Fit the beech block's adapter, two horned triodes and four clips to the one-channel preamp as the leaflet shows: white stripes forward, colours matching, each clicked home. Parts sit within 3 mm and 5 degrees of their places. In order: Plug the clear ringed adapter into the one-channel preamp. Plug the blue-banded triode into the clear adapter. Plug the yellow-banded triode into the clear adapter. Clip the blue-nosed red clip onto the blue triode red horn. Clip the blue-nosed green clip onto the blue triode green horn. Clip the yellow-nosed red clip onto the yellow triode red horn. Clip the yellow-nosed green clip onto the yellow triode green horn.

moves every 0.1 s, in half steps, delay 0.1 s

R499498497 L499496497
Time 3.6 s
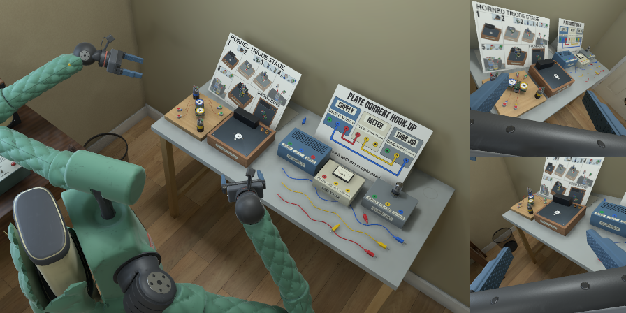C550 R516805490490541591599493514110e572885389 L418795612595532504511482402110e265824551

R499494497 L499492497
R499484497e499490502 L499484497e502486505
R499472497e497478501 L500472496e503472503
R500460496e497466501 L500460496e501458503
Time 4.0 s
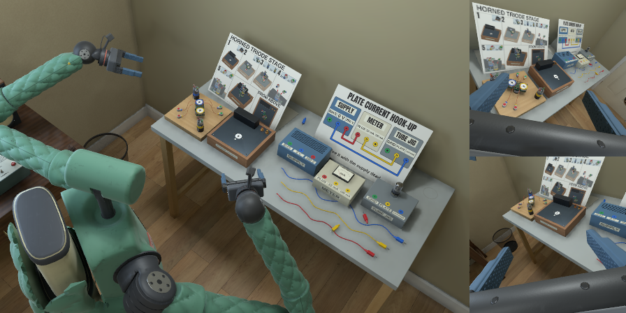C550 R516803490490541591599493514110e572884390 L418793612595532504511482402110e265823551

R498452495e501456503 L500450496e502454505
R499440497e506444507 L499438497e505450509
R499446497e502450505 L499446497e503452508
R499450497e500456504 L499450497e502452505
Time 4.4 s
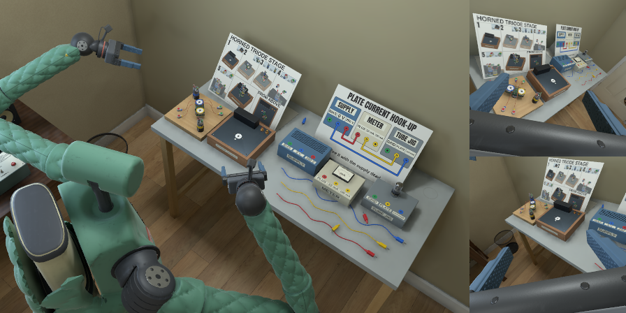C550 R516792490490541591599493514110e572874390 L418782612595532504511482402110e265814552

R499456497e499460502 L499454497e502454505
R499454497e499458502 L499454497e502456505
R500456496e497460501 L500456496e502456505
R500452496e499458502 L500452496e502454505
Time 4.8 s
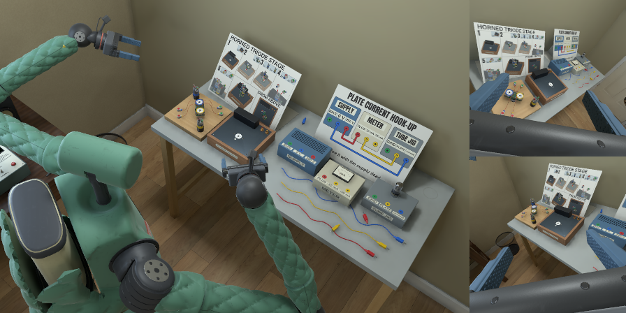C550 R516782490490541591599493514110e572864390 L418772612595532504511482402110e265804552

R499456497e499460502 L497454497e502454505
R499454497e499460502 L497454497e502456505
R499456497e499460502 L499454497e502456505
R500454496e499460502 L499452497e504454506
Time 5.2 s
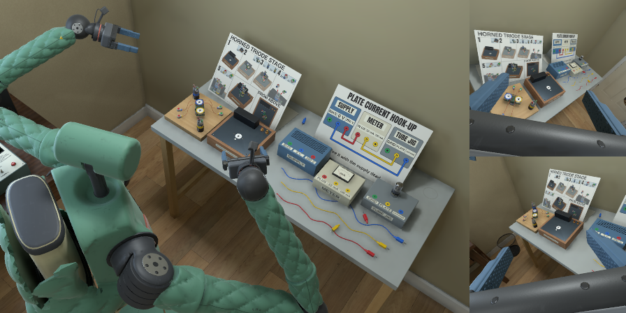C550 R516773490490541591599493514110e572855390 L418763612595532504511482402110e265795551

R500458496e497464501 L499456497e502456505
R499464497e494468499 L500462496e501458503
R499474497e493478497 L500474496e501466503
hold
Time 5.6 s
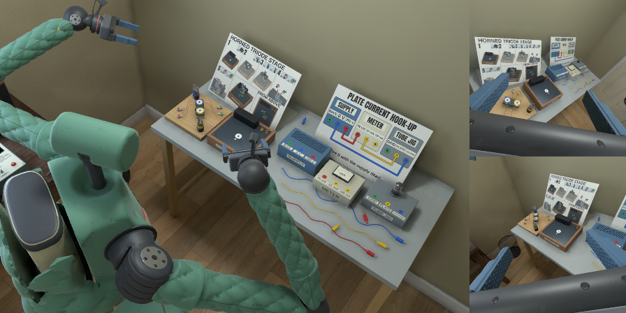C550 R516765490490541591599493514110e572846390 L418755612595532504511482402110e265786551

hold
hold
hold
hold
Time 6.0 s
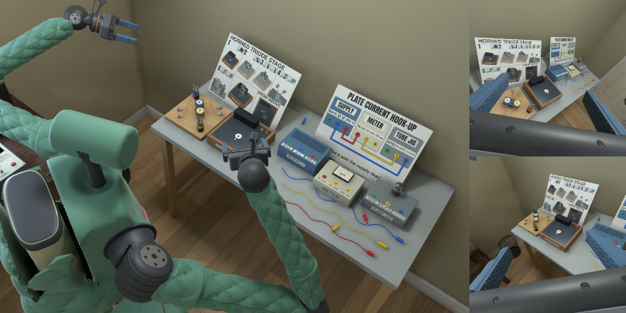C550 R516765490490541591599493514110e572845389 L418755612595532504511482402110e265784551

L507510499501500503500
L518528504502500510500
L531548509504500517500
L542566514504500521500
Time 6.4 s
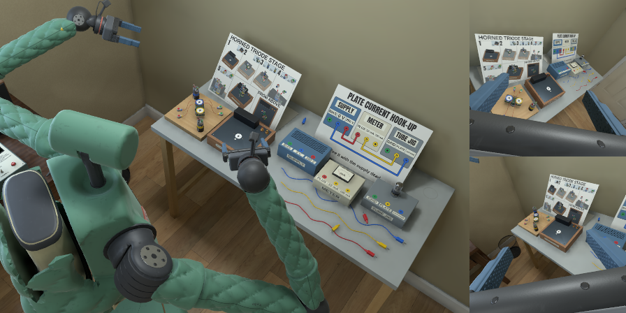C550 R516765490490541591599493514110e572845389 L421759613593537505511483402110e266782552

L554588517504502526500
L559600520505502528500e543442565
R497496497 L563608521506500531500e556444577
L563608521505500533500
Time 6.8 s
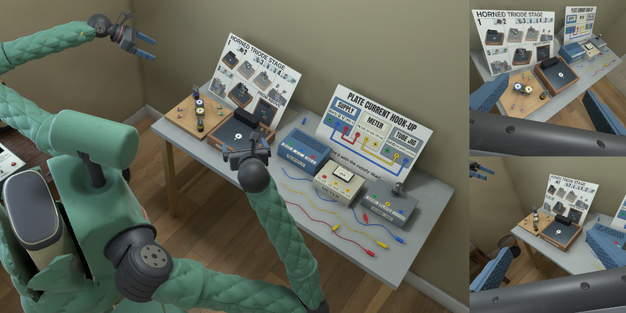C550 R516765490490541591599493514110e572845389 L431776617586551505513488402110e271771562

L565610522505502533500
L563606521505502533500
L561606520503502532500e589494600
L563606521503502532500e596518606
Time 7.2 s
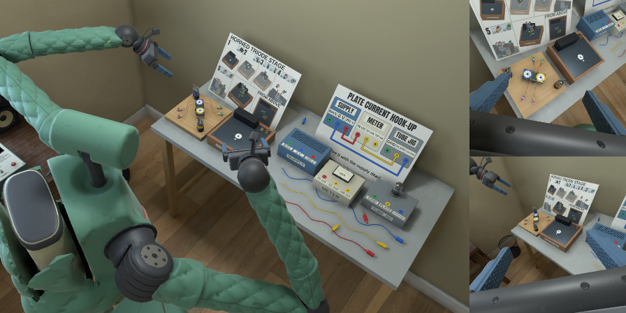C550 R516765490490541591599493514110e572845389 L447804623569572506513495401110e286761580

L557604521505502528500e589540596
L550604515504502526500
L541600511503502519500
L532596507501500512500
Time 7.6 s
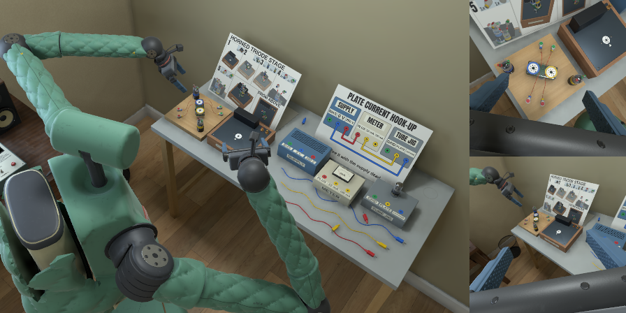C550 R516765490490541591599493514110e572845390 L457824628555584506512499401110e304767599

L522584501502500505500
L516572498
L509550500
L505534498
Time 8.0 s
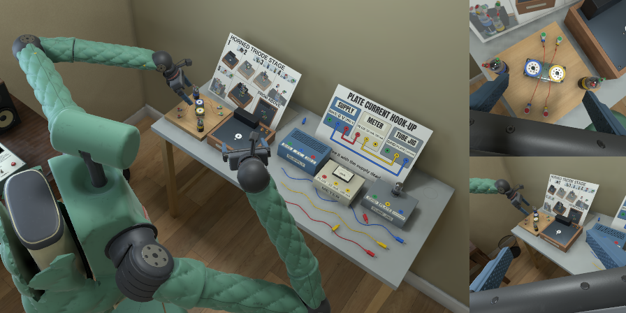C550 R516765490490541591599493514110e572844389 L463844629550586506512500401110e312773607

L501516498
hold
hold
hold
hold
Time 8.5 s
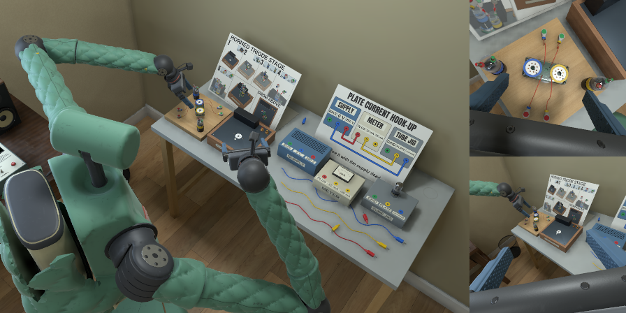C550 R516765490490541591599493514110e572845389 L464849629550586506512500401110e314774608

hold
L500492496
hold
hold
hold
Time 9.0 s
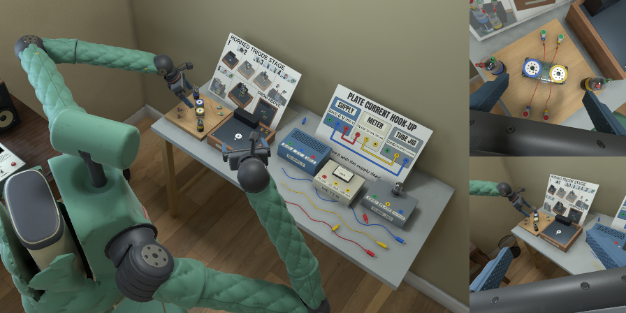C550 R516765490490541591599493514110e572845389 L464848629550586506512500401110e314774608

L505508498
L513524501499500502500
L523542503
L528554506
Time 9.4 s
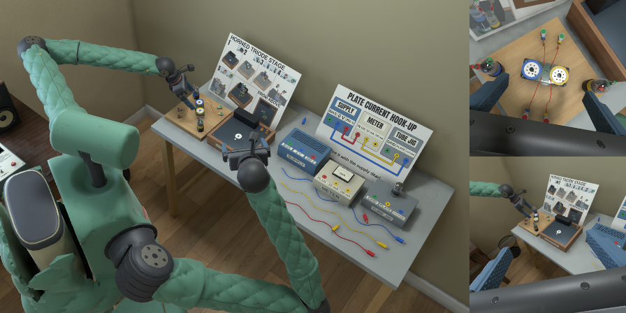C550 R516765490490541591599493514110e572845389 L466852629549587506512500401110e315776609

L530558507
L527552503
L523546502
L520536500
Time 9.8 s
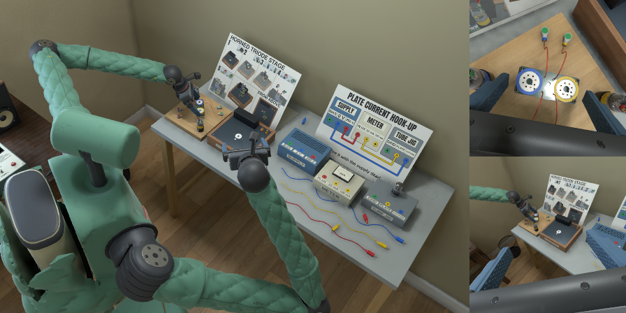C550 R516765490490541591599493514110e572844389 L472864631549587505512500401110e322783614

L516524498
L510514498
L505506498
hold
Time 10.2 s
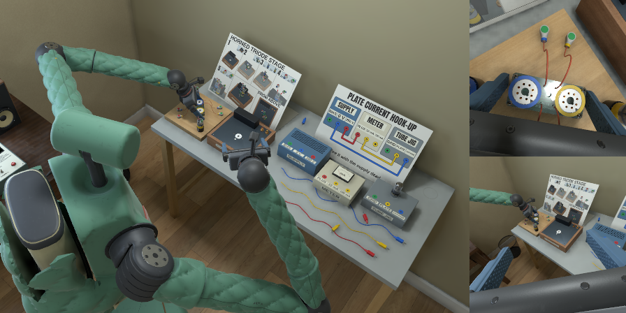C550 R516765490490541591599493514110e572844389 L475870631549587506512500401110e326788616

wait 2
L499496497500500500460
L499496497500500500460
L499496497500500500460
L499496497500500500460
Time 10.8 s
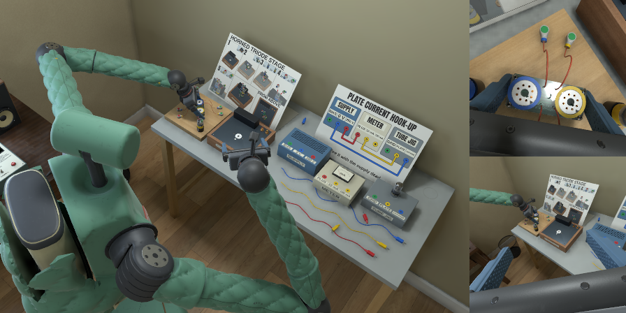C550 R516765490490541591599493514110e572844389 L475870632549587506512500401090e327788616

L499496497500500500490
L499496497500500500490
L499496497500500500490
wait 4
L499490497
L499482497
L499472497503500499500
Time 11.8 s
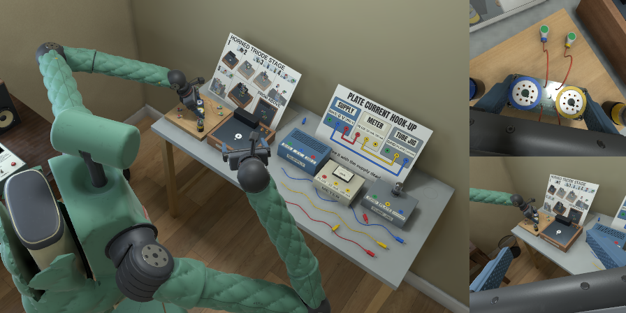C550 R516765490490541591599493514110e572844389 L475870631549587505512499401090e327788616

L501460498
L501442498
L500426496
L502416490
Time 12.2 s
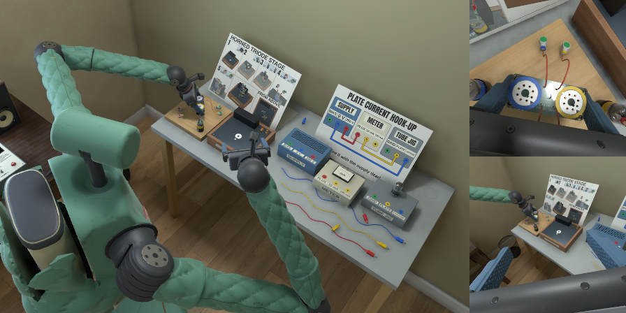C550 R516765490490541591599493514110e572844389 L475862632550587506512500401090e325786615

L507412484
L514410473
L521420461
L531430446
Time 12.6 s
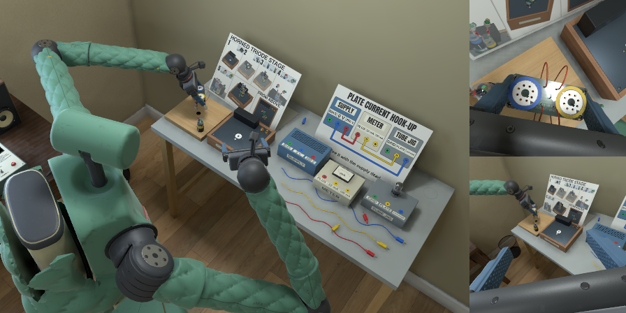C550 R516765490490541591599493514110e572844389 L477844628550587506512500401090e324784615

L538444434
L544458425
L544470419
L547482414e575546529
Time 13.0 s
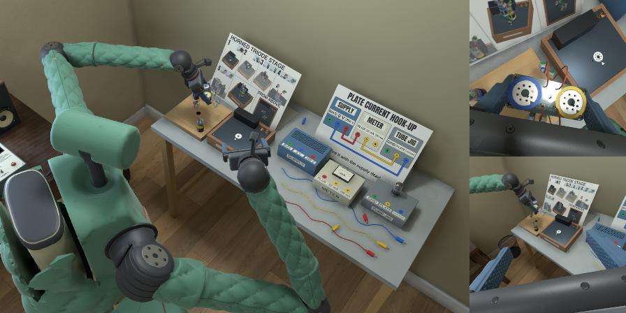C550 R516765490490541591599493514110e572844389 L483833618549587506512501401090e331789618

L550492411e581544529
L549500414e587548525
L545506417
L539510427
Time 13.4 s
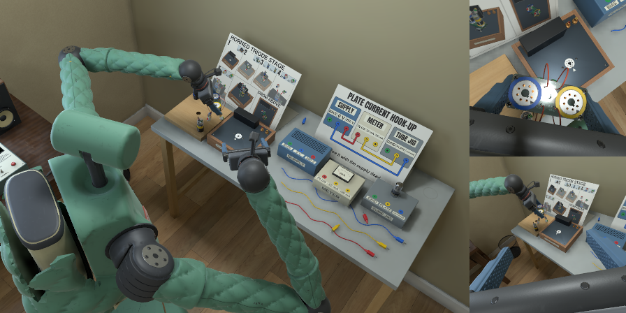C550 R516765490490541591599493514110e572844390 L494831600549587506512501401090e347798624

L534508438
L524504456
L514502469
L506500481
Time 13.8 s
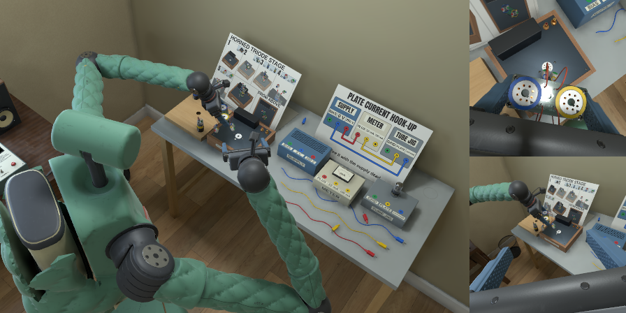C550 R516765490490541591599493514110e572844390 L503833586549587506512500401090e360806627

L501498492
L499496497
hold
hold
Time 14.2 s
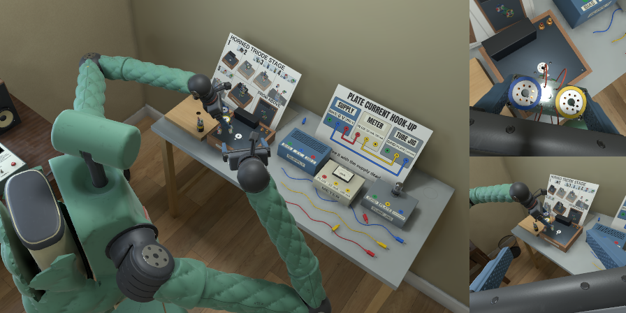C550 R516765490490541591599493514110e572844390 L504834583550587506512500401090e362807627

hold
hold
hold
hold
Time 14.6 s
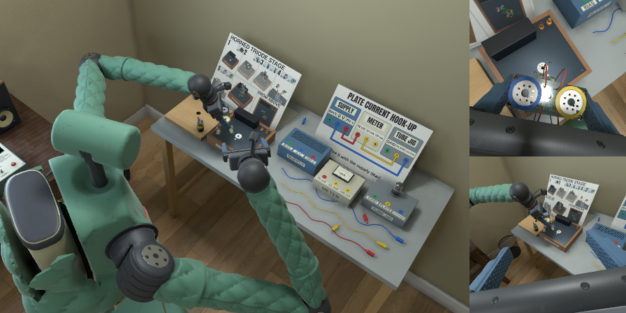C550 R516765490490541591599493514110e572844390 L504834583549587506512500401090e362807627

hold
hold
L505498498495500507500
L516500498487500514500
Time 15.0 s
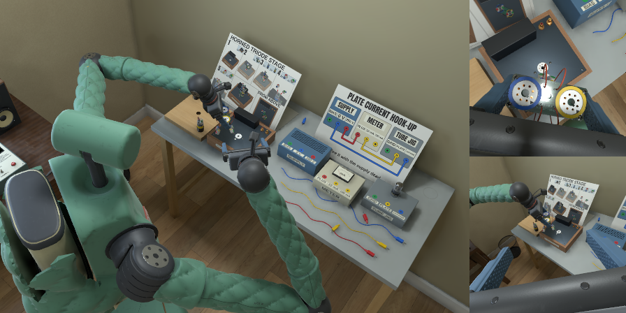C550 R516765490490541591599493514110e572844390 L504834583550587506512500401090e362807627

L529504500480500526500
L537506496474500534500
L543506497469500541500
L545506496465500544500e618524500
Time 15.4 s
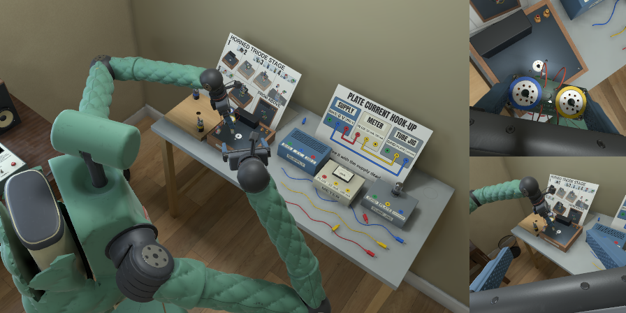C550 R516765490490541591599493514110e572844390 L509835584534594493513488401090e375811628

L545506498466500542500
L541506496470500539500
L533508495475500533500
L525508493481500522500
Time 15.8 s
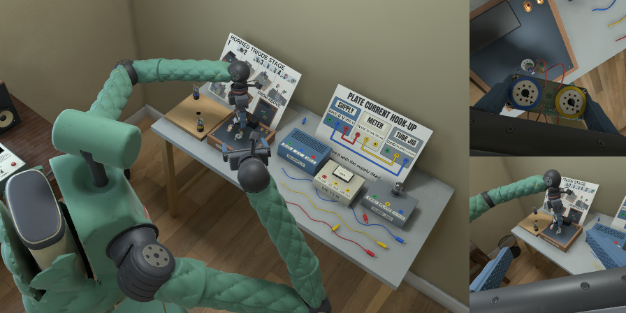C550 R516765490490541591599493514110e572844390 L519838584505595469519469407090e397816628

L512508492490500513500
L504506486
L501504483
L501502478
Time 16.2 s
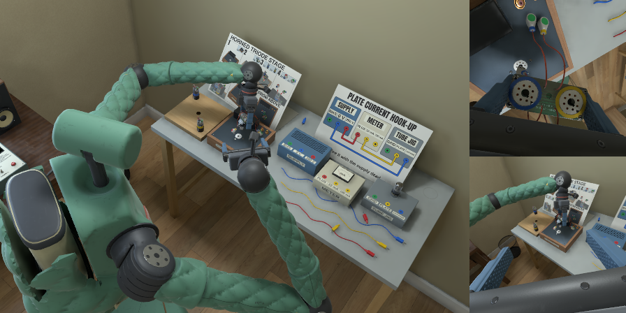C550 R516765490490541591599493514110e572844390 L523840583494591460523462410090e405818627

L501500478
L501500478
L499500478
L495502481
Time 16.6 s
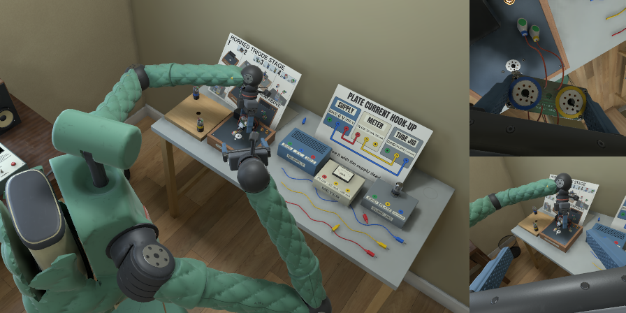C550 R516765490490541591599493514110e572844390 L523841579494592460523463410090e406819626

L490504487
L485506495
L479506504
L474506510
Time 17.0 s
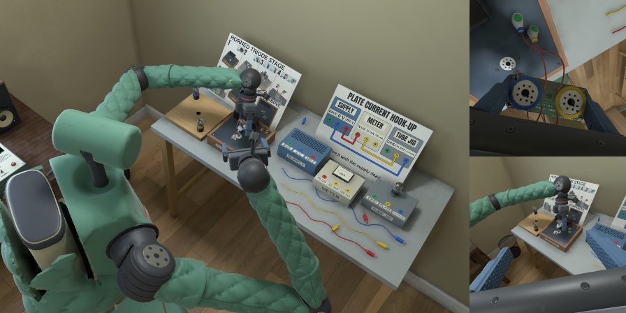C550 R516765490490541591599493514110e572844390 L521843576494592460523463410090e405820626

L469504517
L465504520
L465504520
L470504518
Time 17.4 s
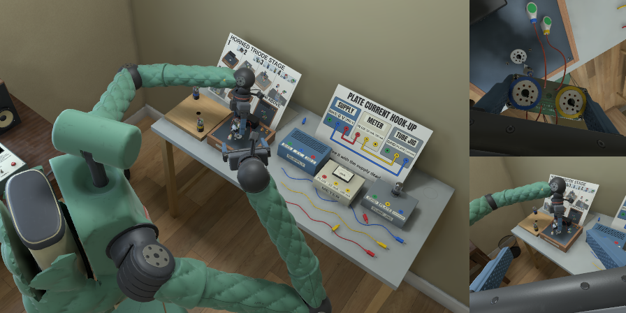C550 R516765490490541591599493514110e572844390 L515845580494592460523463410090e397819627

L477502512
L484500506
hold
L498496499
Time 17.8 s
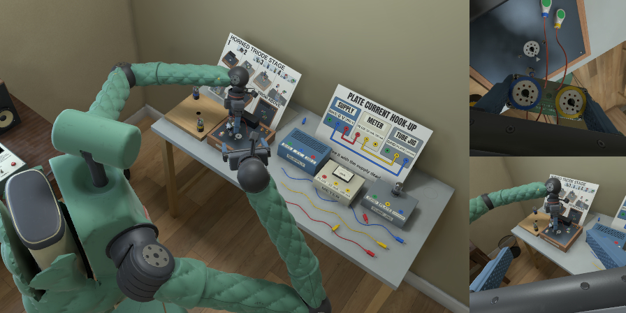C550 R516765490490541591599493514110e572844390 L510846583494592460523463410090e391818627

hold
hold
hold
hold
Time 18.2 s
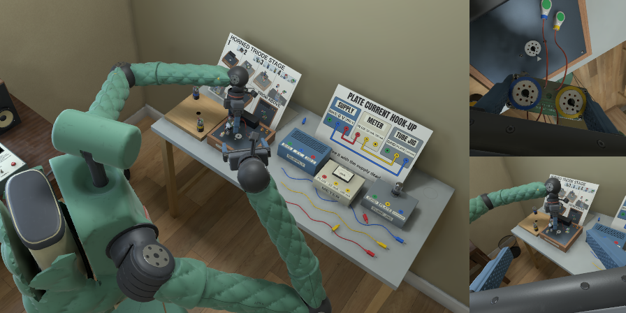C550 R516765490490541591599493514110e572844390 L510846583494592460523463410090e391818628

hold
L497498497
L496502498
L498504499
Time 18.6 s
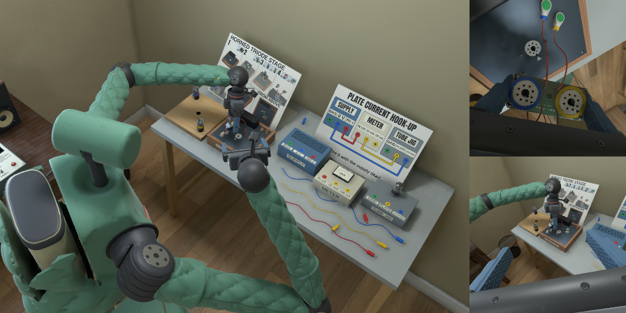C550 R516765490490541591599493514110e572844390 L510846583494592460523463410090e391818628

L503506499499500502500
L506506496
L511508496501500498500
L512510497504500495500
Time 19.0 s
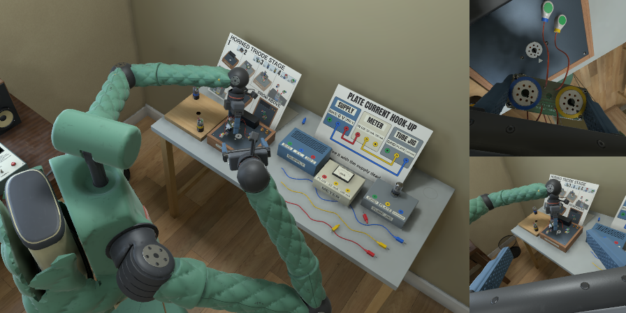C550 R516765490490541591599493514110e572844390 L510848583493591460523462410090e391819627

L516510498509500489500
L516508503518500479500
L518506508524500469500
L519506511530500461500
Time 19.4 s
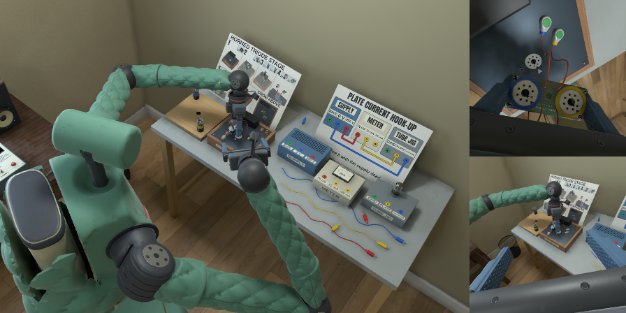C550 R516765490490541591599493514110e572844390 L513851584501594466520467408090e391820627

L519506513534500458500
L519506513535500456500
L519504513533500460500
L516502509529500465500
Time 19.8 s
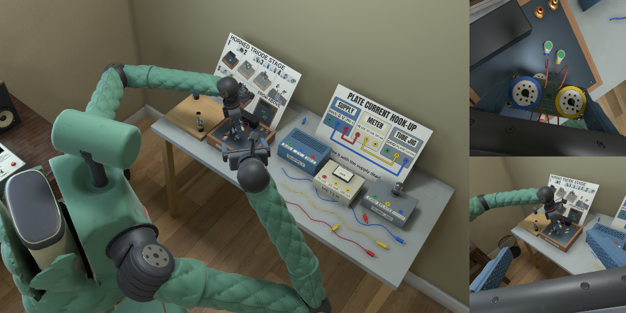C550 R516765490490541591599493514110e572844390 L518853587529595489513485402090e382819627

L512502507524500471500
L509500504516500479500
hold
L500498500
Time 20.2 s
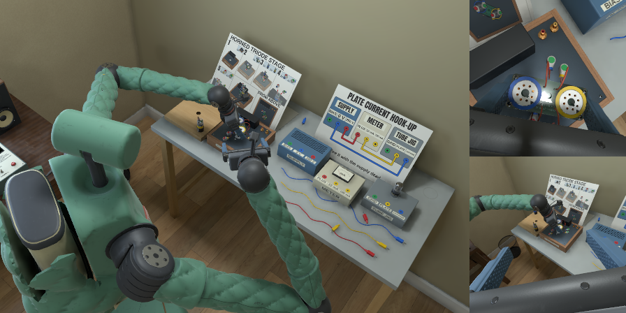C550 R516765490490541591599493514110e572844390 L520854589547588504511499401090e376820627

hold
hold
hold
hold
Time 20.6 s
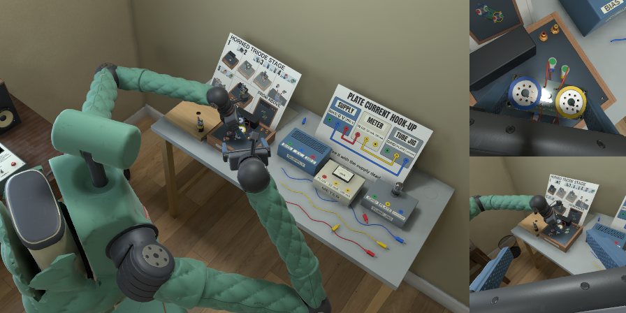C550 R516765490490541591599493514110e572844390 L521855589549587506511500401090e375820627

hold
hold
L499498497
hold
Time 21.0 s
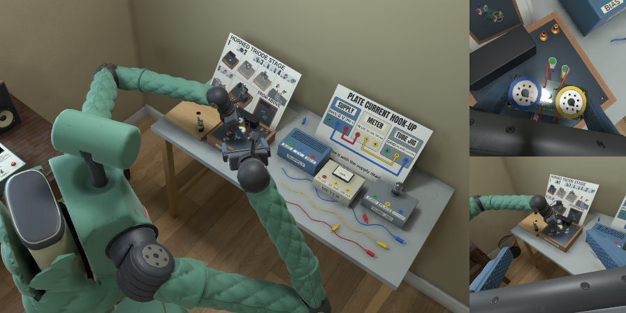C550 R516765490490541591599493514110e572844390 L521854589549587506511500401090e375820627

hold
hold
hold
hold
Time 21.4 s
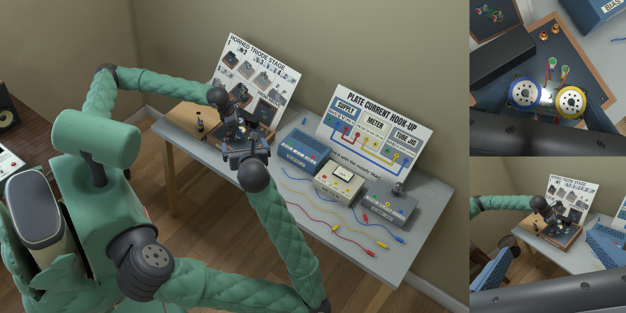C550 R516765490490541591599493514110e572844390 L521855589549587506511500401090e375820627

hold
hold
hold
L499500497503500499500
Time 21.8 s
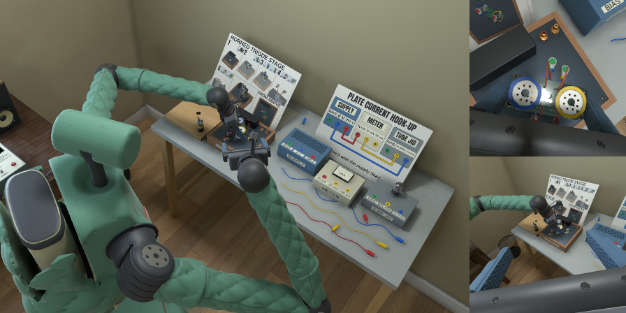C550 R516765490490541591599493514110e572844390 L521855589549587506511500401090e375820627

L500506496e506502501
L500514496
L501520498501500498500
L501522498
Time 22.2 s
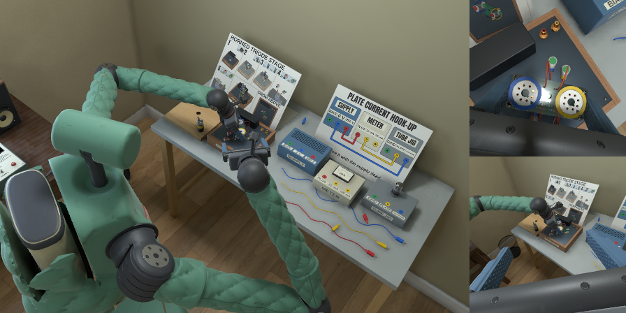C550 R516765490490541591599493514110e572844390 L521857589549587507511501401090e375819627

L499522497
L499518497
L499518497
L499520497
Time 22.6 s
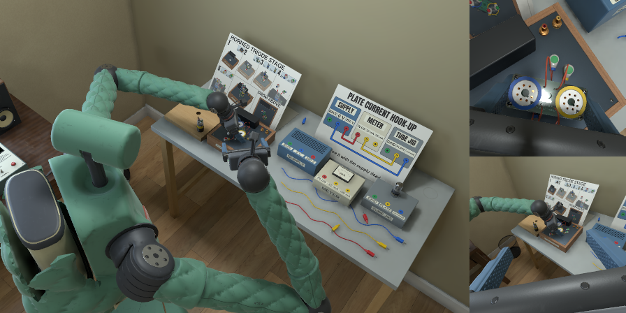C550 R516765490490541591599493514110e572844390 L521861589550586506511501401090e375821626

hold
hold
L497512497
L497506497
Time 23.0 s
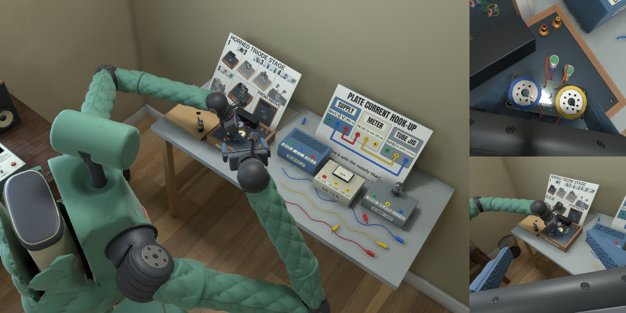C550 R516765490490541591599493514110e572844390 L521861589551586506511501401090e374821626

L497500497
L497494497
L497492497
L497490497
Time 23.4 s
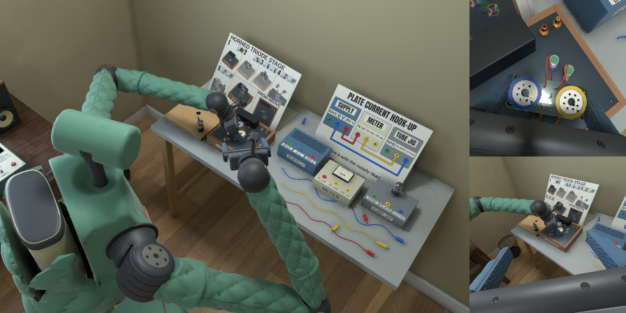C550 R516765490490541591599493514110e572844390 L521861589551586506511501401090e374821626

hold
hold
L497490497501500503520
hold
hold
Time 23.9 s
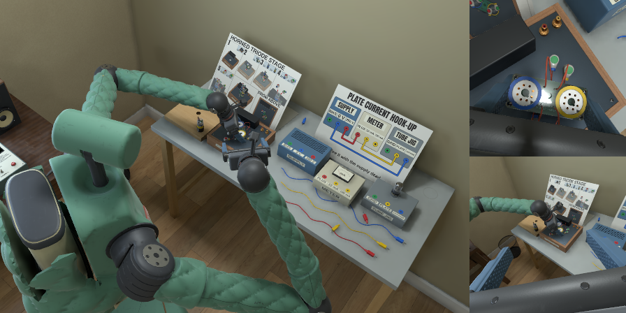C550 R516765490490541591599493514110e572844390 L521861589550586506511501401092e374821626

hold
hold
hold
hold
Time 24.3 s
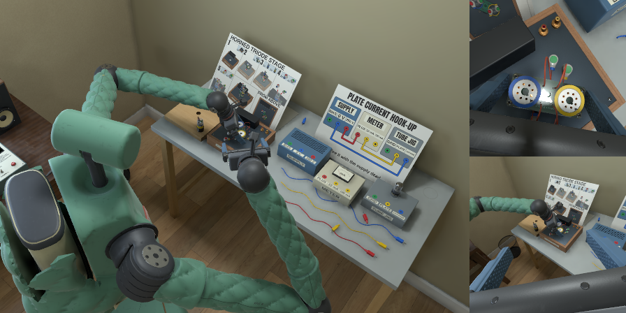C550 R516765490490541591599493514110e572844390 L521860589549587507511501401110e375821626

hold
L497484497
L496468498
L494448499501500498500
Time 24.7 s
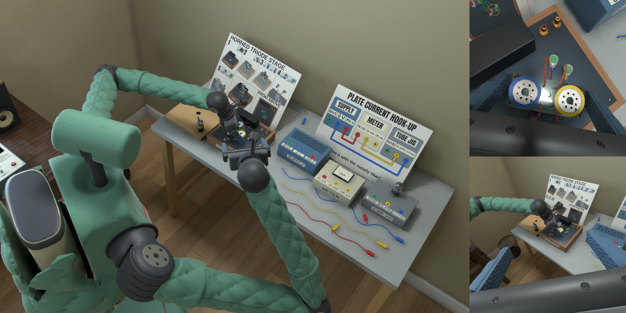C550 R516765490490541591599493514110e572844390 L521859589549587507511501401110e375820626

L489434500499500497500
L481432509
L471442522
L458460541
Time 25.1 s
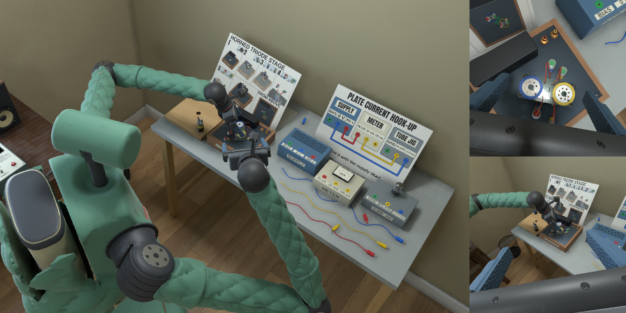C550 R516765490490541591599493514110e572844390 L518847590550586506511501401110e372816627

L446478559
L436494570
L431502577
L430502580500498500500
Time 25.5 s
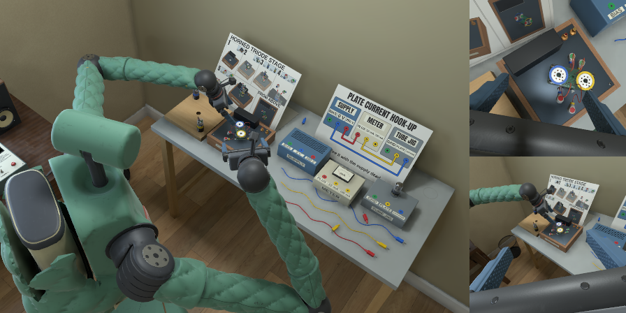C550 R516765490490541591599493514110e572844390 L507842602550586506511501401110e357807626

L429504582
L430504579
L430504580
L430504580
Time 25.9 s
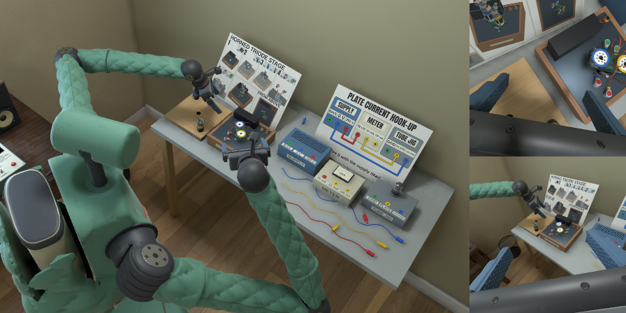C550 R516765490490541591599493514110e572844389 L492843619550586506512500401110e338796621

L430504579
L429504582
L430504579
L430506579499498502500e466480483
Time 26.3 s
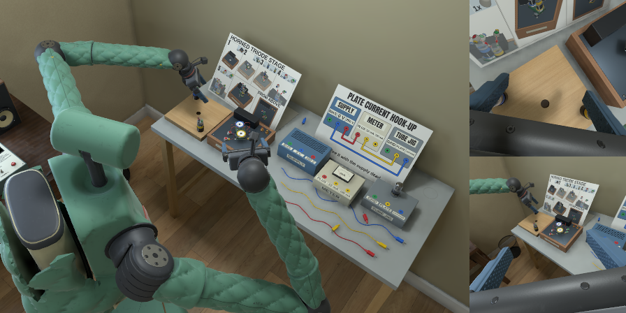C550 R516765490490541591599493514110e572844389 L477845637550586506512500401110e325784615

L437510568e478488486
L447516560
L462524542
L478524525
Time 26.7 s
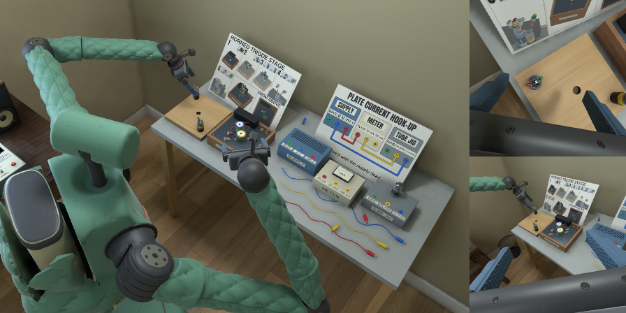C550 R516765490490541591599493514110e572845389 L465847651550586506513500401110e318778611

L490520507
R500498496 L496510500
hold
L499496497
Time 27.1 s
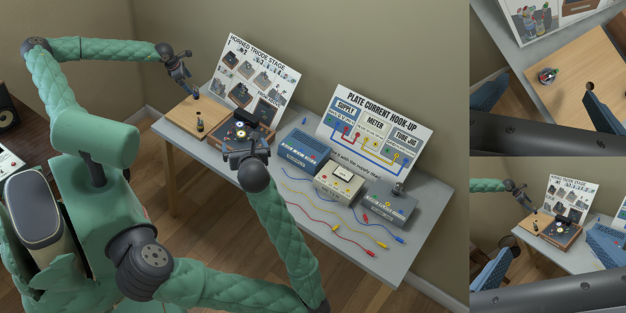C550 R516765490490541591599493514110e572845389 L461853656550587506513500401110e317778610

hold
L501498498500500500460
L505506498500500500460
L512516499500500500460
L521528498500502500460
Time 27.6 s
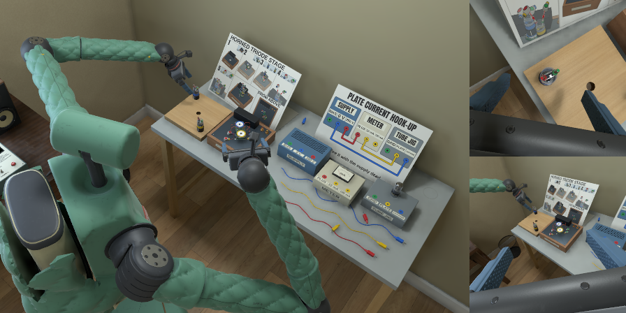C550 R516765490490541591599493514110e572845389 L461854656550587506513500401095e318778611

L524536500
L524538500
L522532501
L513522499
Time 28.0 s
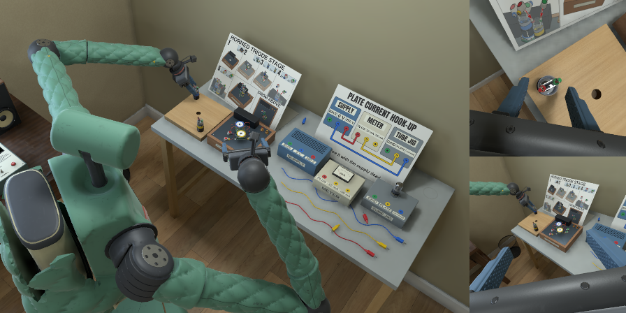C550 R516765490490541591599493514110e572845389 L466860656550587505512499401055e322783614

L510514498
L503504497
hold
L499496497
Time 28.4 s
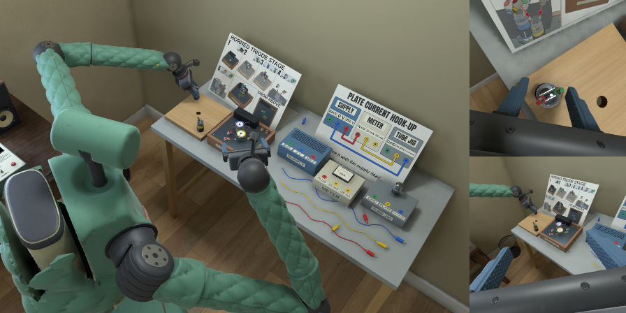C550 R516765490490541591599493514110e572845389 L469866657550587505512499401055e325786615

hold
L499496497502500501460
L499496497502500501460
L499496497500500500460
hold
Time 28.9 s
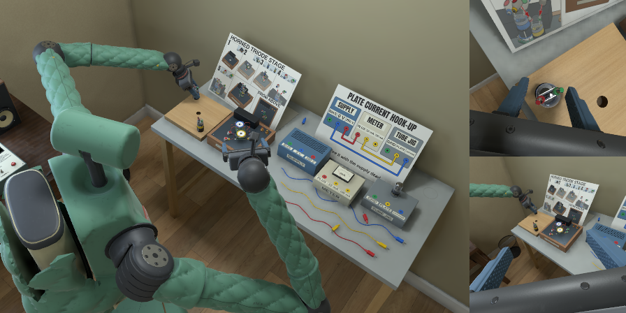C550 R516765490490541591599493514110e572845389 L469866657549587506512500401055e325786615

L499496497500500500466
hold
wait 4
L501490498
L498482499501500498500
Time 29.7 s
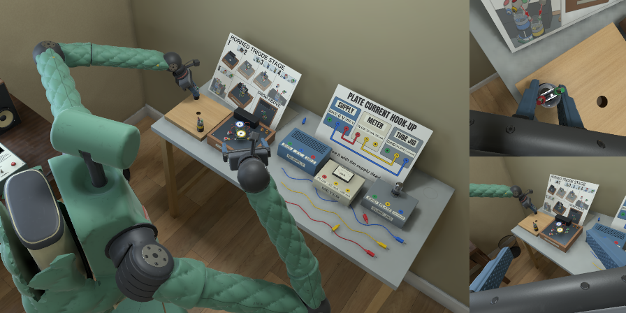C550 R516765490490541591599493514110e572845389 L469866657549587506512500401027e325786615

L498466499
L499452497
L504440491
L510436483
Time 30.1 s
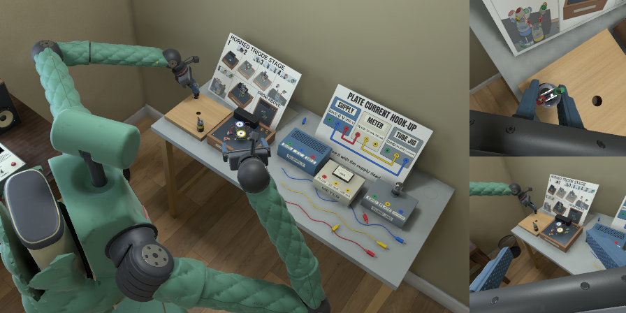C550 R516765490490541591599493514110e572845389 L469860657550586506512500401027e324784614

L521436468
L533446451
L547458433
L555470419
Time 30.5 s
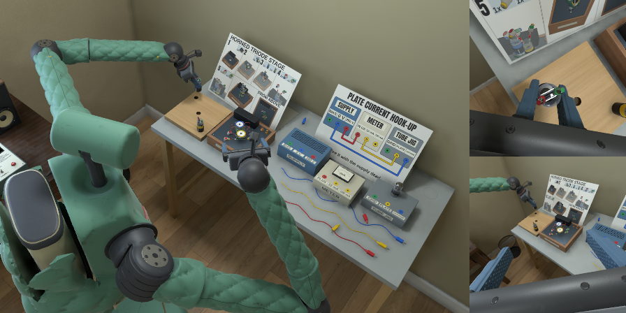C550 R516765490490541591599493514110e572845389 L473848651550586506512500401027e324784615

L559476415
L559478415
L560476413
L559476415e563542526
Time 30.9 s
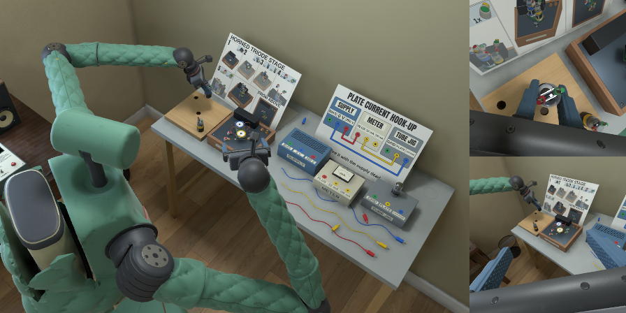C550 R516765490490541591599493514110e572845389 L486843634550586506512500401027e332791619

L560478413
L559476415
L559478415
L559478415
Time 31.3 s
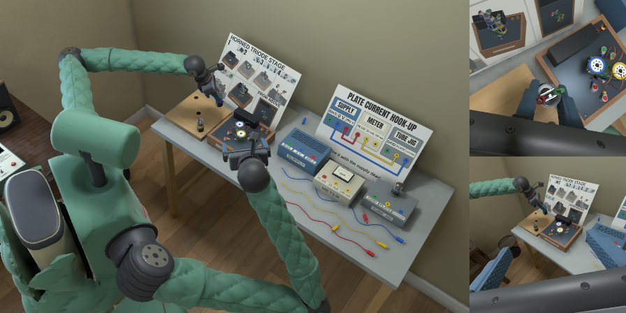C550 R516765490490541591599493514110e572844389 L499839616550586506512500401027e346799624

L554480421
L547480429
L535484445
L523488462
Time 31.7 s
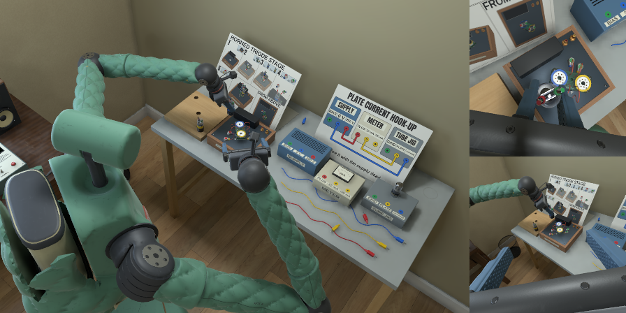C550 R516765490490541591599493514110e572844390 L511835600550587506512500401027e362808627

L511492481
hold
hold
hold
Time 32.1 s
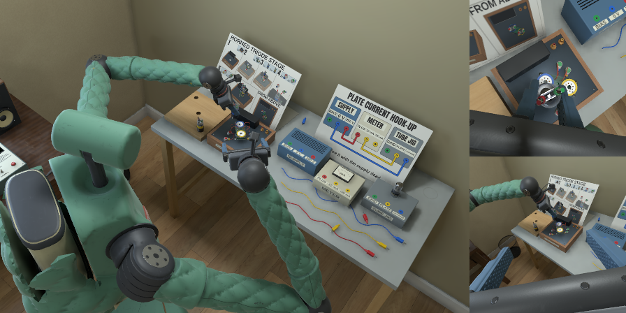C550 R516765490490541591599493514110e572844390 L514834595550586506512500401027e368810628

L505502498
L512510499e519506502
L518518499
L520520500
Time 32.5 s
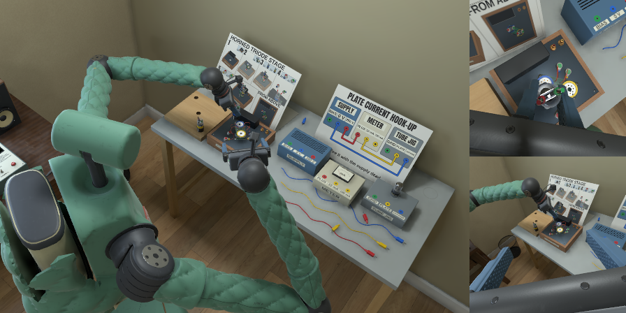C550 R516765490490541591599493514110e572844390 L516836595550587506512500401027e369810628

L519522497
L514520498500498500500
L507516499
L501514498
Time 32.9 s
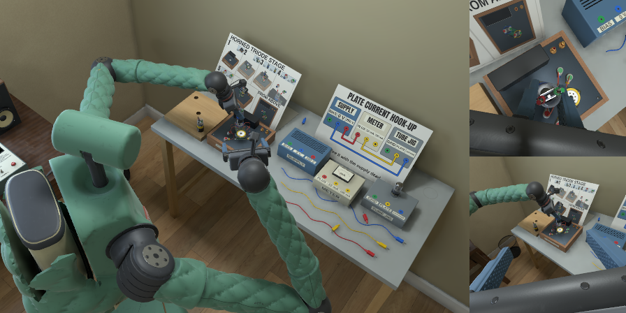C550 R516765490490541591599493514110e572844390 L520841596550587506513500401027e373813628

L499514497
L499518497
L499520497
L499518497
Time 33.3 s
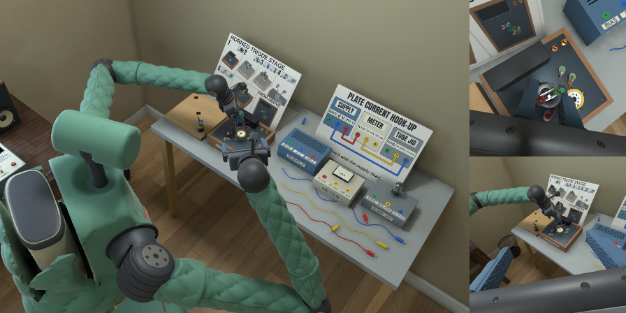C550 R516765490490541591599493514110e572844390 L520845596550587506513500401027e372814628

L499516497
L499522497
hold
hold
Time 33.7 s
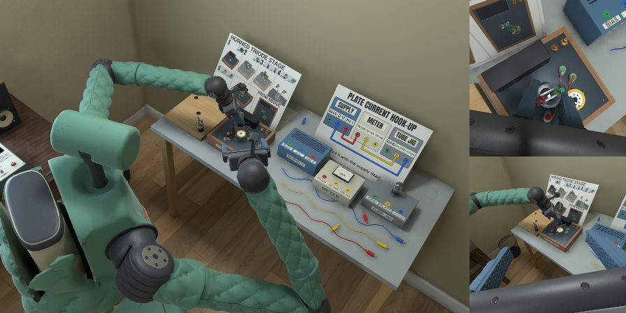C550 R516765489490541591599493514110e572844390 L520846596551586507513500401027e372815627

hold
hold
L499518497
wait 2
L499512497
L499506497
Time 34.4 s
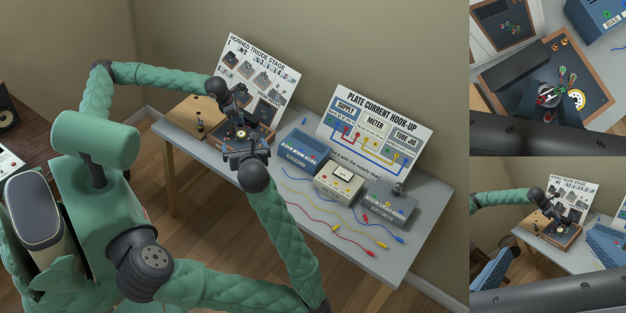C550 R516765489490541591599493514110e572844390 L520846596551586506513500401027e372815627

L499502497
L499498497
L499494497
hold
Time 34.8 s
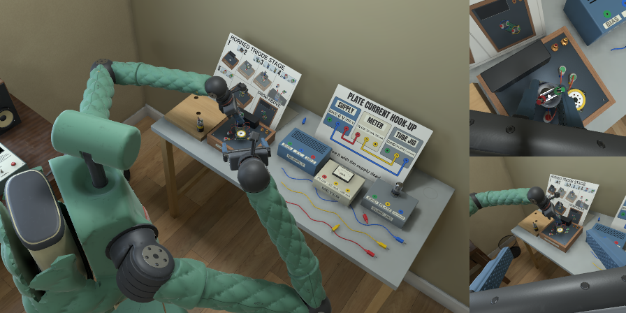C550 R516765490490541591599493514110e572844390 L520846596550586506513500401027e372815627

hold
L499494497499500502528
hold
hold
hold
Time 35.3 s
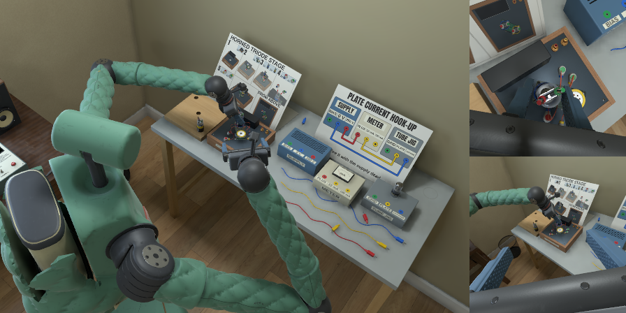C550 R516765490490541591599493514110e572844390 L520846596550586506513500401052e372815627

hold
hold
L493488497
L488476497
L482460496
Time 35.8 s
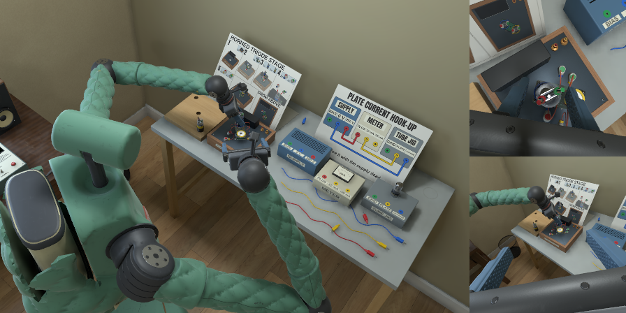C550 R516765490490541591599493514110e572844390 L520846596550587506513499401055e372814627

L476450494
L467448494
L457452499503500499500
L444468504
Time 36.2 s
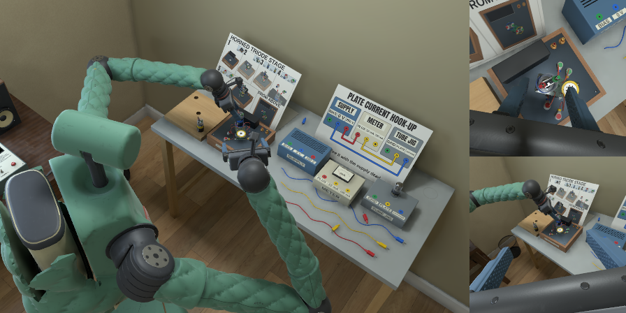C550 R516765490490541591599493514110e572844390 L514836595550587506513500401055e368810628

L431488507
L420512513
L409526517
L405534517
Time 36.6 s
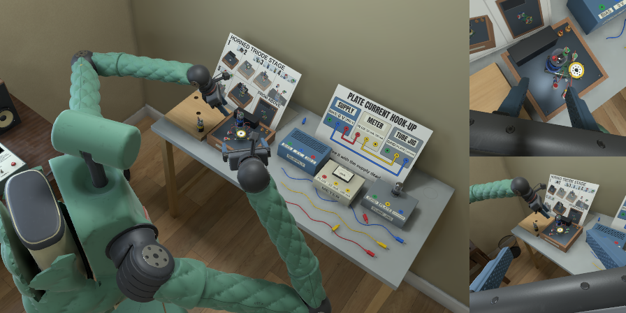C550 R516765490490541591599493514110e572844390 L500834597550586507513501401055e352802625

L405536517
L409538517499502502500
L417538516
L433540512
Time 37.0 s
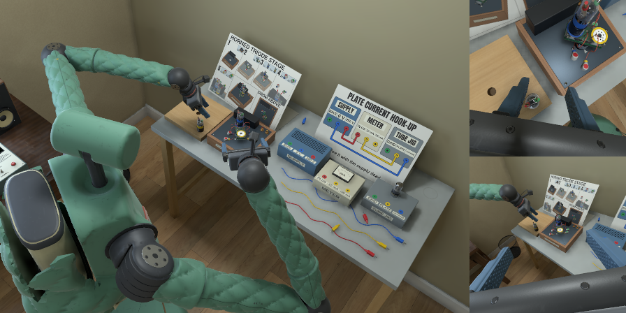C550 R516765490490541591599493514110e572844390 L483841601550586507513501401055e329788617

L452538509
L472534505
L487524501
L496512498
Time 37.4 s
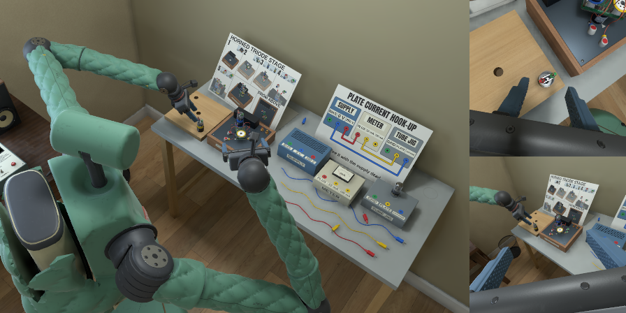C550 R516765490490541591599493514110e572845389 L470851603550587506512500401055e319779611

hold
hold
hold
hold
L505506498
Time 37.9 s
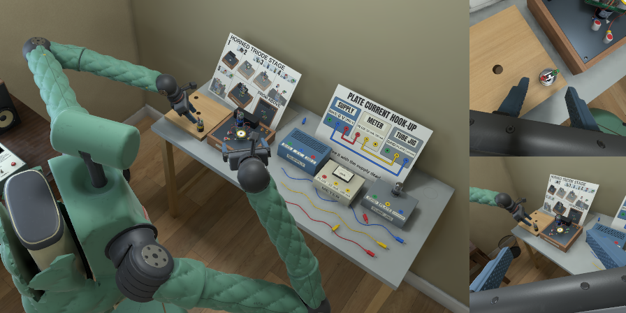C550 R516765490490541591599493514110e572845390 L469853604550587506512500401055e319779611

L512518499
L518532499500498500500
L524538500
L524538500
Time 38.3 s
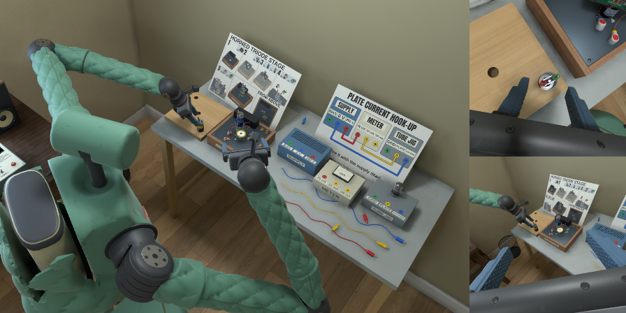C550 R516765490490541591599493514110e572845390 L472858604550587506513500401055e321782613

L521534498
L513522499
L508514497
L503504497
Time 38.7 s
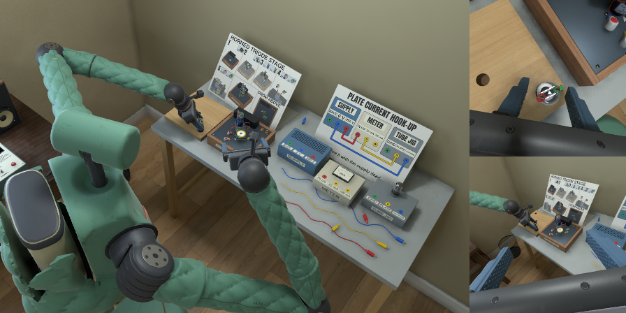C550 R516765490490541591599493514110e572844390 L476865604549587506513500401055e327788616

hold
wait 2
L499498497500500500460
L499498497500500500460
L499496497500500500460
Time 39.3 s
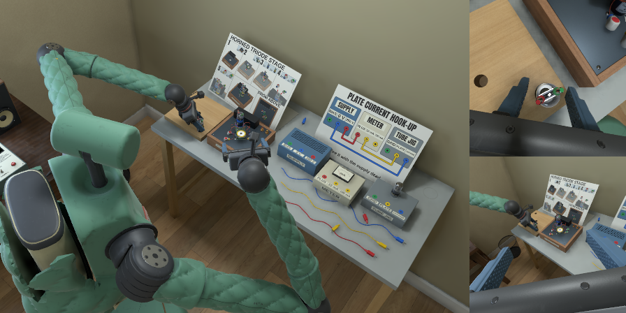C550 R516765490490541591599493514110e572844390 L477866604550587506513500401055e327789616

L499496497500500500460
L499496497500500500473
hold
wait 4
L499490497
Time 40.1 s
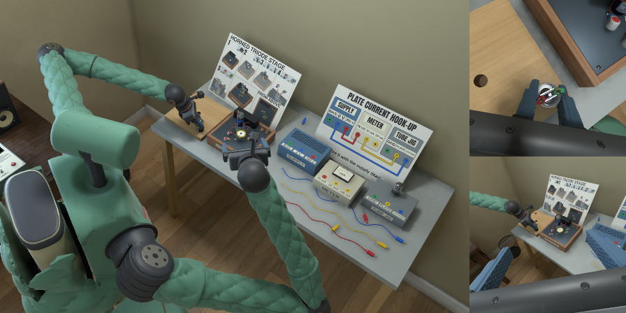C550 R516765490490541591599493514110e572844390 L477866604549587506513500401027e327789616

L499482497
L499466497
L501450498
L508436492
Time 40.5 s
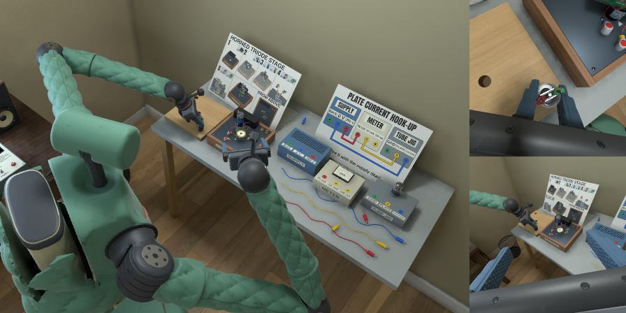C550 R516765490490541591599493514110e572844390 L477861604549587506513500401027e327788616

L519430487
L537434475
L555442465
L572454455e591562536
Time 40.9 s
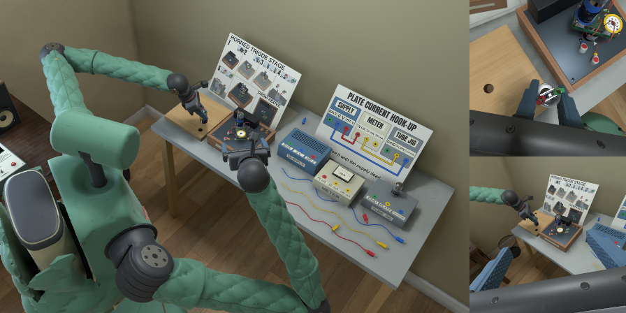C550 R516765489490541591599493514110e572845389 L482847601549587506513500401027e330789618

L584460448
L589462443503500499500
L587466442
L582466449
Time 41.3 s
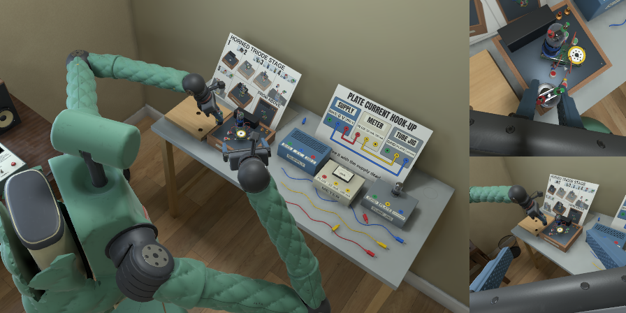C550 R516765490490541591599493514110e572844389 L498841592549587506513500401027e350803625

L571470453
L554476462e588526508
L537482475
L517488486
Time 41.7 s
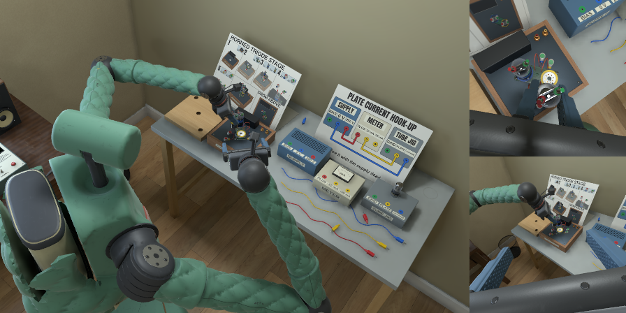C550 R516765490490541591599493514110e572844390 L514835582549587507513501401027e373811628

hold
hold
L499498497
hold
hold
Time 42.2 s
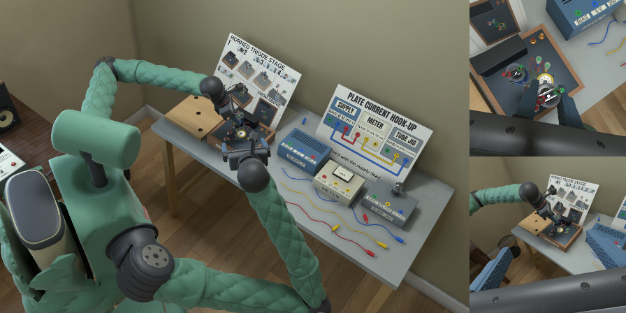C550 R516765490490541591599493514110e572844390 L516834581550587507513500401027e376812628

L505502498
L511508500
L517516501
L522520501
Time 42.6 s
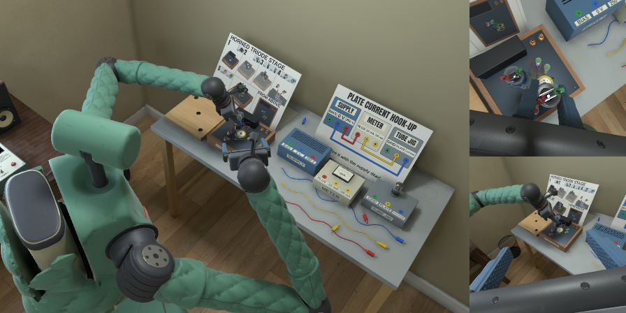C550 R516765490490541591599493514110e572844390 L517836582550587507513501401027e377813628

L520520500
L513518499500500500500
L507514499
L501514498
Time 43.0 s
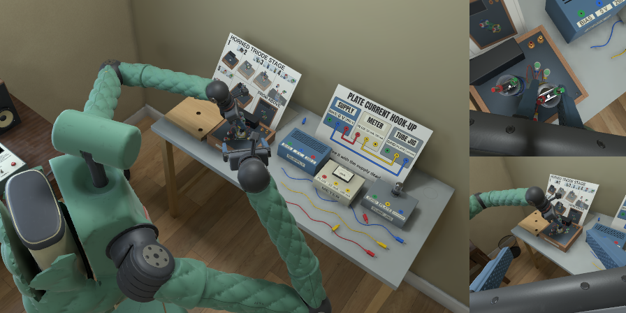C550 R516765490490541591599493514110e572844390 L521841582549587507513500401027e380816628

L499516497
L499518497
L499520497500500500500
L499518497
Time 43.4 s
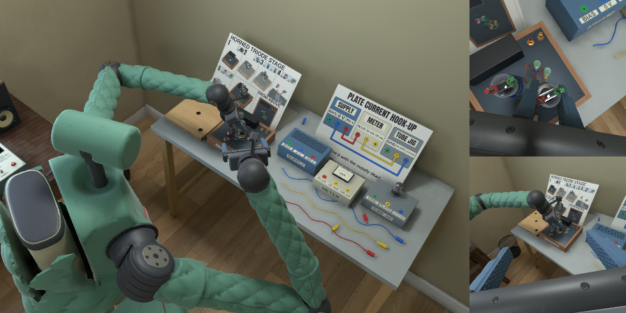C550 R516765490490541591599493514110e572844390 L521844582549587507513500401027e380817628

L499516497
L499522497
hold
hold
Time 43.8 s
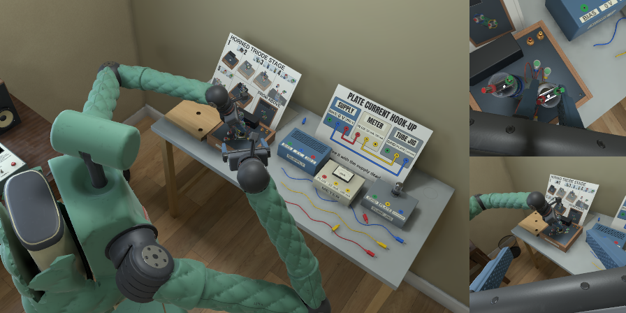C550 R516765489490541591599493514110e572844390 L521846582551586507513500401027e379818627

L501520498
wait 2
L499514497
L499508497
L499502497
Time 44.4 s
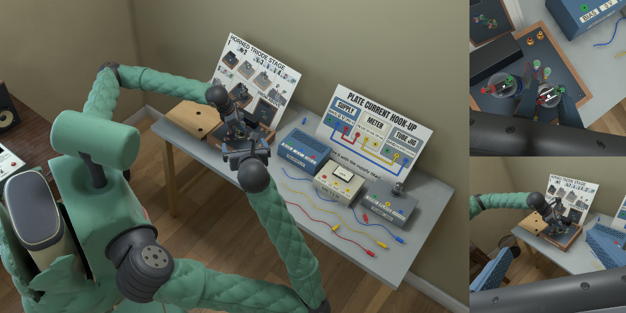C550 R516765490490541591599493514110e572844390 L521846582551586506513500401027e379818627

L499496497
hold
L499494497
hold
hold
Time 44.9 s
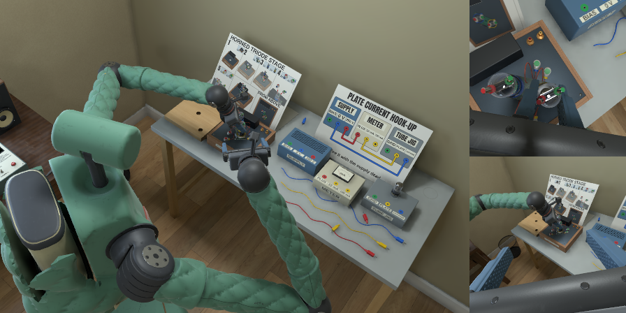C550 R516765490490541591599493514110e572844390 L521846582550586506513500401027e379818627

L498494499499500502512
hold
hold
L499496497
hold
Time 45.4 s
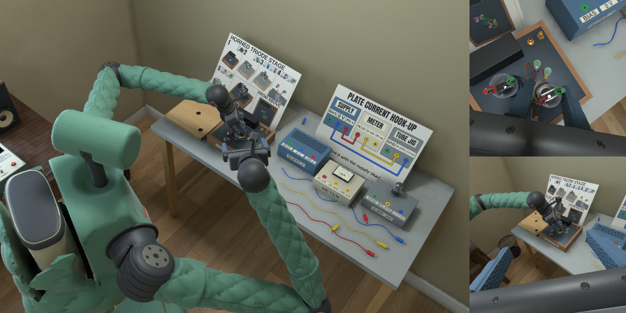C550 R516765490490541591599493514110e572844390 L521845582550586506513499401039e379818627

hold
L495486496
L489474495
L481460494
L475450493503500499500
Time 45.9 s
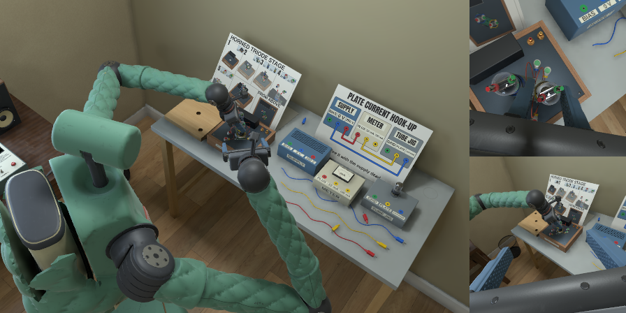C550 R516765490490541591599493514110e572844390 L521844582550587506513499401039e379817628

L467448496
L460460502500502500500
L453486508500506500500
L447514516500508500500
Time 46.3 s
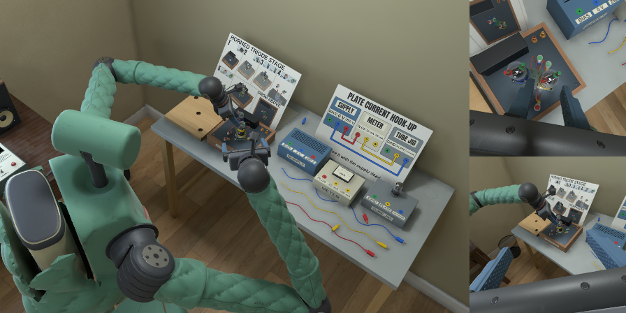C550 R516765490490541591599493514110e572844390 L514834582550586506512500401039e373812628

L446544522499510502500
L452558525499510502500
L468558519500508500500
L481552513502506501500e474494495
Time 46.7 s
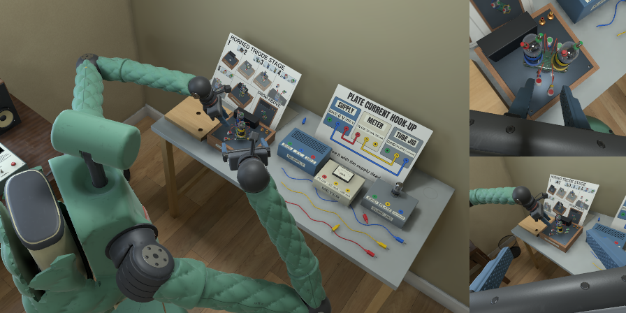C550 R516765490490541591599493514110e572844390 L504840586550587503506500400039e357807626

L496536505
L504520502
L505510498
hold
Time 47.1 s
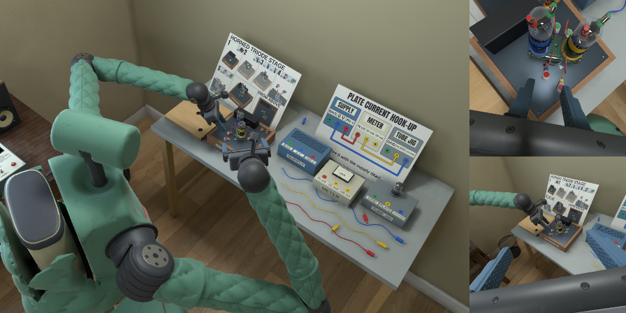C550 R516765490490541591599493514110e572844389 L501851589550587502503501400039e354807625

hold
hold
L499496497500500500482
hold
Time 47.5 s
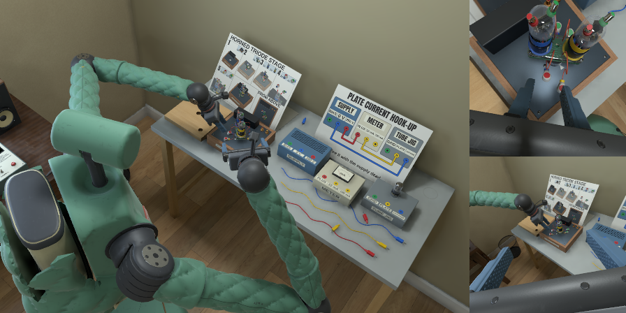C550 R516765490490541591599493514110e572844390 L501851589550587502503501400039e354807625

hold
hold
hold
hold
L503502499496506498500
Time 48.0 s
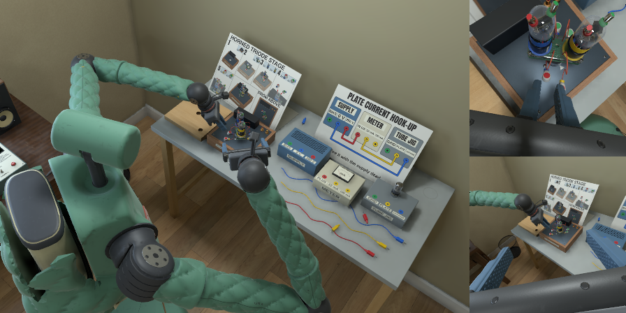C550 R516765490490541591599493514110e572844390 L501851589549587502503501400021e354807625

L508510501494514499500
L514518504491518500500
L516524503489520500500
L514524502492516499500
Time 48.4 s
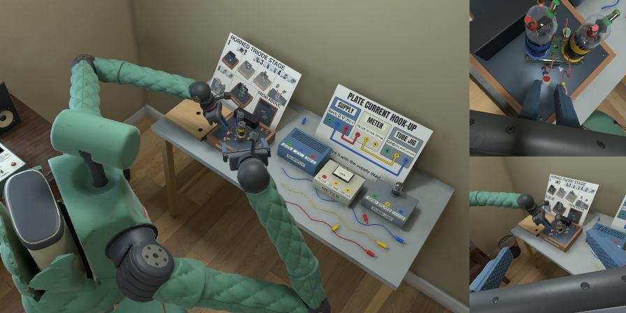C550 R516765490490541591599493514110e572844390 L503854589550587494495496400021e354808625

L512522497496510498500
L511518494
L511516494
L509512495
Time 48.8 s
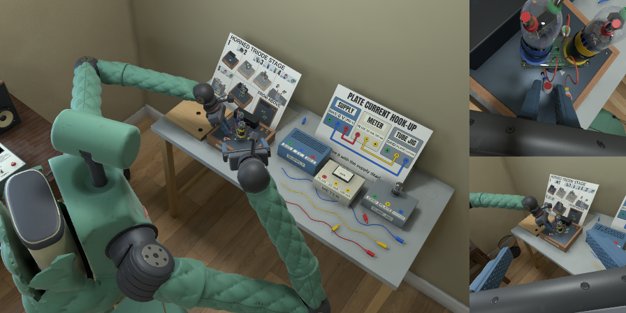C550 R516765490490541591599493514110e572844390 L507860590549586487486492401021e356811625

L504506495
L502500496
L499498497
hold
hold
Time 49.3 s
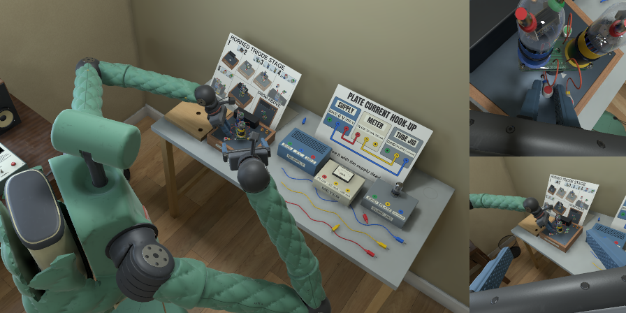C550 R516765490490541591599493514110e572844390 L508862589549586487487493401021e358812625

L499496497500500500479
hold
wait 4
L496490498
L491480500502502501500
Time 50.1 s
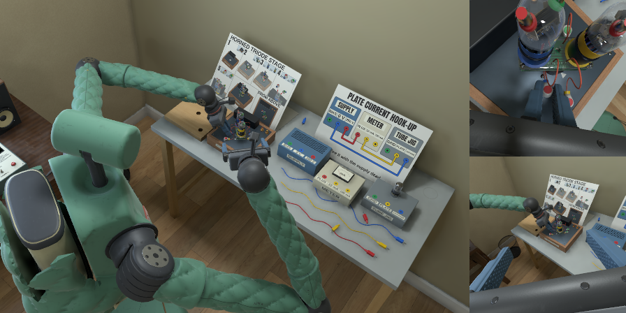C550 R516765490490541591599493514110e572844390 L508862589549586487487492401015e357812625

L484468502501506503500
L481462503503512503500
L482460505507528505500
L487462505508544508500
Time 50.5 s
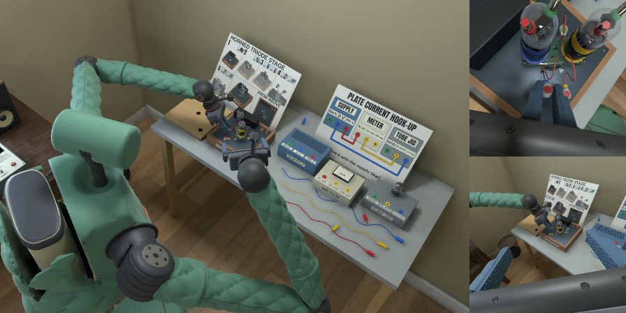C550 R516765490490541591599493514110e572844390 L505856590547587485482493402015e355809625

L493466506509560510500
L498468505510572513500
L500472504508576512500
L501470503505580509500
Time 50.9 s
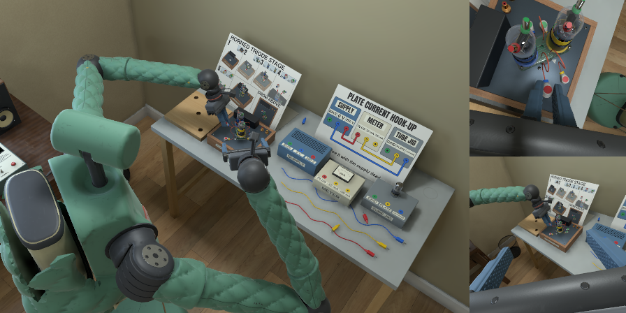C550 R516765490490541591599493514110e572844389 L503850592533591474444497417015e361809626

L501472503499580506500e573514508
L500472504496578505500
L504470506491580500500
L505470504487580499500
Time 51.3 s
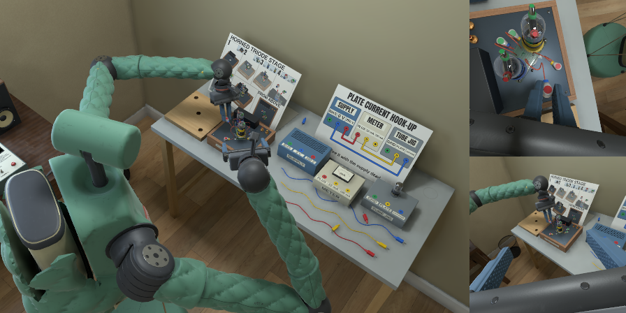C550 R516765490490541591599493514110e572844390 L503844593509592462408494462015e374812628

L507472505483578499500
L507472505479576497500e584514498
L509472504474574495500e574484502
L509472504470574493500e572450505
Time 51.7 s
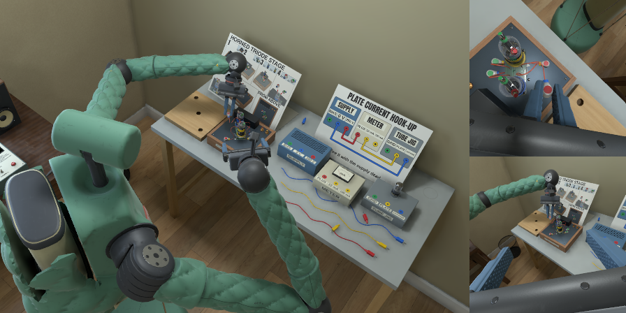C550 R516765490490541591599493514110e572844390 L505839595485586452402495520014e389815628

L510470507466572492500e572434505
L510470507465566491500e569438502
L511474505466556492500e566446499
L510482502472542494500e556450496
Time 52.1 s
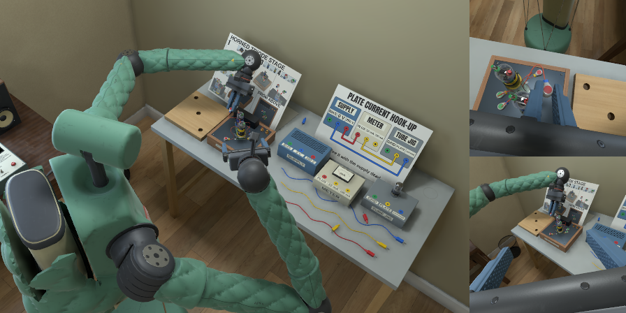C550 R516765490490541591599493514110e572844390 L507833597462575445426511566014e401802630

L511486500475536493500e554434496
Re496510500 L514488502476532494500e558428493
Re495512502 L517492501482524496500e559438489
L516498498490514498500e551460489
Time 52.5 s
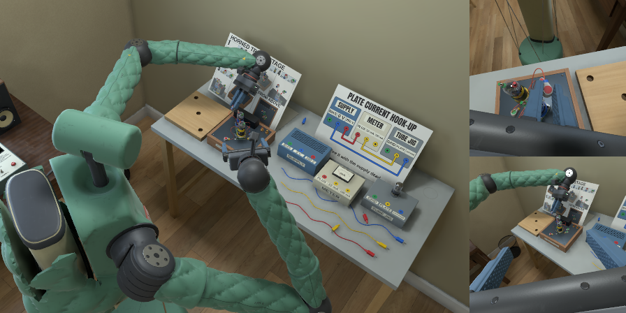C550 R516765490490541591599493514110e572844390 L510831598450565443448529580014e410788629

L512500497496506498500e536482492
L505502498e527496494
hold
hold
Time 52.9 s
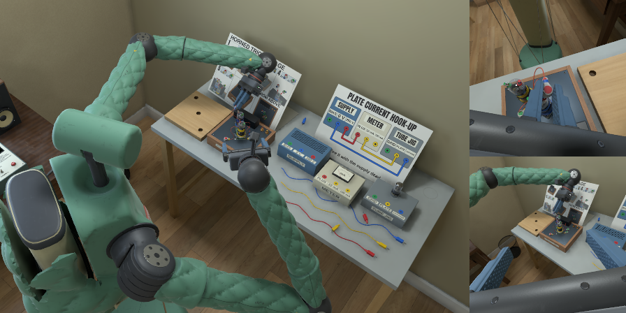C550 R516765490490541591599493514110e572844390 L513831598447563444454534582014e415781628

hold
L500496496
hold
hold
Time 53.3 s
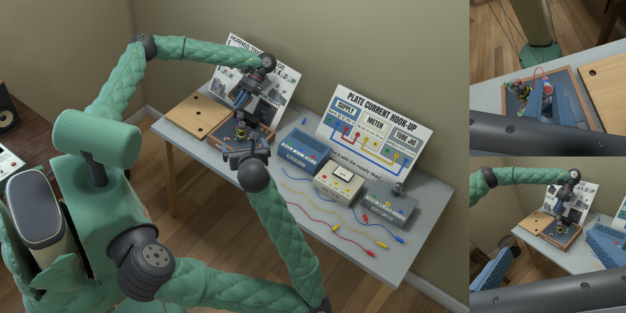C550 R516765490490541591599493514110e572844390 L513831598447563444454534582014e416781628

L500496496
hold
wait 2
L501500498501502492500
L502504496502502486500
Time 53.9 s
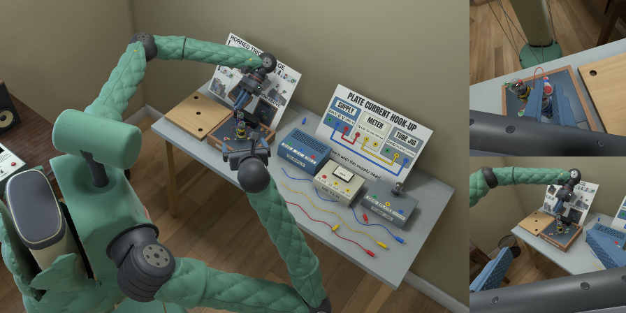C550 R516765490490541591599493514110e572844390 L513831598447563444454534582014e416781628

L502510496501502487500
L502514495501500492500
L506516492502500496500
L506516492
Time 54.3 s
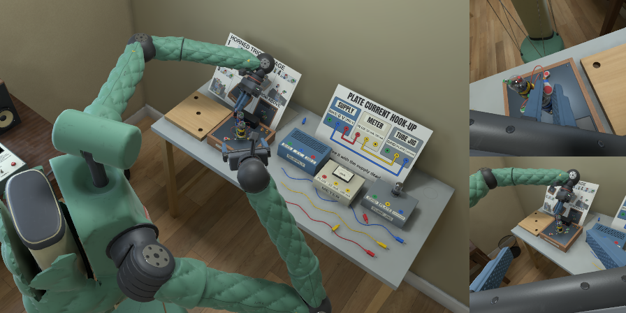C550 R516765490490541591599493514110e572844390 L514834598452568445458537583014e414782628

L504516491
L505516493
L505516493
L503516493
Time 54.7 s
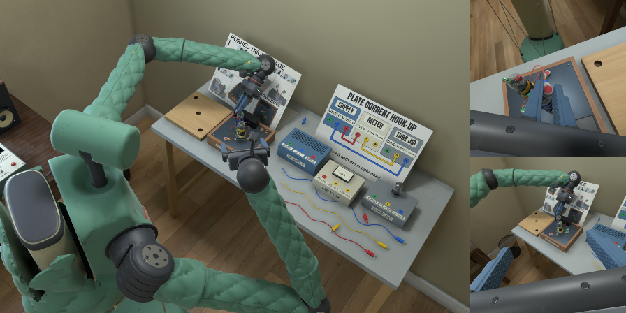C550 R516764489490541591599493514110e572844390 L514835597451568445458537583015e415783628

hold
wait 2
L502510495
L502506496
L499500497
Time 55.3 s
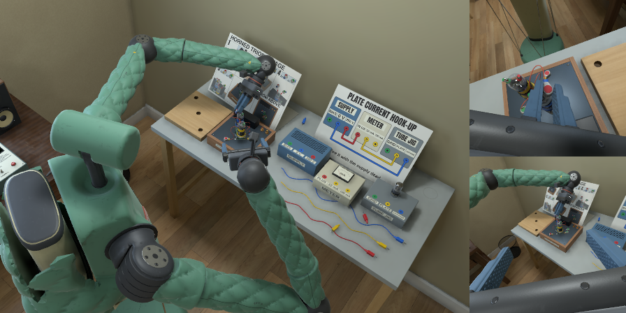C550 R516765490490541591599493514110e572845390 L514835597450567445458537583015e416784628

L499496497
hold
L499494497
hold
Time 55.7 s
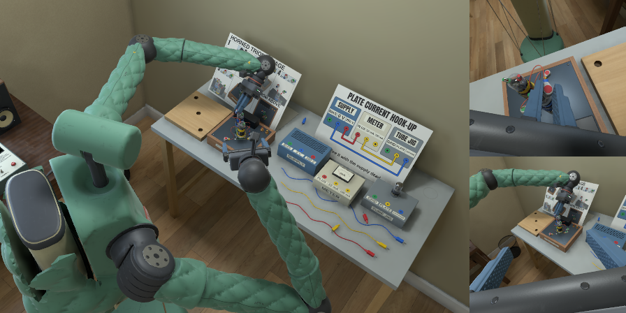C550 R517765490490541591599493514110e572844390 L514835597451568445458537583015e415784628

hold
L501494498501500498510
L501494498501500498508
hold
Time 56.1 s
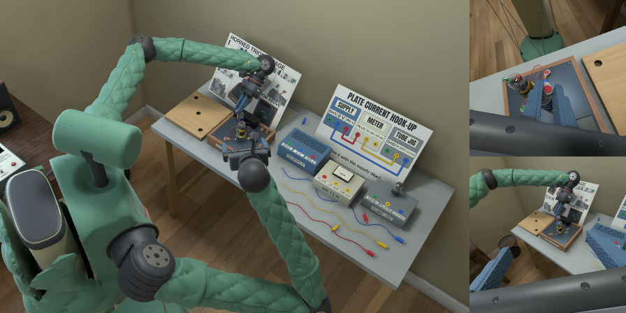C550 R516765490490541591599493514110e572844390 L514835597452568445458537583024e414783628

hold
hold
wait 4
L498490499e517496496
L498484504499500502500
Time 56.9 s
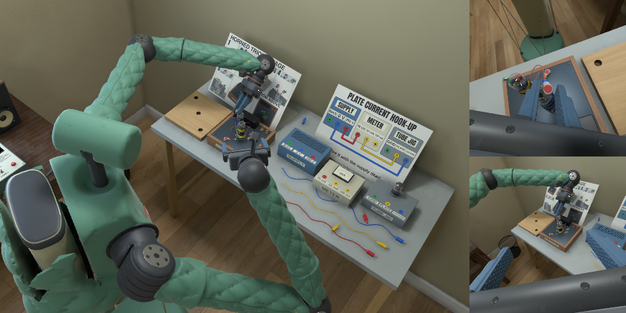C550 R516765490490541591599493514110e572844390 L514835597452569445458537583023e414783628

L502478505501502503500
L508476506503504503500
L523486502506508507500
L537502495510512511500e582480477
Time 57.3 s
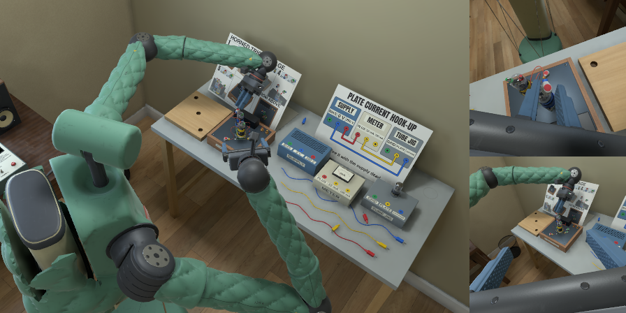C550 R516765490490541591599493514110e572844390 L515831599449568447459535584023e416781628

L555524485515518515500e617458462
L569538478518522519500e648442443
L575548474522524520500e662442425
L574550476524524519500e661452412
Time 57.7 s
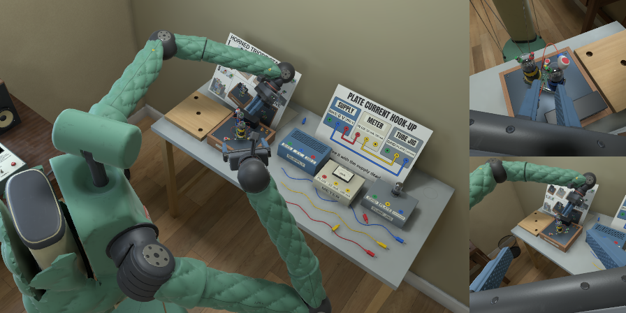C550 R516765490490541591599493514110e572844390 L526836597437566459466524591023e436772621

L564548478521524516500e650470409
L553546480520522515500e634488410
L532542481517518512500e601506429
L513534486512512507500e566520455
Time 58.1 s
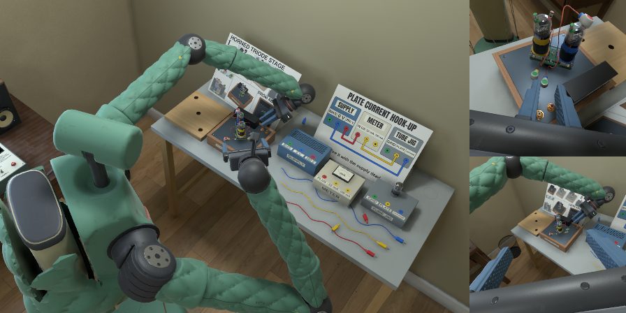C550 R517765489490541591599493514110e572844391 L540847593423561480479506598023e465763605

L495526491505506502500e534522478
L489516495
L489506500
L494500499500500500500
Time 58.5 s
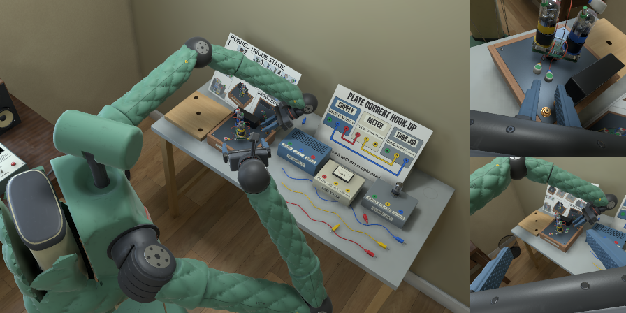C550 R516765489490541591599493514110e572844391 L541854590420559488485500599023e471764600

hold
hold
hold
hold
L495498502
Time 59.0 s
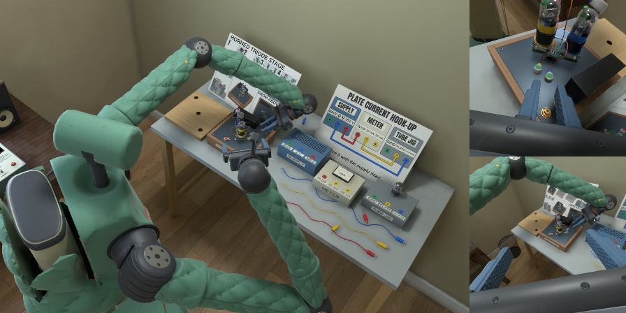C550 R517765489490541591599493514110e572844391 L541854590420559488485500599023e471764600

L494498504
hold
hold
hold
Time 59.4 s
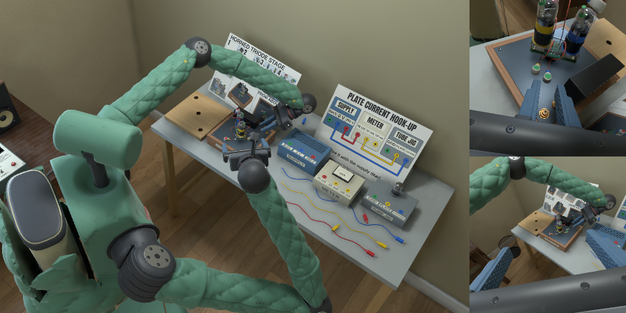C550 R516765489490541591599493514110e572844391 L541854591420559488485500599023e470764601

L492502499
L484506497502498501500
L476512496502494501500
L471514496503494499500
L470516498
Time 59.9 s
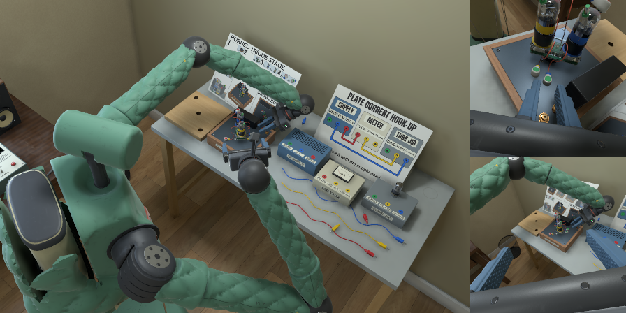C550 R517765489490541591599493514110e572844391 L538856590420558487483499599023e469764602

L473514497500498500500
L476512494
L481510494
L486506496e511510494
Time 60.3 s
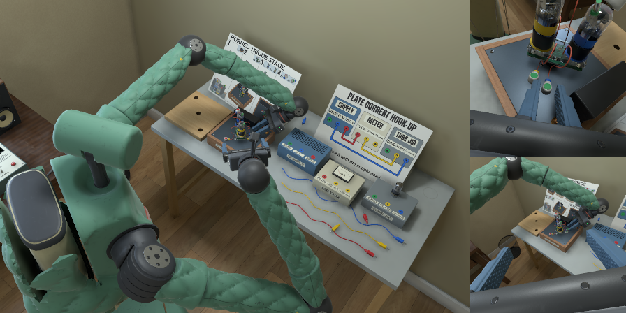C550 R516765489490541591599493514110e572844391 L533860590420558486481499598023e465765605

L490504498
hold
L496498500
hold
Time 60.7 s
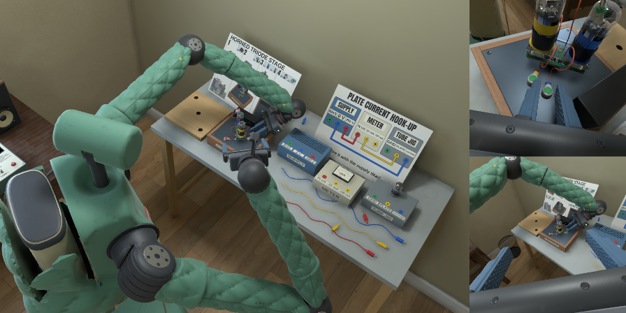C550 R516765489490541591599493514110e572844391 L531861589420558486481499598023e464765605

hold
hold
hold
L499496497
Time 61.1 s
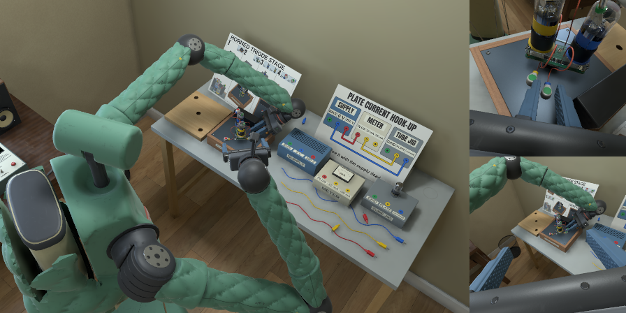C550 R516765489490541591599493514110e572844391 L531861590420558486481499598023e464765606

hold
L499496497
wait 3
L498498499500500500477
hold
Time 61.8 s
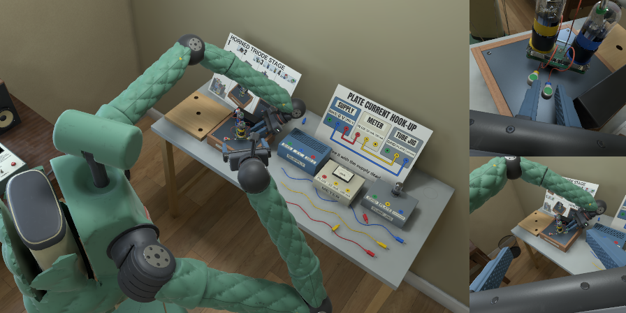C550 R516765489490541591599493514110e572844391 L531861589420558486481499598023e464765606

hold
hold
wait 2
L506490501
L514484502503500499500
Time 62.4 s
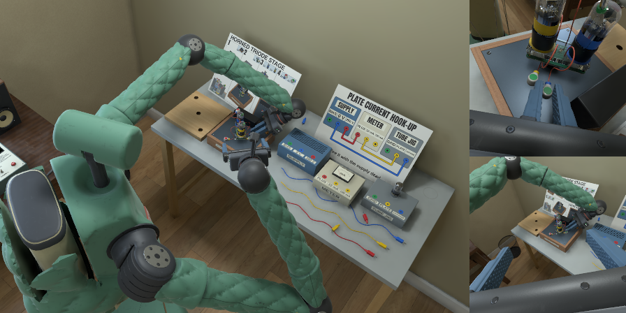C550 R516765489490541591599493514110e572844391 L531861589420558486481499598015e464765606

L523476502508496497500
L525470502514492493500
L521468503529484489500
L510470502543476482500e500458489
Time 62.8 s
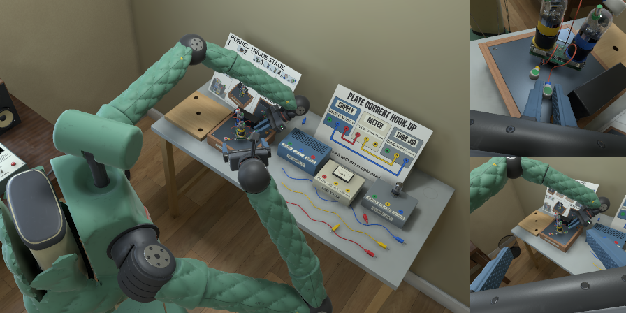C550 R517765489490541591599493514110e572844391 L535857590422561486478494597015e466763604

L498474499554468476500e477466507
L491474500561460470500e459470519
L488478501561454466500e449482528
L491474500557450464500e447486527
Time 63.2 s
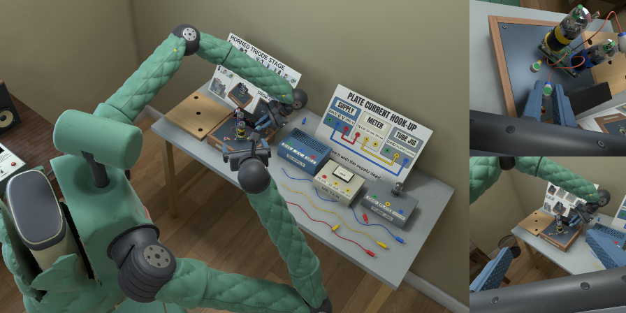C550 R516765489490541591599493514110e572844391 L536852591435576497454464581015e458752606

L488478501552448462500e442498531
L491478500548446460500e442510533
L489476500545442457500e440510532
L490476498540442454500e446496522
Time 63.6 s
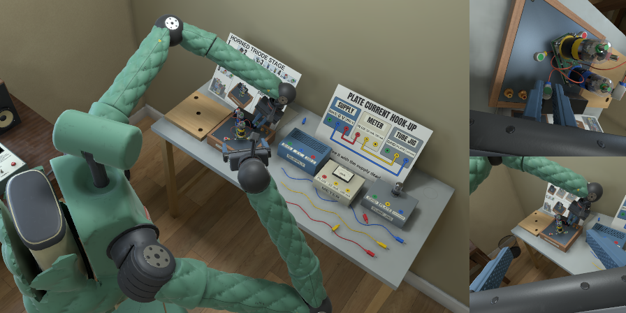C550 R516765489490541591599493514110e572844391 L534848591454589508423456546015e443749613

L490474498534440452500e452488516
L490476498531440450500e446512524
L489476500525440448500e442522527
L489478500522438446500
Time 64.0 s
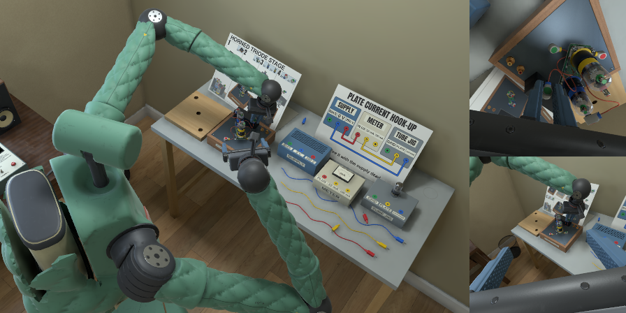C550 R516765489490541591599493514110e572844390 L532843591483596522402485491015e428748619

L491474500516438444500
L490476498511440441500
L490476498504442441500
L490476498499442438500
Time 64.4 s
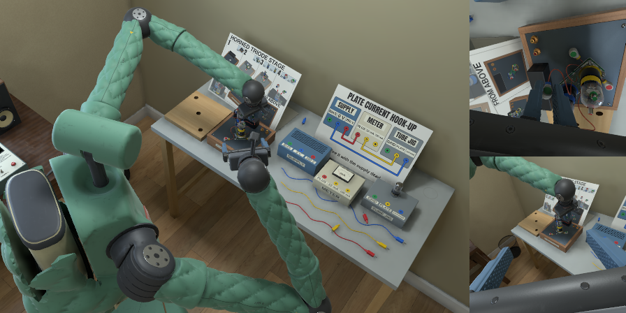C550 R516765490490541591599493514110e572844390 L531839592507594532415522453015e414750623

L490476498494446438500e450530515
L490474498491446435500
L490474498485448434500
L490476498481452435500
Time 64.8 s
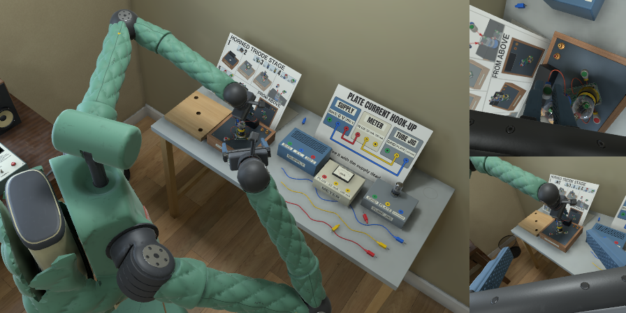C550 R516765490490541591599493514110e572844390 L528834592537584541466553422015e400756627

L490478498478458436500
L487480499477462438500e455552508
L485488500482472453500
L481494498485480465500
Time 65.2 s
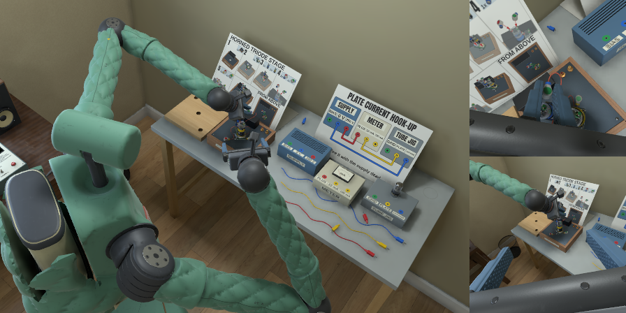C550 R516765490490541591599493514110e572844390 L527830592557570544512546412015e387767629

L482500496492488479500
L487502499
L492500499499498497500
hold
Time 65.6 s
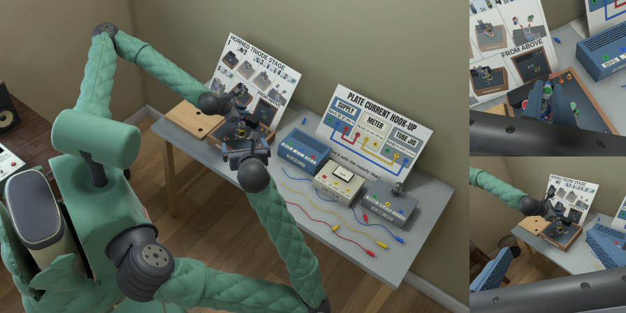C550 R516765490490541591599493514110e572844390 L523829592565560547533533412015e381773630

hold
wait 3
L500498496
hold
hold
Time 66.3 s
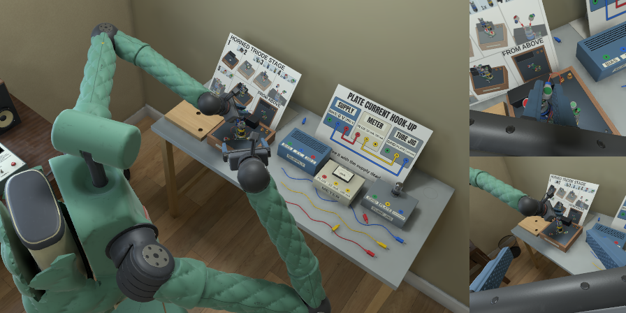C550 R516765490490541591599493514110e572844390 L522830592565560547533533412015e380773630

hold
L498500499497494501500
L497502501492488503500
L497508503492488503500
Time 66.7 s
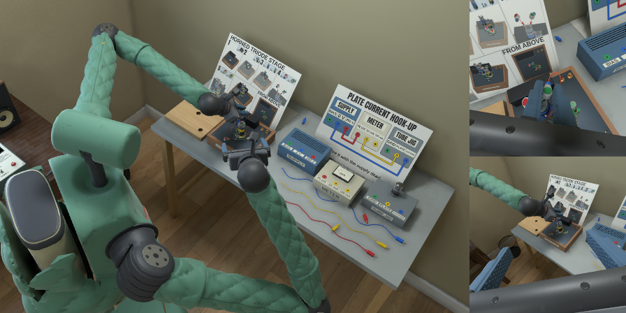C550 R516765490490541591599493514110e572844390 L522830592564561547535531412015e381773630

L494514504493490501500
L492518503e509504500
L492518503
L492514503
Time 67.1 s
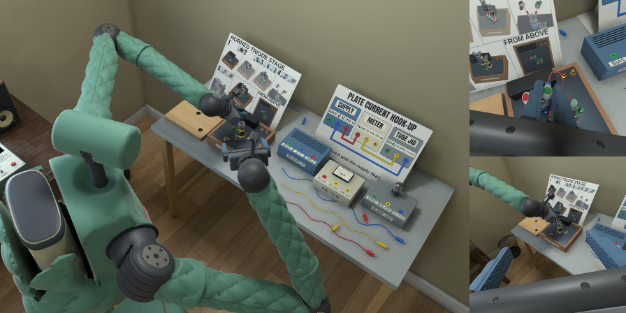C550 R516765490490541591599493514110e572844390 L521834593561563548540528413015e382773630

L493514501
L495516502
hold
hold
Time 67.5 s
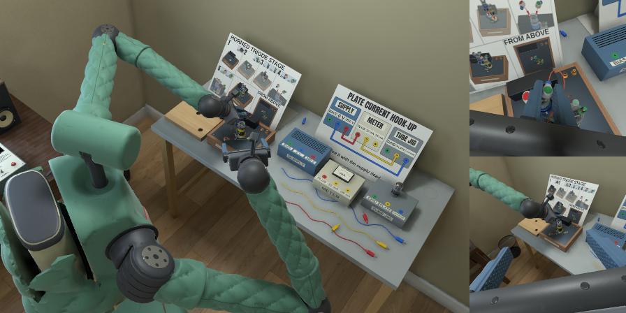C550 R516765489490541591599493514110e572844390 L521835594562562549540528413016e381774630

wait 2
L496506498
L497502497
L497498497
L499496497
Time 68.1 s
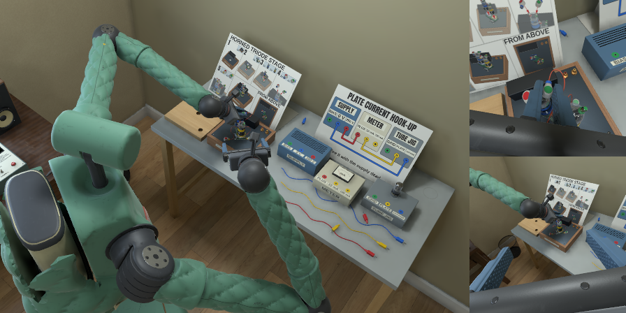C550 R516765490490541591599493514110e572844390 L521835594561562549540528413015e381775630

L500494496
hold
hold
L498494495500500500510
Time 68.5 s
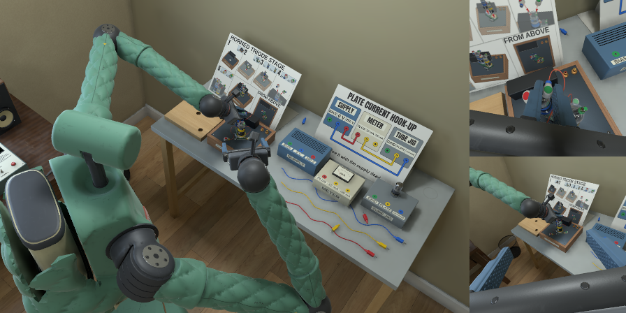C550 R516765490490541591599493514110e572844391 L521835594560563548540528413015e382774630

L498494495500500500508
hold
L498494499
L498496499
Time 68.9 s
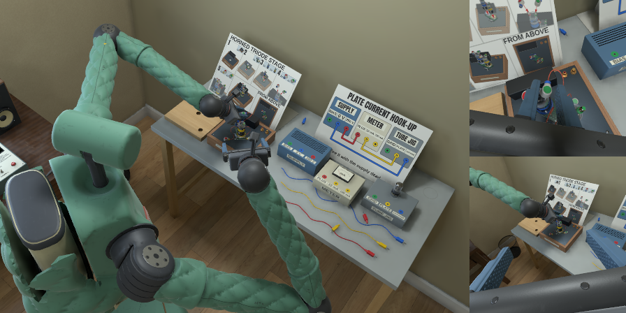C550 R516765489490541591599493514110e572844390 L521835593560563548540528413023e382774630

hold
hold
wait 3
L498490495
L497484492
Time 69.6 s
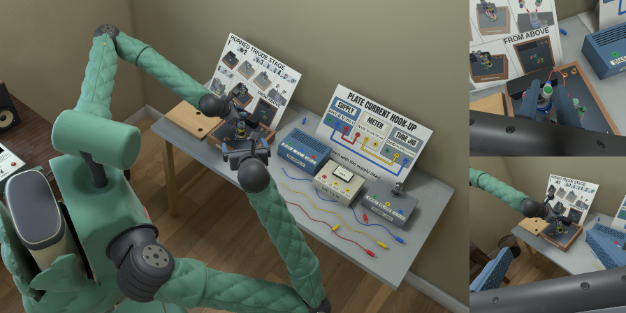C550 R516765490490541591599493514110e572844390 L521835593560563548540528413023e382774630

L491478485499500502500
L484478482497504503500
L468488477492510508500e475496498
L452504475488514512500e455500498
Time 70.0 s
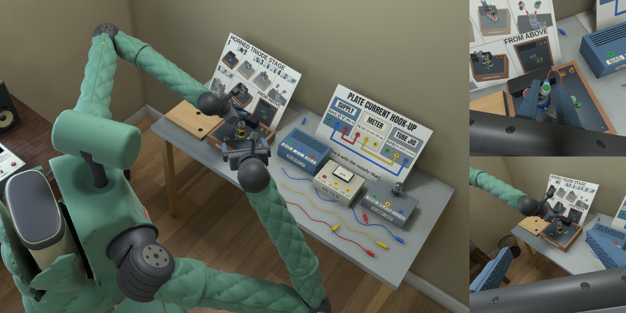C550 R516765490490541591599493514110e572844390 L519831591560565547539527412023e380773630

L434524471484522517500e433514494
L422542468478528521500e419524490
L430550469475528522500e427524492
L439556469475530522500e445522491
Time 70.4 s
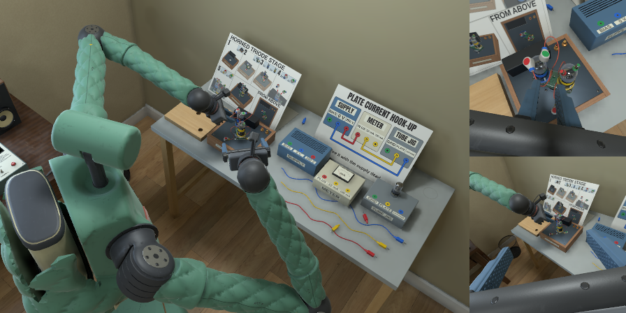C550 R516765490490541591599493514110e572844390 L507836586558576530522520405023e365776628

L460554476481524518500
L479546484486518511500
L494536489492510508500
L502522495
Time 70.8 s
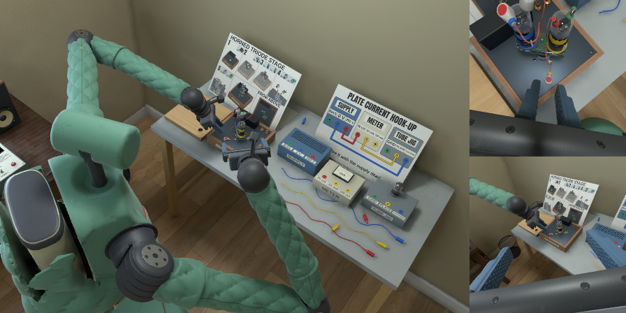C550 R516765490490541591599493514110e572845390 L498846581552585510505509401023e356780627

L505508498
hold
hold
hold
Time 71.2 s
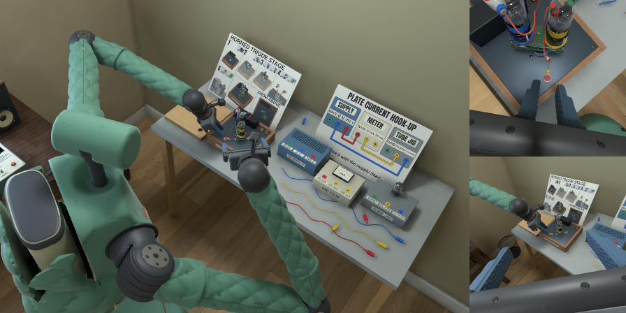C550 R516765490490541591599493514110e572845390 L498851581550586506502506400023e357780627

L503504497500500500497
L507512499498500499500
L513520499497498501500
L515526500
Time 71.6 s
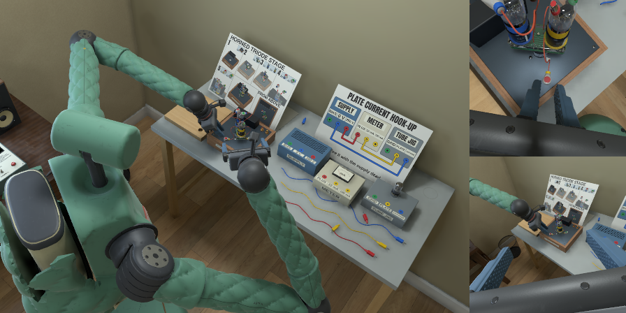C550 R516765490490541591599493514110e572845390 L499852581550586506502506400021e358780627

L514526498500498500500
L513522499e533496506
L512518499
L510514498
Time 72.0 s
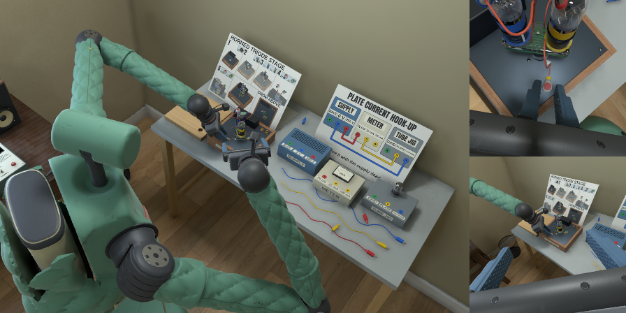C550 R516765490490541591599493514110e572844390 L502858581550587506503505400020e363781628

L505512498
L505506498
L503502499
hold
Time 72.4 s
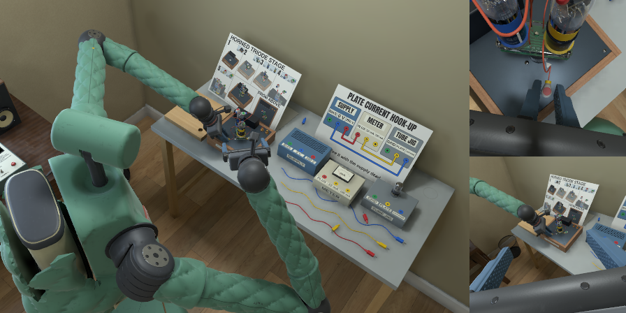C550 R516765490490541591599493514110e572844390 L504862581550587506503505400020e366781629

hold
hold
L499496497500500500480
hold
hold
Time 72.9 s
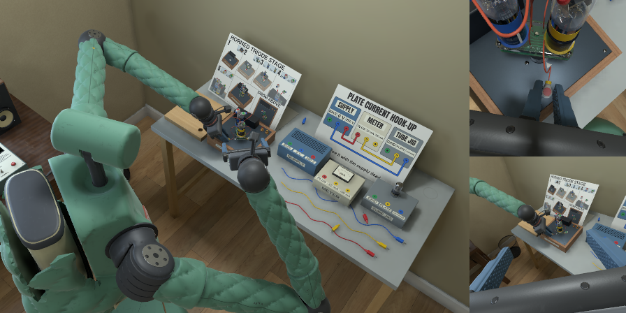C550 R516765490490541591599493514110e572844390 L504862581550587506503505400015e366781629

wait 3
L495488496
L489478495500502500500
L484466497501508503500
L484460497504516506500
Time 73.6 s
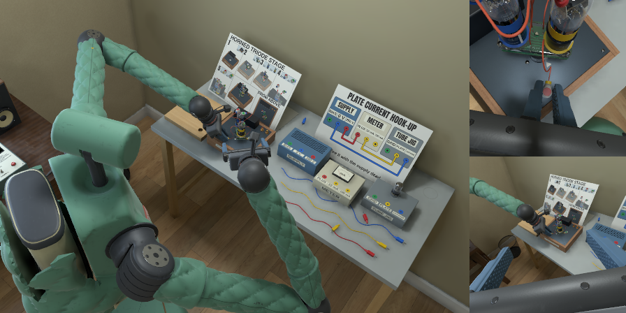C550 R516765490490541591599493514110e572844390 L503860581550587506503505400015e365781629

L488458497510534511500
L495462498515552515500e515472500
L504468500517566521500
L510470502517576521500
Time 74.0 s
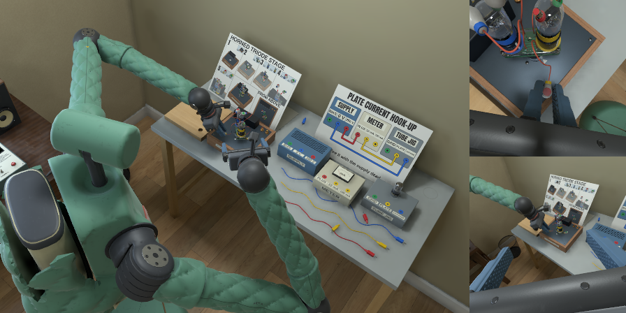C550 R516765490490541591599493514110e572845390 L501852581544590500479511403015e363777628

L510470502513582519500
L508470501512584518500e553472504
L508472501508584517500e555472505
L510472502505586513500e560476502
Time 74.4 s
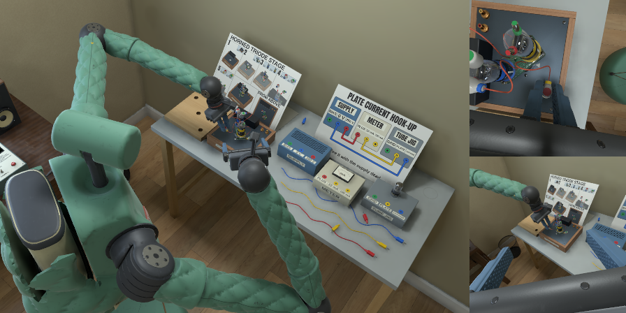C550 R516765490490541591599493514110e572844390 L503847582527596489428513432015e370772629

L510472502500584511500e556484503
L509470500496584509500e556488503
L508472501493586506500e561492501
L510472502489586504500e561492501
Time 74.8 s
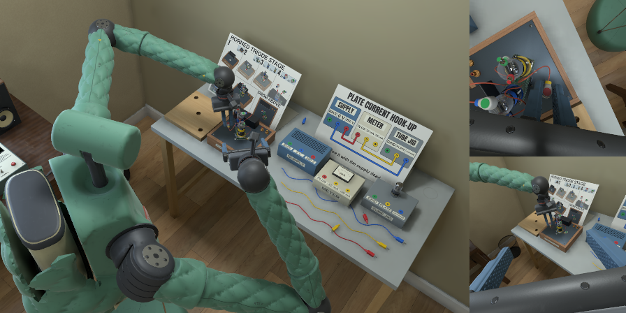C550 R516765490490541591599493514110e572844390 L505841583508597478401506488015e380768629

L508472501486586502500e564498500
L511472500482584501500e564500500
L511472500477582498500e562502499
L508472501473580497500e564510498
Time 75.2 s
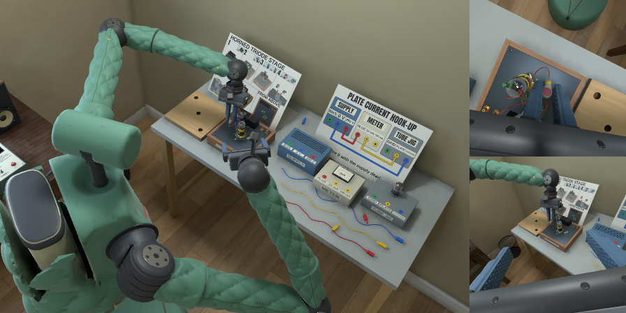C550 R516765490490541591599493514110e572844390 L507836584490594468413507548015e391767629

L508474501471578496500e563512497
L511476500472572494500e561512496
L516484498476556496500e562508494
L519490497480540496500
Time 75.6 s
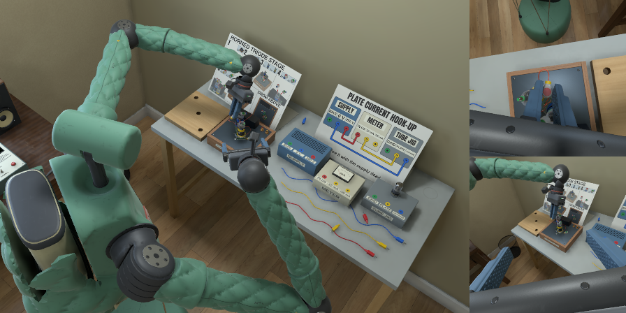C550 R516765490490541591599493514110e572844390 L510831585472587460452523585015e401768629

L516498498488524497500
L512502497
L506502496500502500500
hold
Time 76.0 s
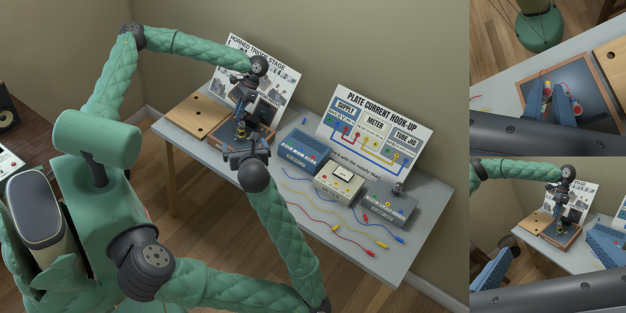C550 R516765490490541591599493514110e572844390 L513831585466584458470533590015e407769628

hold
L502498496497502497500
L504502495494502493500
L505508493
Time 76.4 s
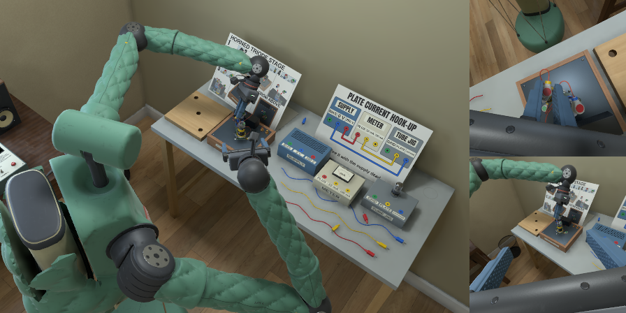C550 R516765490490541591599493514110e572844390 L514831585466584457472535589015e408770628

L503514493497500497500
L504518491
L504518491
L505514493
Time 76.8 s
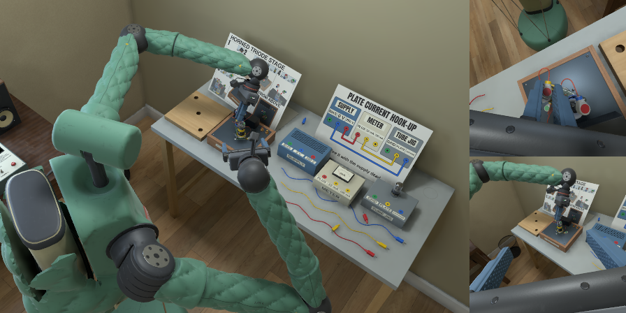C550 R516765490490541591599493514110e572844390 L515835584468583455473537589015e408772629

L505516493
L505516493
hold
hold
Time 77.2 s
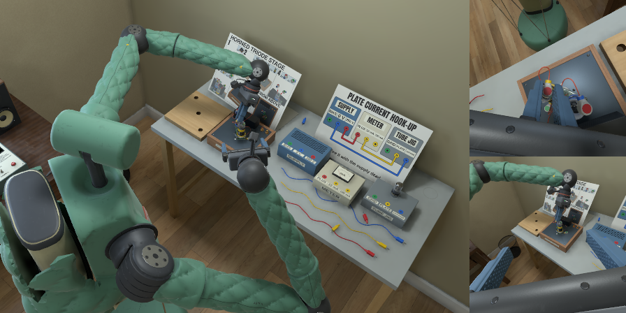C550 R516765489490541591599493514110e572844390 L515836584468583455473537589016e409773628

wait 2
L500504496
L499500497
L499498497
L497494497
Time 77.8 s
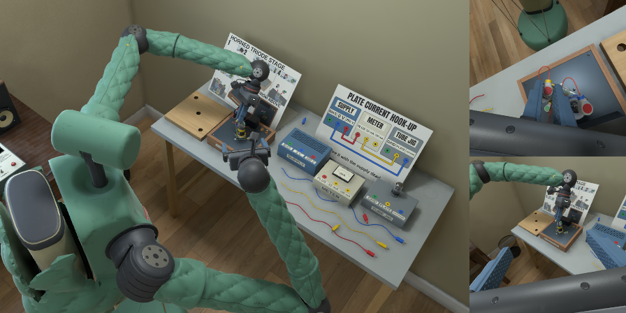C550 R516765490490541591599493514110e572845390 L516836584468583455473537589015e409773629

hold
L498492499
hold
hold
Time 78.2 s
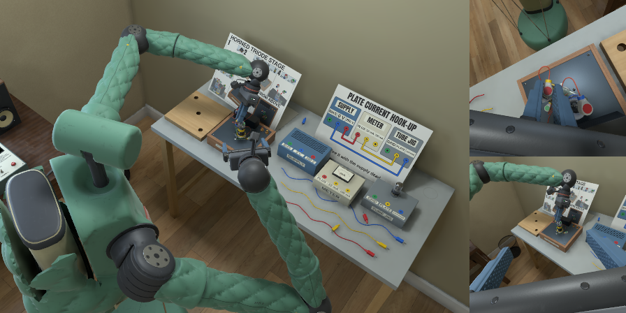C550 R516765490490541591599493514110e572844390 L515836584468584455473537589015e409773629

L499492497500500500510
L499492497500500500508
hold
hold
hold
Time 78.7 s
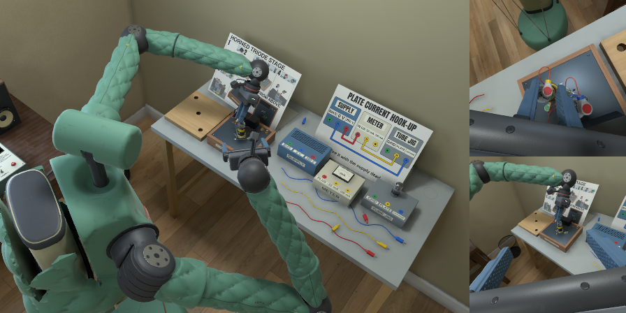C550 R516765490490541591599493514110e572844390 L515835584468584455473537589024e408773629

hold
hold
hold
hold
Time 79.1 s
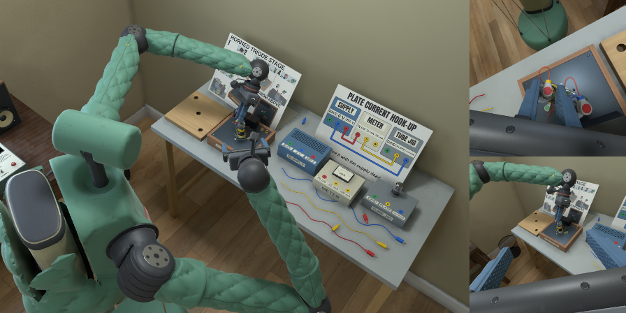C550 R516765490490541591599493514110e572844390 L515835584468584455473537589023e408773629

L498490499
L498482504e512490497
L502476505502502501500
L508474506505504502500
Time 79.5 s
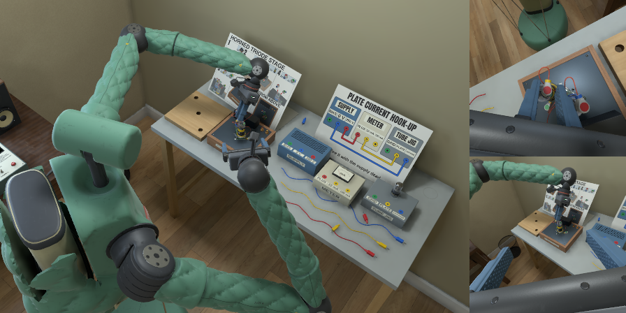C550 R516765490490541591599493514110e572844390 L515834584468584455473537589023e408772629

L524482504513504506500
L542494503517506510500
L559520500523508512500
L568542495527510512500e620496466
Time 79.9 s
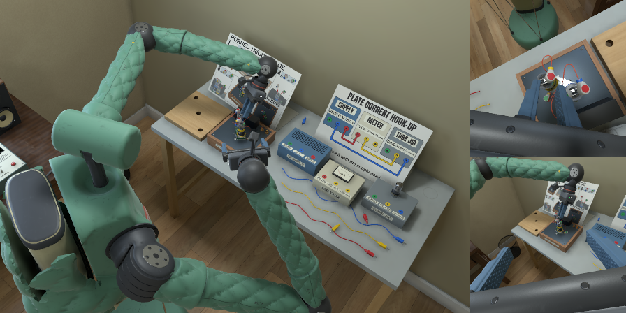C550 R516765490490541591599493514110e572844390 L522831586462585465474527593023e416768627

L566556494526510511500e617500462
L554560496522508510500
L535558496515506506500
L516548494510504502500
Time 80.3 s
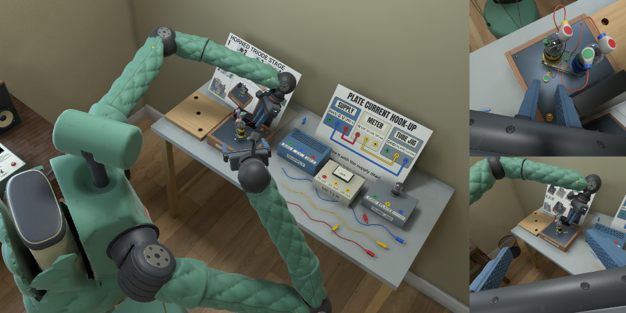C550 R517765490490541591599493514110e572844390 L535844586453586482479509597023e437767620

L501532494
L493520495
L495510498
hold
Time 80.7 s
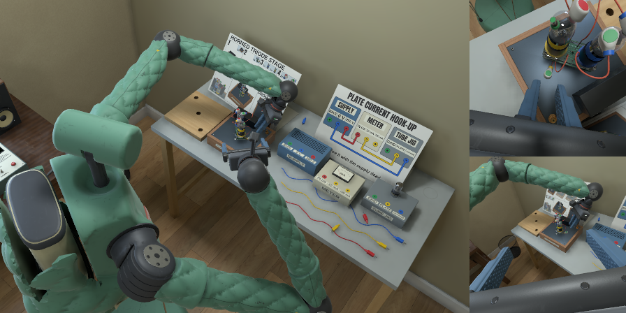C550 R516765489490541591599493514110e572844391 L536851585452586485480506598023e441771619

hold
L499496497
L497496497502500501497
L493502495504502502500
L489510495504504500500
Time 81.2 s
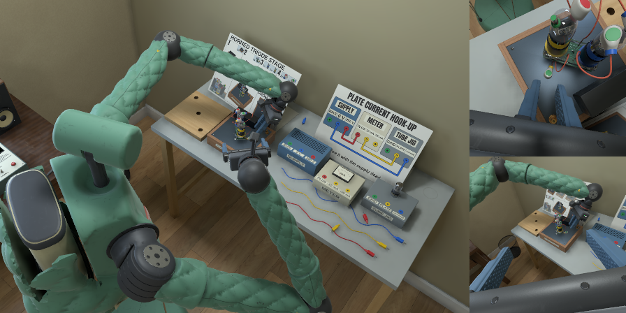C550 R516765489490541591599493514110e572844390 L536851585452586485480506598023e442771619

L484520493506506501500e516506494
L480526491508508501500e518508493
L482526492508506501500e516510494
L483524495504504502500
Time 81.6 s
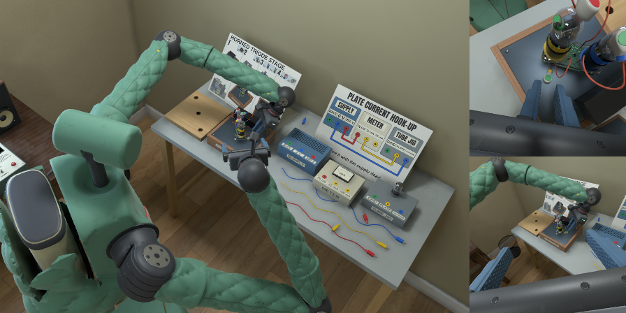C550 R516765490490541591599493514110e572844390 L533855584451587490483502599020e442771619

L486518496
L486516496
L490510498
L493506497
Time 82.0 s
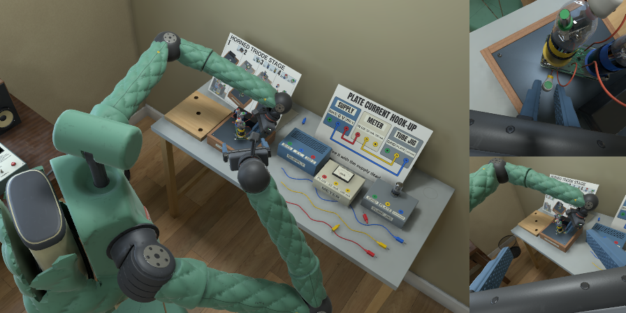C550 R516765490490541591599493514110e572844391 L530860583450586493486500599020e441773619

L495502496
hold
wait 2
L498498499500500500480
hold
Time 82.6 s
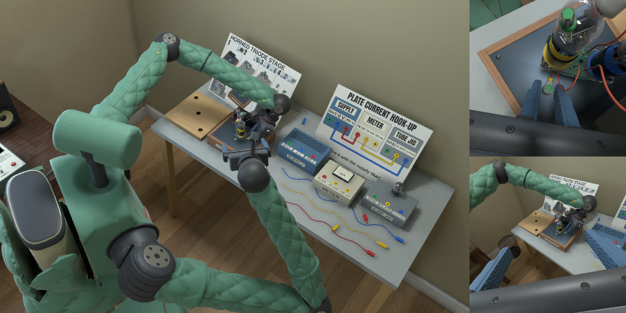C550 R516765489490541591599493514110e572844391 L529862583450586493486500599020e440773620

hold
hold
L499496497
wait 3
L504488500
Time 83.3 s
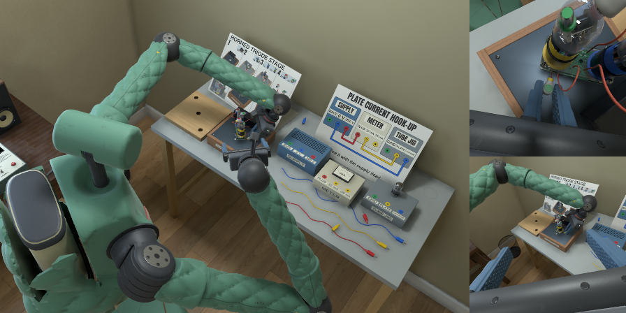C550 R516765489490541591599493514110e572844391 L529862583450586493486500599015e440773620

L509478500503498499500
L513468499505494498500
L516462498510488498500
L512460497522476494500e518474488
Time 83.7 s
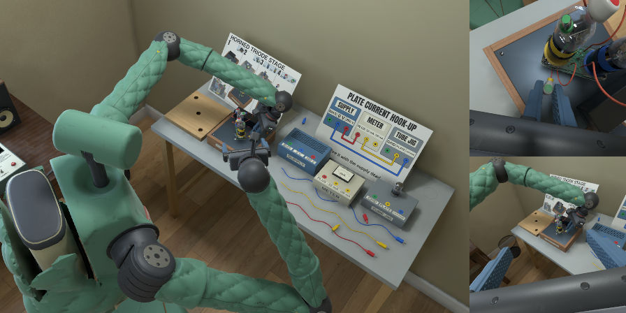C550 R516765490490541591599493514110e572844391 L531858583451587494484498599015e441772619

L506466496534464493500e514466489
L502470495542450488500e509466491
L498478495546440485500e503470493
L493478495547434482500e501466492
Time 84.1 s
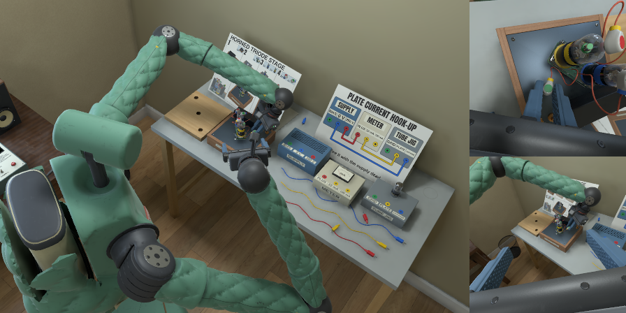C550 R516765489490541591599493514110e572844390 L533851583457590503453475585015e441764618

L493480495546436481500
L493478495545434476500
L493478495544434474500
L493478495542432470500e502468490
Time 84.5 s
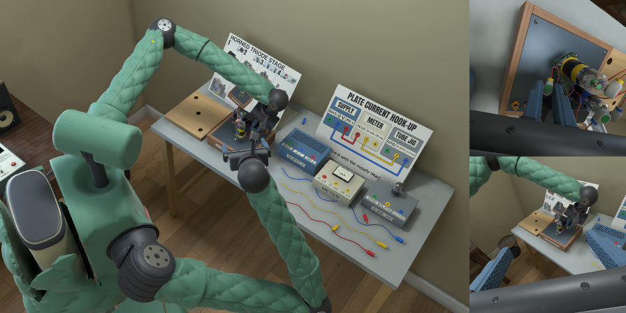C550 R516765489490541591599493514110e572844391 L532848582466593514420463548015e438756617

L494480493538434469500
L494478493535434465500
L493478495533432464500
L493480495532432462500
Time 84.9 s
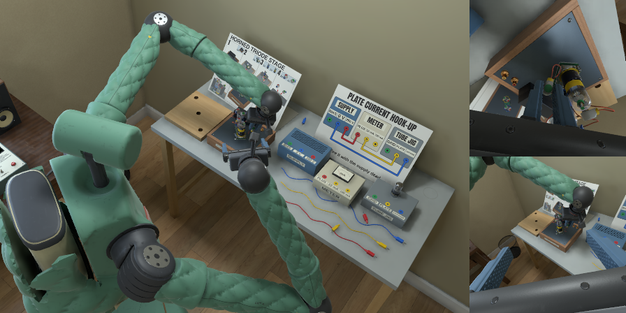C550 R516765489490541591599493514110e572844391 L531843581478593529403482486015e435749616

L493480495530434461500e503482493
L492478494528434456500e501482494
L492478492525434452500e500488496
L493480495522436451500e499494497
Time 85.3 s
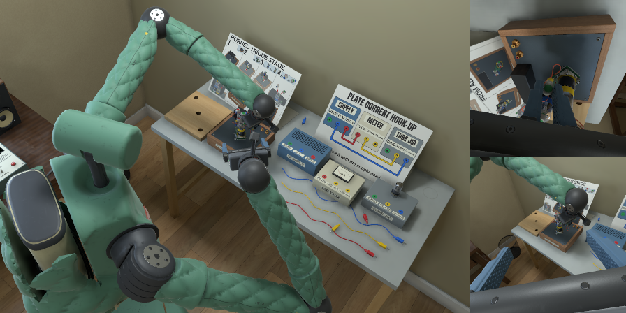C550 R516765489490541591599493514110e572844390 L530840581489590541421517441015e433744616

L493480495520438450500
L493480495519438447500
L493478495515438446500
L493478495513440445500
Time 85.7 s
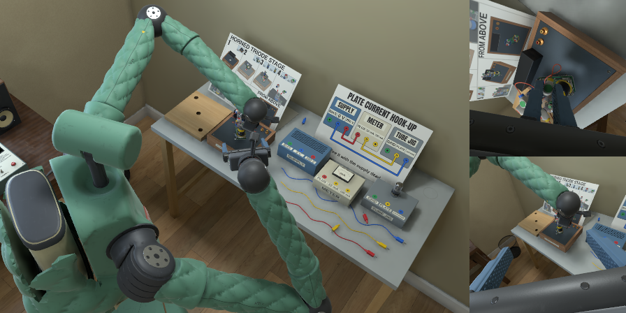C550 R516765489490541591599493514110e572844390 L529836580501585552468550420015e430742616

L494480493512442442500e500508504
L494480493510444439500e500512504
L493478495506444437500e497516507
L492480494503450438500e499522506
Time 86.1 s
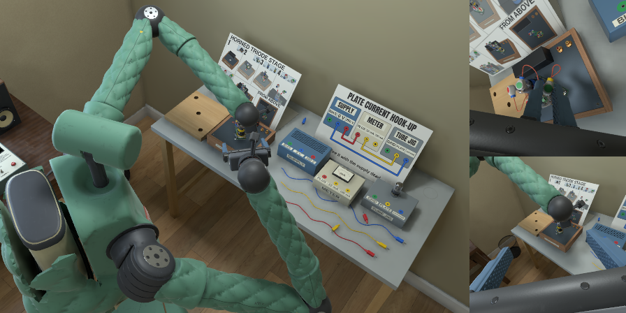C550 R516765489490541591599493514110e572844390 L528832579513578562526557422015e428743617

L489484495503454443500e498524510
L486492496501464452500e501528507
L484496497499474467500e499522506
L483500499500486480500
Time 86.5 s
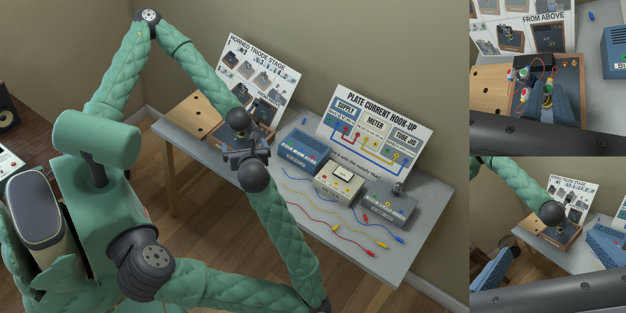C550 R516765489490541591599493514110e572844390 L525830578521570568568540438015e426747619

L486502498
L490502498501498498500
hold
hold
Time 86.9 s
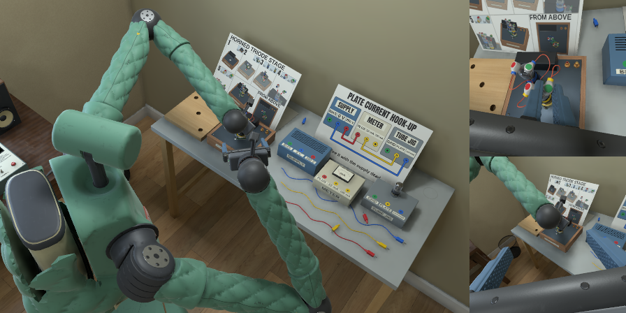C550 R516765490490541591599493514110e572844390 L523831578522568569573536441015e424749620

hold
L498502499495500502500
L496506500492502503500
L494510504493502501500
L491514505495500502500
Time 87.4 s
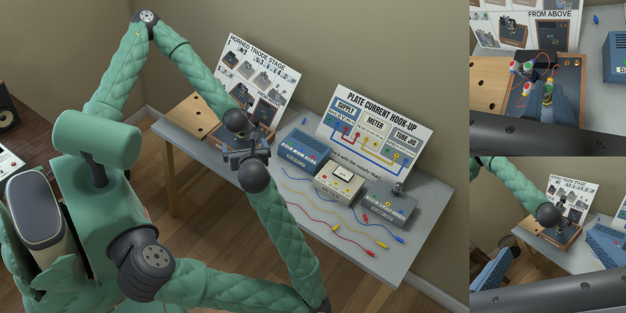C550 R516765489490541591599493514110e572844390 L523831578522570568572535440015e423750621

L491518505
L494518504
L495516502
L495516502
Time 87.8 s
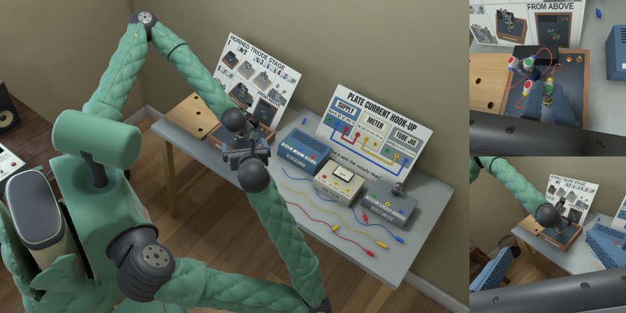C550 R516765490490541591599493514110e572844390 L522835580522572566572534439015e421752622

L495518502
hold
hold
L496508500
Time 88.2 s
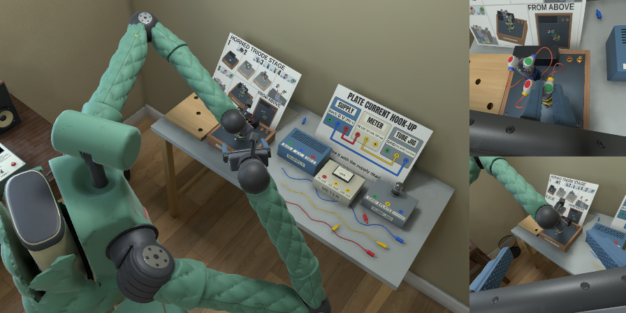C550 R516765489490541591599493514110e572844390 L521836580522571567572534440015e421753622

L496504498
L498500499e504500500
L499498497497500501500e508496497
L499496497
L499494497
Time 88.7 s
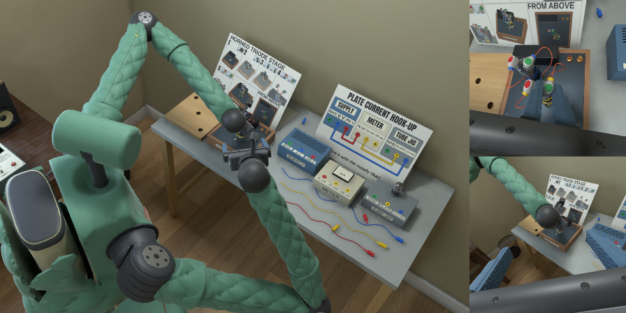C550 R516765490490541591599493514110e572844390 L521836580521572566572534439015e421752622

hold
hold
L500494496500500500511
hold
hold
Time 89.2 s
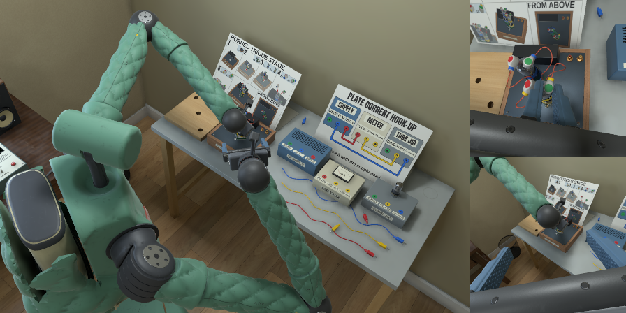C550 R516765490490541591599493514110e572844391 L522836580521573565572534439017e421752622

hold
hold
L498498499
hold
hold
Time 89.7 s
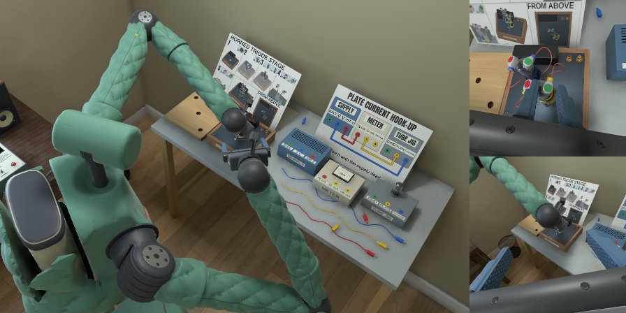C550 R516765489490541591599493514110e572844390 L522835580521573565572534439026e421752622

L498492495
L500482491
L498468486499502497500
L495458481497504497500
L490446474491508496500
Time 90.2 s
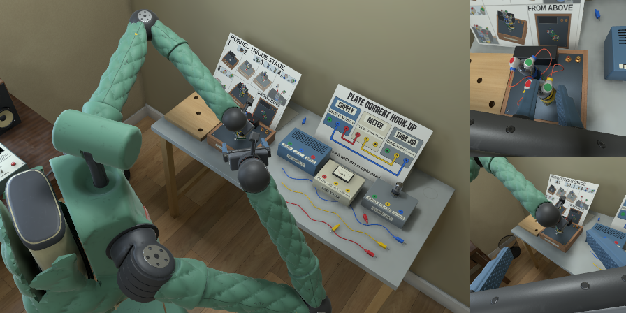C550 R516765490490541591599493514110e572844390 L522832578522573565572533439026e420750622

L482436470484512493500e451488507
L474426469479518488500e422492514
L469420467474522484500e407502513
L470424469474520484500
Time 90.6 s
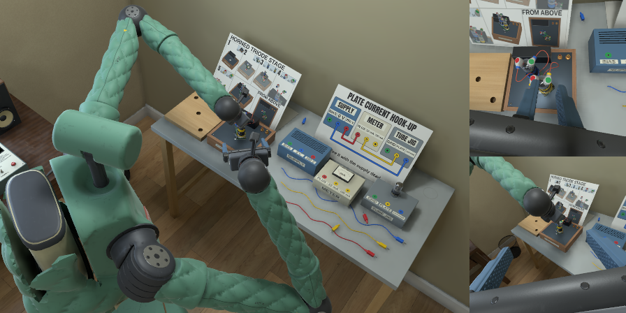C550 R516765489490541591599493514110e572844391 L518819573531578555567522430026e408747623

L474432471475520487500
L480450476482516492500
L488464484487510494500
L494480489
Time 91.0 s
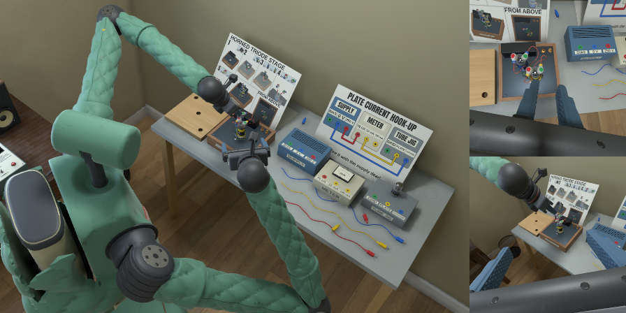C550 R516765490490541591599493514110e572844390 L513805567546582536558503419026e390750626

hold
hold
hold
hold
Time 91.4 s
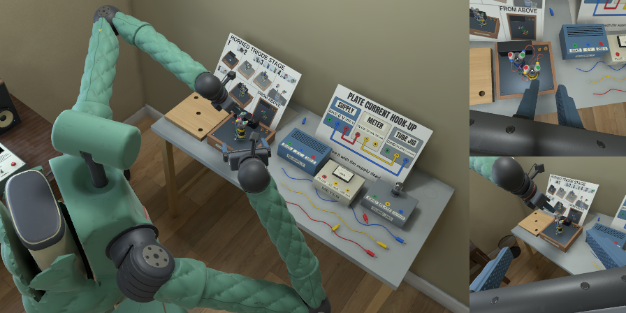C550 R516765490490541591599493514110e572844390 L512803566547582532556500417026e388751626

hold
hold
hold
hold
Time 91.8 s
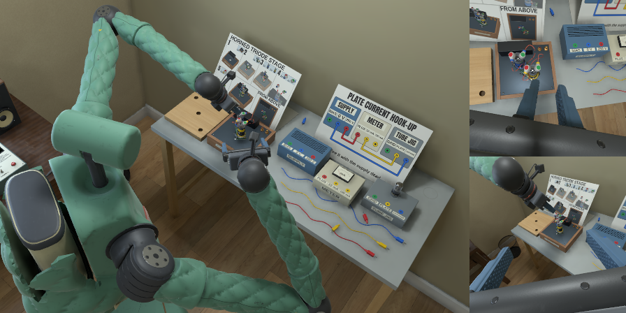C550 R516765490490541591599493514110e572844390 L512803566547582532556500417026e387751626

hold
hold
hold
hold
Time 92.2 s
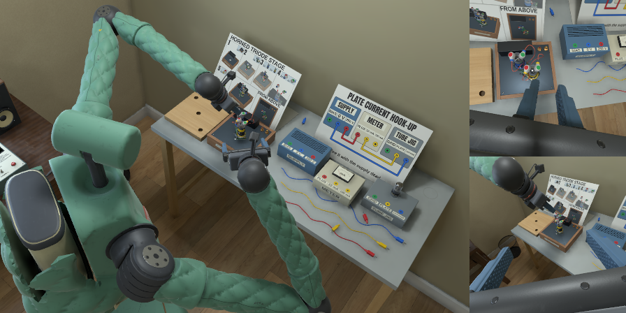C550 R516765490490541591599493514110e572844390 L512803566547582532556500417026e387751626

done
